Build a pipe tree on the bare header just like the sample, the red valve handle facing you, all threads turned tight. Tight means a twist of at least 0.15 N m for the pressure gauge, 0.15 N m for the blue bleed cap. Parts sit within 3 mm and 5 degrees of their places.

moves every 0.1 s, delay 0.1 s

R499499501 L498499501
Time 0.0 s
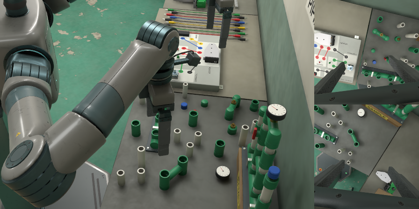C541 R500665414500600500521500402128e447626355 L555674546500600500520500402128e484619594

R498497501 L498497501
R498492501e501493501 L498493501e501495497
R498485501e501486500 L499485501e501488497
R499477501e501478500 L499478501e502480497
R499472501e501473501 L498471501e501475497
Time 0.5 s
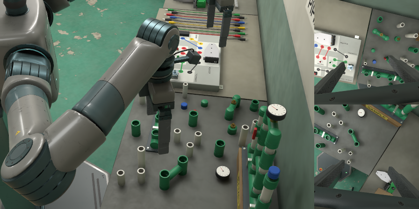C541 R500662414500600500521500402128e447624355 L555672546500600500520500402128e484617594

R499468501e501470502 L498468501e501473496
R498468501e501470502 L498468501e501473495
R498470501e501472501 L499471500e501475496
R499472501e501473501 L499473501e502476497
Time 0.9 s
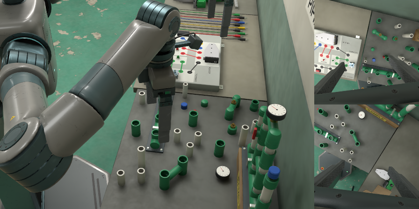C541 R500652414500600500520500402128e447614355 L554661547500600500520500402128e484607594

R499472501e502473501 L499472501e502475497
R499472501e501472501 L498472501e501475497
R498473501e501474501 L498473501e501475497
R498474501e501474501 L498474501e501477497
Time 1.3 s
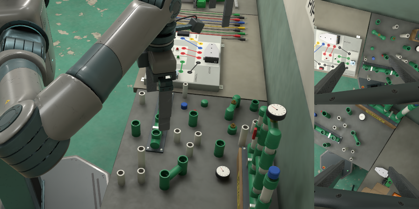C541 R500642414500600500520500402128e447604355 L555652546500600500520500402128e484598594

R498475500e501475500 L498475501e502477497
R499474500e501474500 L499474501e502476497
R499472501e501472501 L499473501e502475497
R499472501e501472501 L498473501e502475497
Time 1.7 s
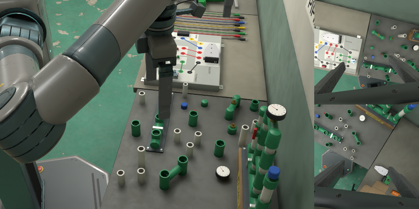C541 R500634414500600500520500402128e447596355 L554643546500600500520500402128e484589594

R498477501e501475500 L498477501e502477498
R498484501e501482500 L498484501e502483498
hold
hold
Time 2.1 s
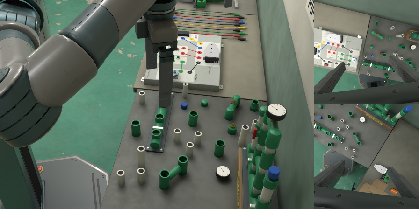C541 R500626414500600500521500402128e447587355 L555635547500600500520500402128e484580594

R499498501
hold
hold
hold
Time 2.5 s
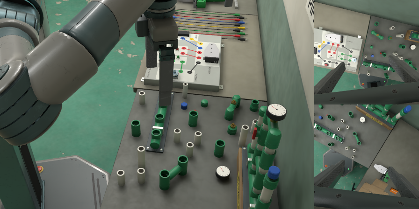C541 R500625414500600500521500402128e447586355 L555635546500600500520500402128e484579594

B500500499
B500499492
B500496478
B501494463
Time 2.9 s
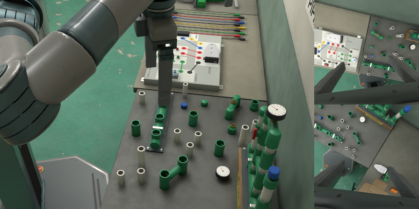C541 R499625414500600500520500402128e446586354 L555634545500600500520500402128e485579593

L498498497 B501492451
B501490441
B500489432
B500488427
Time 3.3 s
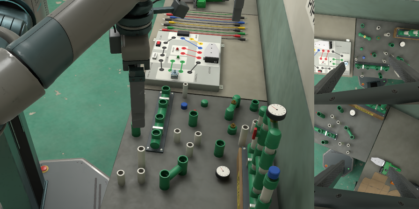C541 R487625395500600500506500400128e425587343 L560634518500600500506500400128e497579575

B500488425
B501488427
B501489431
B501490438
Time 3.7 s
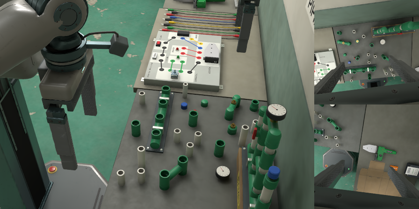C541 R460625369500600500484500401128e390586333 L558634474500600500484500401128e510579543

B500492448
B500494461
B500496475
hold
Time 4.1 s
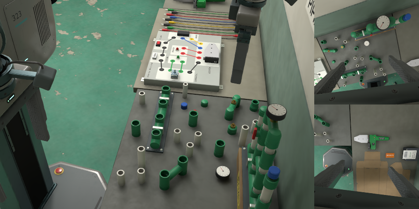C541 R439625355500600501469500405128e363586330 L552634442500600500469500405128e515579519

hold
hold
hold
hold
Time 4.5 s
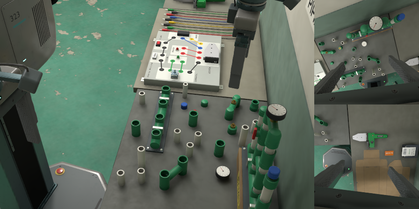C541 R437625354500600500467500405128e360586330 L551634440500600500467500406128e515579517

hold
hold
hold
hold
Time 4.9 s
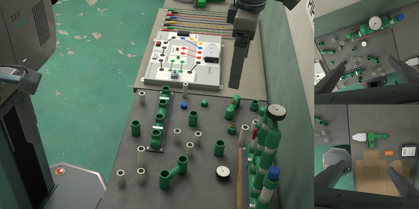C541 R436625354500600500467500405128e360586330 L551634439500600500467500406128e515579516

hold
hold
hold
L491509503500500500460
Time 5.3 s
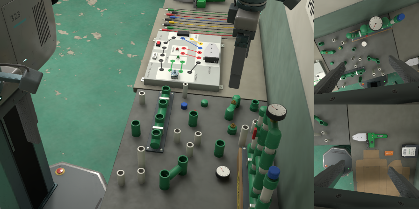C541 R436625354500600500467500405128e360586330 L551634440500600500467500406128e515579516

L483520506500501500460
L473534509500501500460
L466543510500501500460
L461550510500501500460
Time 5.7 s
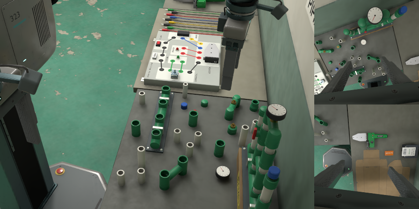C541 R436625354500600500467500405128e360586330 L545642441500600500467500406071e517581521

L458552510499502500487
L457552510
L458552511500502501500e507522512
L458553511e506523509
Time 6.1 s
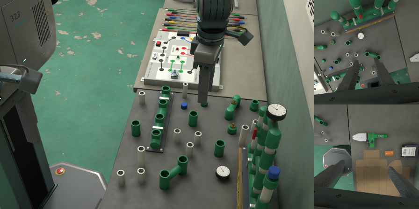C541 R436625354500600500467500405128e360586330 L533658444501600500465500406043e521589529

L458552511500502501500e505523504
L458553511
L458552511
L458552511500502501500
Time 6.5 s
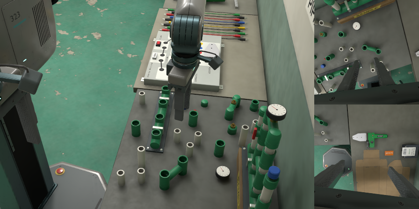C541 R436625354500600500467500405128e360586330 L518677447501600500463500407043e523596531

L458552511
L459552510500502500500
L459552510
L459551510500502500500e500531488
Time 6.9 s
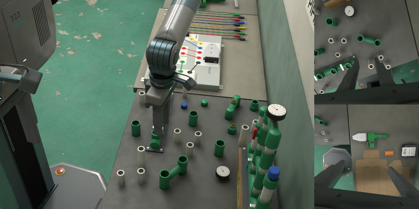C541 R436625354500600500467500405128e360586330 L504696451500600500461500408043e524607530

L461548510
L468540508
L476529507499501500500
L485517505
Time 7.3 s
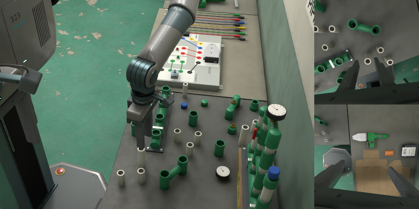C541 R436625354500600500467500405128e360587330 L489715454500600501460501408043e523618526

hold
hold
hold
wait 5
L501509501
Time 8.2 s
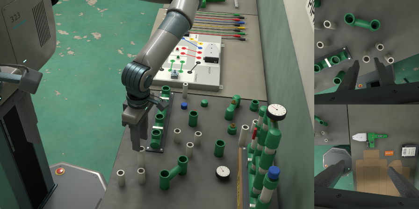C541 R436625354500600500467500405128e360586330 L487718455500600500459500409043e523621526

L502521501501500501500
L501533501
L501537500
L500533501
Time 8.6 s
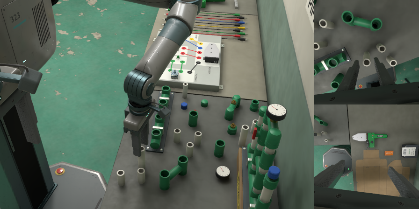C541 R436625354500600500467500405128e360586330 L487726455499600501459501409043e523625525

L499525501
L499513501499500499500
hold
hold
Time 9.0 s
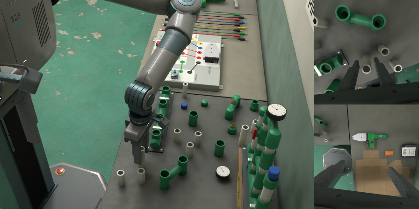C541 R436625354500600500467500405128e360586330 L487734455500600501459500409043e521633524

L500499501500500500460
L500499501500500500460
L500499501500500500471
hold
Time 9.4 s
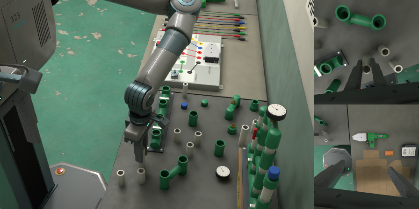C541 R436625354500600500467500405128e360586330 L488735455500600501459500409024e521633524

L499498501
L499489502
L500479504
L503466514
L505459525e508467527
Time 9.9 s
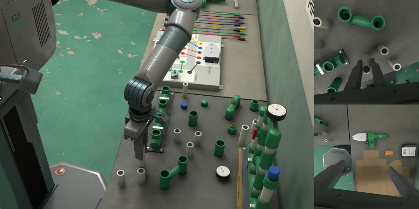C541 R436625354500600500467500405128e360586330 L488730455500600500459500409024e522631525

L508458538e508465539
L510462548e506467547
L511470555
L512474558
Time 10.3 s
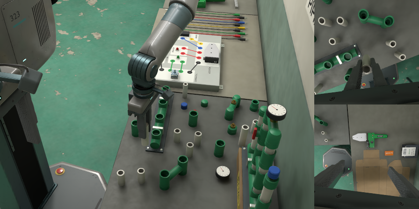C541 R436625354500600500467500405128e360586330 L491716468500600500459500409024e525619537

L513479559
L513483560
L513487561e488486565
L513489562e484487567
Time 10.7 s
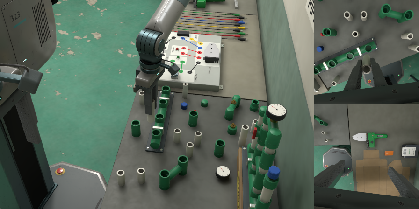C541 R436625354500600500467500405128e360586330 L496709489500600500459500409024e524612560

L514492562e480488568
L514494562
L513498563
L514501563
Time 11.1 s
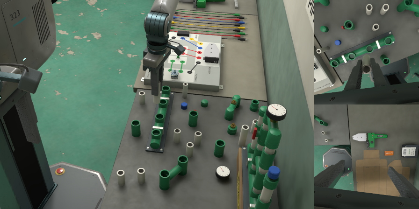C541 R436625354500600500467500405128e360586330 L501707510500600500459500409024e517608585

L514504562
L513508561
L512515557e464505548
L511521551e469509537
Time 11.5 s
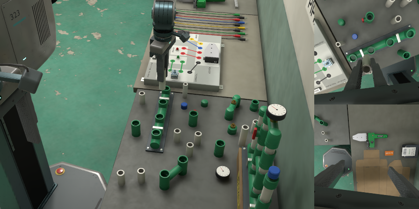C541 R436625354500600500467500405128e360586330 L506708529500600500459500409024e505610608

L508524536e479515524
Re500498500 L505522522e487518514
L501516510e495514505
hold
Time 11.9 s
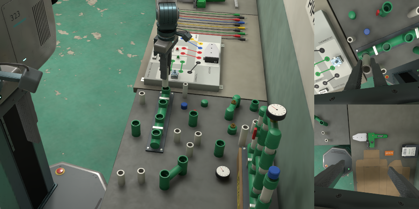C541 R436625354500600500467500405128e360586330 L509717544500600500459500409024e495614619

hold
hold
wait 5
L500501500
L501503499
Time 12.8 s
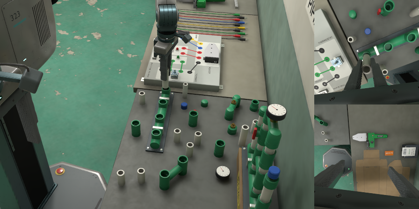C541 R436625354500600500467500405128e360586330 L509718544500600501459500409024e495616620

L501505499
L501505500
L500506501
L499506501
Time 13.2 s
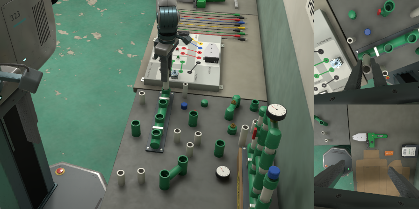C541 R436625354500600500467500405128e360586330 L510720544500600501459500409024e496616619

L499507501
L499506500499500500500
L499506500
L499506500
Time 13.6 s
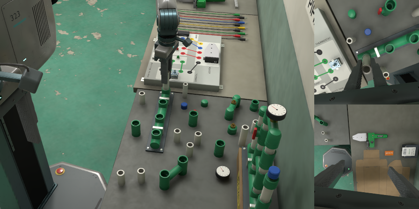C541 R436625354500600500467500405128e360586330 L510722544500600500459500409024e496617619

L499506501
hold
hold
hold
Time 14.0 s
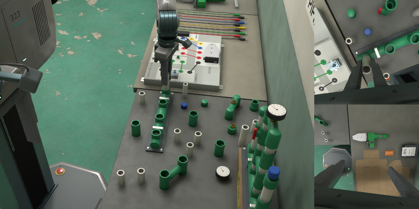C541 R436625354500600500467500405128e360586330 L510724544500600500459500409024e496618619

L499502501500500500520
L499501501
L499498501
L500487500
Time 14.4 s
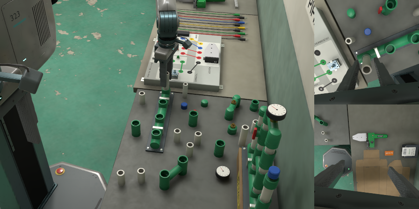C541 R437625354500600500467500405128e360586330 L510724544500600500459500409044e496618619

L500476500
L499462499
L499452496
L502453483e508479491
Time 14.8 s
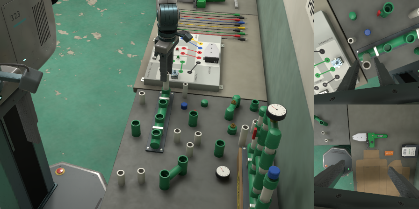C541 R436625354500600500467500405128e360586330 L510715544500600500459500409044e495616620

L505462467e523481475
L507481452e538487455
L508499444e543497445
L508512442e542503442
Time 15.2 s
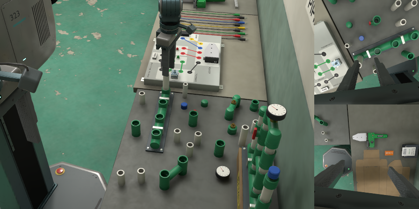C541 R436625354500600500467500405128e360586330 L512704532500600500459500409044e500609614

L507520443e538510440
L507524445e533515441
L507527446e530516440
L508529447e524519441
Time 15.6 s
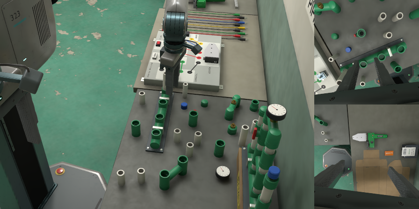C541 R436625354500600500467500405128e360586330 L515711511499600501459500409044e514612593

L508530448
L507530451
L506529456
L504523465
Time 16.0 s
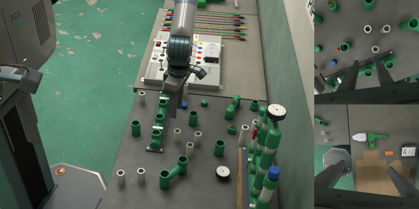C541 R436625354500600500467500405128e360586330 L518722493499600501459500409044e522619572

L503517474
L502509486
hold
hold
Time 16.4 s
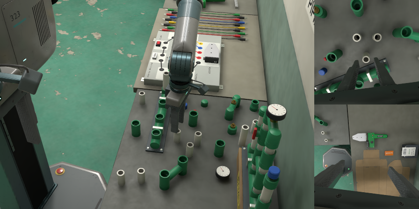C541 R436625354500600500467500405128e360586330 L519728484499600500459500409044e523624561

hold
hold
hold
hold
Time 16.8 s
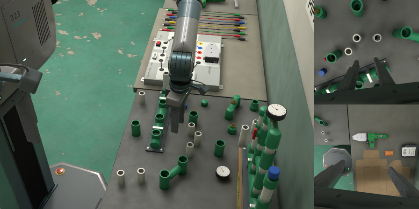C541 R436625354500600500467500405128e360586330 L519728484500600500459500409044e523625561

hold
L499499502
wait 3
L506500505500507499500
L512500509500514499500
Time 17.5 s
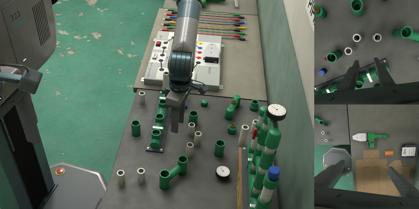C541 R436625354500600500467500405128e360586330 L519728484500600500459500409044e523624562

L518499512500519500500
L519499513500521500500
L520499512500522500500
L519499512500523500500
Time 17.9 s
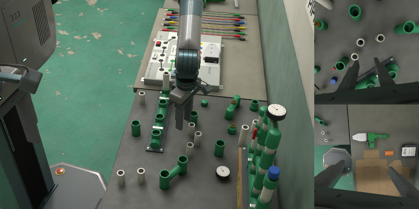C541 R436625354500600500467500405128e360586330 L525728488500600500439500421044e523623564

L519499512500522500500
L517499512500519500500
L511499508500513499500
L505499505e500497500
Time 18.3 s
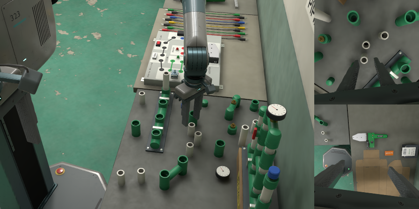C541 R436625354500600500467500405128e360586330 L532728492500600500421500438044e523622567

Le501496497
hold
hold
hold
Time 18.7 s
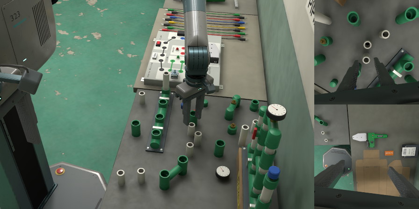C541 R436625354500600500467500405128e360586330 L532728492501600500419501441044e523621567

L499508501
L499517502500500501500
L499526502
L500528502
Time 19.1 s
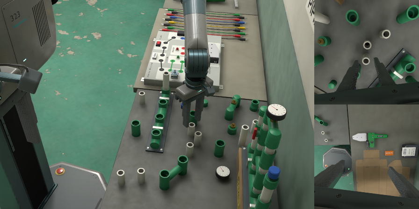C541 R436625354500600500467500405128e360586330 L532731492500600500419500441044e523622566

L499525501
L500518501
L499510501
hold
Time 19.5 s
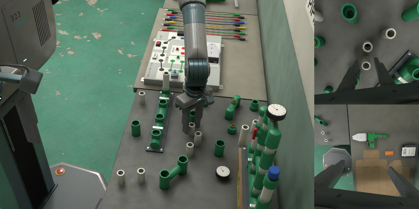C541 R436625354500600500467500405128e360586330 L532740492500600500419500441044e522628565

hold
L500499501500500500460
L499499501500500500460
L500499501500500500465
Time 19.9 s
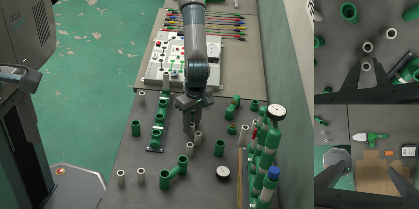C541 R436625354500600500467500405128e360586330 L532740492500600500419500441023e522629565

hold
L500498501
L499490501
L499479501
L498465503
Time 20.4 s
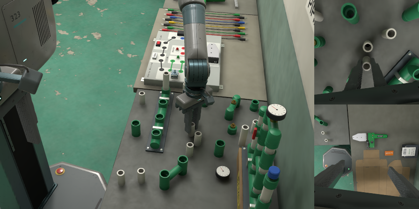C541 R436625354500600500467500405128e360586330 L532739492500600500419500441023e522628565

L494455507
L486454517
L477459527
L469469537e489479540
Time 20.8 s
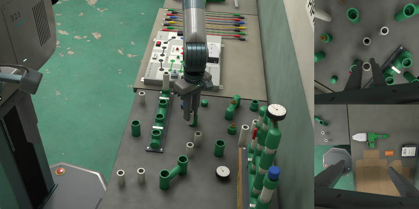C541 R436625354500600500467500405128e360586330 L530724495500600500419500441023e522620570

Re501498500 L464478542e486484543
L462488545e484491545
L461497545e482498543
L464505543e482503539
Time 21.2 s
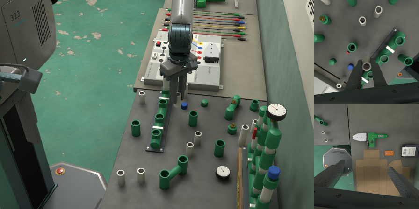C541 R436625354500600500467500405128e360586330 L518717510500600500419500441023e517614585

L468512538
L476517527
L485518517
L493513508
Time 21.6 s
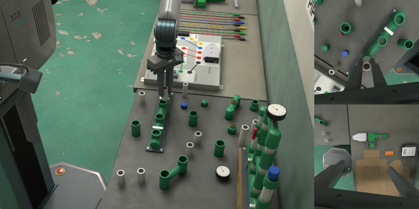C541 R436625354500600500467500405128e360586330 L507721522500600500419500441023e511616598

hold
hold
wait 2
L499501500
L499503500499500499500
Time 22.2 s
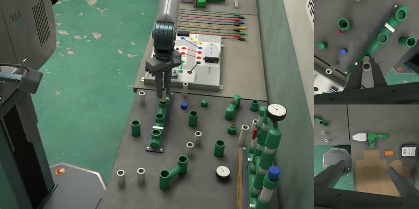C541 R436625354500600500467500405128e360586330 L507724523500600500419500441023e511618599

L499505500
L499506500
L499506500
L499506501
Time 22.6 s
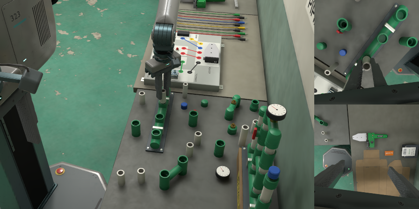C541 R436625354500600500467500405128e360586330 L506725523500600500419500441023e511619599

L499507501
L499510501
L500498500
hold
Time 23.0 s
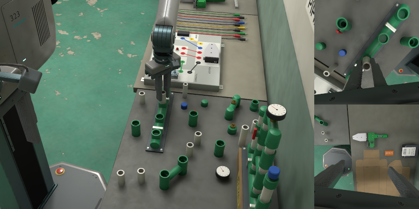C541 R436625354500600500467500405128e360586330 L507728523501600500419501441023e511621598

hold
L499497500
hold
hold
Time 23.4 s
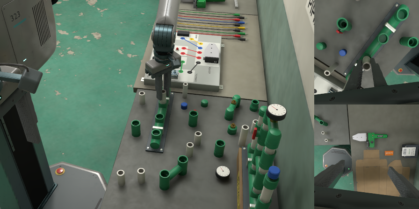C541 R436625354500600500467500405128e360586330 L507726523501600500419500441023e511620599

L499496500
L499494500
hold
L499497501
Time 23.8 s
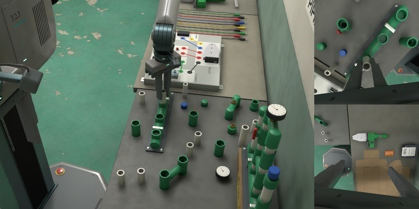C541 R437625354500600500467500405128e360586330 L507725523501600500419500441023e511619599

hold
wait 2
L500500501
L500501501500500501500
L500503501
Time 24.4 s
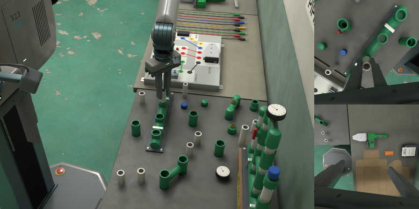C541 R436625354500600500467500405128e360586330 L507724523501600500419500441023e511619599

L500505501
L499506501
L499507501
L499508501
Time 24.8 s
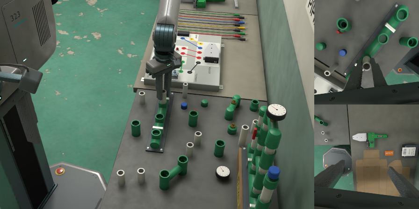C541 R436625354500600500467500405128e360586330 L507726523500600500419499441023e511620599

L500509500
L500507500
L499505500
L499502500500500499500
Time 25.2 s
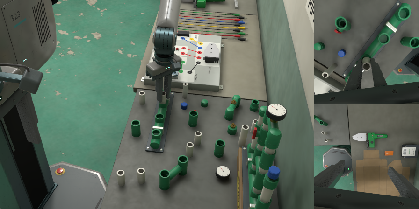C541 R437625354500600500467500405128e360586330 L507729523499600500419499441023e511622598

hold
hold
hold
L500499500499500500521
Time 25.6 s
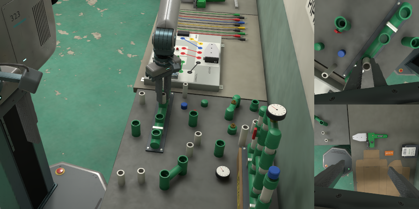C541 R436625354500600500467500405128e360586330 L507729523500600501419500441023e511622598

L500497500
L500489501
L498479502501499500500
L493466505503497502500
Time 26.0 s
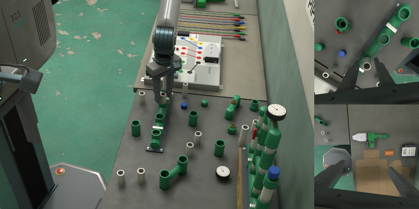C541 R437625354500600500467500405128e360586330 L507727523500600500419500441044e511622598

Re502499500 L485460510506493505500e500476502
L471475520508490508500e499484502
L459498528510487509500
L454518531511487510500
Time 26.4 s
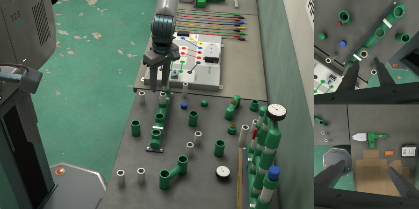C541 R436625354500600500467500405128e360586330 L501717527494600507425500434044e510615600

L458525529510487510500
L467524523508490509500
L476519516505492506500
L486511508
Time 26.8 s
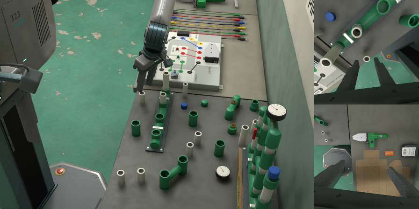C541 R436625354500600500467500405128e360586330 L487725537481597516435500424044e510620601

L493504504501498502500
hold
hold
L500500500
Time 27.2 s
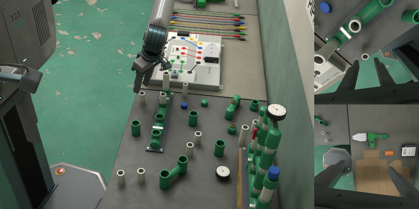C541 R436625354500600500467500405128e360586330 L485727538478596517437500422044e509623601

L500501500
L501508501500500499500
L501516502e503507492
L501525502
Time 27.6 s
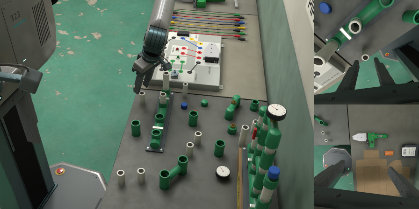C541 R436625354500600500467500405128e360586330 L485728538479596517437500422044e509623601

L501528501
L500525501
L500519501e499516497
L499510501e498511500
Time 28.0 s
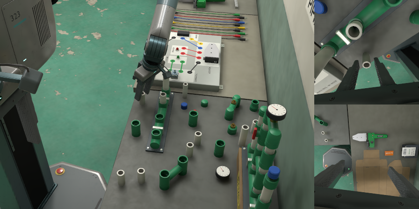C541 R437625354500600500467500405128e360586330 L485738538479596517437500422044e510628598

Le498507501
hold
L499500500500500500460
L499500500500500500460
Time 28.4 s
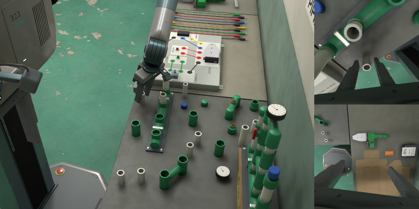C541 R436625354500600500467500405128e360586330 L485739538479596517437500422044e510630598

L499500501500500500467
hold
L500498501
L500490500500499500500
L501479497500496500500
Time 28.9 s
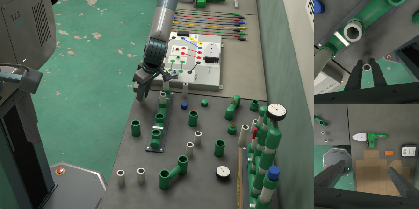C541 R436625354500600500467500405128e360586330 L485739538479596517437500422023e510631598

L505467488500491500500
L511460477500486500500
L517460464500483500500
L521465455500482500500
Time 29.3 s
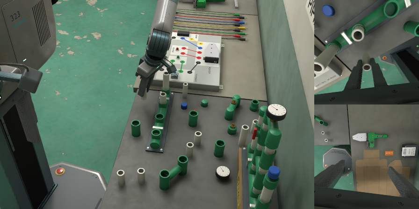C541 R436625354500600500467500405128e360586330 L488728533477596515447500415023e510626599

L524473449500481500500e519487464
L526481447500481500500
L526491448500482500500
L524500452499483500500
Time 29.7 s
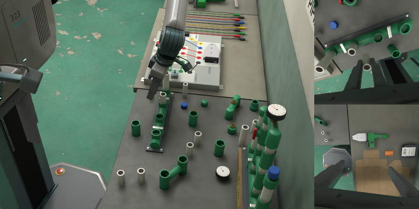C541 R437625354500600500467500405128e360586330 L496719515474596510468501405023e516621588

L518509464499486499500
L511514478499490499500
L504512490499494499500
hold
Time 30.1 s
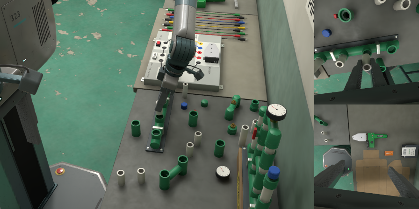C541 R436625354500600500467500405128e360586330 L502722503473596505483501401023e520623578

hold
hold
hold
hold
L500501501
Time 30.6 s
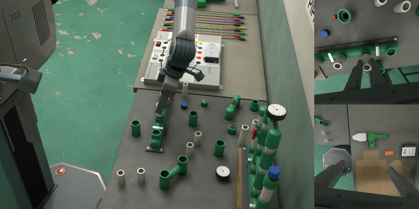C541 R436625354500600500467500405128e360586330 L503723502473596504485500401023e520625577

L500503501500500501500
L500505501
L500505501
L500506501
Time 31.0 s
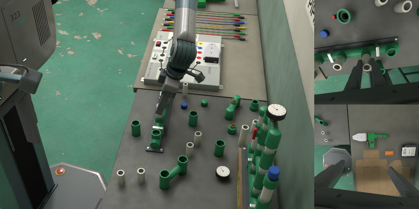C541 R436625354500600500467500405128e360586330 L503724502472596504485500401023e520625577

L499506501
L499507501
L499506501
L499506501
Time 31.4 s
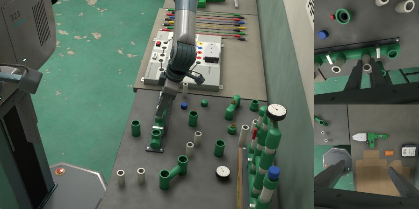C541 R436625354500600500467500405128e360586330 L503727502472596505485500401023e520627577

L499506501
hold
L500502501
hold
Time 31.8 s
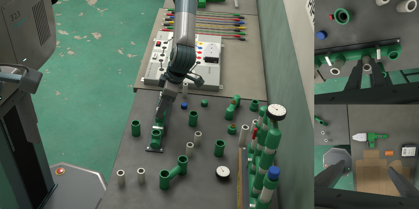C541 R436625354500600500467500405128e360586330 L503728502472596504485500401023e520628576

hold
L500500501500500500520
L500497501
L500490501e502490498
L500479500500500499500e502484500
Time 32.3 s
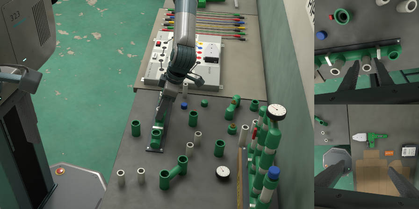C541 R436625354500600500467500405128e360586330 L503728502472596505485500401043e520628576

L503466496500497497500
L507459490500493496500
L517464477499488494500
L527476464499485492500
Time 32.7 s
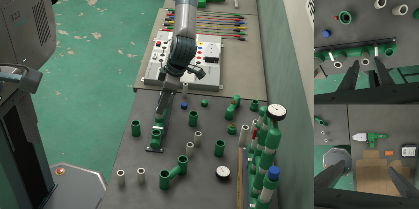C541 R436625354500600500467500405128e360586330 L504719500475597504488501401043e520621577

L533491455500483491500
L536502451500482491500e510500456
L536512452501482490500e509505452
L534518455501483490500e507508451
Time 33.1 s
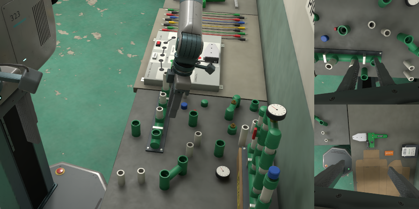C541 R436625354500600500467500405128e360586330 L514713486484599500507501400043e523618567

L531524460502484490500
L527527466501485491500
L519527476501488493500
L512524487501491494500
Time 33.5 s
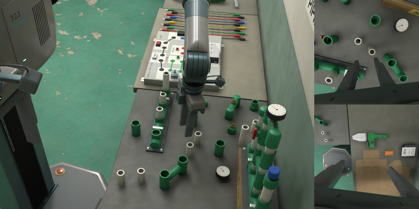C541 R436625354500600500467500405128e360586330 L526721471495600500527501404043e525622550

L505515495
hold
L500501501499499499500
hold
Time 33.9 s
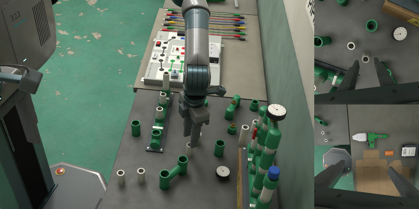C541 R436625354500600500467500405128e360586330 L529727467500600501535501406043e524626544

hold
L500508503
L500517504
L500526505
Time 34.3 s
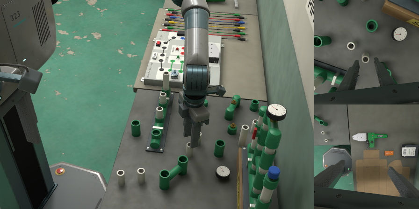C541 R436625354500600500467500405128e360586330 L529728467500600500536500407043e524626545

L500528503
L499525502
L499518501
L499510501
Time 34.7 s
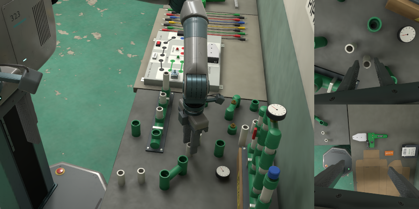C541 R436625354500600500467500405128e360586330 L529738468500600500536500407043e524632544

hold
hold
L499499501500500500460
L499499501500500500460
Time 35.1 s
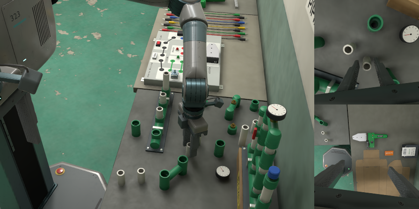C541 R436625354500600500467500405128e360586330 L529740468500600500536500407043e523634544

L500499501500500500474
hold
L499497501
L499490501
L497481502
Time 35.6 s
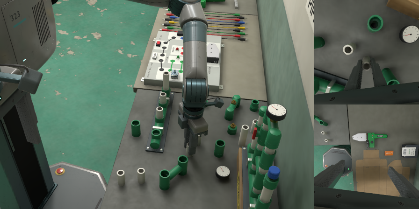C541 R436625354500600500467500405128e360586330 L529740468500600500536500407023e523634543

L491470505
L483462509e504473510
L472460513e503473516
L463463517e502475518
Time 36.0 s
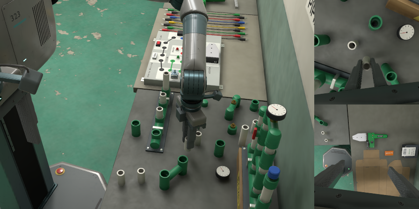C541 R436625354500600500467500405128e360586330 L527731469501600500536500407023e524628546

L455470521e500483518
L453478522e500487517
L453489522e499497512
L457500520e499504508
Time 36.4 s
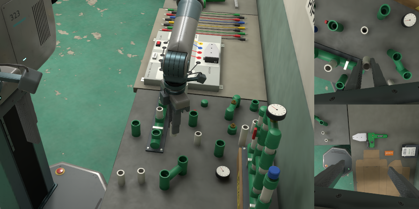C541 R436625354500600500467500405128e360586330 L513720475501600500536500407023e525620553

L468509515e499509504
L481514510
L491512505
hold
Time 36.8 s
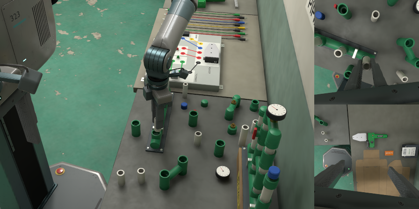C541 R436625354500600500467500405128e360586330 L501722481500600500536500407023e524622556

hold
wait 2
L500500501
L500502501
L500504501
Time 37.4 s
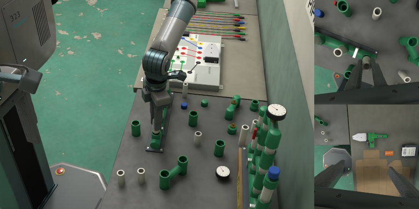C541 R436625354500600500467500405128e360586330 L500724481500600500536500407023e524624555

L499505501
L499506501
L499506501
L499506501
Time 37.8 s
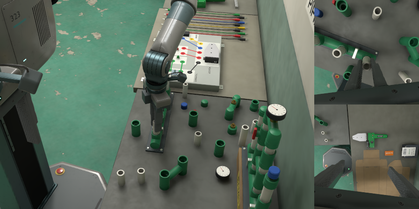C541 R436625354500600500467500405128e360586330 L500726481500600500536500407023e524625555

L499507501
L499507501
L500507501
L500505501
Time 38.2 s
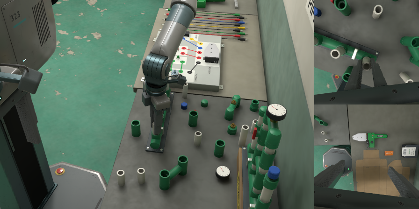C541 R436625354500600500467500405128e360586330 L500728481500600500536500407023e524627555

L500502501499500500500
hold
hold
hold
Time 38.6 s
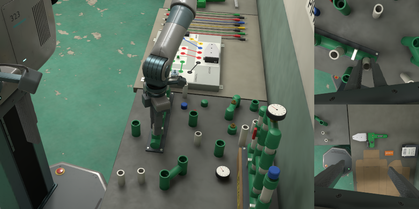C541 R436625354500600500467500405128e360586330 L500729481500600500536500407023e524628555

L499499501500500500521
L499497501
L499489501
L500478501500499500500
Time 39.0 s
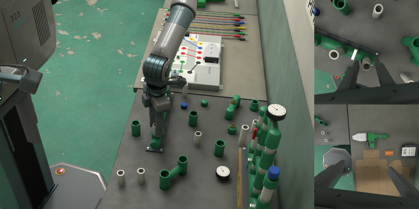C541 R436625354500600500467500405128e360586330 L500729481500600500536500407044e524628555

L501464499500496500500
L502454494500493500500e502471497
L507456480500490500500e503472485
L512466465500488500500e503480470
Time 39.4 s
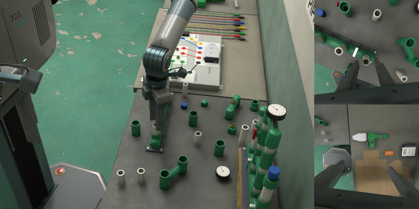C541 R436625354500600500467500405128e360586330 L500719480500600500539500408044e524621556

L517486453500487500500e502495458
L519501447500486500500e501505452
L519516447500486500500
L519523449499486499500
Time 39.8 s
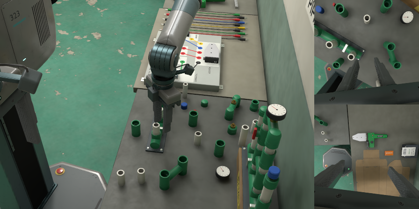C541 R436625354500600500467500405128e360586330 L506711465500600501553501415044e525617543

L518525453499487499500
L515525458499488499500
L512522467499490499500
L509517476499493499500
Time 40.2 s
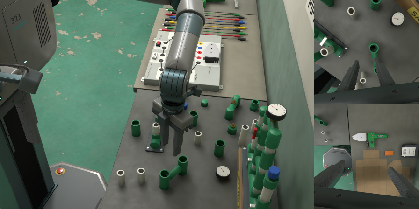C541 R436625354500600500467500405128e360587330 L512720448499600501566501425044e523624527

L505510488
hold
hold
L500499501
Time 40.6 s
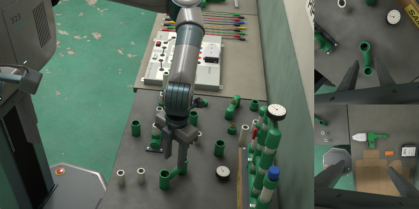C541 R436625354500600500467500405128e360587330 L514724441500600500571500429044e522628521

hold
L500501501
L499507501
L499515501
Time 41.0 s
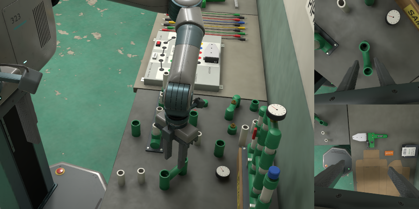C541 R436625354500600500467500405128e360587330 L514725441500600500571500429044e522628521

L499526501
L499533502
L499535502
L499530501
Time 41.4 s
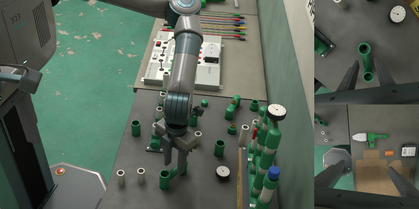C541 R436625354500600500467500405128e360587330 L514734441500600500571500429044e521634520

L499523501
L499516501
L500509501
hold
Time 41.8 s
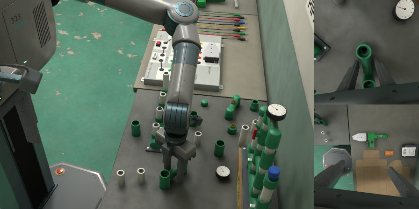C541 R436625354500600500467500405128e360587330 L514743441500600500571500429044e519640519

hold
L499499501500500500460
L499499501500500500460
L499499501500500500467
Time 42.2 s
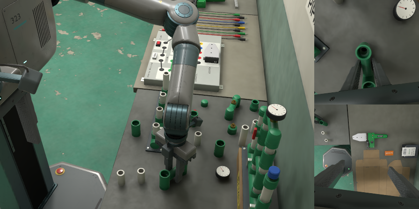C541 R436625354500600500467500405128e360587330 L514743441500600500571500429023e519641519

hold
L500497501
L499489503500499500500
L499478506500497500500
L497467517500493500500
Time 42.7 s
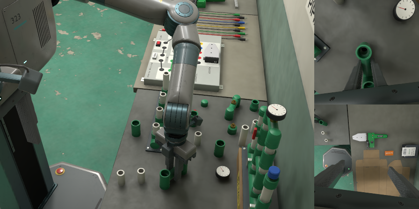C541 R436625354500600500467500405128e360587330 L514742442500600500571500430023e519640519

L496460529500490500500
L494459543500488500500
L493461550500487500500
L492465555500486501500e508473552
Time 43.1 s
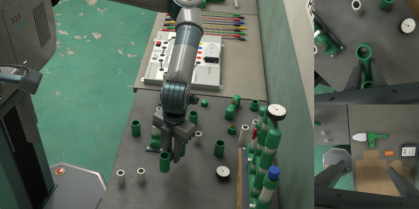C541 R436625354500600500467500405128e360587330 L513728452501600500579499439023e523632529

L491468557501486501500
L491471559501486501500
L491474560501486501500
L491477562500486501500
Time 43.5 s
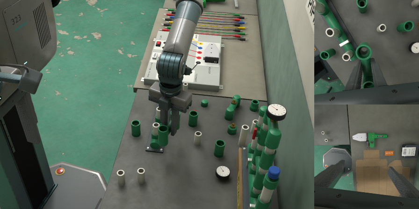C541 R436625354500600500467500405128e360587330 L510717472501600500588499453023e525623548

L491481563500486500500
L490485563501486500500
L490489563501487500500e484490559
L491498560501487501500
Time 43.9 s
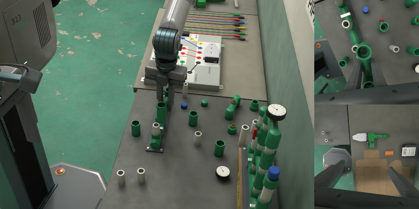C541 R436625354500600500467500405128e360587330 L507711493501600499595499468023e522619571

L492507555500488501500
L493516541500490501500
L496520526500492500500
L498515511
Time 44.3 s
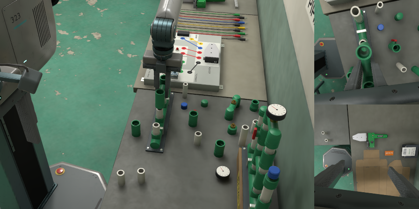C541 R436625354500600500467500405128e360587330 L505714511500600499598500482023e515619590

hold
hold
L499499501
hold
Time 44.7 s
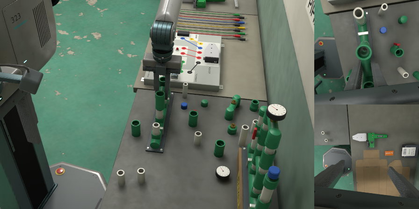C541 R437625354500600500467500405128e360587330 L505717512500600500599500485023e514622592

hold
L499501501
L499504501
L499506501
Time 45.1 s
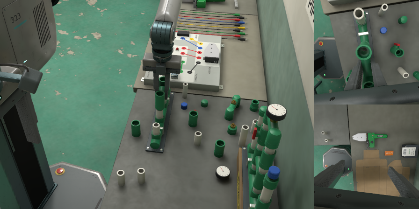C541 R436625354500600500467500405128e360587330 L505717513500600500599500485023e514622592

L499506501
L499506501
L499506501
L499506501
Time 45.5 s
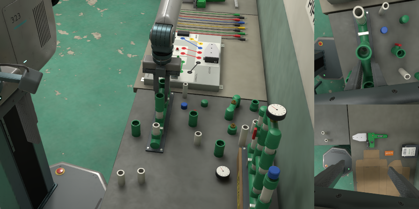C541 R436625354500600500467500405128e360587330 L505720513500600500599500485023e514623592

L499506501
L499506501
L499506501
hold
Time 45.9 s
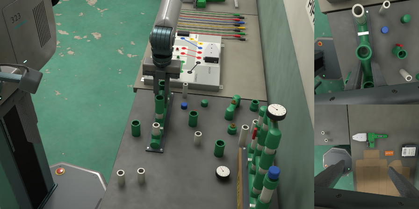C541 R436625354500600500467500405128e360587330 L505722513500600500599500485023e514625592

hold
hold
L499500501500501500521
L500497501
L499488501e501491499
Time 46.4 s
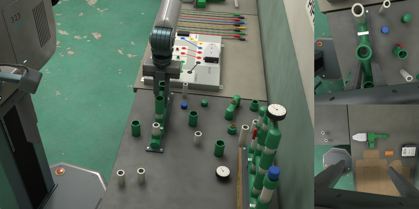C541 R436625354500600500467500405128e360587330 L505723513500600500599500484028e514625592

L499475501500499500509e501482500
L498458501
L497447499501498500500
L486446489503496499500
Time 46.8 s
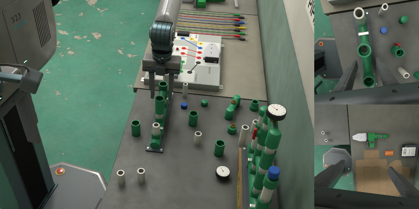C541 R436625354500600500467500405128e360587330 L505718513500600500599500484053e514620592

L474456479504493499500
L462477469505492500500e522488444
L458499464505491500500e524499433
L458522465506491500500
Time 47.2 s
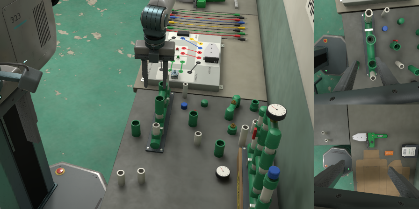C541 R436625354500600500467500405128e360587330 L497700506501600504600499491053e518612583

L463538471505491500500
L472549479504491501500
L480553487504492501500
L488548494503493500500e499539475
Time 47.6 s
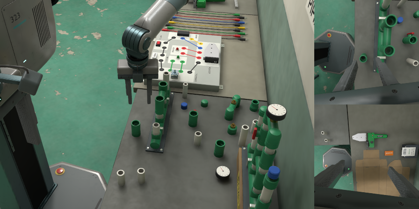C541 R436625354500600500467500405128e360587330 L484711495500599511600500502053e524621560

L494539498502495500500e498528485
L498523500501497500500
hold
hold
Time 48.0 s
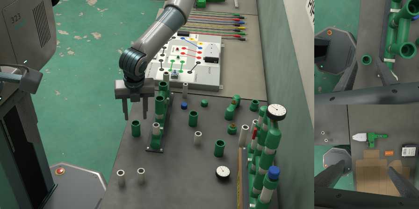C541 R436625354500600500467500405128e360587330 L481726493499599515600500509053e524632553

hold
L499510502499499500500
L499520503
L499531503499499500500
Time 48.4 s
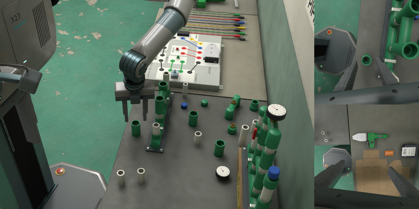C541 R436625354500600500467500405128e360587330 L481728493498599514599500510053e523633553

L499534503
L499531502
L499523501
L499513501
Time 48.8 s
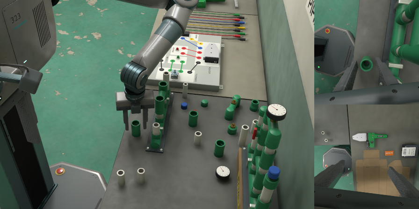C541 R436625354500600500467500405128e360587330 L481739494498599514599500511053e522641554

hold
hold
L500499501500500499460
L500499501500500499460
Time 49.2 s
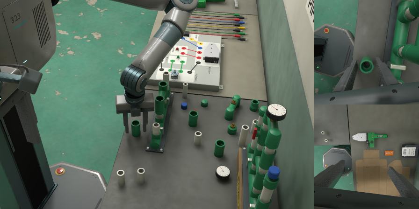C541 R436625354500600500467500405128e360587330 L481742494498599514599500511053e521644554

L500499501500500500460
L500499501499500500490
L500498501499500500490
L500491501500500500490
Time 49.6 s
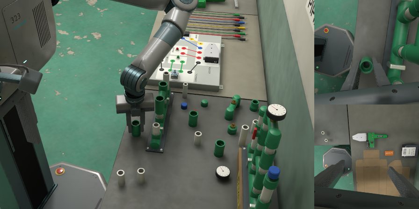C541 R436625354500600500467500405128e360587330 L481742494499599513599500511032e521644554

L500481500500500500500e504485498
L502467499e506475498
L504456497e507468499
L510449493e507463499
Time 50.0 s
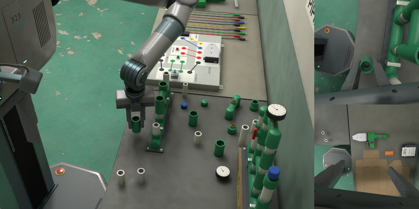C541 R436625354500600500467500405128e360587330 L482734494499599513599500511032e522639554

L516448490e506461498
L524452485
L530459481
L534473478
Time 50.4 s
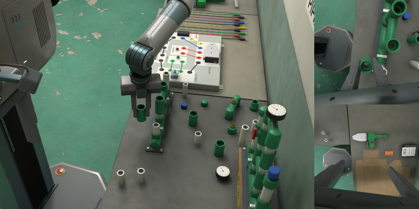C541 R436625354500600500467500405128e360587330 L488717489499599513599500511032e524626554

L534488478
L525504484
L515512491
L506512497
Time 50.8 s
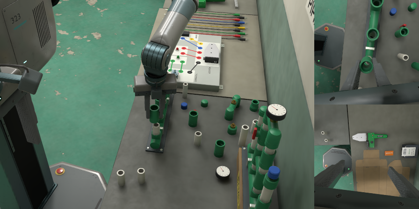C541 R436625354500600500467500405128e360587330 L499713482498599514599500511032e525621551

hold
hold
hold
hold
hold
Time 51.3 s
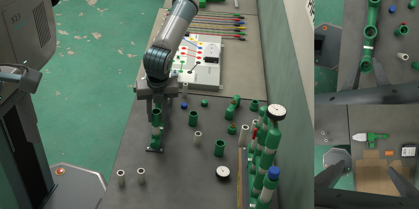C541 R436625354500600500467500405128e360587330 L500716481499599513599500511032e525623550

L499502501
L499504501
L499506501
L499506501
L499506501
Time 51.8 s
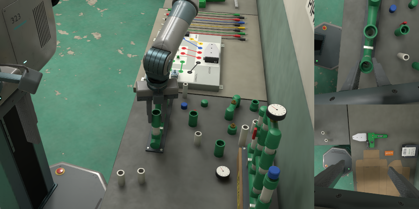C541 R436625354500600500467500405128e360587330 L500717481499599513599500511032e525624550

L499506501500500500500
L500506501
L500506501
L500506501e500500496
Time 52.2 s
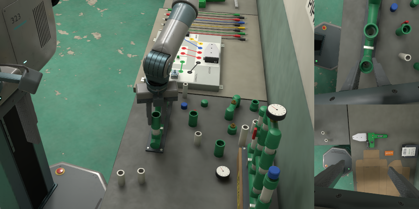C541 R436625354500600500467500405128e360587330 L500720481498599514599500511032e525626549

L499506501e500501497
hold
hold
hold
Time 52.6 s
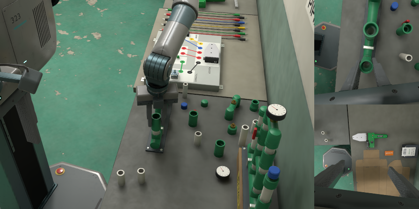C541 R436625354500600500467500405128e360587330 L500721481499599514599500511032e525626548

hold
L499501502500500500520
L499498502
L499488501
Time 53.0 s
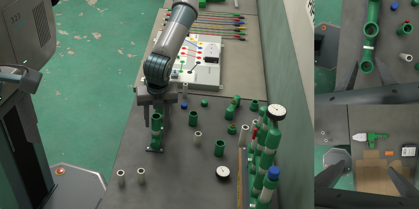C541 R436625354500600500467500405128e360587330 L500722481499599514599500511052e525626548

L500474501
L501459502499499500500
L504448504498497500500
L515446508497495500500
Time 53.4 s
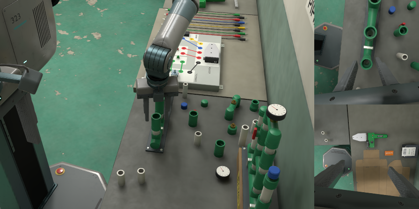C541 R436625354500600500467500405128e360587330 L500712481499599513599500511052e525622550

L529452515497493499500
L542467522497492499500e494477539
L551481527496492499500e493487542
L556495529496492500500
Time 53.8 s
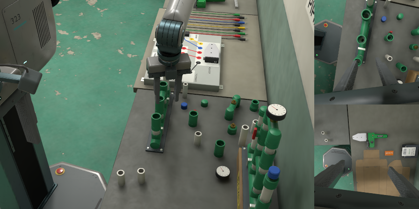C541 R436625354500600500467500405128e360587330 L511697486499600509598500520052e524611560

L558503529496492499500
L557513530496492499500
L556516530496493498500
L556518529496493498500
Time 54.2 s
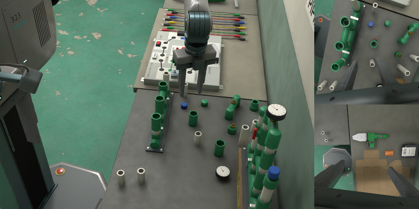C541 R436625354500600500467500405128e360587330 L531698496498600504596501529052e521612574

L556519529496492497500
L555522528496492497500
L555523528496492497500
L554525527496492498500e499514502
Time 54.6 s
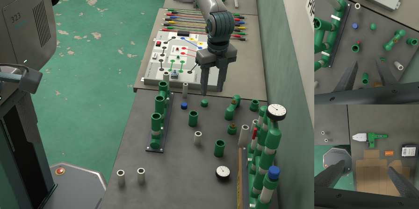C541 R436625354500600500467500405128e360587330 L551706506500600499593501538052e519617582

L554525527496492497500
L553526527496492497500
L553527527497492497500
L552528526497492497500
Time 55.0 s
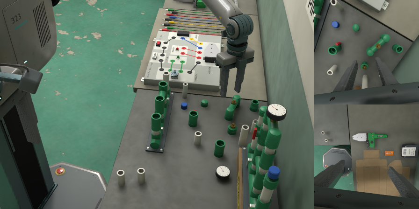C541 R436625354500600500467500405128e360587330 L571715515502600494588501547052e518622583

L552529525497492497500
L550529524496493496500
L547527522497493496500
L538522518497494497500
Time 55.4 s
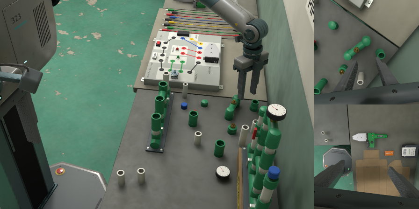C541 R436625354500600500467500405128e360587330 L589725524505599490584501555052e519630578

L527516513
L515509507499498498500
hold
L501500501
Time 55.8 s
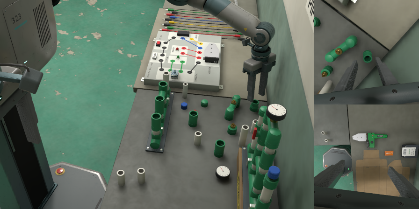C541 R437625354500600500467500405128e360587330 L599731528507599489581501559052e520637570

hold
hold
L500508500
L501517501
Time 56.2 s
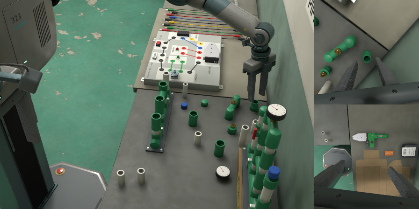C541 R436625354500600500467500405128e360587330 L599731528508599489581500559052e520637570

L500527501
L500530501
L499527501
L499519500
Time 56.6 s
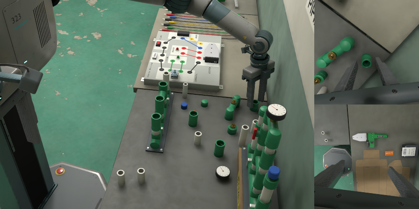C541 R436625354500600500467500405128e360587330 L599739529508599489581500559052e520642566

L499510501500499499500
hold
hold
L499499501500500500460
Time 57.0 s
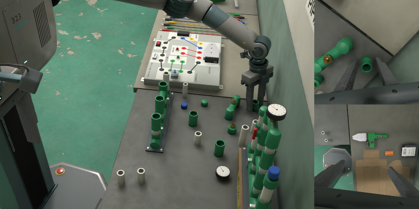C541 R436625354500600500467500405128e360587330 L599744528508599489581500559052e519646564

L499499501500500500460
L499499500500500500460
L498499501500500500490
L498497501500500500490
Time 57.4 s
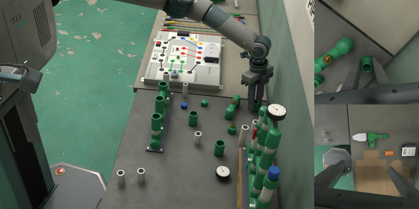C541 R436625354500600500467500405128e360587330 L600744528508599489581500559032e519646563

L498489501500501500490
L496478501
L487464502500502500500
L477454504499503500500
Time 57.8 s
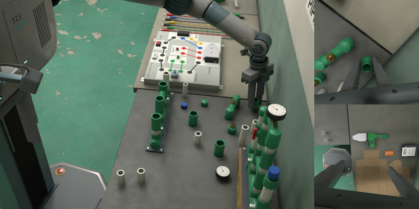C541 R437625354500600500467500405128e360587330 L599740528508599489581500558032e519644566

L465451507499504500500
L456454508499505501500
L449459509500505501500e484469550
L445463509500505501500e482472546
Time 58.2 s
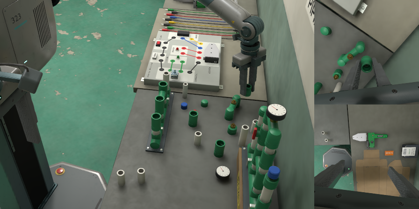C541 R436625354500600500467500405128e360587330 L589726530509599488583499555032e517632584

L443467509500504501500
L442470509499504502500
L440473510499504502500
L439475511500505501500
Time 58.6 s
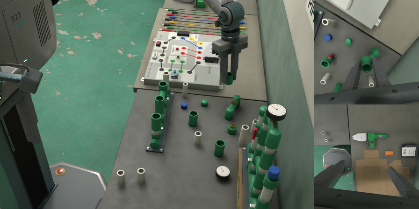C541 R436625354500600500467500405128e360587330 L570714533508599488586499551032e509622602

L438478510500505501500
L438480510500505501500
L437483510500505501500e474492530
L437486511500505501500e473492529
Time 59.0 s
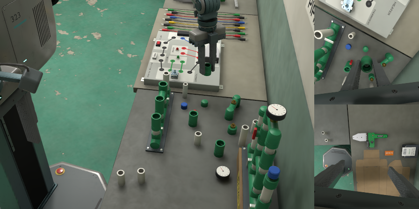C541 R436625354500600500467500405128e360587330 L546705537507599487589499545032e499619615

L436490510500505501500
L436494510500504501500
L438502510500504502500
L444509510500504501500
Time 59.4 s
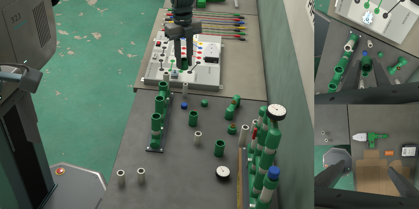C541 R436625354500600500467500405128e360587330 L524702541507599487592499540032e489617626

L458516507500504501500
L474519504
L488515502
L495508501
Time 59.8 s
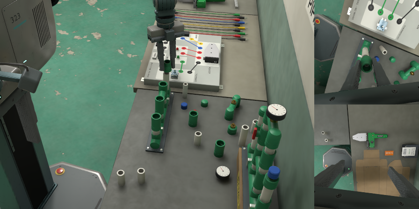C541 R436625354500600500467500405128e360587330 L511707543506599487593499537032e483620631

hold
hold
hold
L500500501
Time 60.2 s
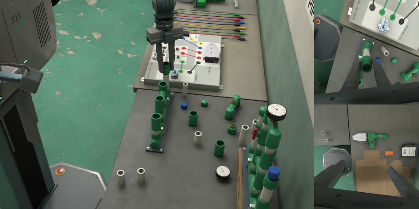C541 R436625354500600500467500405128e360587330 L510709544505599487593500536032e483620631

L500503501
L500505501
L499506501
L499506501
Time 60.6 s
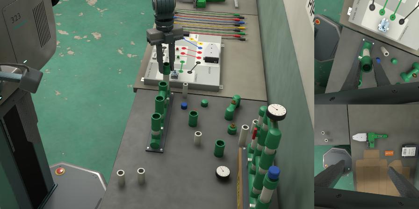C541 R436625354500600500467500405128e360587330 L510710544505599487593500536032e483621631

L499506500
L499506500
L499506500
L499507501
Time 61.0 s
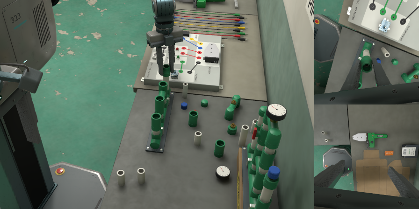C541 R436625354500600500467500405128e360587330 L510713544505599487593500536032e483621630

L499507501
L499505501
hold
hold
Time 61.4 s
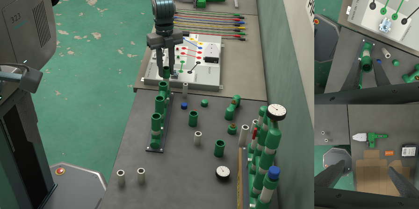C541 R436625354500600500467500405128e360587330 L510714544506599487593500536032e483622630

L499500501500500500520
L499498501
L499488501
L499475500499500500491e497488503
L499459500e494485505
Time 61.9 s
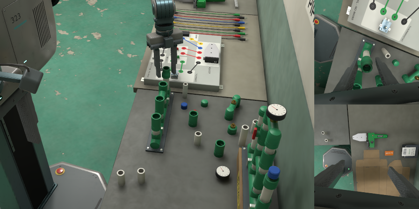C541 R437625354500600500467500405128e360587330 L510714544505599487593500536052e483622630

L501449498500500500500e497484503
L508446492501499501500e508485495
L518451484502497501500e521485484
L530467472502496501500e537487469
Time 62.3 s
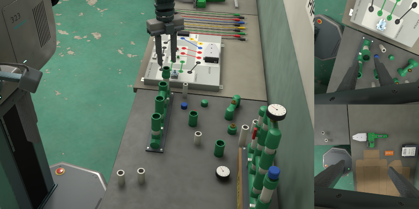C541 R436625354500600500467500405128e360587330 L511698543505599487593500537043e482617632

L539484463502496501500e546491459
L543499458502496501500e549494451
L544508458502495501500
L544513459502495501500
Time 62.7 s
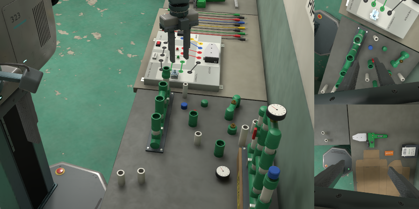C541 R437625354500600500467500405128e360587330 L523690531504599490591501541043e496613619

L543514459502495501500
L543517459502496500500
L543520459502496500500
L543522460502496500500e528509446
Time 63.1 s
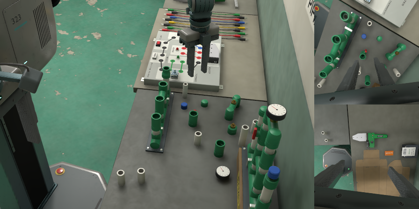C541 R436625354500600500467500405128e360587330 L539695516502600493589501546043e510614601

L543523460502495500500e526509443
L542524461502495500500
L542525461502495500500
L542525462502496500500
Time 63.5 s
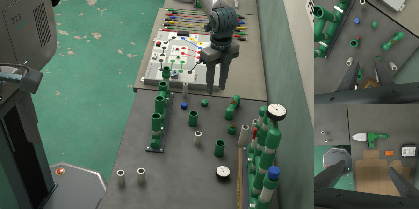C541 R436625354500600500467500405128e360587330 L554703502501600496586501551043e519617581

L541525462501496500500
L539525464501496500500
L536524467501496500500
L529520474501497499500
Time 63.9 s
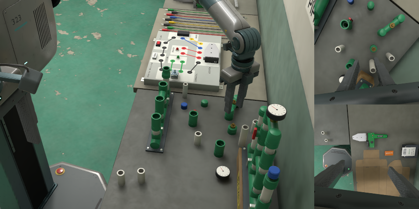C541 R436625354500600500467500405128e360587330 L568712487499600498583502556043e524624559

L522515482501498499500
L512508491
hold
L501500501
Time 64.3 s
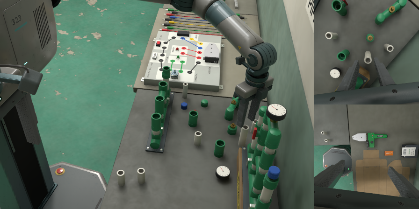C541 R436625354500600500467500405128e360587330 L577718479499600500581501558043e524629543

hold
hold
L500510502
L501522503500499499500
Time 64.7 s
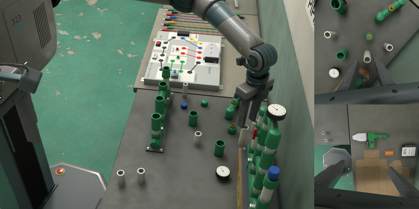C541 R436625354500600500467500405128e360587330 L577718479500600500581501558043e524629543

L500534504
L500537503
L500532502
L500524501
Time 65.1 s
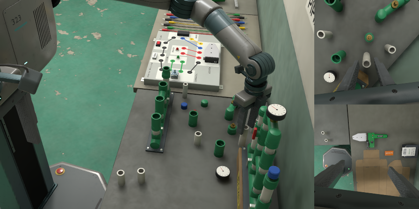C541 R436625354500600500467500405128e360587330 L578728480500600500581500559043e523635541

L499513501
hold
hold
L499499501500500500460
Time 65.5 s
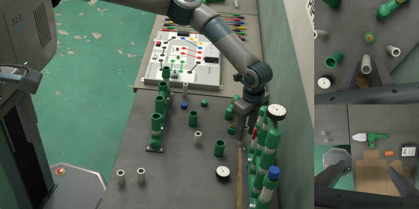C541 R436625354500600500467500405128e360587330 L578735480500600500581500559043e522639539

L499499501500500500460
L499499501500500500468
hold
L499497501
L499486501
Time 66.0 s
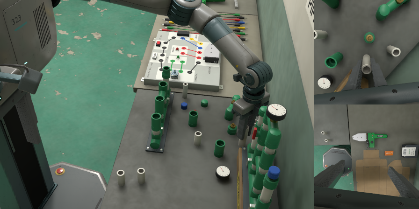C541 R436625354500600500467500405128e360587330 L578735480500600500581500559024e522639539

L499472501
L500454501
L497443502
L485439502
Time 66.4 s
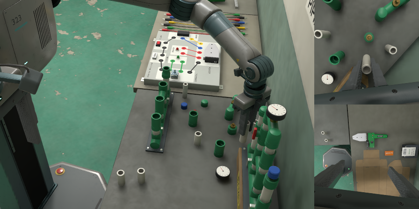C541 R436625354500600500467500405128e360587330 L578727480501600500581500559024e523635542

L470443502
L455452502
L445460502
L439467502
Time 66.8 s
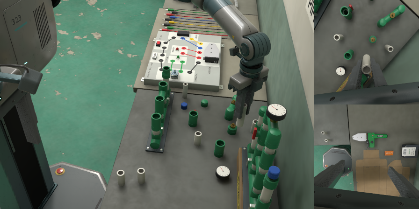C541 R436625354500600500467500405128e360587330 L570707480501600500581499559024e525622551

Re501498500 L436471502e497479523
L434475501
L432479501
L431483502
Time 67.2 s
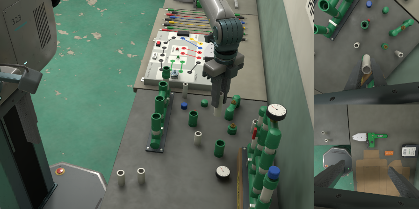C541 R436625354500600500467500405128e360587330 L548696480502600500581499559024e524614561

L431486502
L430490502e499491502
L430494502
L433503501
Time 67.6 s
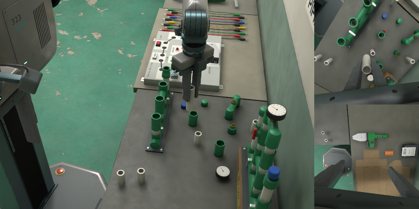C541 R436625354500600500467500405128e360587330 L525691481502600500581499559024e523610565

L438511501
L454519501
L470522501
L486517501
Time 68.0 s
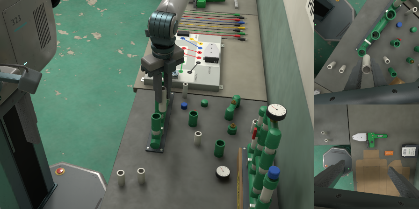C541 R436625354500600500467500405128e360587331 L503694481501600500581499559024e524612562

hold
hold
hold
hold
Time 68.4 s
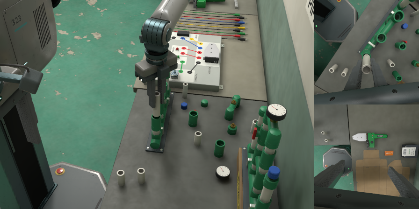C541 R437625354500600500467500405128e360587331 L500698481500600500581500559024e524615561

L499500501
L499502502
L499504502
L500506502
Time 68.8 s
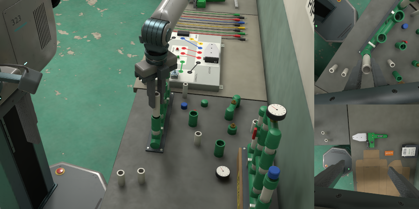C541 R436625354500600500467500405128e360587331 L500698481500600500581500559024e524615561

L500506501
L500506501
L499506501
L499506501
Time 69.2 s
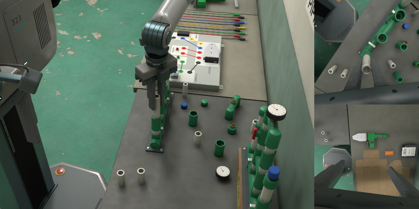C541 R436625354500600500467500405128e360587331 L500701481500600500581500559024e524617561

L499507501
L499506501
L499505501
hold
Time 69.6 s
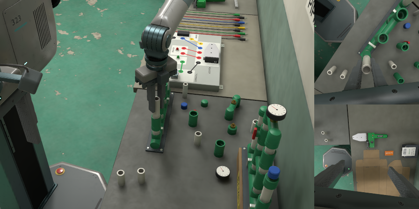C541 R436625354500600500467500405128e360587331 L500703481500600500581500559024e524618560

hold
hold
L500499502500500500520
L500497502
L500489502e501490501
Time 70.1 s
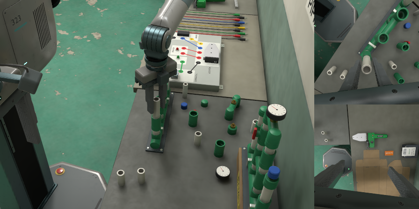C541 R436625354500600500467500405128e360587331 L500704481500600500581500559043e524619560

L499478501
L500463501
L504454501
L520456501
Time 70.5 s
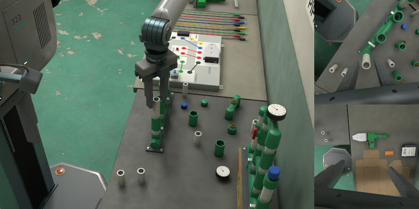C541 R436625354500600500467500405128e360587331 L500695481500600500581500559044e524614561

L537468502
L550488502e498495511
L555506502e499503508
L554522502
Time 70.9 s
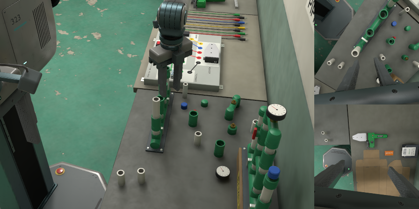C541 R436625354500600500467500405128e360587330 L513686481500600500581500559044e523607565

L550532502
L543540501
L537547502
L528553502
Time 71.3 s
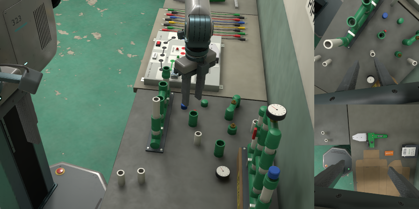C541 R436625354500600500467500405128e360587331 L531697481499600500581500559044e523613565

L521557502
L512557501
L505554501e499529491
L501543500
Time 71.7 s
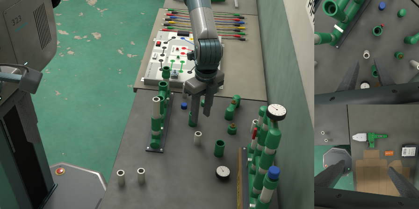C541 R436625354500600500467500405128e360588331 L538717481499600500581500559044e524625562

L500531501
L499517501
L499507501
hold
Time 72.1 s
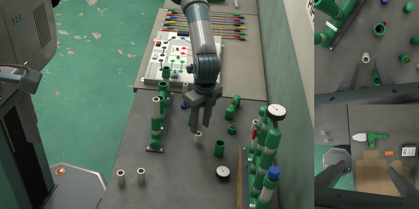C541 R436625354500600500467500405128e360587330 L538727481500600500581500559044e523631560

hold
L498508501
L498517501499501500500
L498526501
L499528501
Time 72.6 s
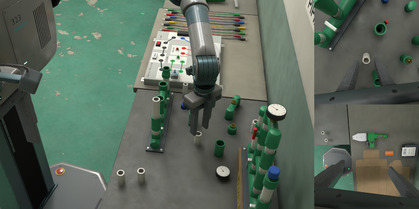C541 R436625354500600500467500405128e360587331 L538730481500600500581500559044e523633560

L498525501
L499518501
L499510501
hold
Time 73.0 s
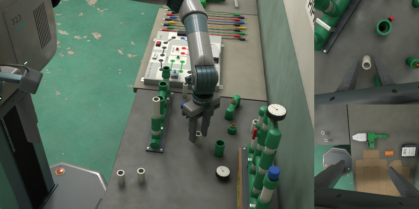C541 R436625354500600500467500405128e360587331 L537739481500600499581500558044e522639558

hold
L500499501500500500460
L500499501500500500460
L500499501500500500461
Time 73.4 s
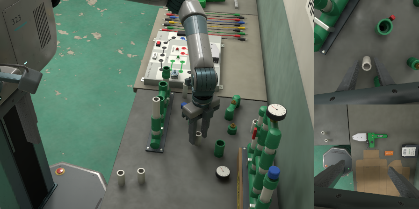C541 R436625354500600500467500405128e360587331 L537740481500600499581500558038e522639558

L499499501
L499497501
L499488502
L499475502
L498457503
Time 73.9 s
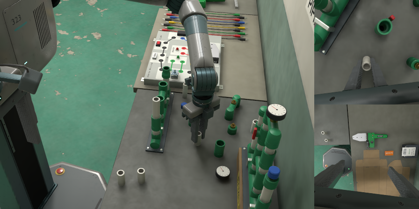C541 R436625354500600500467500405128e360587331 L537739481500600500581500558023e522639558

L495444504e504467509
L486438508e502464516
L477439513e500465520
L468445520e497468527
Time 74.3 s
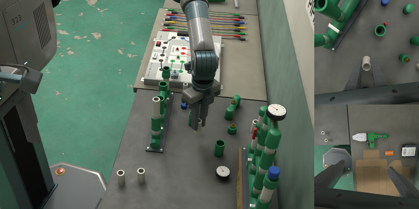C541 R436625354500600500467500405128e360587330 L536722482501600499581500558023e523628563

L461451525e495472529
L454458529e494476530
L449466531e492482530
Re501496500 L447477532e491488529
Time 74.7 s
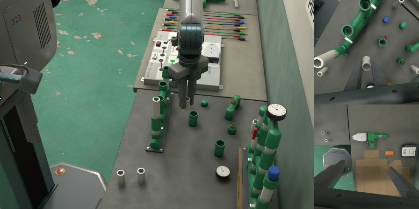C541 R436625354500600500467500405128e360587331 L524704490501600499581500558023e521618573

L449488531e491494526
L460502525
L473511517
L486511508
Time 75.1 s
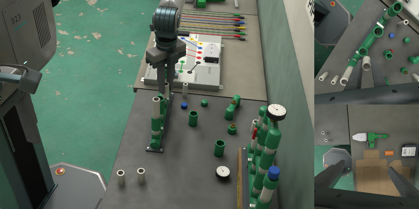C541 R436625354500600500467500405128e360587331 L507699500501600499581500558023e518615583

L494507504
hold
hold
hold
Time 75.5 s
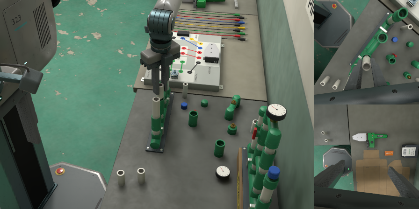C541 R437625354500600500467500405128e360587331 L503702502500600500581500558023e518617584

hold
L499502501
L499504501
L499506501
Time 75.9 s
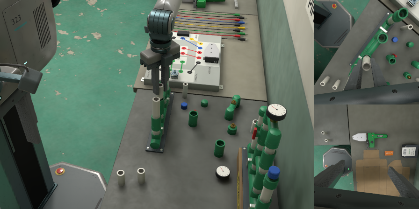C541 R436625354500600500467500405128e360587331 L503702502500600500581500558023e518617584

L499507501
L499507501
L500507501
L500506501
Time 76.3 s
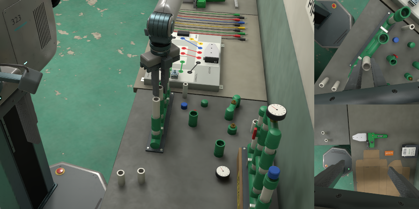C541 R436625354500600500467500405128e360587331 L503705502500600500581500558023e518619584

L499506501
L499506501
L499506501
hold
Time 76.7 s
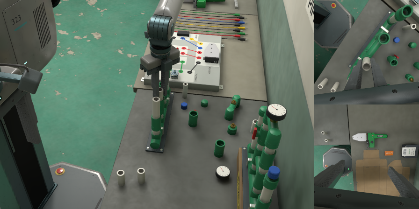C541 R436625354500600500467500405128e360587331 L503707502500600500581500558023e518620584

hold
L499501501500500500521
L499498501
L499489501
L500475501
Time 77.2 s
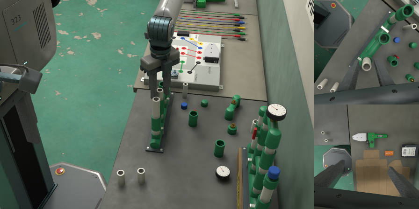C541 R436625354500600500467500405128e360587331 L503708502500600500581500558044e518621584

Re502499500 L504458501499501499500e499473504
L510448500499502499500e497466507
L527451499499503499500e496468508
L543464498498504499500
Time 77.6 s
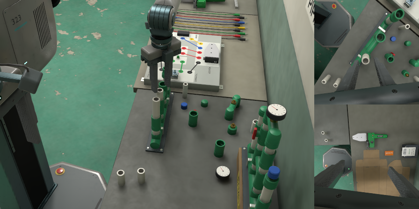C541 R436625354500600500467500405128e360587331 L505695502501600499582500558044e517613585

L557483498498505499500
L563500498498505499500
L564515498498505499500
L563522498498504498500e505513490
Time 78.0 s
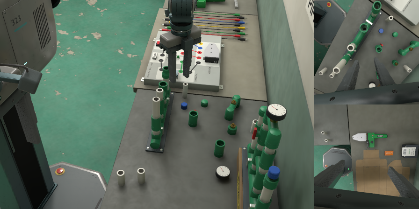C541 R436625354500600500467500405128e360587331 L519687501501600497584500554044e516609587

L562527498498504498500
L561530497498504497500
L559533497498505497500
L559535498498505497500
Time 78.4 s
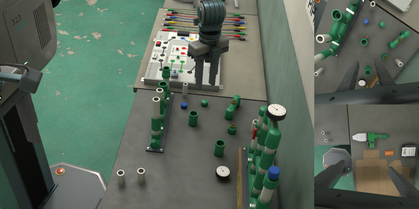C541 R436625354500600500467500405128e360587331 L545695499502600494587501549044e518614583

L558537498497505498500
L557538498497505498500
L556539497497505497500
L555539497498504497500
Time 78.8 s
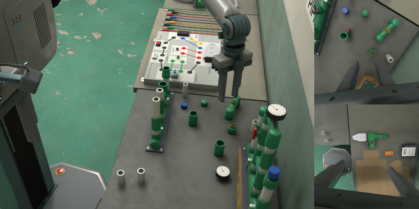C541 R436625354500600500467500405128e360587331 L565708498502600491590502543044e521622575

L553538498498504497500
L549537498498504498500
L539531498498503498500
L528523498499502498500
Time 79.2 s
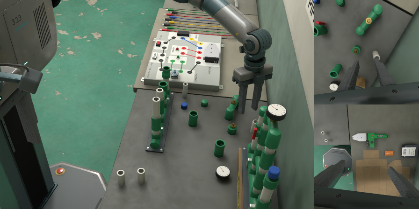C541 R436625354500600500467500405128e360587331 L584721497503599488592501538044e523632562

L515513500
L506506500500501498500
L501501501
hold
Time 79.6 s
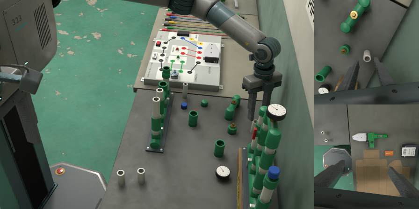C541 R436625354500600500467500405128e360587331 L592727496504599487593501536044e523637554

hold
L500508501
L501516501
L500525501
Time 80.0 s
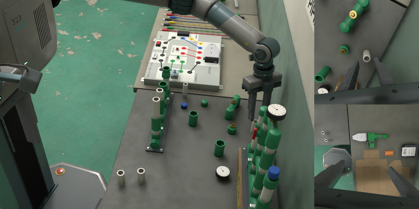C541 R436625354500600500467500405128e360587331 L592728496505599487593500536044e523638554

L499527501
L499524502
L499518501
L499509501
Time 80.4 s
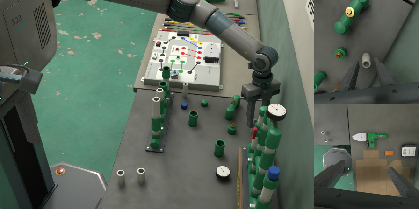C541 R436625354500600500467500405128e360587331 L593737496505599487593500536044e522643550

L499503501
hold
L499500501499500500460
L499499501499500500460
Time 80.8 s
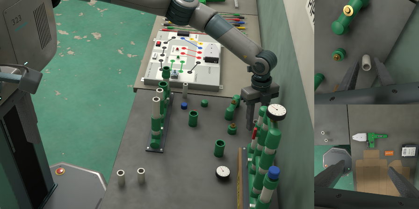C541 R436625354500600500467500405128e360587331 L593740496505599487593500536044e521645549

L499499502500500500470
hold
L498497501
L495489502500502500500
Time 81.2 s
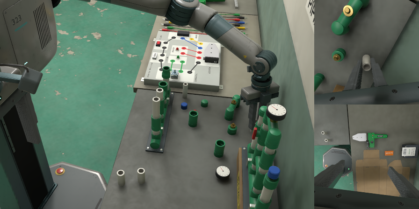C541 R436625354500600500467500405128e360587331 L593740496505599487593500536023e521645549

L490479504499505500500
L477469508499510500500e502477536
L463463512499515500500
L450461516500518500500
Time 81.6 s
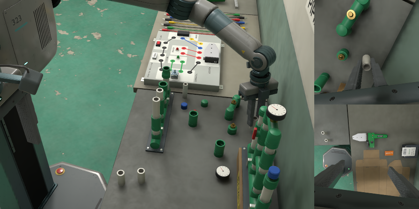C541 R437625354500600500467500405128e360587331 L590734497505599487595500531023e522641556

L444461517500519501500
L442463518500520501500
L442465518500520502500
L441467518500520502500
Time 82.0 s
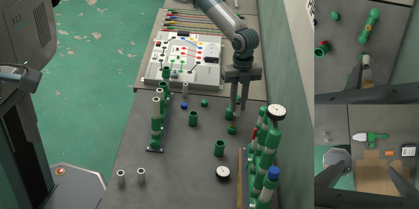C541 R436625354500600500467500405128e360587330 L572721502503599486600498509023e520630577

L440468518500520502500
L439469519500520501500e485481536
L439470519500521501500
L438472519500521501500
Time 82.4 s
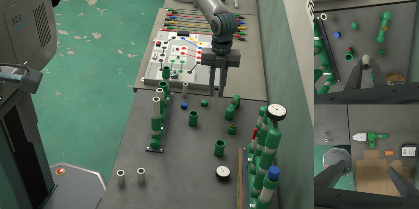C541 R436625354500600500467500405128e360587330 L552710508499599486599499485023e514624592

L437474519500520502500
L437476519500520502500
L436479520501520501500e483489526
L438486520501520501500
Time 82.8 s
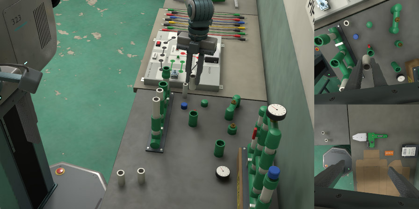C541 R436625354500600500467500405128e360587331 L530701515495599486592499462023e507619604

L441494518500518501500
L454506514500515502500
L469514510500512501500
L485513505
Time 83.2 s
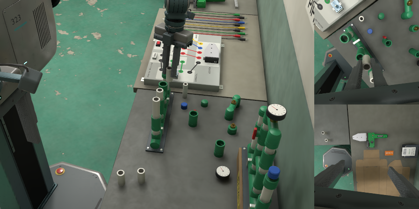C541 R436625354500600500467500405128e360587331 L510698521493599488582499442023e502618612

hold
L498501501
hold
hold
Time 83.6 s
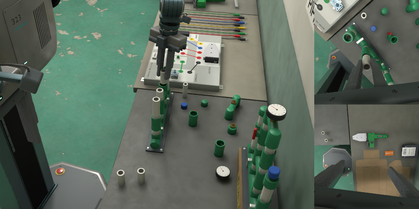C541 R437625354500600500467500405128e360587331 L507701523491599489578500437023e501619613

L499501501
L499503501
L499505501
L499506501
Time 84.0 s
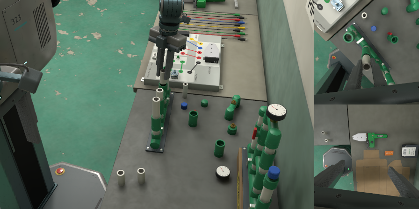C541 R436625354500600500467500405128e360587331 L506702523491599489578500437023e501620613

L499506501501500500500
L499506501
L499506501
L499506501
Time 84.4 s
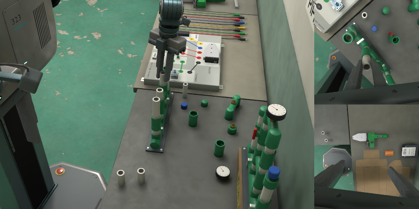C541 R436625354500600500467500405128e360587331 L506704523491599489578500437023e501621613

L499507501
L499507501
L499505500
hold
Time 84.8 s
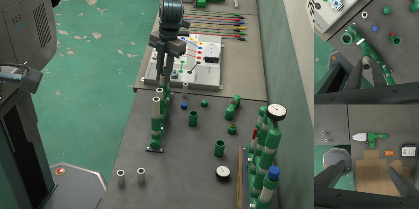C541 R436625354500600500467500405128e360587331 L506707523491599490578500437023e502622612

hold
L499500501500500500520
L499498501
L499489501
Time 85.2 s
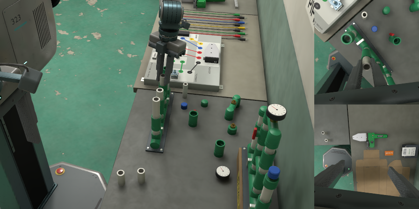C541 R436625354500600500467500405128e360587331 L506707523491599490578500437023e502622612

L500476501500501500495
L504463506500505499500e498479503
L511456513501510499500e494476508
L523467527503515498500
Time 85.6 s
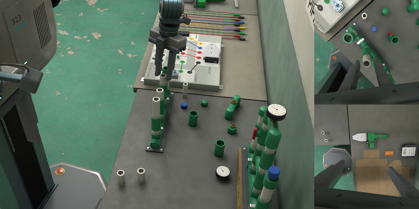C541 R436625354500600500467500405128e360587331 L507701523491599490577500436038e501619613

L534486538503518497500
L539509544504520496500
L540525543503521496500
L535538538503521495500
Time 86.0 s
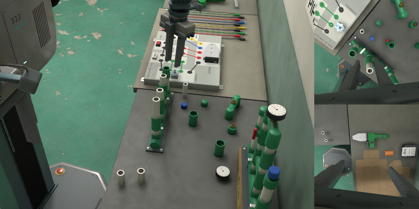C541 R436625354500600500467500405128e360587330 L517693534493600494562500422038e496615619

L529548531503520495500
L519553521503517495500e501515499
L511554512502513496500e505516494
L504546505501508497500e506514493
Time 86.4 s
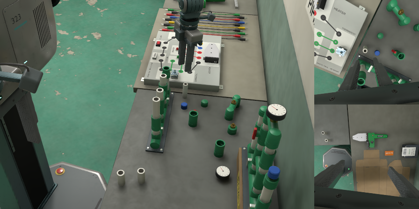C541 R436625354500600500467500405128e360587330 L528709546497600499542500409038e494620621

L500535502
L499519501
L499508500
hold
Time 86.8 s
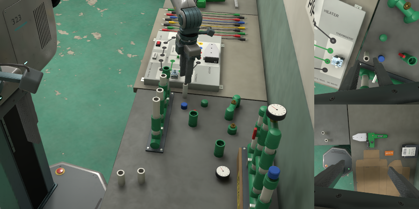C541 R437625354500600500467500405128e360587331 L529723547499600500535500406038e496625619

hold
hold
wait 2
L500508501
L501518502
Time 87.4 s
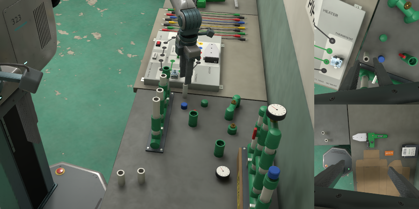C541 R436625354500600500467500405128e360587331 L529723547500600500535500406038e496625619

L501528502
L501531501
L500528501
L500520500500500499500
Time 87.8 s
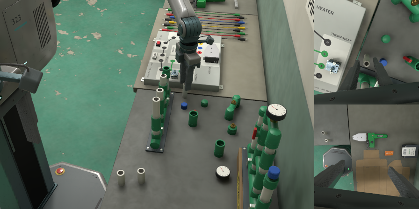C541 R436625354500600500467500405128e360587331 L530733547499600500536500407038e497628617

L499511501
hold
hold
L499499500500500500461
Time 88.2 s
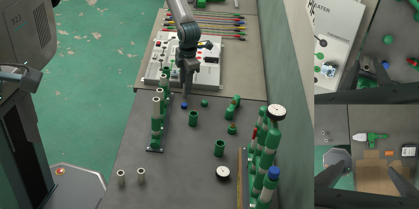C541 R436625354500600500467500405128e360587331 L530737547500600500536500407038e498631616

hold
hold
hold
L500497501
L500487501
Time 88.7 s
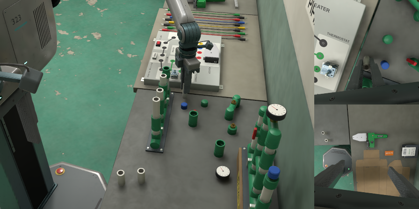C541 R436625354500600500467500405128e360587331 L530737547500600500536500407018e498631616

L500473501
L499457500e496482507
L499446500e495478508
L499439500e494475509
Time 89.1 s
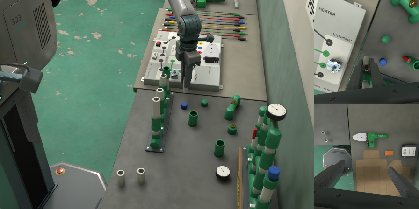C541 R437625354500600500467500405128e360587331 L530727547500600500536500407018e496628618

L498437500e494477508
L495437500500503500500e494477507
L491438499500507500500
L478444497500511500500
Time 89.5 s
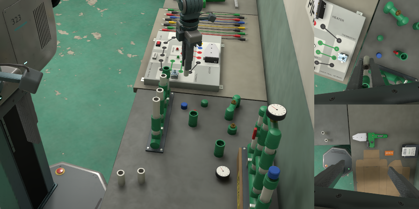C541 R436625354500600500467500405128e360587331 L530705547501600500534500406018e494619621

L465454495501513501500
L454473494501513501500
L453491493500512501500
L463508494500510501500
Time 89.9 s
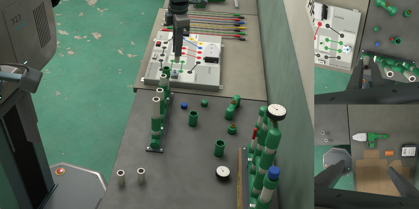C541 R436625354500600500467500405128e360587331 L518691545501600500519500402018e490614625

L477517497500508501500
L490515499
hold
hold
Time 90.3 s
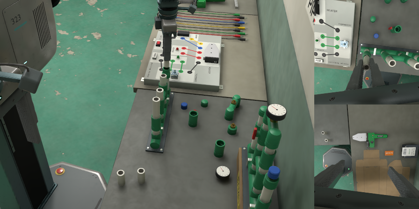C541 R437625354500600500467500405128e360587331 L510695544500600501511501401018e490616625

hold
hold
L499502501
L499504501
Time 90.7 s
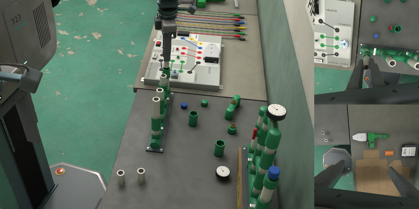C541 R436625354500600500467500405128e360587331 L510695544500600500511500401018e489616625

L499506502499500500500
L499506501
L499506501
L499506500
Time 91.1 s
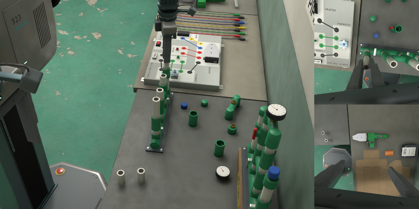C541 R436625354500600500467500405128e360587331 L510698544500600500511500401018e489617626

L499506500
L499507500
L499507501
L499506501
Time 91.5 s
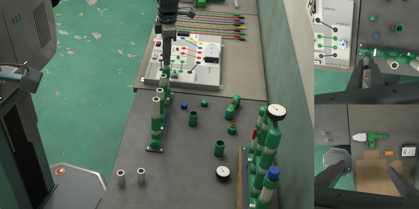C541 R436625354500600500467500405128e360587331 L510700544500600500511500401018e489618626

L499504501
hold
hold
hold
L499501501500500500521
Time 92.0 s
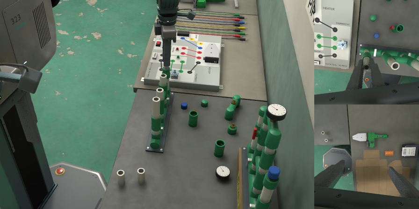C541 R436625354500600500467500405128e360587331 L510701544500600500511500401018e489618625

L499498501e502496498
L499489501
L500475499500500499513
L502461495500502500500
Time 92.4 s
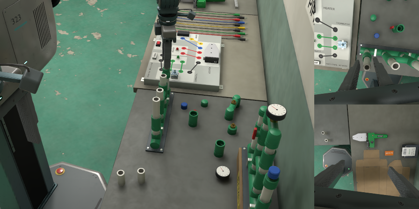C541 R437625354500600500467500405128e360587331 L510700544500600500511500401039e489617625

L506454488500504500500
L516464474500507500500
L525482459500509500500e538488460
L531502449500509500500e545493449
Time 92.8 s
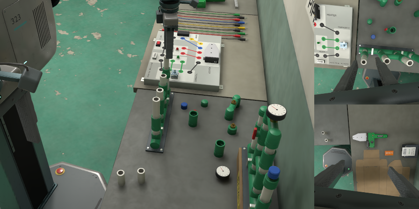C541 R436625354500600500467500405128e360587331 L512687540501600500507500400052e492613623

L533514447500509500500
L531522448500509500500
L530525450500510500500
L530528451499510499500
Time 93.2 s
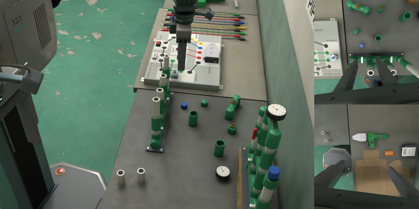C541 R437625354500600500467500405128e361587331 L523690522500600500495500400052e507612605

L530530452499510499500
L530532452499510499500
L530533452500510499500
L530534452500509499500e518519446
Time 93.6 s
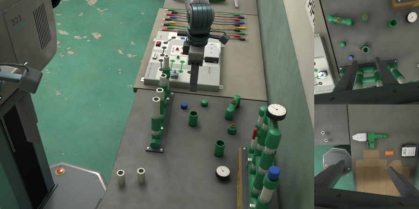C541 R436625354500600500467500405128e360587331 L534700504499600500483500401052e517617586

L529535453499509499500e515520445
L528535454499509499500e512521444
L528535455499510499500e509523444
L527535457499510499500
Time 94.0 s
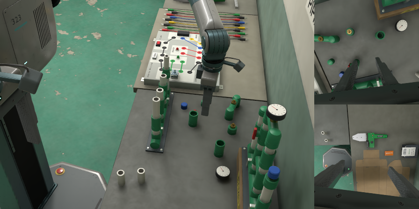C541 R436625354500600500467500405128e360587330 L544712487499600501472500404052e523624566

L526533460499509499500
L521527468500507499500
L515519477500505498500
L508511488
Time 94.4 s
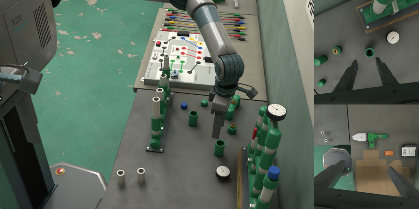C541 R436625354500600500467500405128e360587331 L553724472499600501461500408052e524632548

hold
L501501501
L500500502499500500500
hold
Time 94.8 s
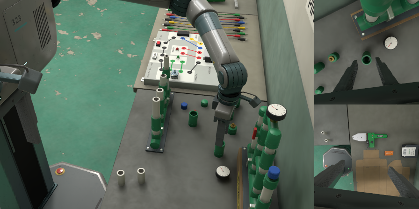C541 R436625354500600500467500405128e360587331 L555727469500600501459501409052e524633544

hold
L499509501
L498520501
L498531501
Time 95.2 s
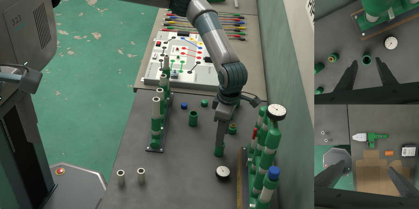C541 R436625354500600500467500405128e360587331 L556727469500600500459500409052e524634544

L499534501
L499531501
L499523501
L499512501
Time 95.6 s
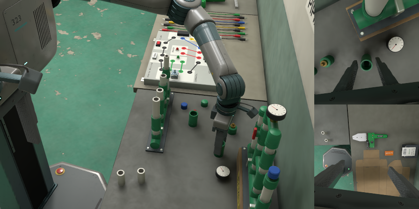C541 R436625354500600500467500405128e360587331 L555739469500600500459500409052e522641541

hold
hold
L499499501500500499460
L499499501500500499460
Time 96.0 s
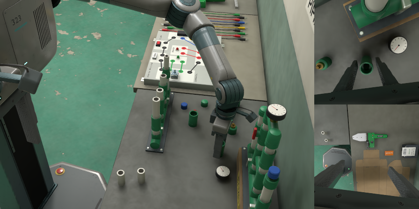C541 R436625354500600500467500405128e360587331 L555742469500600500459500409052e522643541

L499499501500500500462
hold
L499498501
L499489502
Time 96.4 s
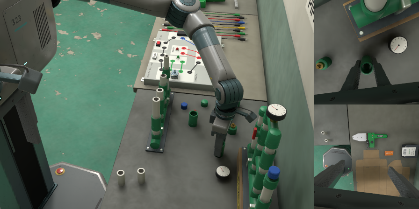C541 R436625354500600500467500405128e360587331 L555742469500600500459500409032e522643541

L496478503500501500500
L489463508500503500500
L480454513500504500500
L472450519500505500500
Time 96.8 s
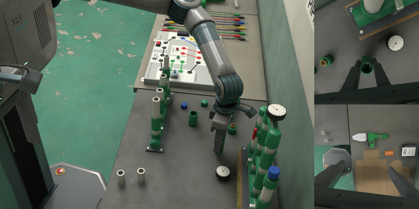C541 R436625354500600500467500405128e360587331 L554736469500600500458500409032e523639543

L467450522500506501500
L463451525500506501500
L461453526500506501500e499469533
L459455527500505501500
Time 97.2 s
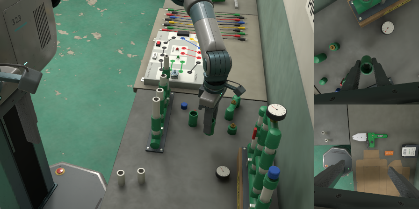C541 R436625354500600500467500405128e360587331 L544719476501600500452500412032e524628556

L457457528500505501500
L455459529501506501500
L454461529501506501500
L453463530501506501500
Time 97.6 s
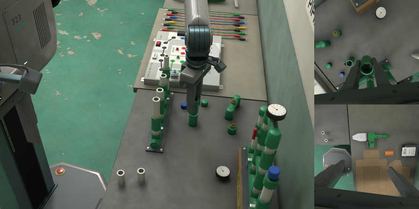C541 R436625354500600500467500405128e360587330 L529703485501600499446500416032e522618569

L452467531500505501500
L452475531500505502500
L454485530501505502500e491490523
L464500523501505501500
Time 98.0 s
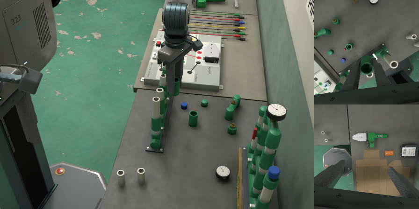C541 R436625354500600500467500405128e360587330 L513692496501600499441500419032e519612580

L477511515
L489512507500502501500
L496507503
hold
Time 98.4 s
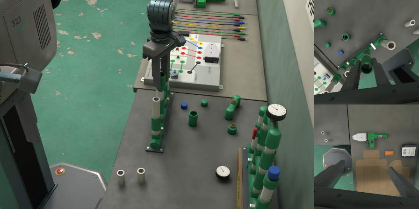C541 R436625354500600500467500405128e361588331 L504693502501600500437500422032e518613584

hold
hold
L498501501
L498503502
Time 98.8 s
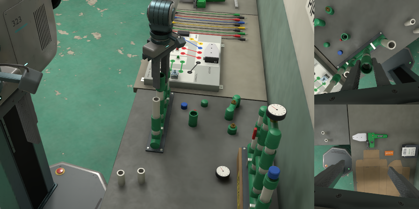C541 R436625354500600500467500405128e361588331 L503694502500600500437500422032e518613585

L498505502
L499506502
L499506501
L499507501
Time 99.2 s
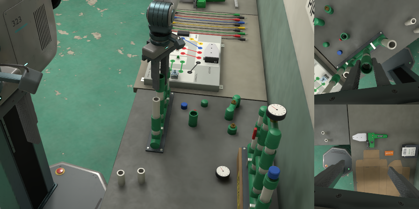C541 R436625354500600500467500405128e361588331 L503695502500600500437500422032e518614585

L499506501
L499506501
L499506501
L499507501
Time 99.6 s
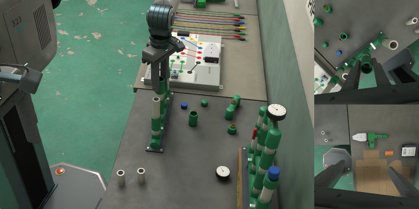C541 R436625354500600500467500405128e361588331 L503698502500600500437500422032e518616585

L499506501
hold
hold
hold
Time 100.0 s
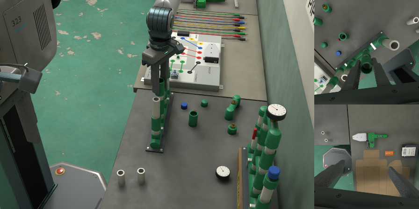C541 R436625354500600500467500405128e361588331 L503700502500600500437500422032e518617584

L500501501500500500520
L500498501
L499489501
L499477501
L500462501500502500500
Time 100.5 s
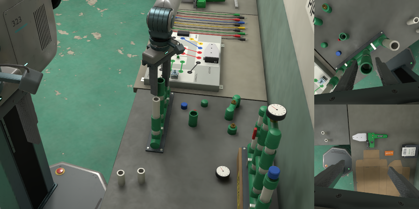C541 R437625354500600500467500405128e361588331 L503699502500600500437500422052e518616584

L503452502500505500500e496468503
L515452503500509500500e495470506
L529462506500513500500
L542486508500515500500
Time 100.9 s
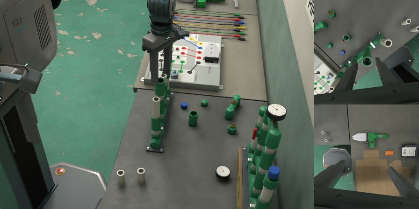C541 R436625354500600500467500405128e361588331 L505684502500600500433500426052e517607586

L548511509500516500500
L548530509501516500500
L545540508501516500500
L540547507500516499500e503524496
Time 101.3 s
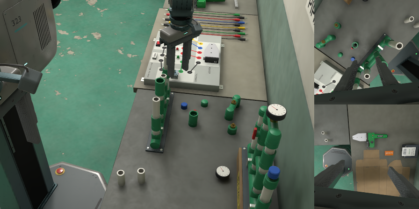C541 R436625354500600500467500405128e361588331 L520684504500600500420500440052e515609589

L535551506500515499500
L526555505500513499500
L516558504500510499500
L507559502499507499500
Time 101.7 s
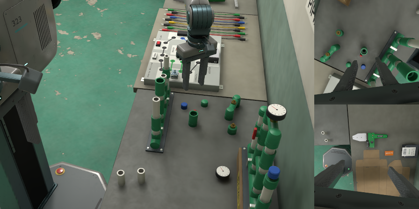C541 R436625354500600500467500405128e360588331 L533701506499600501411499455052e517617587

L502556502
L499546501
L499535501e501516494
L499520500
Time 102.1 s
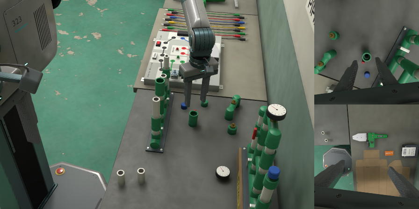C541 R436625354500600500467500405128e360588331 L536719507499600500408499461052e517628586

hold
hold
hold
L498506502500499499500
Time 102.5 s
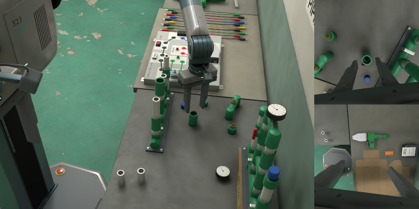C541 R436625354500600500467500405128e360588331 L536726506500600500408500461052e517630584

L498513502
L498520502
L499522501500499500500
L499519501
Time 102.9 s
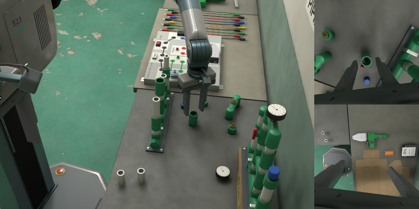C541 R436625354500600500467500405128e360588331 L535731507500600500408501460052e517632584

L499515501
hold
L499503501
hold
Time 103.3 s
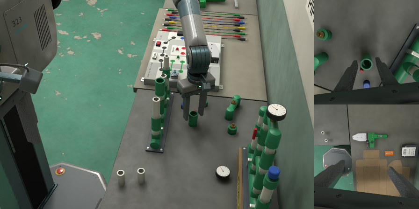C541 R436625354500600500467500405128e360588331 L535736507500600500409500459052e517635583

L499499501500500500460
L499499501500500500460
L499499501500500500467
hold
L499498500
L499489500500497499500
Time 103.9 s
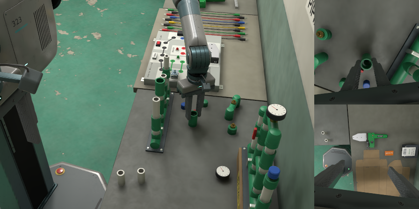C541 R436625354500600500467500405128e360588331 L535736507500600501409500459032e517636583

L499479501500492499500
L499469501500486500500
L499464502500482500500
L498461502500479500500
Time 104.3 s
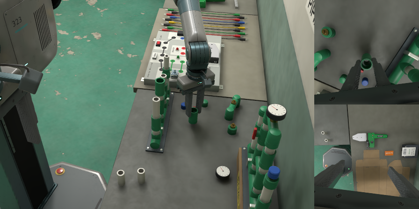C541 R436625354500600500467500405128e360588331 L535731507501600500412501452032e517633584

L497461503500478500500
L496461502500478500500
L495461503500478501500
L495461504500478501500e499480505
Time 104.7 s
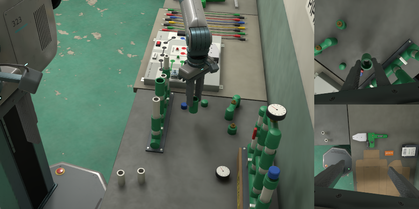C541 R436625354500600500467500405128e360588331 L534717507501600501428501431032e516627587

L493461505500478500500
L492462505500478500500
L491462505500478500500
L489463506500478500500
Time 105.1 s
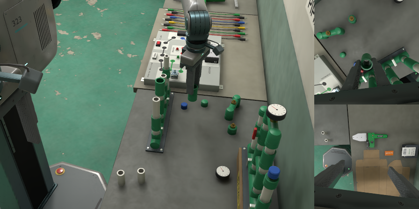C541 R436625354500600500467500405128e360588331 L532704509501600501449501414032e515620590

L488463507500478500500
L485464509500478500500
L484466510500478501500
L481467511500478501500e493481511
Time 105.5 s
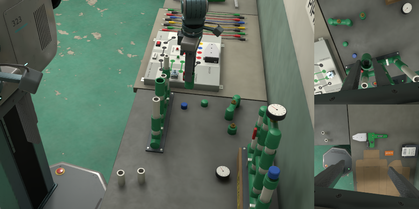C541 R436625354500600500467500405128e360588331 L528691511501600501474501403032e514614594

L478470512500478501500
L474474515500478500500
L471480517500478500500
L469489518500478500500
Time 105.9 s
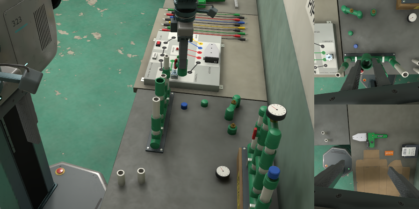C541 R436625354500600500467500405128e361588331 L521680515500600501501501400032e510608599

L469499518500478501500
L471512516500478501500
L476521513500478501500
L483527509500480500500
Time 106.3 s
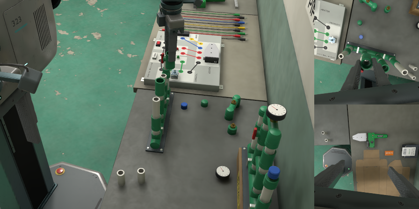C541 R436625354500600500467500405128e361588331 L511679521500600500528500404032e506608605

L490526506500483500500
L495518503500489500500
hold
L499501501
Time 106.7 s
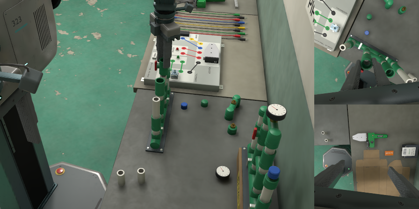C541 R436625354500600500467500405128e361588331 L506688523500600501548501412032e505613607

hold
hold
L499500500
L499502500
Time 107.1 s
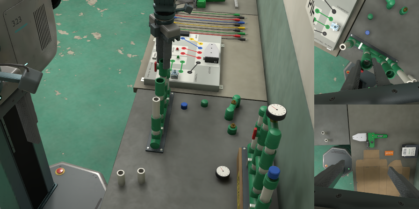C541 R436625354500600500467500405128e361588331 L506688523500600501549501413032e505613607

L499504500499499500500e500500500
L499506501
L499506501
L499507501
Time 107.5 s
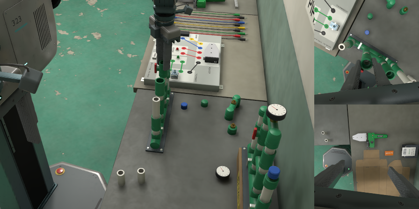C541 R436625354500600500467500405128e361588331 L506690523500600500550500413032e505614607

L500506501
L500506501
L499506501
L499506501
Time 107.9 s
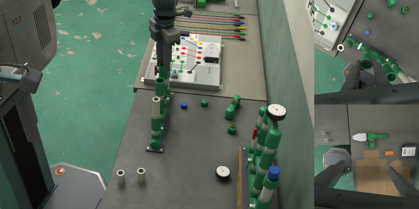C541 R436625354500600500467500405128e361588331 L506693523500600500550500413032e505615607

L499505500
hold
hold
L499500501500500499520
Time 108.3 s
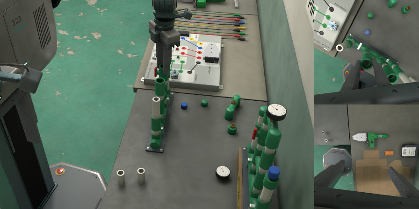C541 R436625354500600500467500405128e361588331 L506694523500600500550500413032e505616607

L499497501
L499487501
L500474501500500500495
L506460502
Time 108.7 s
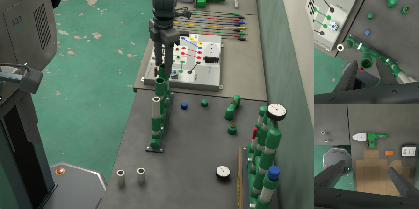C541 R437625354500600500467500405128e361588331 L506693523500600500550500413052e505615607

L514454505500499500500e495476505
L531470509500498500500
L546495514
L554521517500497501500
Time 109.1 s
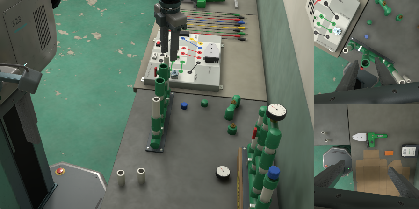C541 R436625354500600500467500405128e361588331 L513679525501600500551500414047e504609609

L555535517500497500500
L552543516500497499500
L547548514500497499500e505519495
L542553513500497499500e507519491
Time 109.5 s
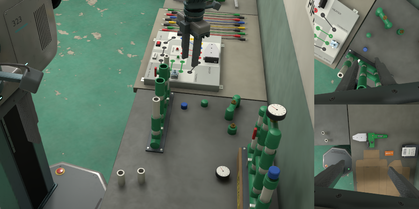C541 R437625354500600500467500405128e361588331 L533691530499600500554500416047e504614610

L537557511500497498500
L531561509500497498500
L525563508
L516565506500498499500
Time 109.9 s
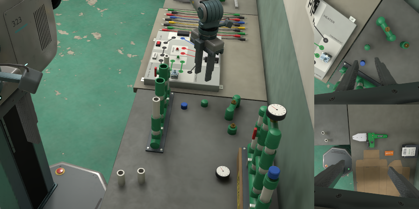C541 R436625354500600500467500405128e361588331 L546711533499600500557500418047e506621606

L508563503
L503552501500499499500
L500538500e504516490
L499521501
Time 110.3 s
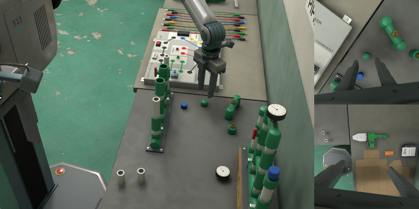C541 R437625354500600500467500405128e361588331 L549732534499600500558500419047e508631602

hold
L499502500
hold
hold
hold
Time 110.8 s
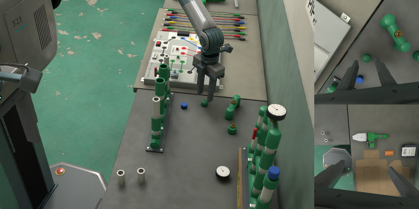C541 R436625354500600500467500405128e360588331 L549736534500600500558500419047e508633601

L500506501
L501512502500499500500
L501519502
L500520501
L499519501
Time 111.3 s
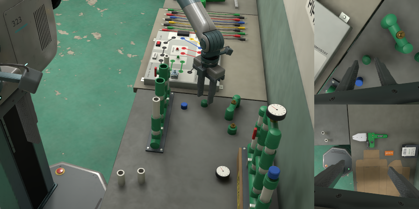C541 R436625354500600500467500405128e361588331 L550739535500600500559500419047e509635600

L499513501
L499507500
hold
L500500500
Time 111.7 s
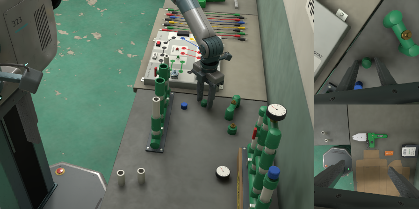C541 R436625354500600500467500405128e361588331 L549745535500600500559500419047e509638599

L500500501500500500460
L500500501500500500460
L499499501500500500467
hold
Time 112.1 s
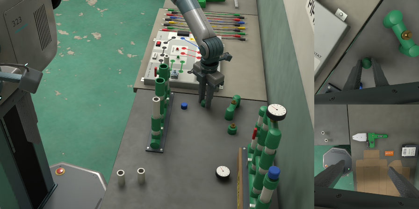C541 R436625354500600500467500405128e361588331 L550745535500600500559500419027e509638598

L499497501
L500487500
L499474500
L498457500
L496444501
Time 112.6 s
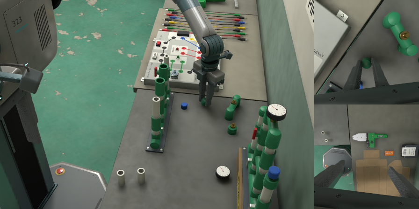C541 R437625354500600500467500405128e361588331 L550742535500600500559500419027e509637599

L492435502e494469516
L486433504e493468516
L479434505
L473437507
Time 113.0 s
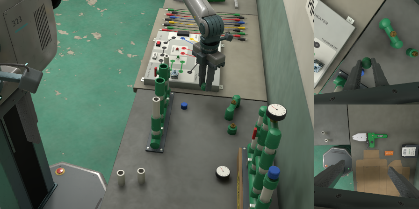C541 R436625354500600500467500405128e360588331 L547721535501600500559499419027e506626605

L466441508
L459445510
L452451511
L447458513e477484525
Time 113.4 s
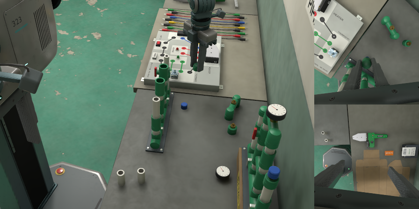C541 R436625354500600500467500405128e361588331 L537699538501600500559499419027e500618614

L443469513
L443480513
L454496511
L469507508
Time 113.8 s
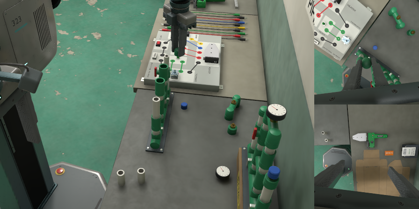C541 R436625354500600500467500405128e361588331 L518687542501600500559499419027e492614623

L484510504
hold
L497502500
hold
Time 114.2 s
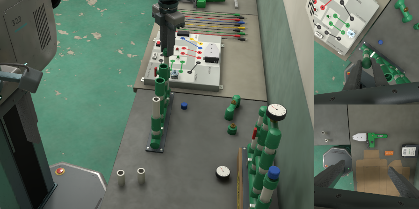C541 R437625354500600500467500405128e361588331 L510689544500600500559500419027e489615626

hold
hold
hold
L500501501
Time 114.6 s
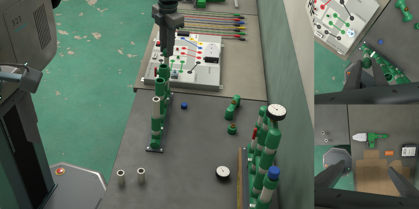C541 R436625354500600500467500405128e361588331 L510689544500600500559500419027e489615626

L500503501
L499505502
L499506501
L499506501
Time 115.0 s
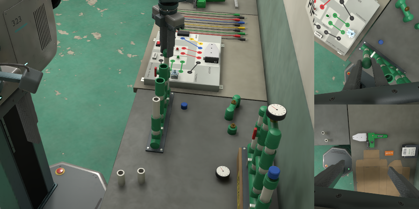C541 R436625354500600500467500405128e361588331 L510691544500600500559500419027e489616626

L499506500
L499506501
L499507501
L499506501500500499500
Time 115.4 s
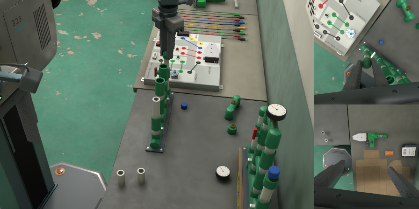C541 R436625354500600500467500405128e361588331 L510693544500600500559500419027e489617626

L499506500
L499505500
hold
hold
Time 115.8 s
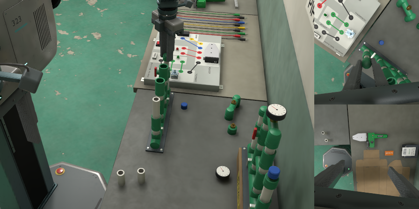C541 R436625354500600500467500405128e361588331 L510695544501600500559500419027e489618626

L499501501499500500521
L499498501
L499489501
L501477499500500500505
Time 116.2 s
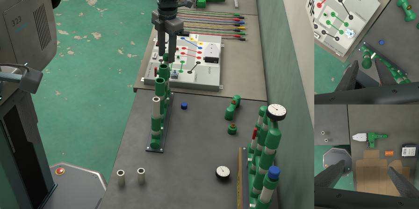C541 R437625354500600500467500405128e361588331 L510695544500600500559499419048e489618626

L510468492e510484490
L521467484
L534482474
L543501467
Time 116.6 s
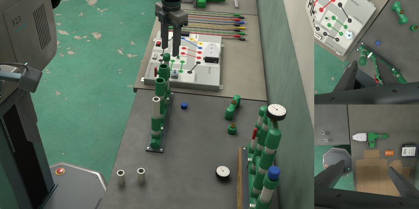C541 R436625354500600500467500405128e361588331 L515685541501600500559499419053e491613624

L547519464
L547528464
L545532465
L544535466e530513456
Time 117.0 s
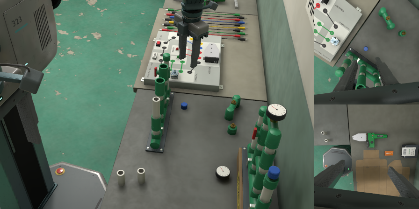C541 R437625354500600500467500405128e361588331 L529690530500600500559500419053e503614610

L543537467
L543538468
L542539468
L542541468
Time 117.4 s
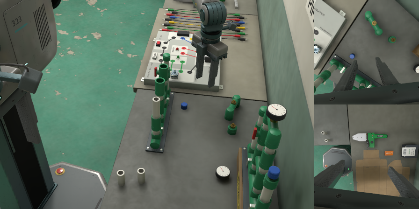C541 R436625354500600500467500405128e360588331 L546704516499600500559501419053e513619595

L542541469
L541541469499500499500
L539540471
L536538473
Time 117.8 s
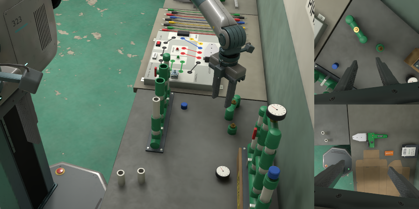C541 R436625354500600500467500405128e360588331 L561719504499600500559501419053e520628578

L529531478
L522523484
L512513492
hold
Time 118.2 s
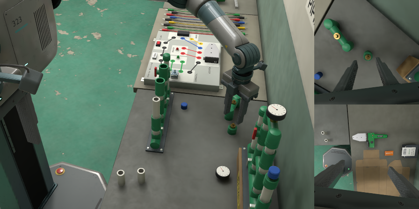C541 R437625354500600500467500405128e360588331 L571729496499600500559500419053e522636563

L501501501
hold
L499500501500500500500
hold
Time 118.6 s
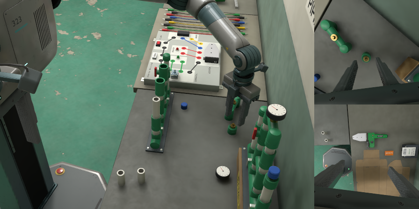C541 R436625354500600500467500405128e360588331 L572730496500600500559500419053e522637561

L499501501
L500509502
L499519502
L499529502
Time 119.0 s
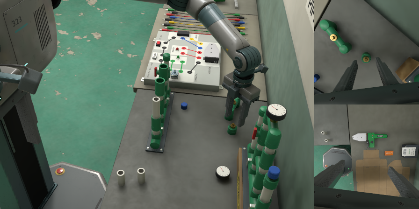C541 R436625354500600500467500405128e360588331 L572732496500600500559500419053e522637561

L499533501
L499530501
L500522501
L499512501
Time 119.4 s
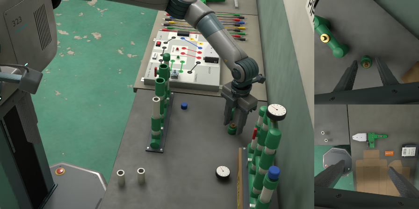C541 R436625354500600500467500405128e360588331 L572743496499600500559500419053e521643558

hold
hold
L499499501500500500460
L500499501500500500460
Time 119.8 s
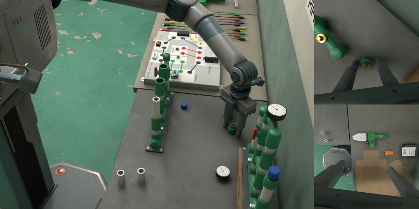C541 R436625354500600500467500405128e360588331 L572745496500600500559500419053e521645557

L500499501500500500460
L499499501500500500490
L499498501500500500490e501497497
L497489501500500500490
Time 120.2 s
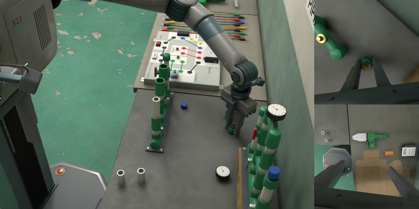C541 R436625354500600500467500405128e360588331 L572745496500600500559500419032e521645557

L495478500
L486463498
L476454496500500500500
L466449494
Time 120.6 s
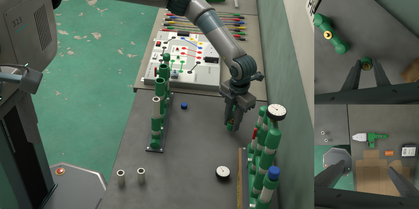C541 R437625354500600500467500405128e360588331 L569737495500600500559500419032e522641559

L460450493
L455452492
L454453491
L452454490
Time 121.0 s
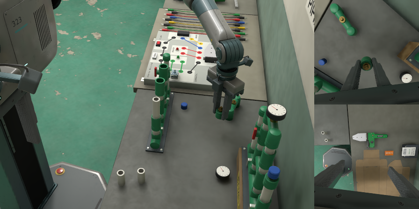C541 R436625354500600500467500405128e360588331 L555720493501600500559499419032e522631568

L450456490
L449458490e501475502
L448459490e501476500
L447460490
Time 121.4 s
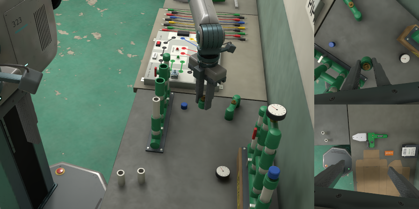C541 R436625354500600500467500405128e361588331 L538705489501600500559499419032e522622571

L446461490
L445465489
L443468489
L443475488
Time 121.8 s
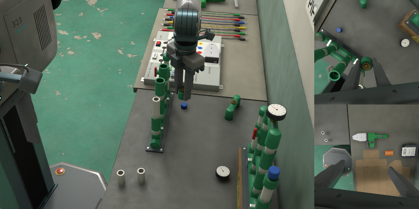C541 R436625354500600500467500405128e361588331 L522693486501600500559499419032e522614570

L446483489
L458498492e504498482
L472509495e503503486
L486511498
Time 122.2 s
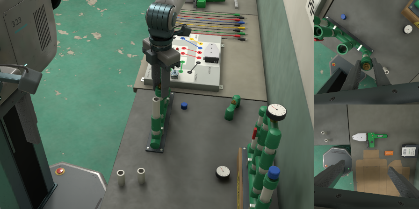C541 R436625354500600500467500405128e361588331 L502687481500600500559500419032e523611564

hold
hold
hold
hold
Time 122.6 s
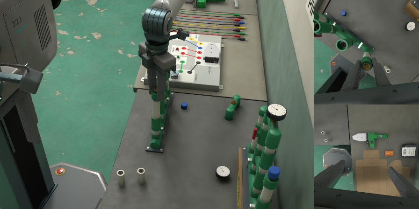C541 R437625354500600500467500405128e361588331 L500690481500600500559500419032e524612562

L499501501
L499503501
L499505502
L499506502
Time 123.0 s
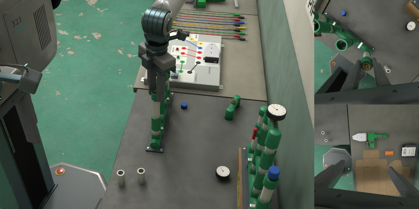C541 R436625354500600500467500405128e361588331 L500690481500600500559500419032e524612562

L499506502
L499506501
L499506501
L499507501
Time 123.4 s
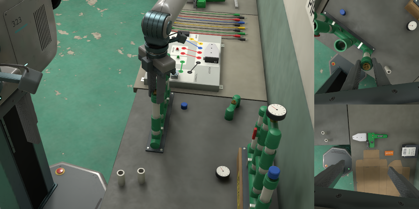C541 R436625354500600500467500405128e361588331 L500693481500600500559500419032e524614562

L500507501
L500506502
L499505502
hold
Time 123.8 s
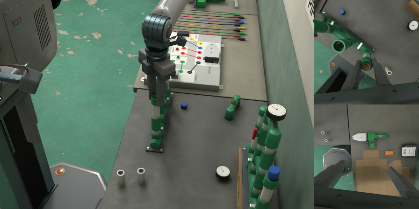C541 R436625354500600500467500405128e361588331 L500695481500600500559500419032e524616561

hold
hold
hold
L500500501500500500521
L499498501
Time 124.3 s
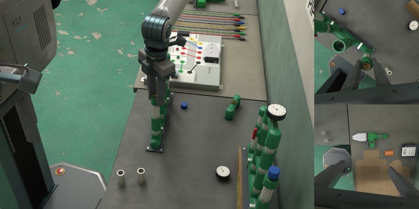C541 R436625354500600500467500405128e361588331 L500695481500600500559500419032e524616562

L499489501
L499477501500500500491
L499462500
L498454496
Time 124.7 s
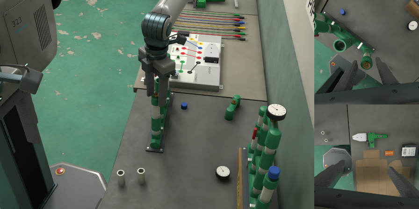C541 R436625354500600500467500405128e361588331 L500692481500600500559500419051e524614562

L494466482e501476480
L490488467
L487514458500500500500
L487531457
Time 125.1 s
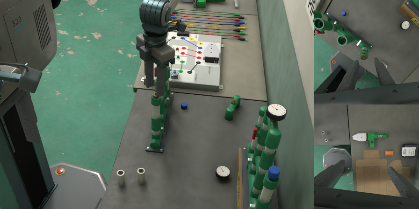C541 R436625354500600500467500405128e360588331 L498681476500600500559500419044e524606556

L488542460
L489546463
L489548465
L489548465
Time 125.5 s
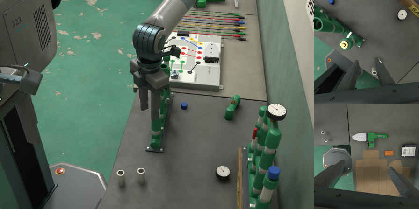C541 R436625354500600500467500405128e361588331 L494694460500600501559501419044e525615538

L489549466
L490550467e491534462
L491549471e490533467
L492545474e490529472
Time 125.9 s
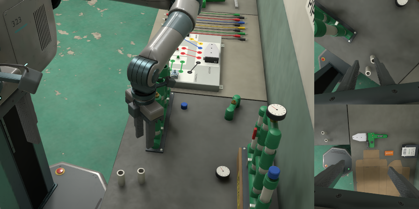C541 R436625354500600500467500405128e361588331 L490711448500600501559501419044e523627524

L493537481
L495527487
L498515494
hold
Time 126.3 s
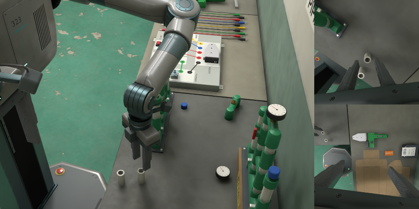C541 R436625354500600500467500405128e361587331 L488726440500600501559501419044e519636516

L500501501
hold
hold
L499507501
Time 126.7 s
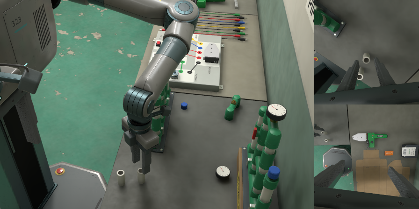C541 R436625354500600500467500405128e361587331 L488728439500600500559500419044e519638515

L498516501
L498525501
L499528501499500499500
L499524501
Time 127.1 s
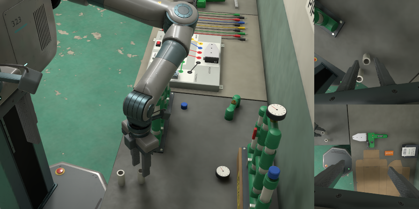C541 R436625354500600500467500405128e361587331 L488732439500600500559500419044e518641515

L499518501
hold
hold
L499500501
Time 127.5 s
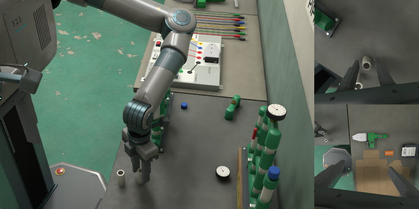C541 R436625354500600500467500405128e361587331 L488740439501600500559499419044e517646515

L499500501500500500460
L499500501500500500460
L499499501500500500467
hold
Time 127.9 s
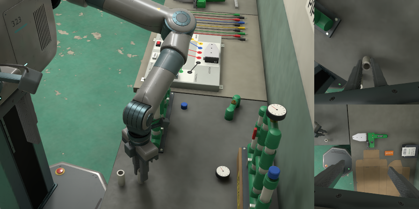C541 R436625354500600500467500405128e361587331 L488740439501600500559499419024e517646515

L499497501
L500488501
L500475501
L500459503
L500446505
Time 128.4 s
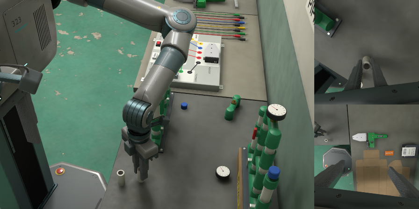C541 R436625354500600500467500405128e361587331 L488737439501600499559499419024e517644515

L502439509
L503437515
L504438522
L506439528
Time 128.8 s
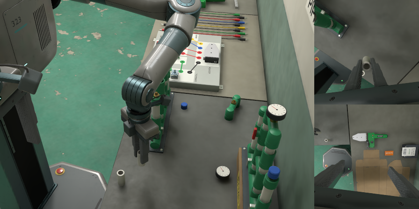C541 R436625354500600500467500405128e361587331 L488717442501600499559499419024e521631518

L507442533e508460532
L508445537e506460536
L509448541
L510451544
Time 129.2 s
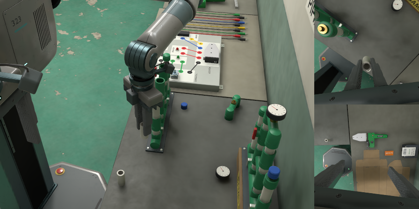C541 R436625354500600500467500405128e361587331 L491696452501600499559499419024e524617530

L511454548
L511458551
L512463555
L512467557
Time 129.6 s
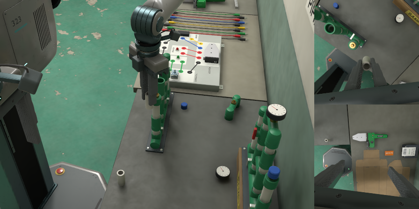C541 R436625354500600500467500405128e361588331 L494682466501600499559499419024e524606548

L513475560e488489565
L514485561e484493565
L513504557501500501500
L511520549
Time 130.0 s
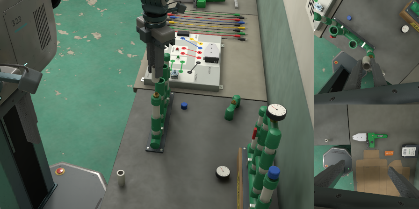C541 R436625354500600500467500405128e360588331 L499671486501600499559499419024e521601571

L507530533
L503530518
L501521507
hold
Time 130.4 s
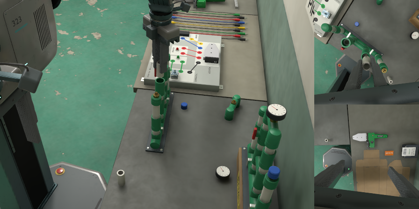C541 R436625354500600500467500405128e360588331 L503679502500600500559500419024e517608585

hold
hold
hold
hold
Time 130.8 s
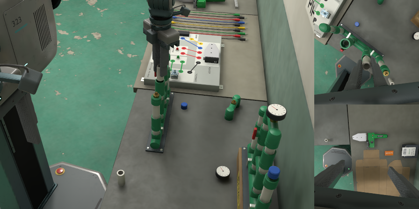C541 R436625354500600500467500405128e361588331 L503681502500600500559500419024e517610586

L499502501
L499504502
L499506502
L499506502
L499507501
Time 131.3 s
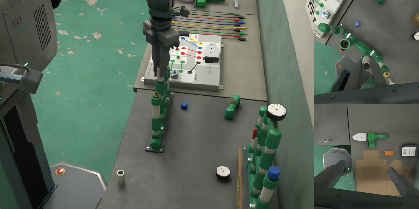C541 R436625354500600500467500405128e361588331 L503683502500600500559500419024e517610586

L499507501
L499507501
L499506501
L499506501
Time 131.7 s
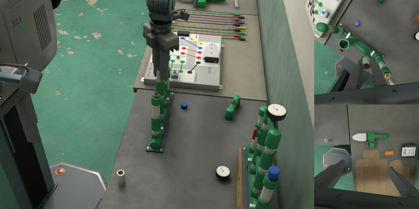C541 R436625354500600500467500405128e361588331 L503685502500600500559500419024e517612586

L499506501
hold
L499502501
hold
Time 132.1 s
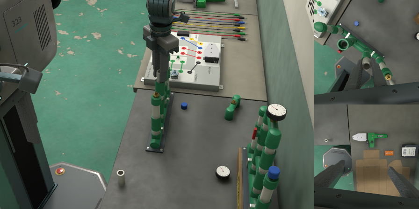C541 R436625354500600500467500405128e361588331 L503687502500600500559500419024e517613586

hold
L499501501500500500520
L499498501
L499488501
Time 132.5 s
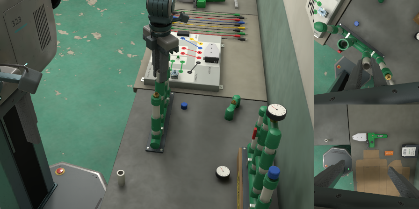C541 R436625354500600500467500405128e361588331 L503687502500600500559500419025e517613586

L499475500e499482500
L495462493
L490458482
L483474466
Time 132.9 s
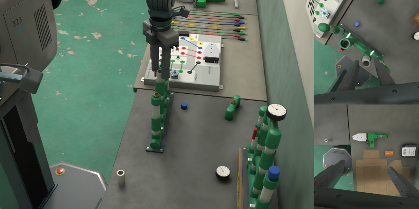C541 R436625354500600500467500405128e361588331 L503681501500600500559500419044e517608585

L477497453
L473519447e518506432
L473529446
L474535449
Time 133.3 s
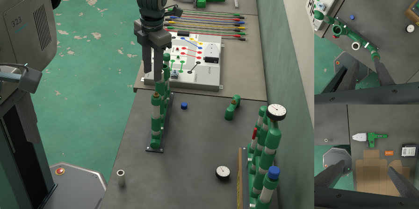C541 R436625354500600500467500405128e361588331 L497675489500600500559500419044e522605567

L474539451
L475541452
L476543453
L477544454
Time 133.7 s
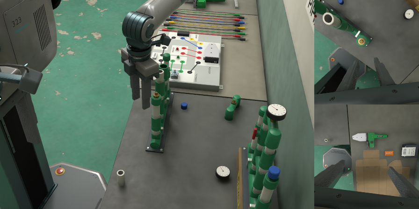C541 R436625354500600500467500405128e361588331 L488688471500600501559500419044e525613543

L478545456e493532447
L478546457
L479547459
L480548461
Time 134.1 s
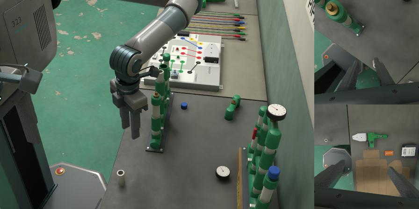C541 R436625354500600500467500405128e361588331 L479706452500600501559501419044e523625523

L482546465
L487540475
L491532484
L495519493
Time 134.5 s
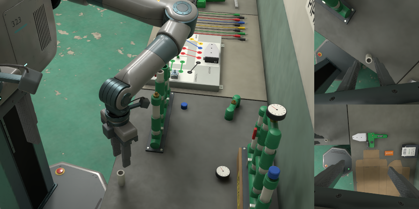C541 R436625354500600500467500405128e361587331 L472723439500600501559501419044e517637509

L498508498
L499501500
hold
hold
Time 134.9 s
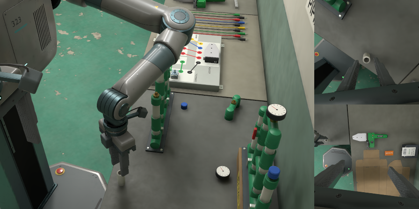C541 R436625354500600500467500405128e361587331 L471728437500600500559500419044e515641507

L500507501
L499516501
L499525501
L499528501
L499524501
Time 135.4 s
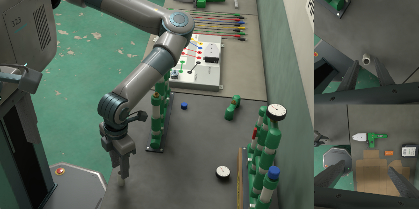C541 R436625354500600500467500405128e361587331 L471732437500600500559500419044e515644507

L500518501
hold
L500504501
hold
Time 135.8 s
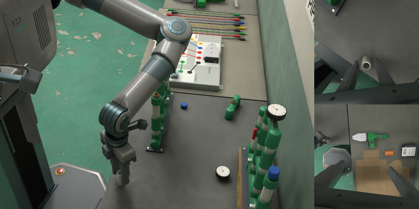C541 R436625354500600500467500405128e361587331 L471740437500600500559500419044e513649507

L500500502500500500460
L499499501500500500460
L499499501500500500474
hold
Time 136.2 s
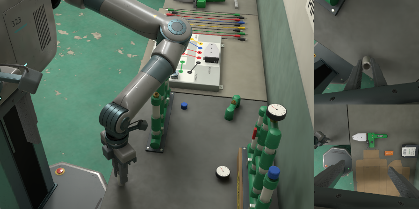C541 R436625354500600500467500405128e361587331 L471740437500600500559500419023e513649507

L500497501
L500488501
L500476502
L501460506
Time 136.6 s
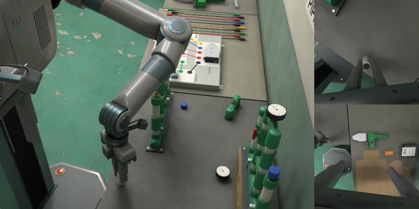C541 R436625354500600500467500405128e361587331 L471738437500600500559500419023e513648507

L503449512
L508444522
L511445531500500501500e517460530
L514447538
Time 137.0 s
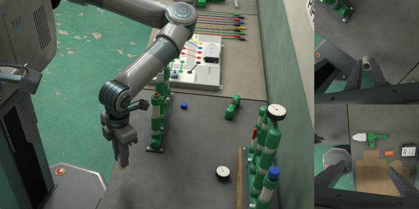C541 R436625354500600500467500405128e361587331 L473721442500600500559499419023e517638511

L515449541
L516451543
L516453544
L517455546
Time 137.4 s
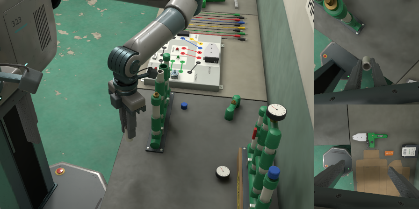C541 R436625354500600500467500405128e361588331 L479703456500600499559499419023e523625525

L517456547
L518457548
L519458549e497469558
L519460550e493470559
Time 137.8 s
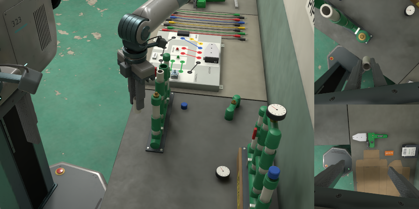C541 R436625354500600500467500405128e361588331 L486688472500600499559499419023e525614545

L519462552
L520464553
L520466554
L521470555
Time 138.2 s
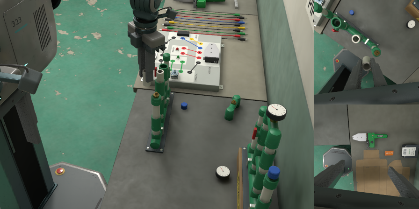C541 R436625354500600500467500405128e361588331 L493675490500600499559499419023e522604567

L521475557e475493564
L522484559e471498565
L522496559
L520515551
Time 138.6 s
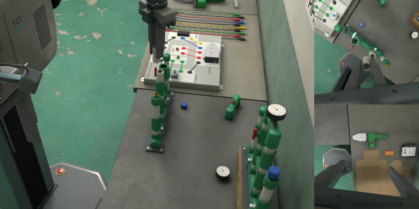C541 R436625354500600500467500405128e360588331 L501667509499600499559500419023e513601591

L516532541
L509539525
L504537513
L500523505
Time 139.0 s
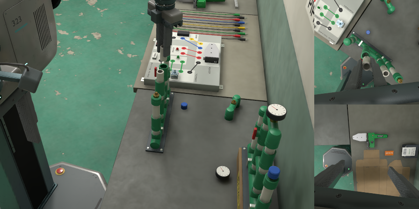C541 R436625354500600500467500405128e361588331 L506677523499600500559500419023e505609607

L499511502
hold
hold
hold
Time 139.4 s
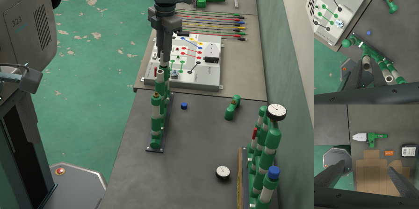C541 R436625354500600500467500405128e361588331 L507682523500600500559500419023e505612608

hold
L500501500
L499504500
L499506500
L499506501
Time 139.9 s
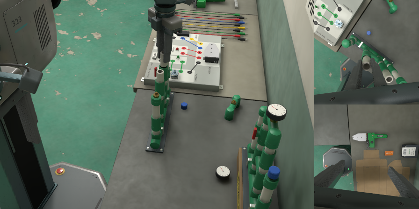C541 R436625354500600500467500405128e361588331 L507683523500600500559500419023e505613608

L499506501
L499506501e501499497
L499506501e501500497
L500506500500500499500
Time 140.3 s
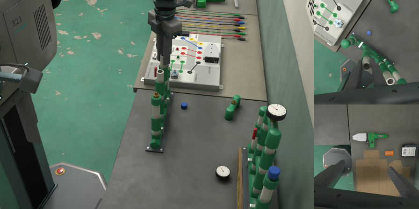C541 R436625354500600500467500405128e361588331 L507685523500600500559500419023e505614608

L499506501
L499506501
L499504501
hold
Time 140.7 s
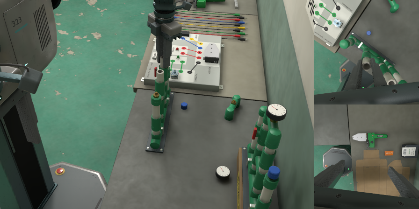C541 R436625354500600500467500405128e361588331 L507687523500600500559500419023e505614608

hold
L499500501500500500520
L499497501
L499488501
L501475501
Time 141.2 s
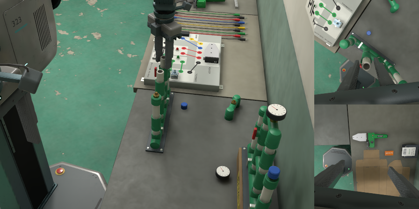C541 R436625354500600500467500405128e361588331 L507687523500600500559500419043e505614608

L508461501500498500500
L518456501500495500500
L536469502500493500500e501484496
L551491503500492500500
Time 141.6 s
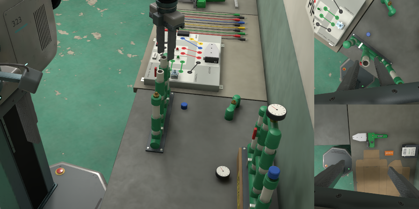C541 R436625354500600500467500405128e361588331 L509676523500600500561500420043e505609608

L560512503500491500500
L561525503500490500500
L559533503500490500500
L556536504500491499500
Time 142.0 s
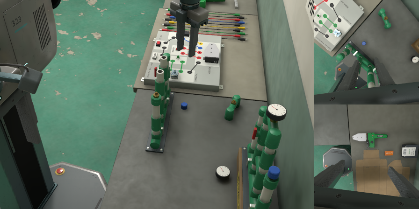C541 R436625354500600500467500405128e361588331 L529677523499600500569501427043e506610605

L554539504500491498500
L553542503500491498500e512517481
L551545503500490499500e514517476
L550547503500491499500
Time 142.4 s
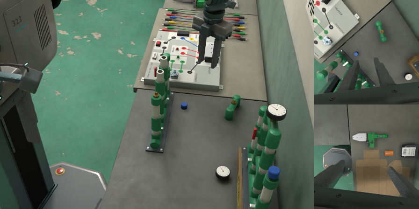C541 R436625354500600500467500405128e360588331 L548690524499600500577501436043e510616600

L547549503500491499500
L544551503500491498500
L540553502500491498500
L534552502500491498500
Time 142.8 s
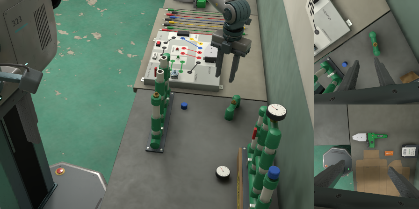C541 R437625354500600500467500405128e360588331 L565707525498600500583501445043e515623591

L524546501500493499500
L514537501500494499500
L506522500
L501510501
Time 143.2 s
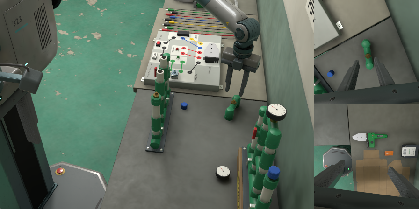C541 R437625354500600500467500405128e360588331 L575723525499600500588501453043e517632583

hold
hold
hold
L500507500
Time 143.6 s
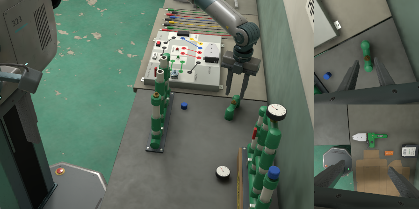C541 R436625354500600500467500405128e360588331 L576726525500600500589500454043e517634582

L501515500
L501526501501500499500
L501531501
L500532501
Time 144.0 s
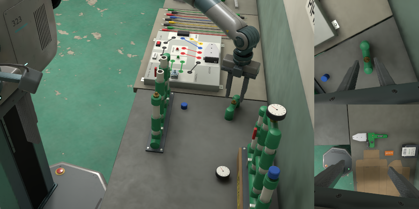C541 R436625354500600500467500405128e360588331 L576730525500600500589500454043e517636581

L499529500
L500522501
L499515501
L500508501
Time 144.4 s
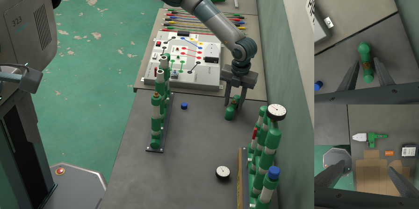C541 R436625354500600500467500405128e360588331 L577741525500600501589500454043e517642577

hold
L499500501
L499499501499500500460
L499499501499500500460
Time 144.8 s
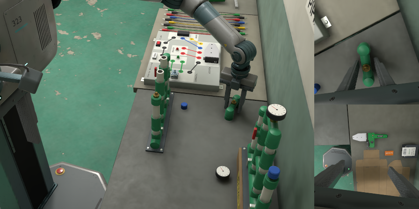C541 R436625354500600500467500405128e360588331 L577743525500600501589500454043e517643577

L499499500500500500460
L499499500500500500490
L499497500500500500490
L499489501500500500490
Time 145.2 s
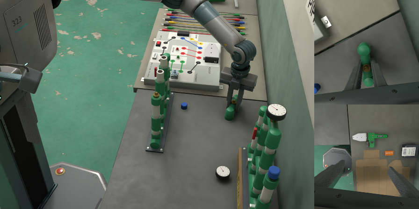C541 R436625354500600500467500405128e360588331 L577743525500600500589500454023e517643577

L497477501500499500500
L491462499500498500500
L484451498500496500500e499471518
L476444496500495500500
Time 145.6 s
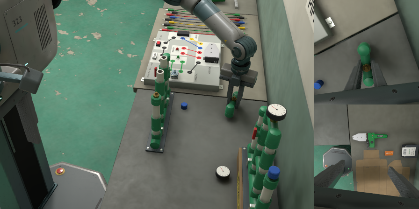C541 R437625354500600500467500405128e360588331 L576737525500600501589500455023e517640580

L470443495500494501500
L464446495500494501500
L461448494500495501500
L459450494500495501500
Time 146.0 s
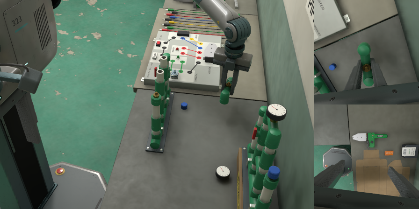C541 R436625354500600500467500405128e360588331 L566718523501600500592499461023e516629588

L457451493500495501500
L455452492500494501500
L453454492500494501500
Re502499500 L452455492500494501500e495478509
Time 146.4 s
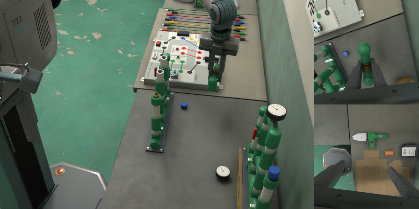C541 R436625354500600500467500405128e360588331 L552701521501600501594499467023e513621595

L451457492500495501500e496477506
L449458491500495501500
L448460491500495501500
L446462491500494501500
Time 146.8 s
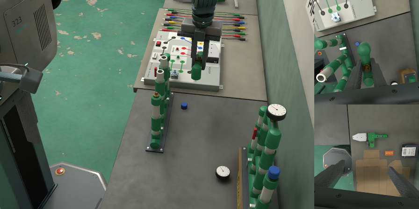C541 R436625354500600500467500405128e361588331 L535686518501600500596499473023e511613599

L445466491500494501500
L445473490500495501500
L447483491500495501500
L459497493
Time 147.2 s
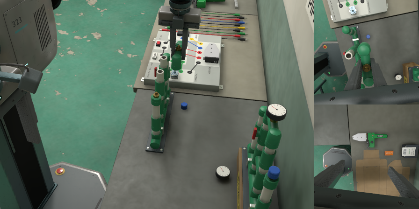C541 R436625354500600500467500405128e361588331 L516674514501600500598499480023e510607599

L472508496500497501500
L486511498e503502497
hold
hold
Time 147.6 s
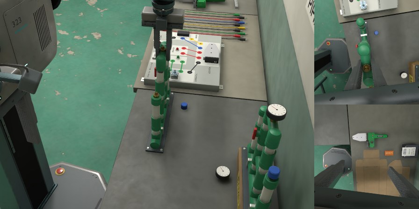C541 R436625354500600500467500405128e361588331 L505675512501600501599499484023e511607597

hold
hold
L499500501
L499502501499499501500
L499504501
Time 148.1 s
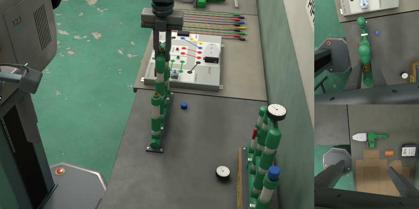C541 R436625354500600500467500405128e361588331 L505675512501600501599500484023e511607597

L499506502
L499506501
L499506501
L499506501
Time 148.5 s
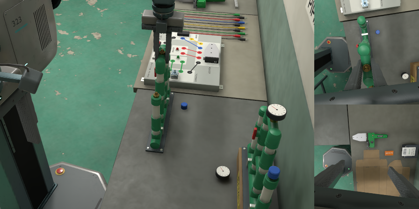C541 R436625354500600500467500405128e361588331 L505677512500600500599500485023e511608597

L499506501
L499506501
L499506501
L499505501
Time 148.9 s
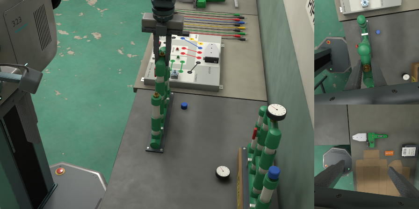C541 R436625354500600500467500405128e361588331 L505680512499600500599500485023e511610597

hold
hold
hold
R504506512501504503460e512494500 L499499501500500500521
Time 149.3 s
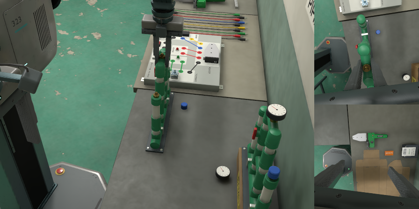C541 R436625354500600500467500405128e361588331 L505681512500600500599500485023e512610597

R510514523503508507460e525489500 L499497501
R516522536504513511460e538485500 L499488501
R520526543506515513468e545480503 L500477501
R522529548507516513500e548479505 L501462502500498500500
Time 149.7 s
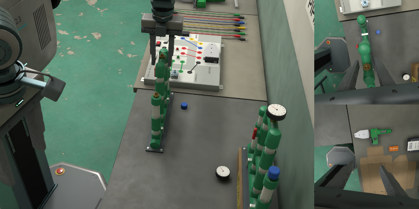C541 R440630362491600504458500409061e367585331 L505679512500600500599500485044e511610597

R522530548508517513500e549480507 L502452503500494500500
R522530548509518513500 L508450508500488500500
R523530548510518512500e551499505 L516457514500482500500
R525530548511518512500 L526472521500479500500
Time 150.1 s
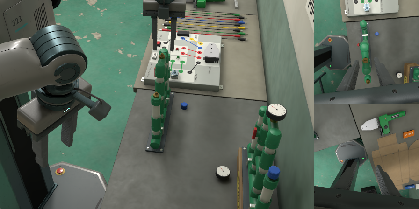C541 R448640376478596515442499418056e384578333 L506665513500600500600500491044e510602598

R526530549512517511500 L532488526500478500500
R527530548512518510500 L534506528500477500500
R527530549512518509500e542511507 L532520527500477500500
R527529548513518509500e540514507 L527531523500477499500
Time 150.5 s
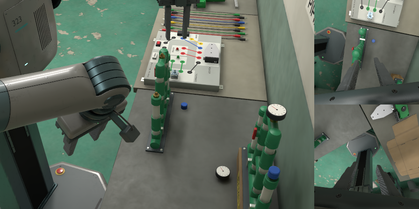C541 R458652395469588535425499434056e402580334 L518660522499600500598501521044e505601605

R527529548514518508500e538517507 L522537519500478499500
R528529548514518508500 L517542514500478499500
R528528548514518507500 L513545511500478499500e498518505
R529528548515518506500 L509547508501478499500e500518503
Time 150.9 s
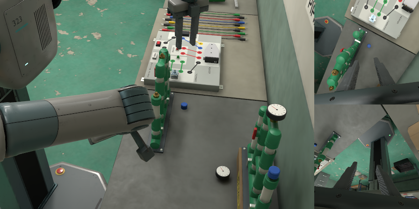C541 R468663412469578555413499452056e415586337 L526674528500600499588501547044e503607610

R529527548515518505500 L507547506500478499500e501518500
R528527548516518504500 L504548504500478499500e502520499
R529526548516518504500 L502549503500479500500e503521498
R528526549516518503500 L500553501500484500500
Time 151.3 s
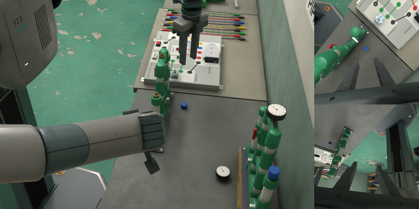C541 R479673429477564573404499471056e426596338 L529691531500600500572500569044e503614611

R528526549516518502500 L499557500500490500500
R528525550516519501500 L499561500500495499500
R527523550516519500500e514553507 L499562501e505526491
R525521551516518500500e512555508 L499562501
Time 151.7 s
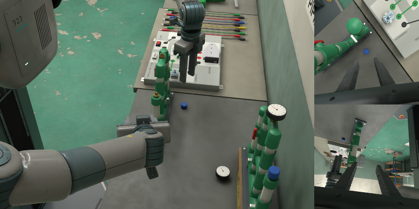C541 R489682447492548588400499491056e432612339 L529712531500600500563500578044e504623610

R522518550515517499500e509559510 L498559500
R517515544513515499500e506554510 L499550500
R512510534511513498500 L499539500
R507505520 L499523499
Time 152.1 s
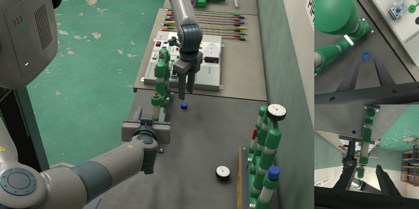C541 R496689464509532594401499510056e437631343 L529732531500600500563500578044e505631606

hold
hold
hold
hold
hold
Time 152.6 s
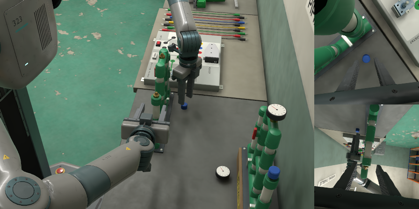C541 R498690467515528595401500515056e436638344 L529736531500600500563500578044e505635605

R498499500
L499498499
hold
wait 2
L498505500
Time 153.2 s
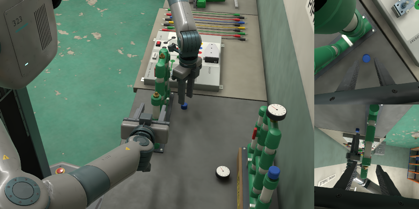C541 R498690468515528595401500515056e436638344 L529736531500600500563500578044e506634605

L498512500
L498518500
L499520500
L499517500
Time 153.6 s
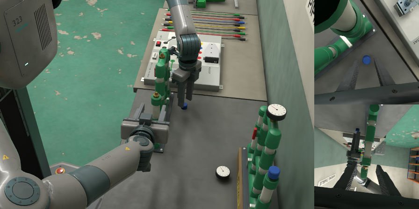C541 R498690468515528595401500515056e436638344 L529739531500600500563500578044e506636604

L498513500
L499507500499500500500
hold
hold
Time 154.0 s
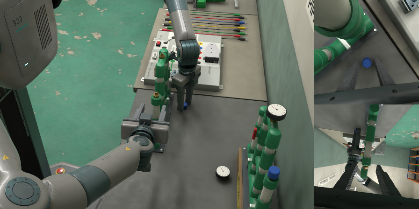C541 R498690468515528595401500515056e436638344 L529745531500600500563500578044e506639603

L499499500500500500460
L499499500500500500460
L499499500500500500460
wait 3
L499498500500500500490
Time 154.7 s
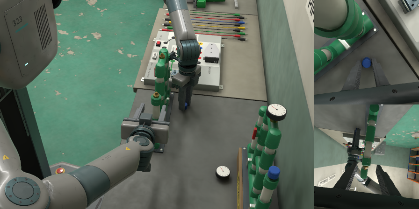C541 R498690468515528595401500515056e436638344 L529745531500600499563501578024e505639603

L499498500500500500490
L499497500500500500490
L499487500
L499474500
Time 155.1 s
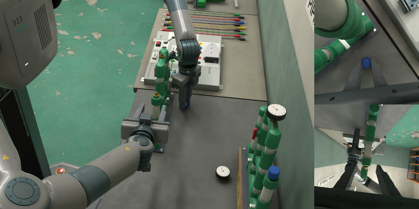C541 R498690468515528595401500515056e436638344 L529745531500600499563501578024e505639604

L499457500e500479506
L498446499501499500500e500473508
L499437498501494500500e499471509
L498435497501489500500e499473507
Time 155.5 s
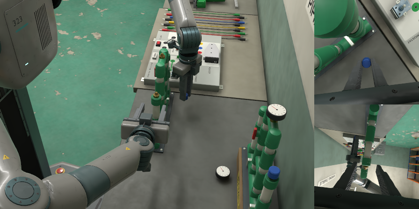C541 R498690468515528595401500515056e436638344 L529730531500600499562500578024e505633606

L496434495500484500500e499474505
L494435492500483501500e501473502
L492435488500482501500
L490436484500482501500
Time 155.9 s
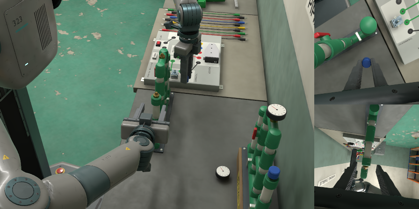C541 R498690468515528595401500515056e436638344 L528707529501600499547500588024e504623609

R499499500 L487438479501482500500
R499499501 L485440475501482500500
R500501507 L482444469500482500500e515473476
R501503514501501499500 L479448465500482500500e517470469
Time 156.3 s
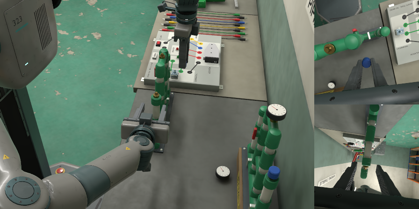C541 R498690468515528595401500515056e436638344 L524685521501600500526500597024e506614606

R503507524 L476454460500482501500
R504508531 L474459456500482501500
R504508533500500500500 L471468451500482501500
R503508530 L469478448500482500500
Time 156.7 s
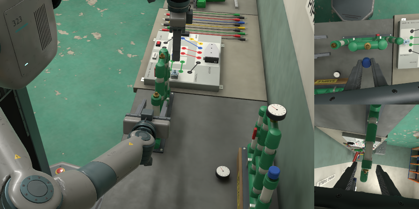C541 R499692476515527595401500516056e440642348 L515669507500600500504500600024e512604594

R502506523 L468493446500481500500e520485441
R501504517 L468507446500481500500e518491440
R501502510 L472525455500482500500
R500501505500500500460 L478537465499483500500
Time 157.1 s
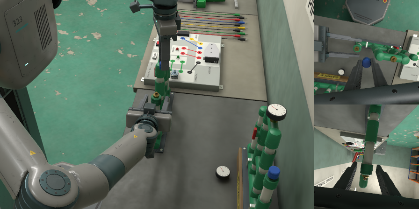C541 R500695484515527595401500516056e446645354 L505668488501600501481499598024e519598574

R500500502500500500460 L486540479499486500500
R499499501500500500465 L493534489499489500500
L497521496
L498510500499497500500
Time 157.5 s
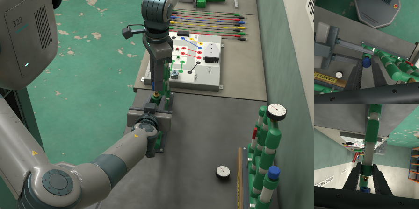C541 R501695485515527595401500516033e447646354 L500681481500600501466500594024e523604562

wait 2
L499499500
hold
L500501500
L500504501
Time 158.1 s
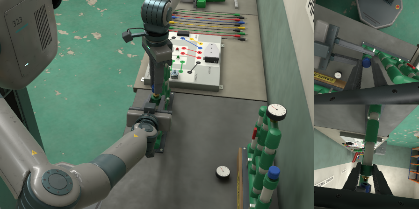C541 R500695485515527595401500516033e447646354 L500683481500600500464500593024e523606562

L500505502
L499505502
L499504501
L499503500
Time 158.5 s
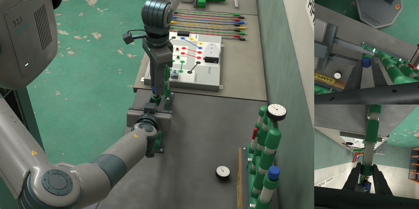C541 R501695485515527595401500516033e447646354 L500684481500600500464500593024e523607562

L499502500
hold
R499499501
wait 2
L499501500500523500500
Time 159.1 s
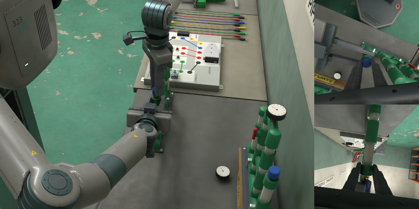C541 R500695485515527595401500516033e447646354 L500685481500600500464500593024e523608562

L499501500500546500500e500501498
L499501500500564500500
L499501500500568500500
L499501500500569500500
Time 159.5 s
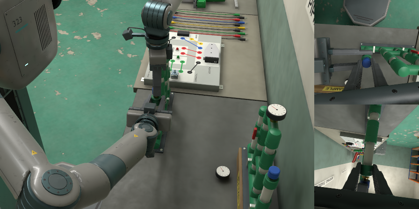C541 R500695485515527595401500516033e447646354 L500685481500600500506500600024e523608562

L499501501500569500500e500502500
L499501501499569500500
L499501501499569500500
L499501501500569500500
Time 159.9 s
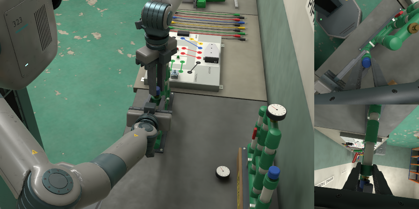C541 R500695485515528595401500516033e447646354 L500685481500600500578500562024e523608562

L499501501500569500500e500502499
L499501501500569500500
L499501501500569500500
L500501501500569500500
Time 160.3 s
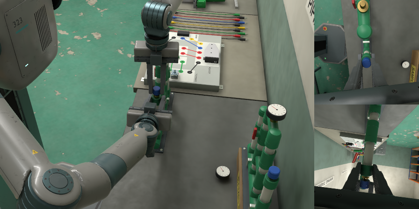C541 R501695485515528595401499516033e448646354 L500685481500600500599500484024e523609562

L500501501500569501500e501504502
L500501501500569501500
L500501501500569500500
L499501501500569500500
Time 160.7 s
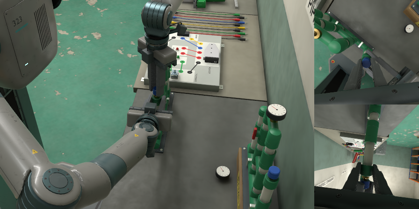C541 R501695485515527595401499516033e447645355 L500685481500600500554500416024e524610562

L500501501500569500500e500503500
L500501500500569500500
L500501500500569500500
L500501500500569500500e500502498
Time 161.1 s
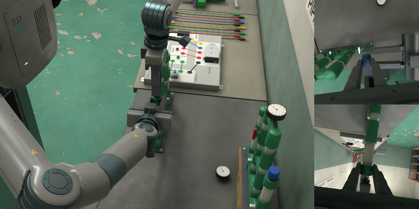C541 R501695485515527595401499516033e447646355 L500685481500600500474500404024e524611562

L500501500500569500500
L500501500500569500500
L500501500500565500500
L499500500500546500500
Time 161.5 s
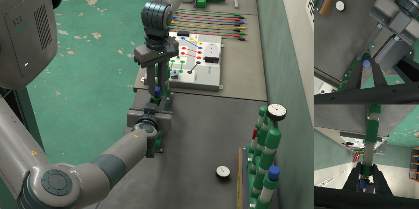C541 R501695485515527595401499516033e447646354 L500685481500600500411500455024e524611562

L499500500500524500500
hold
hold
hold
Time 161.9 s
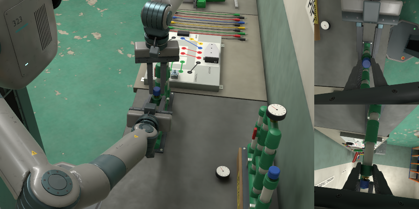C541 R501695485515527595401499516033e447646354 L500685481500600500400500494024e524612562

L499500499500477500510e500497497
L499500499500453500500
L499500500500436500500
L499499500500432500500
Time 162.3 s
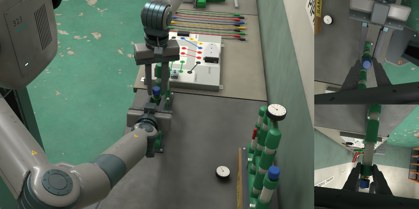C541 R501695485515527595401500516033e447646354 L500686481500600500404500471034e524611562

L499499501500432500500e500499501
L499499500500432500500
L499499500500432500500
L499499500500431500500e500500500
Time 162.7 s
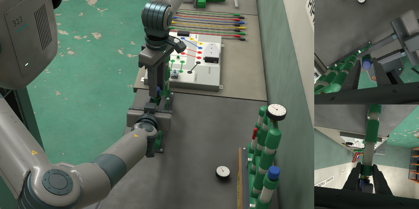C541 R501695485515527595401500516033e447646354 L500686481500600501456500410034e524611562

L499500500500431500500
L499500501499431500500e499498501
L499499501499432500500
L499499501500432499500
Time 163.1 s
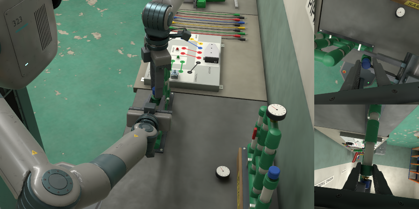C541 R501695485515527595401500516033e447646354 L500686481499600500538500407034e524611562

L499499500500432500500
L498499500500431500500e500498500
L499499500500431500500
L499499500500431500500
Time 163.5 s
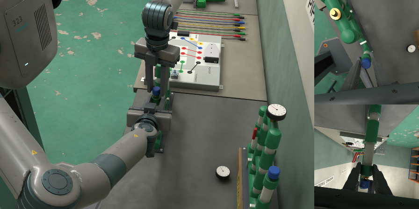C541 R501695485515527595401500516033e447646354 L500686481500600500594500466034e524610562

L499499500500432500500
L499499500500432499500e500497498
L499499501500432499500
L499499500500431500500
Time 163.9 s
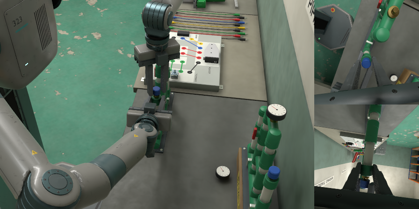C541 R501695485515527595401500516033e447646354 L500686481500600500588500547034e523609562

L498500500500431500500
L499500501500431500500e500498499
L499499501500432500500
L499499501500436500500
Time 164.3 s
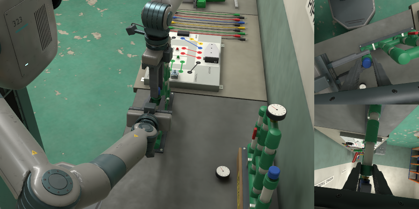C541 R501695485515527595401500516033e447646354 L500686481500600500524500597034e523609562

L499499500500455500500
L499499500500477500500
L499499500
hold
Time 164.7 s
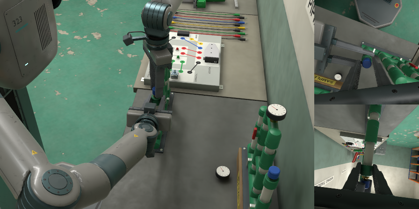C541 R501695485515527595401500516033e447646354 L500686481500600500465500594034e523608562

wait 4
L498500501
hold
hold
hold
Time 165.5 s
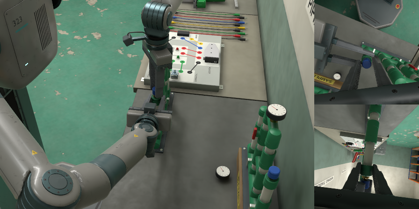C541 R501695485515527595401500516033e447646354 L500686481500600500465500594034e523608562

L499499500500523500466
L499499500500546500500e500499499
L499499500500563500500
L499499500500567500500
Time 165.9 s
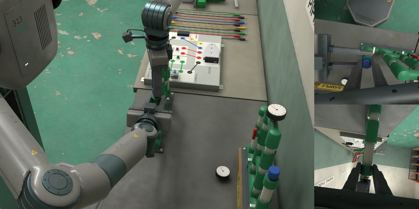C541 R501695485515527595401500516033e447646354 L500686481500600500497500600025e523609562

L499499500500568500500
L499500500500569500500e500502499
L499500500500569500500
L499499500499569500500
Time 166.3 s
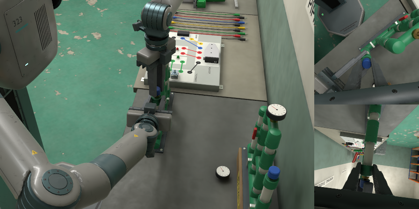C541 R501695485515527595401500516033e447646354 L500686481500600500572500570025e523609562

L499499500499568500500
L499499501500568501500e500501501
L499499501500569501500
L499499500500569501500
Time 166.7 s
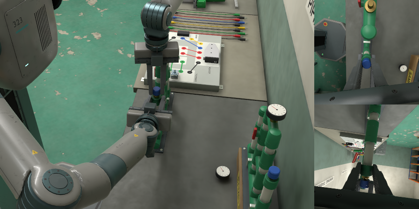C541 R501695485515527595401499516033e447646354 L500686481500600500600500494025e523610562

L498500500500569501500
L499500500500568501500e500501499
L499499501500568500500
L499499501500568500500
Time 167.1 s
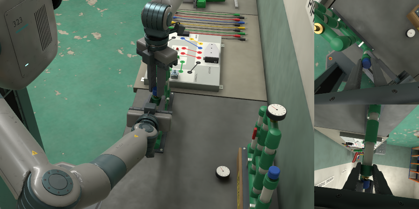C541 R501695485515527595401499516033e447646354 L500686481500600500562500422025e523610562

L499499501500569500500
L499500500501569500500e501504497
L499499500501569500500
L499499500501569500500e501501499
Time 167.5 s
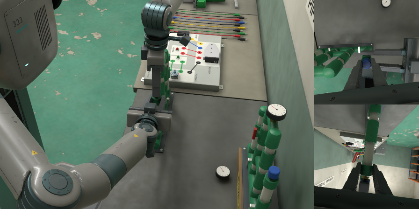C541 R501695485515527595401500516033e447646354 L500686481500600500484500401025e523611562

L499500500500569501500
L499500500500568501500e500500499
L499499501500568500500
L499499501500565500500
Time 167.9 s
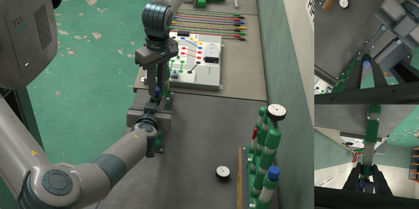C541 R501695485515527595401499516033e447646354 L500686481499600500422500438025e524611562

L499499500500546500500
hold
L499499500500507500500
hold
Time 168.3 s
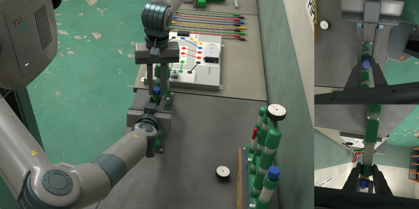C541 R501695485515527595401499516033e447646354 L500686481500600500400500493025e524612562

hold
L499499500500477500510
L499499500500453500509e500497500
L499500500500436500500
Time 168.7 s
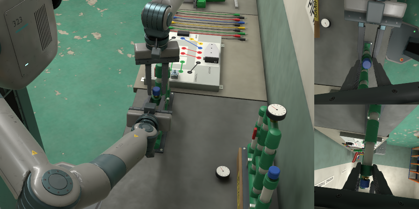C541 R500695485515527595401500516033e447646354 L500686481500600500402500480035e524612562

L499499501500432500500
L499499501500432500500
L499499501500432500500e500499501
L498500500500432500500
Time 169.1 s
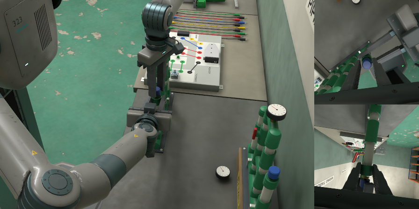C541 R501695485515527595401500516033e447646354 L500686481500600500447500415034e524611562

L499499500500431500500
L499499500500431500500
L499499500500431500500e500500501
L499499500500432500500
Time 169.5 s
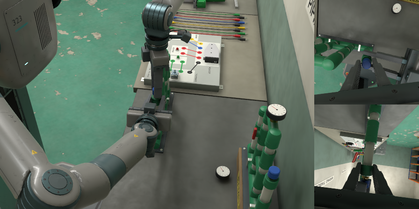C541 R501695485515527595401500516033e447646355 L500686481499600500528500404034e524611562

L499499500500432499500
L499499500500432499500e500498500
L498499500500431500500
L499499501500431500500
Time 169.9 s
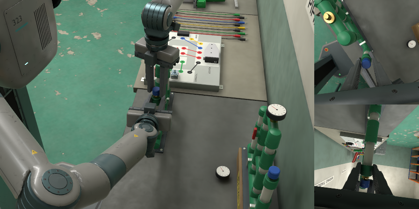C541 R501695485515527595401500516033e447646355 L500686481500600500590500456034e524610562

L499499501500431500500e500499501
L499499501500432500500
L499499500500432500500
L499499500500432500500e500499499
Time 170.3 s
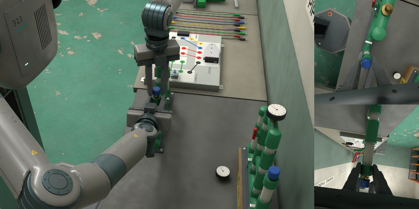C541 R501695485515527595401500516033e447646354 L500686481500600500593500537034e523610562

L499500500500431499500
L499499500500431499500
L498500500500432500500e500498499
L499499501500432500500
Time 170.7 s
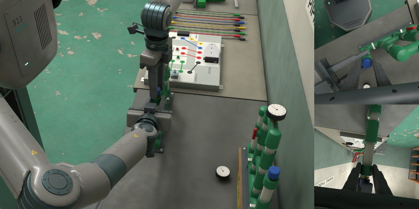C541 R501695485515527595401500516033e447646354 L500686481500600500534500594034e523609562

L499499501500432500500
L499499500500431500500
L499499500500435500500e500499498
L499499500500454500500
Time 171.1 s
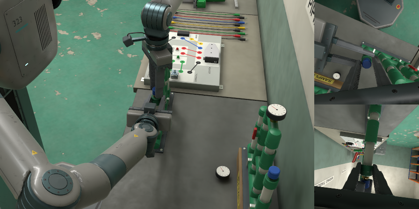C541 R501695485515527595401500516033e447646354 L500686481500600500454500589034e523609562

hold
hold
hold
hold
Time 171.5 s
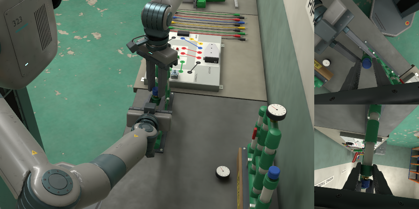C541 R501695485515527595401500516033e447646354 L500686481500600500429500571034e523608562

L499500501500523500466
L499500501500546500500
L499500500500563500500e500501498
L499500500500568500500
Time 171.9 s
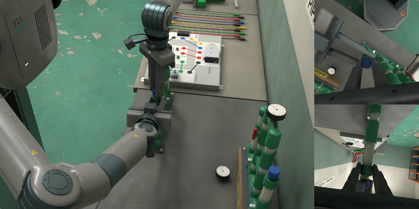C541 R501695485515527595401500516033e447646354 L500686481500600500456500590025e523609562

L499500500500569500500
L499499500500569500500
L499499500500568500500e500503500
L499500500500568500500
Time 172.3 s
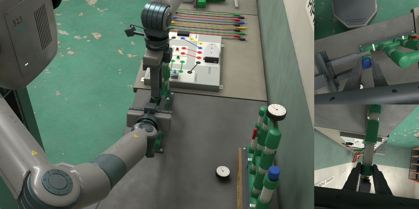C541 R501695485515527595401500516033e447646354 L500686481500600500537500593025e523609562

L499500500500569500500
L499499500500569501500e500501501
L499499501500569501500
L499500501500568501500
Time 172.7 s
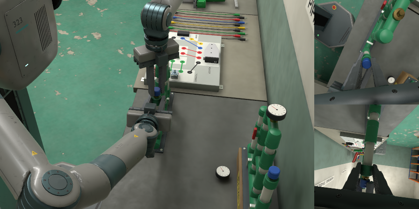C541 R501695485515527595401499516033e447646354 L500686481500600500594500534025e523610562

L499500501500568501500e500502500
L499500500500568501500
L499499500500569500500
L498500500500569500500
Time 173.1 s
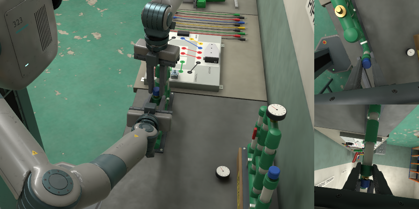C541 R501695485515527595401499516033e447646354 L500686481500600500589500454025e523610562

L499500500500569500500e500501499
L499500500500569501500
L499499501501569501500
L499499501501568500500
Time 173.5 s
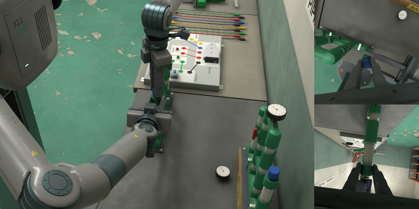C541 R501695485515527595401499516033e447646354 L500686481500600500525500403025e523610562

L499500501500568500500e500502497
L499500500500568500500
L499500500500569500500
L499500500500569500500
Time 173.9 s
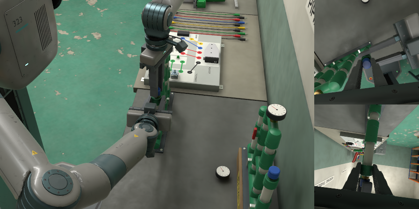C541 R501695485515527595401500516033e447646354 L500686481500600500445500416025e524611562

L499500500500569500500e500501497
L499500500500565500500
L499499500500545500500
L499499501500523500500
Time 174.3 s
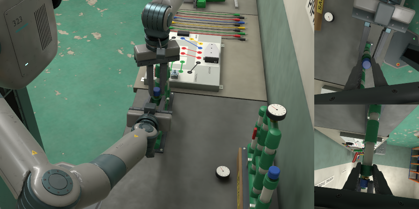C541 R501695485515527595401500516033e447646354 L500686481500600500402500482025e524611562

hold
hold
hold
L499500500500477500510
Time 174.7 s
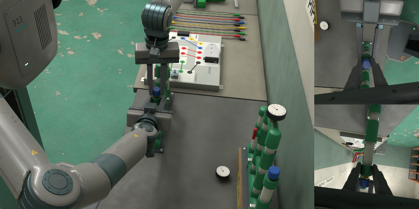C541 R501695485515527595401500516033e447646354 L500686481500600500400500494025e524611562

L499500500500454500509e500498500
L499499500500437500500
L499499500500432500500
L499499500500431500500
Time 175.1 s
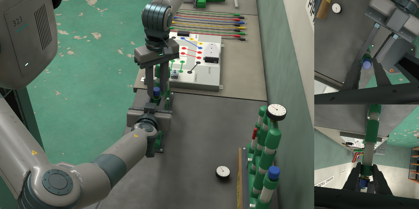C541 R500695485515527595401500516033e447646354 L500687481500600500417500444034e524611562

L499499500500431500500
L499499501500432500500e500500500
L498499501500432500500
L498499500500432500500e500497500
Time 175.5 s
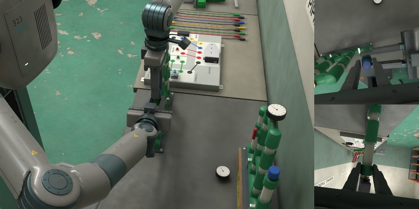C541 R501695485515527595401500516033e447646354 L500686481500600500486500401034e524611562

L498500500500431500500
L499499500500431500500
L500499500500431500500e500499501
L499499500500432500500
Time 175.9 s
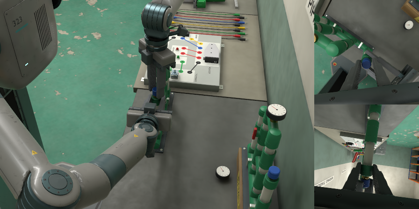C541 R501695485515527595401500516033e447646354 L500687481500600500565500424034e524611562

L499499501500432500500
L499499500500432500500e500499500
L499499500500431500500
L499499500500431499500
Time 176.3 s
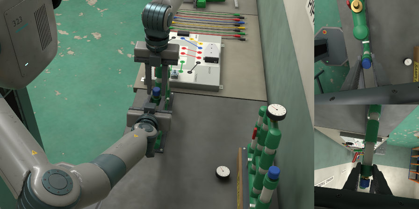C541 R501695485515527595401500516033e447646354 L500687481500600500600500496034e524610562

L499499500500431499500e500498498
L499499501500432500500
L499499501500432500500
L499499501500432500500
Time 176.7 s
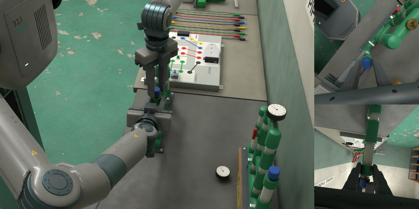C541 R501695485515527595401500516033e447646354 L500686481500600500577500564034e523609562

L499500500500431500500e500500497
L499500500500431500500
L499499500500435500500
L498499501500455500500
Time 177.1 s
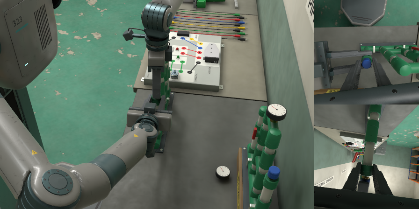C541 R501695485515527595401500516033e447646354 L500687481500600500493500600034e523609562

L499499501500477500500
hold
L499499500
hold
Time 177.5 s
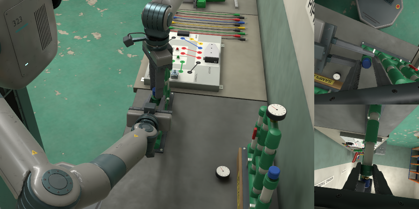C541 R501695485515527595401500516033e447646354 L500686481500600500464500593034e523610562

L499499500500504499466
L499499500500523499500e500498498
L499499500500546500500
L499499500500562500500
L499500500500567500500e500502499
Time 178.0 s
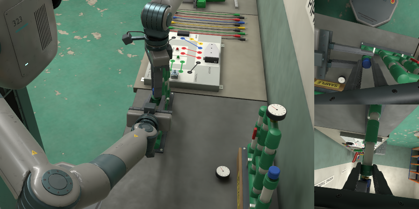C541 R501695485515527595401500516033e447646354 L500686481500600500487500599024e523609562

L499500500500568500500
L499499500500568500500
L499499500500569500500e500501500
L499499501500569500500
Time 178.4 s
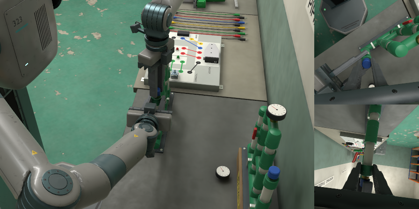C541 R501695485515527595401500516033e447646354 L500687481500600500564500577024e524610562

L499499501500569500500
L499500501500568501500
L499500500500568501500e500501500
L499499500500568501500
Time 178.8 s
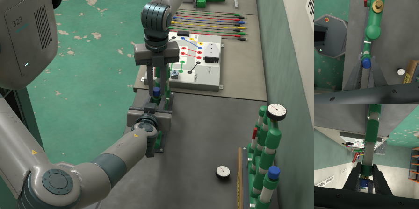C541 R501695485515527595401500516033e447646354 L500687481500600500600500504024e524610562

L499499500500569500500
L499499500500569500500
L499499501500569501500e500502500
L499499501500568501500
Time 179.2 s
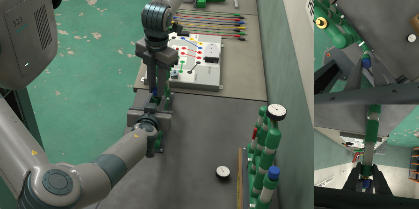C541 R501695485515527595401499516033e447646354 L500687481500600500570500428024e524611562

L499500501500568501500
L499500501500569500500e500502499
L499500500500569500500
L499499500500569500500
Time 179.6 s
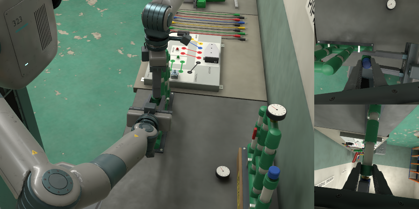C541 R501695485515527595401499516033e447646354 L500687481500600500494500400024e524611562

L499499500501568500500e501501499
L499499500500568500500
L499500500500569500500
L499499500500565500500e500500498
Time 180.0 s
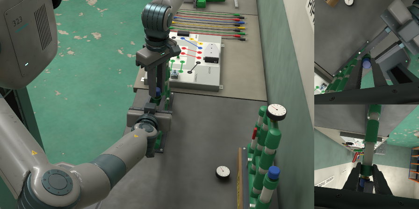C541 R501695485515527595401500516033e447646354 L500687481500600500422500437024e524611562

L499499500500546500500
hold
L499499500500507500500
hold
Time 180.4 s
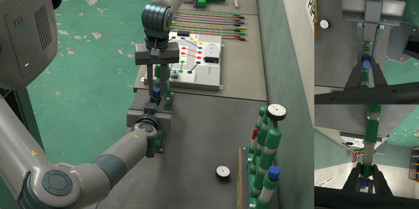C541 R501695485515527595401500516033e447646354 L500687481500600500400500493024e524611562

hold
L499499500500477500510
L499499500500454500500
L499500501500436500500
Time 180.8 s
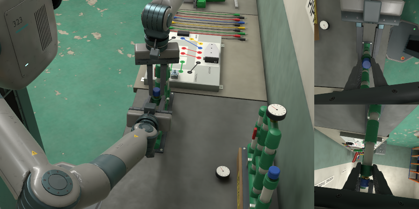C541 R501695485515527595401500516033e447646354 L500687481500600500401500488032e524611562

L499500501500432500500e500500501
L499500501500431500500
L499499500500432500500
L498499500500432500500e500499500
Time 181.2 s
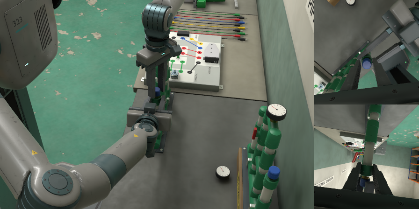C541 R501695485515527595401500516033e447646354 L500687481500600500439500421034e524611562

L499499500500432500500
L499499500500431500500
L499499500500431500500e500499501
L499499500500431500500
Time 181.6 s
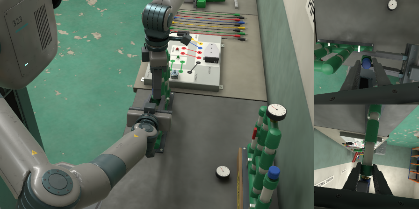C541 R501695485515527595401500516033e447646354 L500687481499600500518500402034e524611562

L499499501500432500500
L499499500500432500500
L499499501500432500500e499499498
L499499500500431499500
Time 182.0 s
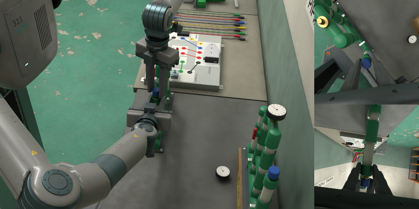C541 R501695485515527595401500516033e447646354 L500687481499600500585500447034e524611562

L499499500500431499500
L498499500500431500500
L498500501500432500500e500498498
L499500501500432500500
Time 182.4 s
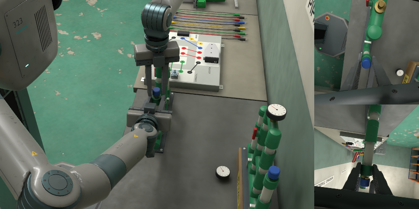C541 R501695485515527595401500516033e447646354 L500687481500600500596500528034e523610562

L499499500500432500500
L499499500500431500500
L499499500500431500500
L499499501500431500500e500498500
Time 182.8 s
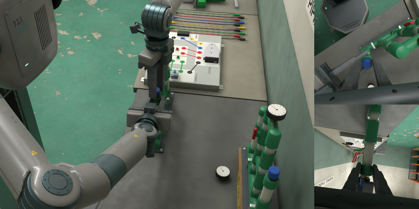C541 R501695485515527595401500516033e447646354 L500687481500600500544500590034e523610562

L499499501500432499500
L499499501500432499500
L498500500500436500500
L499500500500455500500
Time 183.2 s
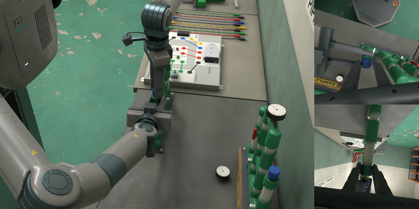C541 R501695485515527595401500516033e447646354 L500687481501600500463500593034e524609562

L499499500500477500500
hold
hold
L499499501500500500500
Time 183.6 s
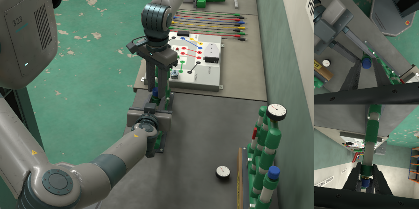C541 R501695485515527595401500516033e447646354 L500687481500600500430500571034e524610562

L499499501500504500465e500497500
L499499501500522500500e500499500
L499499500500544500500
L499500500500560500500
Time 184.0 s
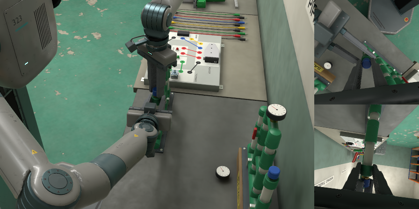C541 R501695485515527595401500516033e447646355 L500687481500600500440500580025e524609562

L499500500500566500500e500500500
L499499500500567500500
L499499500500568500500
L499499500500568500500
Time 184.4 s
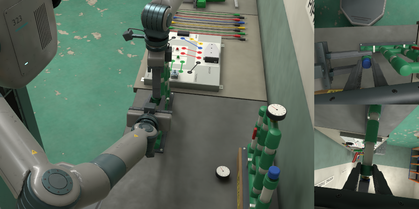C541 R501695485515527595401500516033e447646355 L500687481500600500515500599025e524609562

L499499500500568500500
L499499500500567500500e500501501
L499499501500567500500
L498499501500567500500
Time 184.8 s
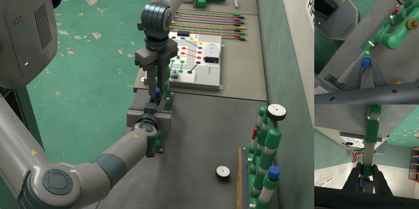C541 R501695485515527595401500516033e447646355 L500687481500600500583500556025e524610562

L499499501500567501500e500502502
L499500500500567501500
L499499500500568500500
L499499500500568500500e500502498
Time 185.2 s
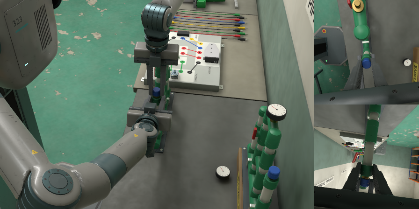C541 R501695485515527595401499516033e447646354 L500687481500600500599500488025e524610562

L499499500500568500500
L499499501500567500500
L499500501500567500500e500502500
L499500501501567500500
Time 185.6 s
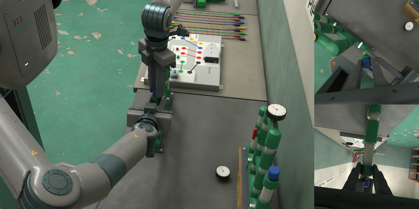C541 R501695485515527595401500516033e447646354 L500687481500600499550499413025e524611562

L499499501501566500500
L499499500501556500500
L499499500500545500500e500498500
L499499500500538500500
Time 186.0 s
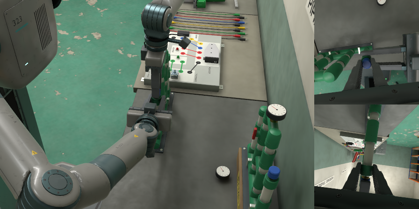C541 R501695485515527595401500516033e447646354 L500687481500600500478500403025e524612562

L499499501500535500500
L499499500501535500500
L499499500501534500500
L499499500500534500500
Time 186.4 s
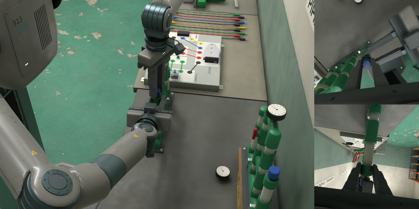C541 R501695485515527595401500516033e447646354 L500687481500600500443500418025e524611562

L499499500500533500500
L499499500500527500500
R499499501500500500500 L499499501500497500500
hold
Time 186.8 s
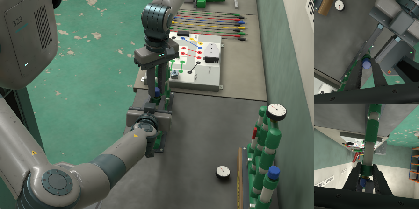C541 R500695485515527595401500516033e447646354 L500687481500600500415500447024e524612562

hold
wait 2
L499499500500500500500
L499499500500501500500
L499499500500502500500
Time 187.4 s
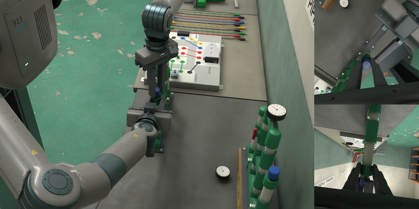C541 R501695485515527595401500516033e447646354 L500687481500600500422500437024e524612562

L498499500500503500500
L498499500500504500500
hold
R499499500 L499499501500503500500
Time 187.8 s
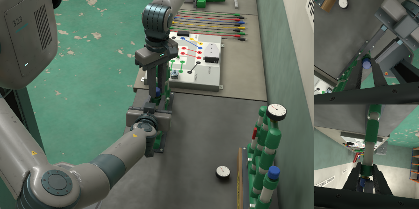C541 R501695485516527595401500517033e447646354 L500687481500600500420500439024e524612562

hold
hold
hold
R499499500500499500523 L498498500500500500521
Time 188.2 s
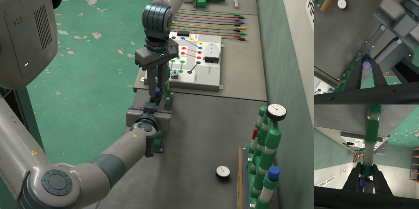C541 R501695485516527595401500517033e447646354 L500687481500600500419500441024e524612562

L498496500
L499488500
L501479499500499500521
L509469494500495500500e499480498
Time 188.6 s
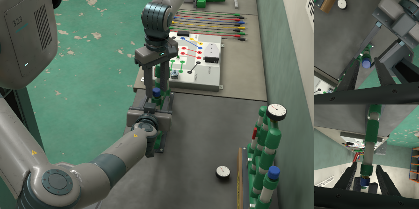C541 R501695485516527595401500516056e447646354 L500686481500600500419500441045e524611562

L519464487500489500500e499477492
L533475478500485500500e500483485
L543492471500484500500e502496478
L549510468500484499500
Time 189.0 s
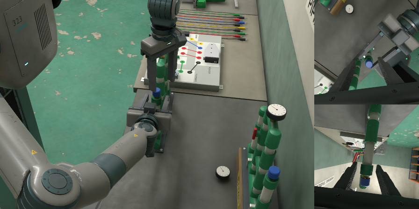C541 R501695485515527595401500516056e447646354 L506675477499600500426500433066e523604560

R499498500 L549520467500483499500
R499490501 L548527468500483499500
R499479503 L546530469499483499500
R499465504 L545533471499483499500
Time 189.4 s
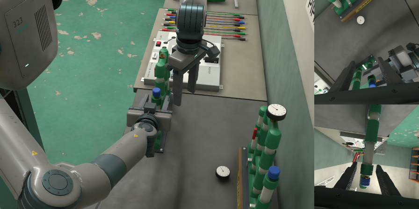C541 R501694485515527595401500516056e447645354 L523681465499600501441500419066e524608550

R499458506500499500500 L544536472499483498500
R499460505 L543538472500483498500
R499469504 L542540472500484498500
R499481502 L540543473500484499500
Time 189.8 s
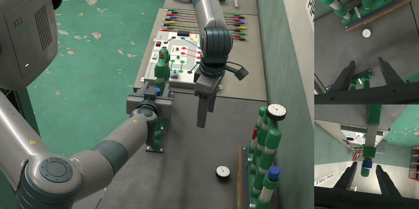C541 R501681486515527595401500516056e450635353 L539693455499600500459500409066e525616538

R499491501 L537545475499484499500
L529551481499485498500
L520556487499488498500
L510559494500493498500
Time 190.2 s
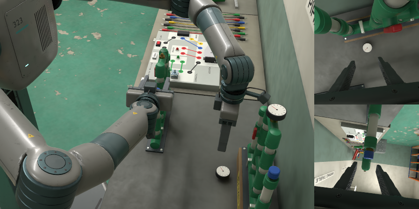C541 R501677487515527595401500515056e450632353 L552708446499600500478500403066e523626524

L504557498
L500548501
L499537501
L499521501
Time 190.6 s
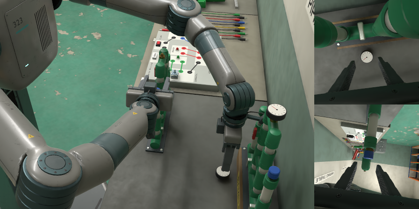C541 R501677487515527595401500515056e450632353 L555728444499600501484500401066e520638518

hold
hold
hold
hold
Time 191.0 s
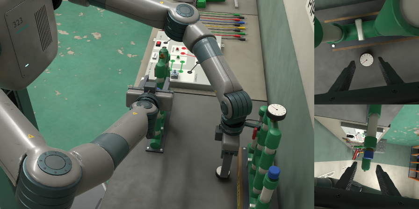C541 R501677487515527595401500515056e450632353 L555734444500600500484500401066e519642517

hold
hold
R500499502
L500498502
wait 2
L499499501
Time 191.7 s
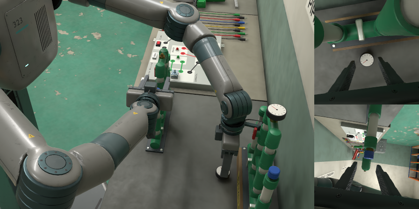C541 R501677487515527595401500515056e450632353 L555734444500600500484500401066e519642518

hold
L499500500
L498506500
L497512500499499500500
L497519500
L498521500
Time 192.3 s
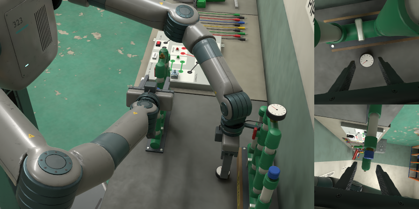C541 R501677487515527595401500515056e450632353 L555735444500600500484500401066e518643517

L499518500500500500500
L499513501
L499507501
L499503501
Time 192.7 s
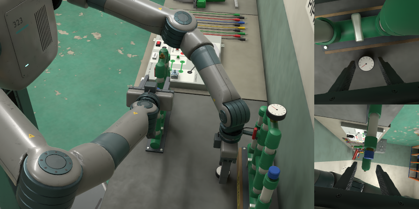C541 R501677487515527595401500515056e450632353 L555742444500600500484500401066e517647515

hold
L499499501500500500460
L499499501500500500460
L499498501500500500460
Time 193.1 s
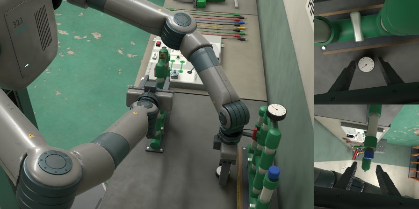C541 R501677487515527595401500515056e450632353 L555744444500600500485500401054e516648515

L499498501500500500490
L499497501500500500490
L499488501500500500490
L498476501500499500500
L497459503500496500500
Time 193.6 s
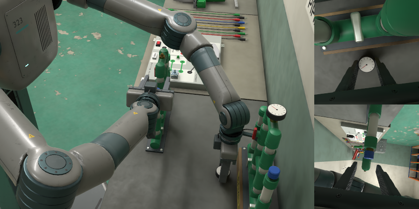C541 R501677487515527595401500515056e450632353 L555743444500600500485500401046e517647515

L495447507500492500500
L491440512500487500500e512464525
L486440519500483500500e512462532
L481442525500481501500e511464535
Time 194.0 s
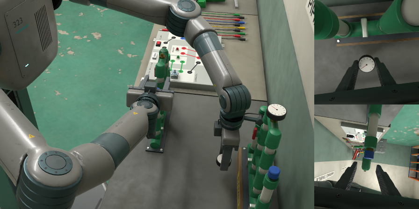C541 R501677487515527595401500515056e450632353 L554727445501600500493500400046e521637522

L478444529500481501500e509467538
L476446532500481501500e507469539
L475448534500480501500e504470540
L474450535500480501500
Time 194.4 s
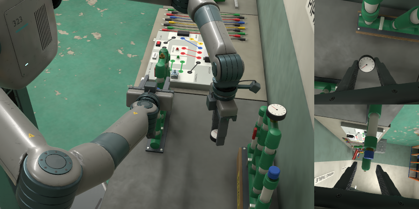C541 R501677487515527595401500515056e450632353 L548709453501600500513499401046e525624536

L473450536500480501500
L472453537501481501500
R499500502 L471454538501481501500
R500501508499500499500 L470454539500480501500
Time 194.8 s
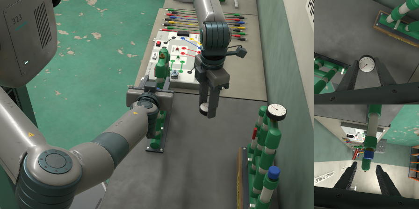C541 R501677487515527595401500515056e450632354 L538690467501600499539499408046e525614551

R501503517 L470456540500480501500
R502505527 L469457541500480501500e489473540
R503508533 L468459542501481501500
R503509533 L467461543501481501500
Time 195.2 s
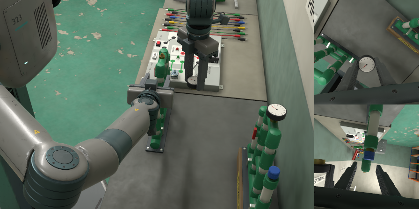C541 R502678492515528595401501515056e454632357 L528674480501600499560499420046e522605566

R504507529 L466462544501480501500
R503506523 L465466545500480501500
R502504517 L464472547500480501500
R499502510 L464486546500481501500
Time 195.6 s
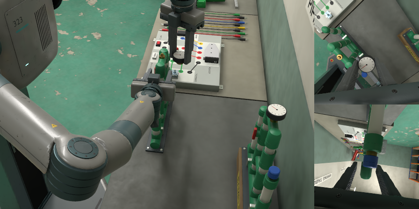C541 R503681503515528595401501515056e460636365 L517661496501600499577499436046e517596581

R499500505500500500460 L467500542501482501500e482501539
R499500501500500500460 L475515530501485501500e488507527
R499499499500500500460 L486521517501489501500e494509516
R499500498500500500490 L493518506501493501500
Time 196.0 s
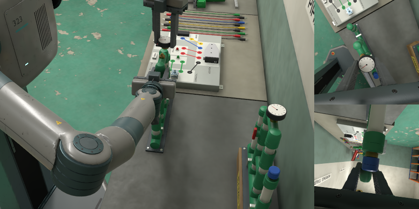C541 R504682506515528595401500515032e462636367 L506659511501600499589499454046e510596596

R499500498500500500490
R499500499500500500490 L498501499500499500500
hold
L499499500
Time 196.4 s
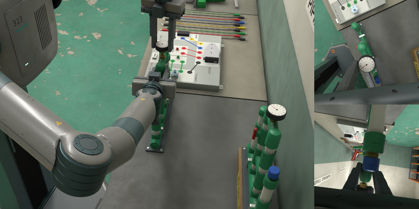C541 R504682505514528595401501515033e462637367 L505664513500600500592500460046e510597597

L499499500
hold
hold
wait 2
L498499498
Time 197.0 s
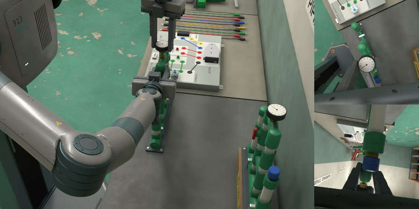C541 R504682505515528595401501515033e462637367 L505664513500600500591500460046e510598597

hold
hold
hold
L499499499
hold
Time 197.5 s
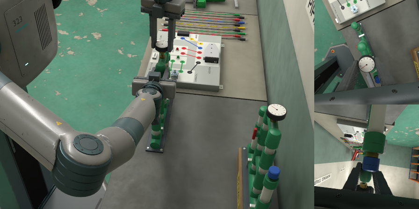C541 R504682505515528595401501515033e462637367 L505664512500600500591500460046e510598597

hold
L499500499
L499502499
L499504499
L498504499
L498504499
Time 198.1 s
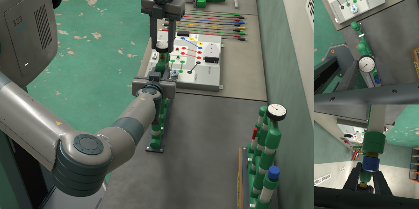C541 R504682505515528595401501515033e462637367 L505665512500600500591500460046e510598597

L499503500
L499502500
hold
hold
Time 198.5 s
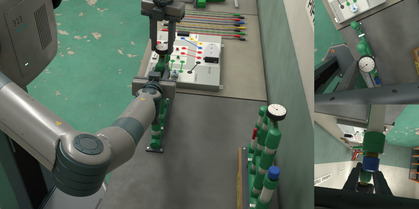C541 R504682505515528595401500515033e462636367 L505667512500600500591500459046e510599597

L499501499500523500500
L499501499500546500500
L499501499500564500500e502506499
L499501499500568499500
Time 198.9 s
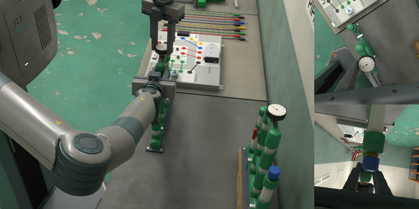C541 R504682505515528595401500515032e462636367 L505667512500600500580500440046e510600597

L499501499500569499500
L499501499500569500500
L499501499500569500500e502507500
L499501499500569500500
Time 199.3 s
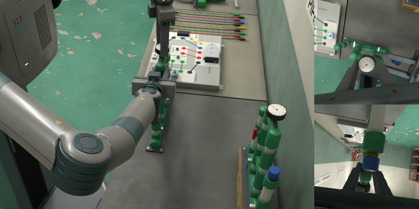C541 R504682505515528595401501515032e462636367 L505667512500600500510500401046e511603596

L499501499499569500500
L499501499499570500500
L499501499499570500500e501508500
L499501499499566500500
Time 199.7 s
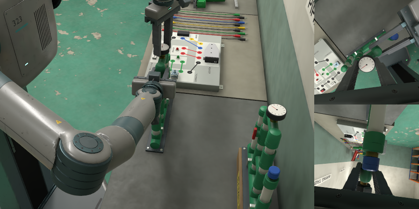C541 R504682505515528595401500515032e462636367 L505667512500600500433500426046e511605596

L498500499499546500500
hold
hold
L498500499500502500500
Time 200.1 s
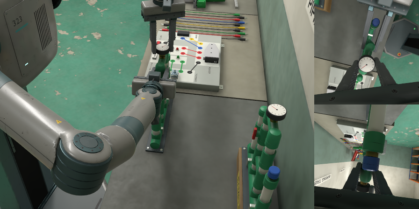C541 R504682505515528595401500515032e462636367 L505667512500600500403500477046e512606596

hold
hold
L499501499499477500510
L499501499499454500500e499498500
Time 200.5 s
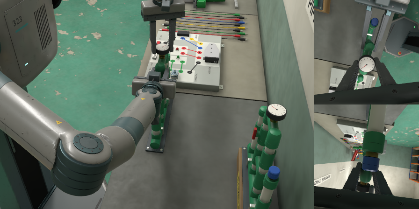C541 R504682505515528595401500515032e462636367 L505667512500600501402500478046e512606596

L499500499499436500500
L499499499500432500500e499492500
L498499499500432500500
L498499499500432500500
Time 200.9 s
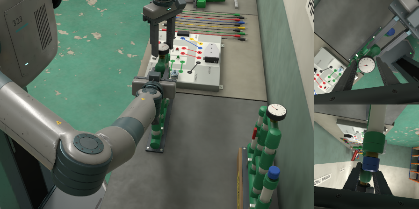C541 R504682505514528595401500515032e462636367 L505667512500600500435500424056e511605597

L498499499500432500500e499492500
L499499500500431500500
L499499500500431500500
L499499500500431500500
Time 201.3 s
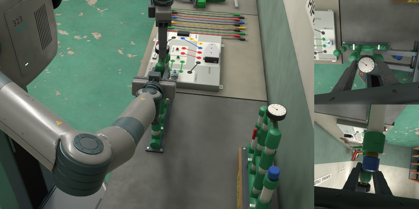C541 R504682505514528595401500515032e462636367 L505667512500600500512500401056e511602597

L499499500500432500500e499493499
L499499499500432500500
L499499499500432500500
L498499499500431500500e499493499
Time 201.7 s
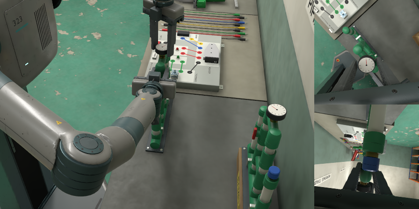C541 R504682505514528595401500515032e462636367 L505667512500600500582500443056e510600597

L498499500500431500500
L499499500500431499500
L499499500500432499500e499493498
L499499499500432500500
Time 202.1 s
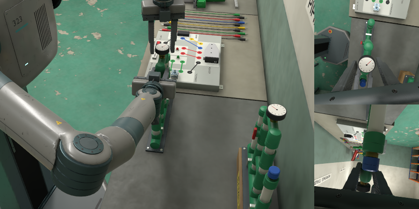C541 R504682505514528595401500515032e462636367 L505667512500600500597500523056e510598597

L499499499500432500500
L499499499500432500500e499492498
L499499500501431500500
L498499500500435500500
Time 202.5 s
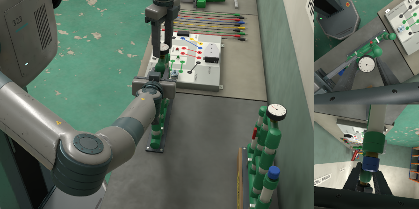C541 R504682505514528595401500515032e462636367 L505667512500600500549500587056e509595597

L498499499500455500500
L498499499500477500500
hold
hold
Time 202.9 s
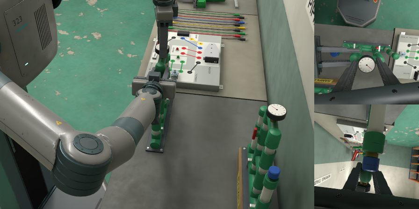C541 R504682505514528595401500515032e462636367 L505667512500600500491500600056e509593597

hold
L499499500500524500460e501502498
L499499500500547500460
L499500499500564500490e502505500
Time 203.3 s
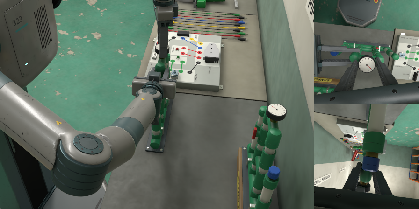C541 R504682505514528595401500515032e462636367 L505667512500600500496500600046e509593597

L499500499500567500490
L499499499500568500490
L499499499500568500500
L499500499499569500500e502509499
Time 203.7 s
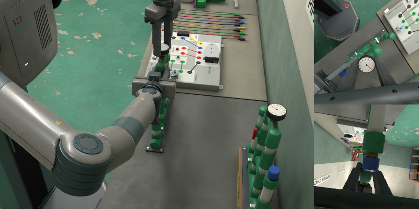C541 R504682505515528595401500515032e462636367 L505667512500600500568500573046e510596596

L499500499499569500500
L499500500499569500500
L499500499499568500500e501507501
L499499499499568500500
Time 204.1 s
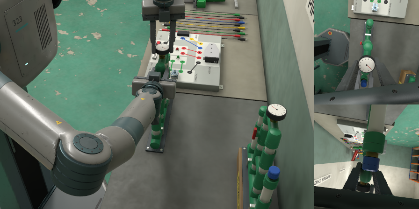C541 R504682505515528595401500515032e462636367 L505667512500600501600500498046e510599596

L499499499499568500500
L498499499499569500500e501508501
L498499499499569500500
L498499499500569500500
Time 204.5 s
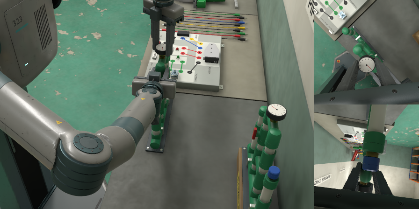C541 R504682505515528595401500515032e462636367 L505667512500600500566500425046e511601597

L498499499500568500500e502508499
L499499499500568500500
L499499499499569500500e500505500
L499499499499569501500
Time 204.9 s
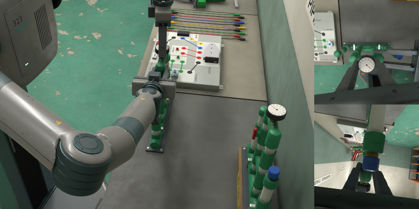C541 R504682505514528595401501515032e462636367 L505667512500600500499500400046e511603596

L498499499500569501500
L498499499500568500500
L498499499500565500500e502507498
L498499499499545500500
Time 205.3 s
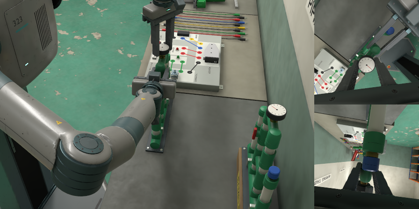C541 R504682505514528595401500515032e462636367 L505667512500600500419500442046e512606596

L499499500500523500500
hold
L499499499
hold
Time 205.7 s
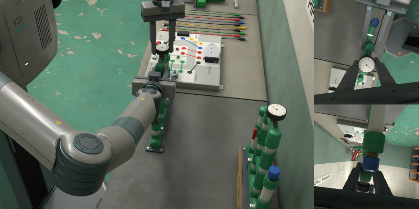C541 R504682505514528595401500515032e462636367 L505667512500600500402500478046e512607596

L498499499500496500510
L498499499500477500500
L499499500499455500500e498495501
L499499500500439500500
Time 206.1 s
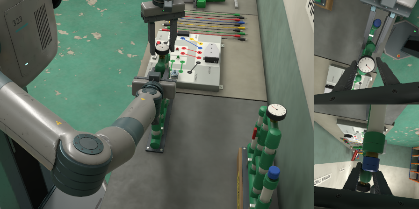C541 R504682505514528595401500515032e462636367 L505667512500600500407500464056e512607596

L499499500500433500500
L498499499500432500500e500495500
L499499499500431500500
L499499499500431500500e499492500
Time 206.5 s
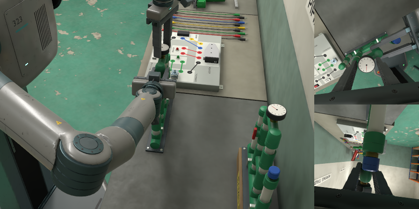C541 R504682505514528595401500515032e462636367 L505667512500600500461500408056e511605596

L499500500500431500500
L498499500500432500500
L499499500500432500500e499495499
L499499499500432500500
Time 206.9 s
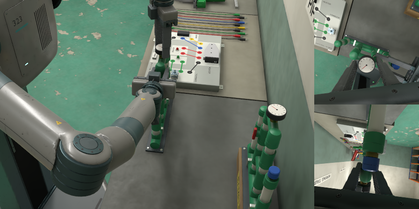C541 R504682505514528595401500515032e462636367 L505667512500600500542500409056e511602597

L499499499500431499500e499491499
L498499499500431499500
L498499500500432499500
L498499500500432500500e499494500
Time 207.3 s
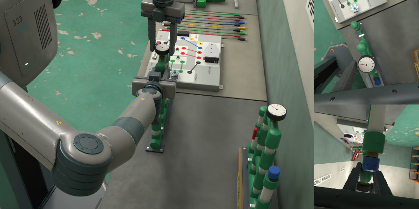C541 R504682505514528595401500515032e462636367 L505668512500600500596500471056e510599597

L499499500500432500500
L499499499500431500500
L499499499500431500500e499493499
L499499499500431500500
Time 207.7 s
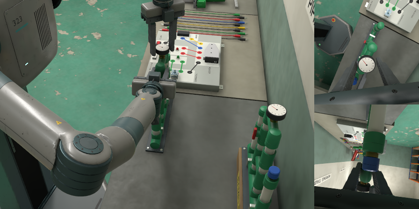C541 R504682505514528595401500515032e462636367 L505668512500600500586500551056e510597597

L499499500500432499500
L499499500500432500500e498491498
L499499500500436500500
L499498499500455500500
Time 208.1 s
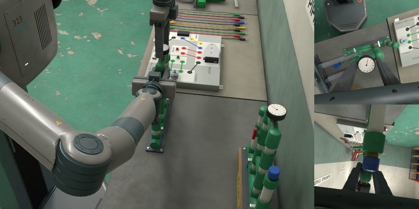C541 R504682505514528595401500515032e462636367 L505668512500600500520500598056e509595597

L498499499501477500500
hold
hold
hold
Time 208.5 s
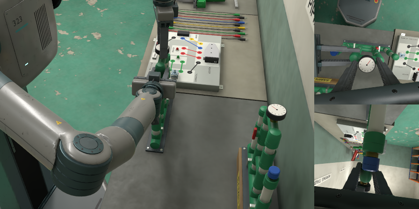C541 R504682505514528595401500515032e462636367 L505667512500600500490500599056e509593596

L499499500500523500460
L499499500500546500460
L499500500499563500460e502510500
L499500499499568500490
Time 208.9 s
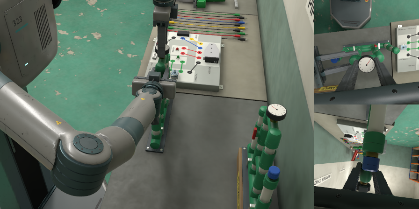C541 R504682505515528595401500515032e462636367 L505667512500600501522499597046e509594596

L499499499499569500490e501506500
L499499499500569500490
L499499499500569500500
L499499499499568500500e501508501
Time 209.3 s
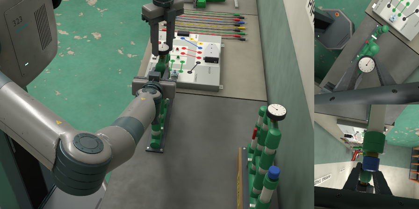C541 R504682505515528595401500515032e462636367 L505668512500600501587500549046e510596596

L499500499499568500500
L498500499499568500500
L498499499500569500500
L499499499500569500500e502508500
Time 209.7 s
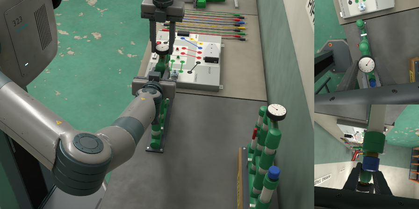C541 R504682505515528595401500515032e462636367 L505668512500600500595500468046e510599596

L499499499500569501500
L499499499500568501500e501505501
L498500499500568501500
L498500499500568500500
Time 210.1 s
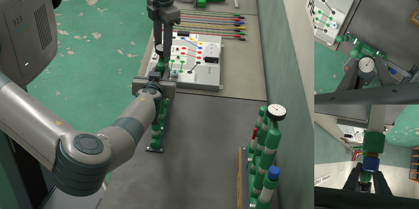C541 R504682505515528595401500515032e462636367 L505668512500600500540500408046e511602596

L498500499500569500500e502508500
L498500500500569501500
L499500500500569501500
L499500500500569501500e501506500
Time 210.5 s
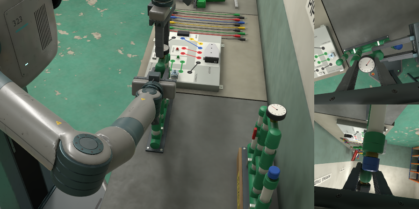C541 R504682505514528595401500515032e462636367 L505668512500600500458500409046e511604596

L498499499500568500500
L498499499500564500500
L498499499500545500500
L499499499500524500500
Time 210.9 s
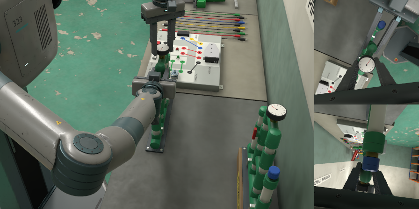C541 R504682505514528595401500515032e462636367 L505668512500600500406500467046e512606596

hold
hold
hold
L499499500500476500510
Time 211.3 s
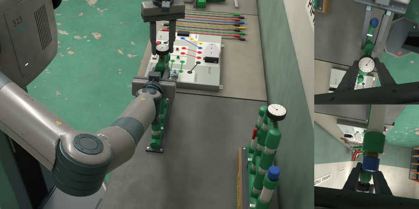C541 R504682505515528595401500515032e462636367 L505668512500600500402500479046e512607596

L499499500500453500500e499494501
L499499500500436500500
L498499499500433500500
L498500499500432500500e499493500
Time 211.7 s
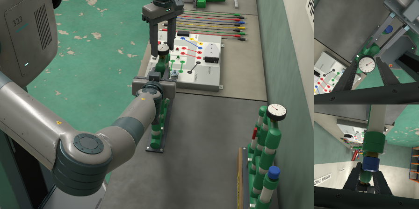C541 R504682505514528595401500515032e462636367 L505668512500600500427500431056e511606596

L498500499500432500500
L499499500500431500500
L499499500500431500500
L499499500500431500500e499493499
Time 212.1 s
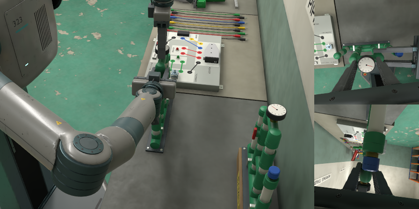C541 R504682505514528595401500515032e462636367 L505668512500600500502500400056e511603597

L499499499500432500500
L498498499500432500500
L498499499500432500500e500495498
L499499500500431500500
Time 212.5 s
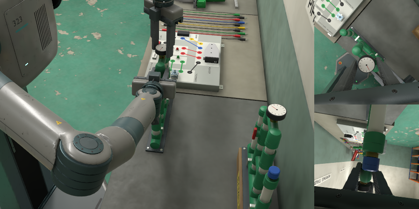C541 R504682505514528595401500515032e462636367 L505668512500600500575500434056e511601597

L499499500500431499500e499492499
L499499500500431499500
L498499499500432500500
L499499499500432500500e499492498
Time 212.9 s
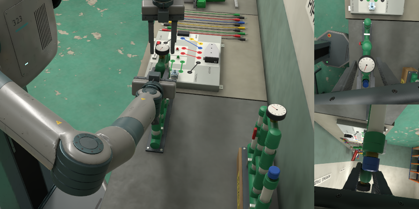C541 R504682505514528595401500515032e462636367 L505668512500600500599500513056e510599597

L499499499500432500500
L499499500500432500500
L499499500500431500500e499494498
L499499500500431500500
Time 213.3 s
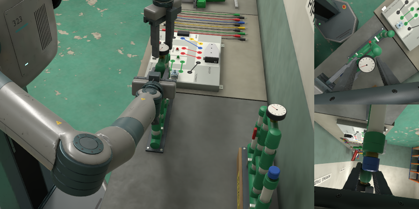C541 R504682505514528595401500515032e462636367 L505668512500600500558500582056e510596597

L499499499501435500500
L498499499500455500500
L499499499500477500500
hold
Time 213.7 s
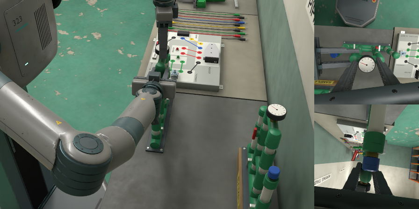C541 R504682505514528595401500515032e462636367 L505668512500600500492500600056e509594597

L499499500
hold
L498499500501504499460e501498498
L498499500500524499460
L499499499500546500460e501501498
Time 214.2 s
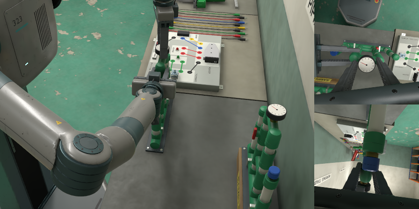C541 R504682505514528595401500515032e462636367 L505668512500600500490500600047e509594597

L499499499500561500490
L499499499500567500490
L499499499500568500490
L499499499500569500500e503508498
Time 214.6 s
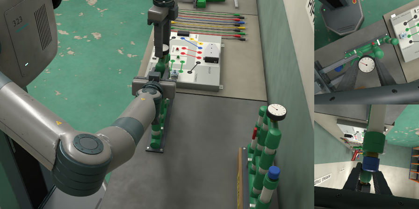C541 R504682505515528595401501515032e462636367 L505668512500600500551500586046e509595596

L499499499500569500500
L499499499499569500500
L498499499499568500500e501507501
L499499500499568500500
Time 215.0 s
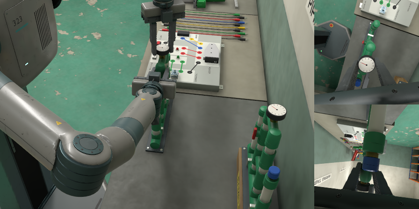C541 R504682505515528595401500515032e462636367 L505668512500600501598500519046e510598596

L499499500500568500500
L499499499500569500500e502508500
L498499499500569500500
L498499499500569500500
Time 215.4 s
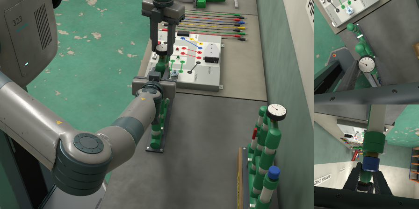C541 R504682505515528595401500515032e462636367 L505668512500600500580500440046e511601596

L498499499499568500500e501508499
L499499499499568501500
L499499499500568501500e501504501
L499499499500569501500
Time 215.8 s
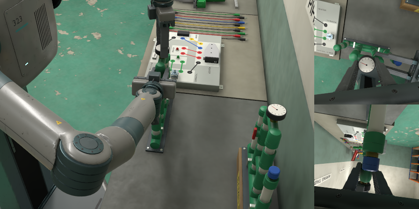C541 R504682505514528595401500515032e462636367 L505668512500600500510500400046e511603596

L498499499500569500500
L498499499500569500500e502509500
L498499499500568500500
L499499499500565501500e501505501
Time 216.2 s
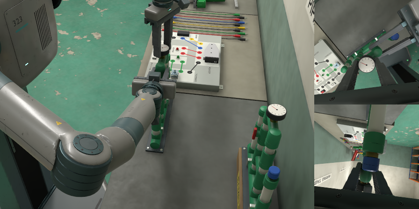C541 R504682505515528595401500515032e462636367 L505668512500600500440500420046e512605596

L499499499500545501500
L499499499500523500500
L498499500500507500500
hold
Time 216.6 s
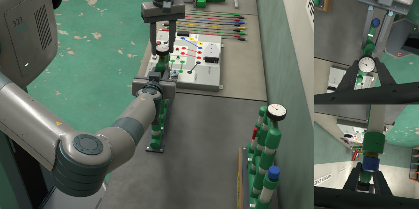C541 R504682505515528595401500515032e462637367 L505668512500600500403500477046e512607596

hold
L499499499500477500510
L499499499500454500500
L499499499500436500500e500495500
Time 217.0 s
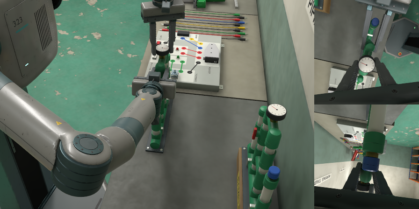C541 R504682505514528595401500515032e462636367 L505668512500600500404500473052e512607596

L498499500500432500500
L498499500500432500500
L498499500500432500500e499493500
L499499499500432500500
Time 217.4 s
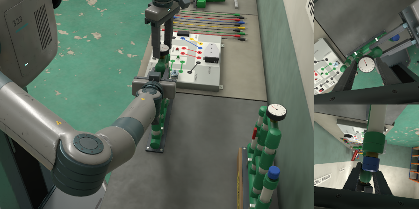C541 R504682505514528595401500515032e462636367 L505668512500600500452500412056e511605596

L499499499500431500500
L499500499500431500500e500496500
L499499499500431500500
L499499500500432500500e498491500
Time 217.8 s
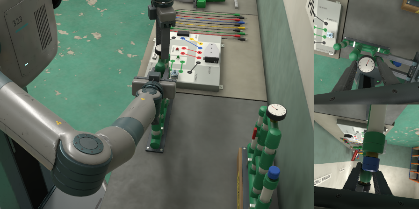C541 R504682505514528595401500515032e462636367 L505668512500600500533500406056e511603596

L498499500500432500500
L499499500500432499500
L499498499500431499500
L499499499500431499500e500494498
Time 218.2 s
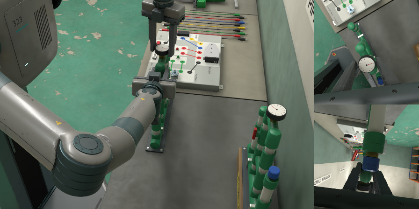C541 R504682505515528595401500515032e462636367 L505668512500600500592500461056e510600597

L498499499500431500500
L498499500500432500500e499493499
L499499500500432500500
L499499500500432500500e498491499
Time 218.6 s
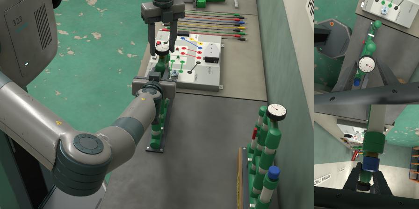C541 R504682505514528595401500515032e462636367 L505668512500600500594500533056e510598597

L499499499500431499500
L499499499500431499500
L499499499500435500500
L499499500500455500500e499494499
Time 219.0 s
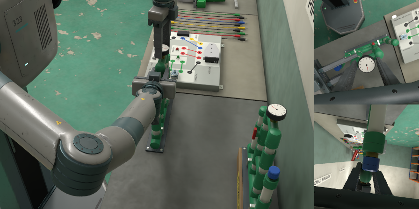C541 R504682505514528595401500515032e462636367 L505668512500600500529500596056e509595597

L499499500500477500500
hold
hold
hold
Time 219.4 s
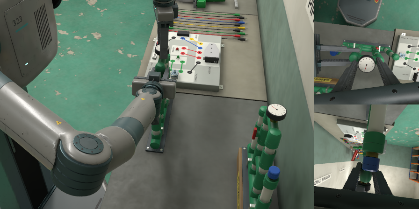C541 R504682505514528595401500515032e462636367 L505668512500600500489500599056e509593597

L499499499500524500460
L498499499500547500460
L498499499500564500460
L499499500500567500490e502507499
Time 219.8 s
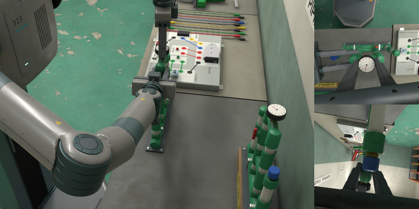C541 R504682505515528595401500515032e462636367 L505668512500600500513500599046e509594597

L499499500500568500490
L499499500500568500490
L499499499500569500500e503509499
L499499499500569500500
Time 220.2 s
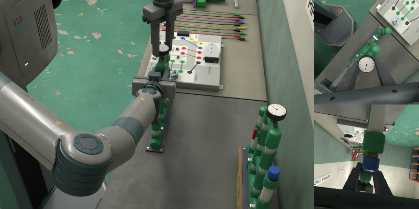C541 R504682505515528595401501515032e462636367 L505668512500600500582500558046e510597597

L499499499500569500500e502506499
L498499499500568500500
L498499500499568500500
L498499500499568500500e501508499
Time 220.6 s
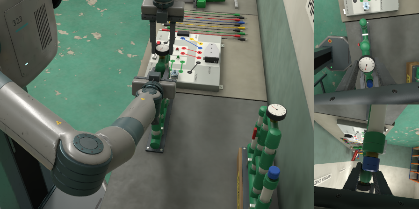C541 R504682505515528595401500515032e462636367 L505668512500600500598500478046e510600596

L499499500499569500500
L499499499500569500500e502506499
L499499499500569500500
L499499499500568500500e501505500
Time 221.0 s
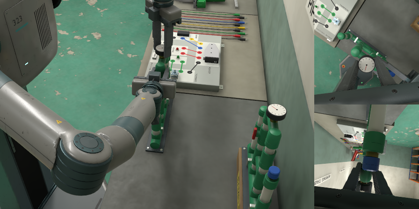C541 R504682505515528595401500515032e462636367 L505668512500600500549500413046e511602597

L499499499500568500500
L499499499500569500500
L498499499500569500500e502508498
L498499499500569501500
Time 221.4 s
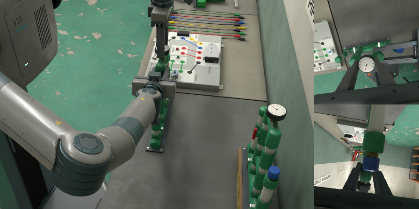C541 R504682505515528595401500515032e462636367 L505668512500600500468500405046e511604596

L498499499500568501500e502507499
L499499499500565501500
L499499499500545500500
L498499499500523500500
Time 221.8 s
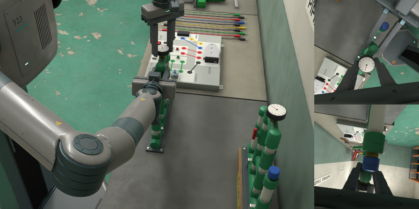C541 R504682505514528595401500515032e462636367 L505668512500600500409500459046e512607596

hold
hold
hold
L499499500500477501510e499496501
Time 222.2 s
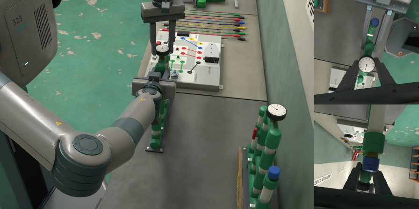C541 R504682505515528595401500515032e462637367 L505668512500600500402501478046e512608596

L499499500500454500500
L499499500500437500500
L499499499500433500500e499493501
L499499499500432500500
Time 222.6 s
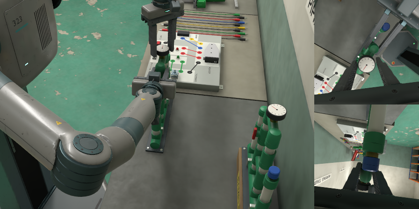C541 R504682505515528595401500515032e462636367 L505668512500600500420500439056e512606596

L499499499500431500500
L498499500500431500500e499495500
L498499500500431500500
L499499500500432500500
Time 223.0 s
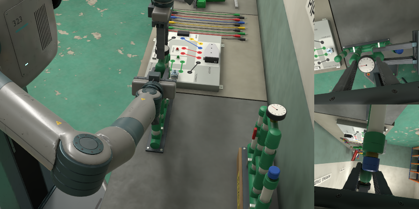C541 R504682505514528595401500515032e462636367 L505668512500600500492500400056e511604596

L499499499500432499500e500495500
L499499499500431499500
L498499499500431500500e499492499
L498499500500431500500
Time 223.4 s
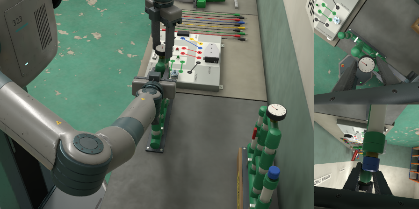C541 R504682505514528595401500515032e462636367 L505668512500600500568500427056e511602596

L499499500500432500500
L499499500500432500500e499494498
L499499499500432500500
L499499499500431500500e499492498
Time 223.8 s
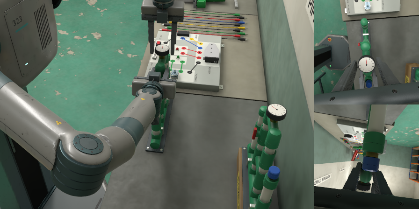C541 R504682505515528595401500515032e462636367 L505668512500600500600500502056e510599597

L499499499500431499500
L499499500500432499500e499493498
L498499500500432499500
L499499500500432500500e499493497
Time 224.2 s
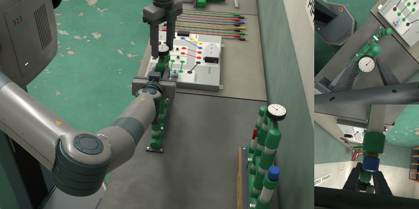C541 R504682505514528595401500515032e462636367 L505668512500600500566500575056e510597597

L498499500500431500500
L499499499500431500500e499492497
L499499499500435500500
L499499499500455500500
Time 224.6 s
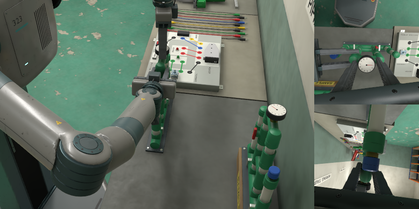C541 R504682505514528595401500515032e462636367 L505668512500600500488500599056e509594597

L499499500500477500500
hold
hold
hold
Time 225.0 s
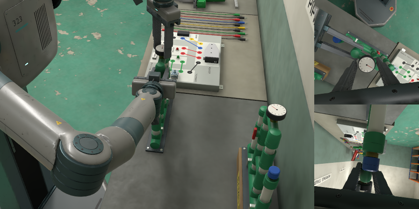C541 R504682505514528595401500515032e462636367 L505668512500600500450500587056e509593597

L498499499500523500460e501500498
L498500499500546500460
L498500499500562500460
L499500499500566500490
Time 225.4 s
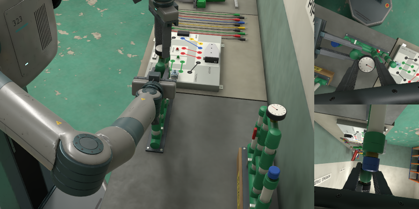C541 R504682505514528595401501515032e462636367 L505668512500600500471500596046e509593597

L499500499500567500490e502506500
L499500499500567500490
L498500499500567500500
L499500499500567500500
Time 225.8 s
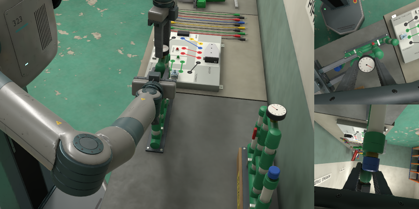C541 R504682505515528595401500515032e462636367 L505668512500600500549500587046e510596596

L499500500500567500500e502508500
L499500500500567500500
L499500500500567500500
L498500499500567500500e502507499
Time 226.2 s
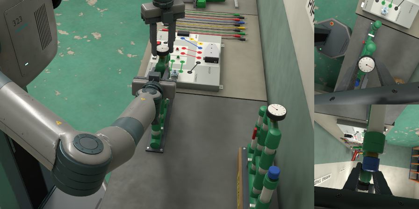C541 R504682505515528595401500515032e462636367 L505668512500600500597500524046e510598596

L499499499500567500500
L499499499500567500500
L499500499500567501500e502508500
L499500499500567501500
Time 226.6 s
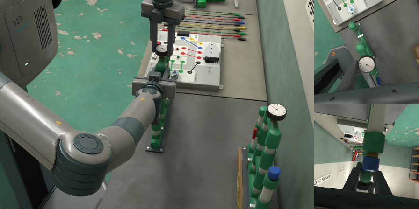C541 R504682505515528595401500515032e462636367 L505668512500600500584500445046e511601596

L498500500500567500500
L498500500500565500500e501506500
L498500499500556500500
L499499499500546501500
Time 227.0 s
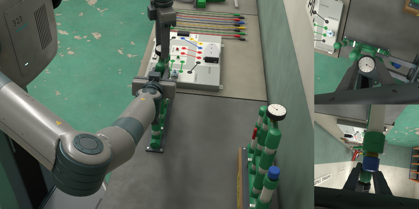C541 R504682505515528595401500515032e462636367 L505668512501600500518500402046e511603597

L499499499500538501500
L499500499500535501500
L498500499500534500500e501502499
L498500499500534500500
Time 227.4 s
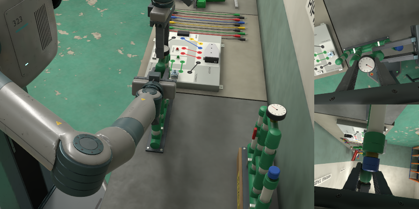C541 R504682505515528595401500515032e462636367 L505668512500600500472500404046e511605596

L498500499500534500500
L499500499500533501500
L499500499500527501500
R499499499500500500500 L499499499500491500500
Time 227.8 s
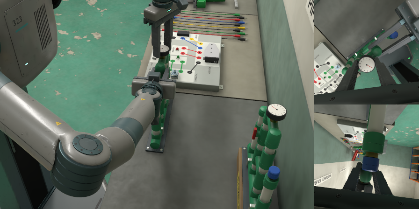C541 R504682505515528595401500516032e462637367 L505669512500600500432500427046e511605596

hold
hold
R499499500
hold
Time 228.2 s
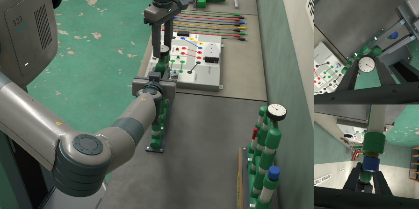C541 R504682505514528595401500515032e462637367 L505668512500600500437500422046e512606596

R499499500500501500524 L499499500500499499520
L499498500
R498498495 L498492500
R496494484 L498483500e499490499
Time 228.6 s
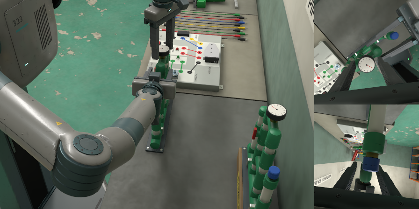C541 R504682505515528595401500515056e462637367 L505668512501600500438500422066e512606596

R494490469 L499470502e497483500
R492485453 L499455506e493476505
R490482442 L501449516e487476514
R489480436 L503456532
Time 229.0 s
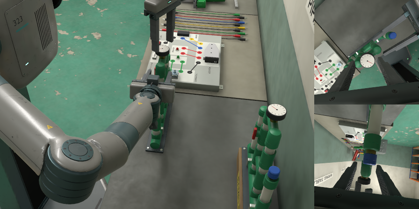C541 R503679496515528595401500516056e456634360 L505660513501600500438501422066e510600597

R489480436 L504471541
R490481438 L504485541
R492483445 L503494531
R493487455 L502498516
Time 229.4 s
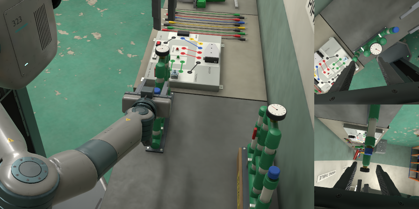C541 R499673474516528595401500516056e440628345 L507648525501600500438500422066e502598608

R495491469e480491487
R497495484e491494494
hold
hold
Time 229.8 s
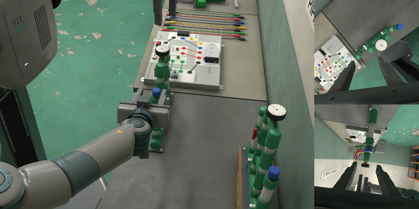C541 R497669461515528595401500516056e431624339 L508647529501600500438500422066e500599612

hold
hold
hold
hold
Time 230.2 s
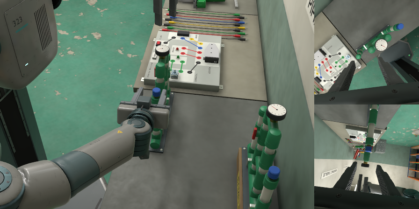C541 R497669461515528595401500516056e431624339 L508647529501600500438501422066e500599612

hold
hold
hold
hold
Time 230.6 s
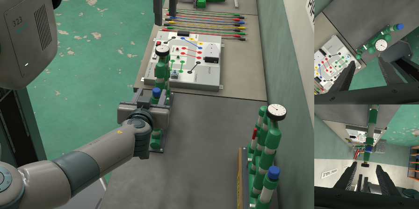C541 R497669461515528595401500516056e431624339 L508647529501600500438501422066e500599612

hold
hold
hold
hold
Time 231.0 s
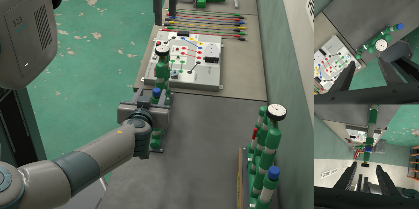C541 R497669461515528595401500516056e431624339 L508647529501600500438501422066e500599612

done
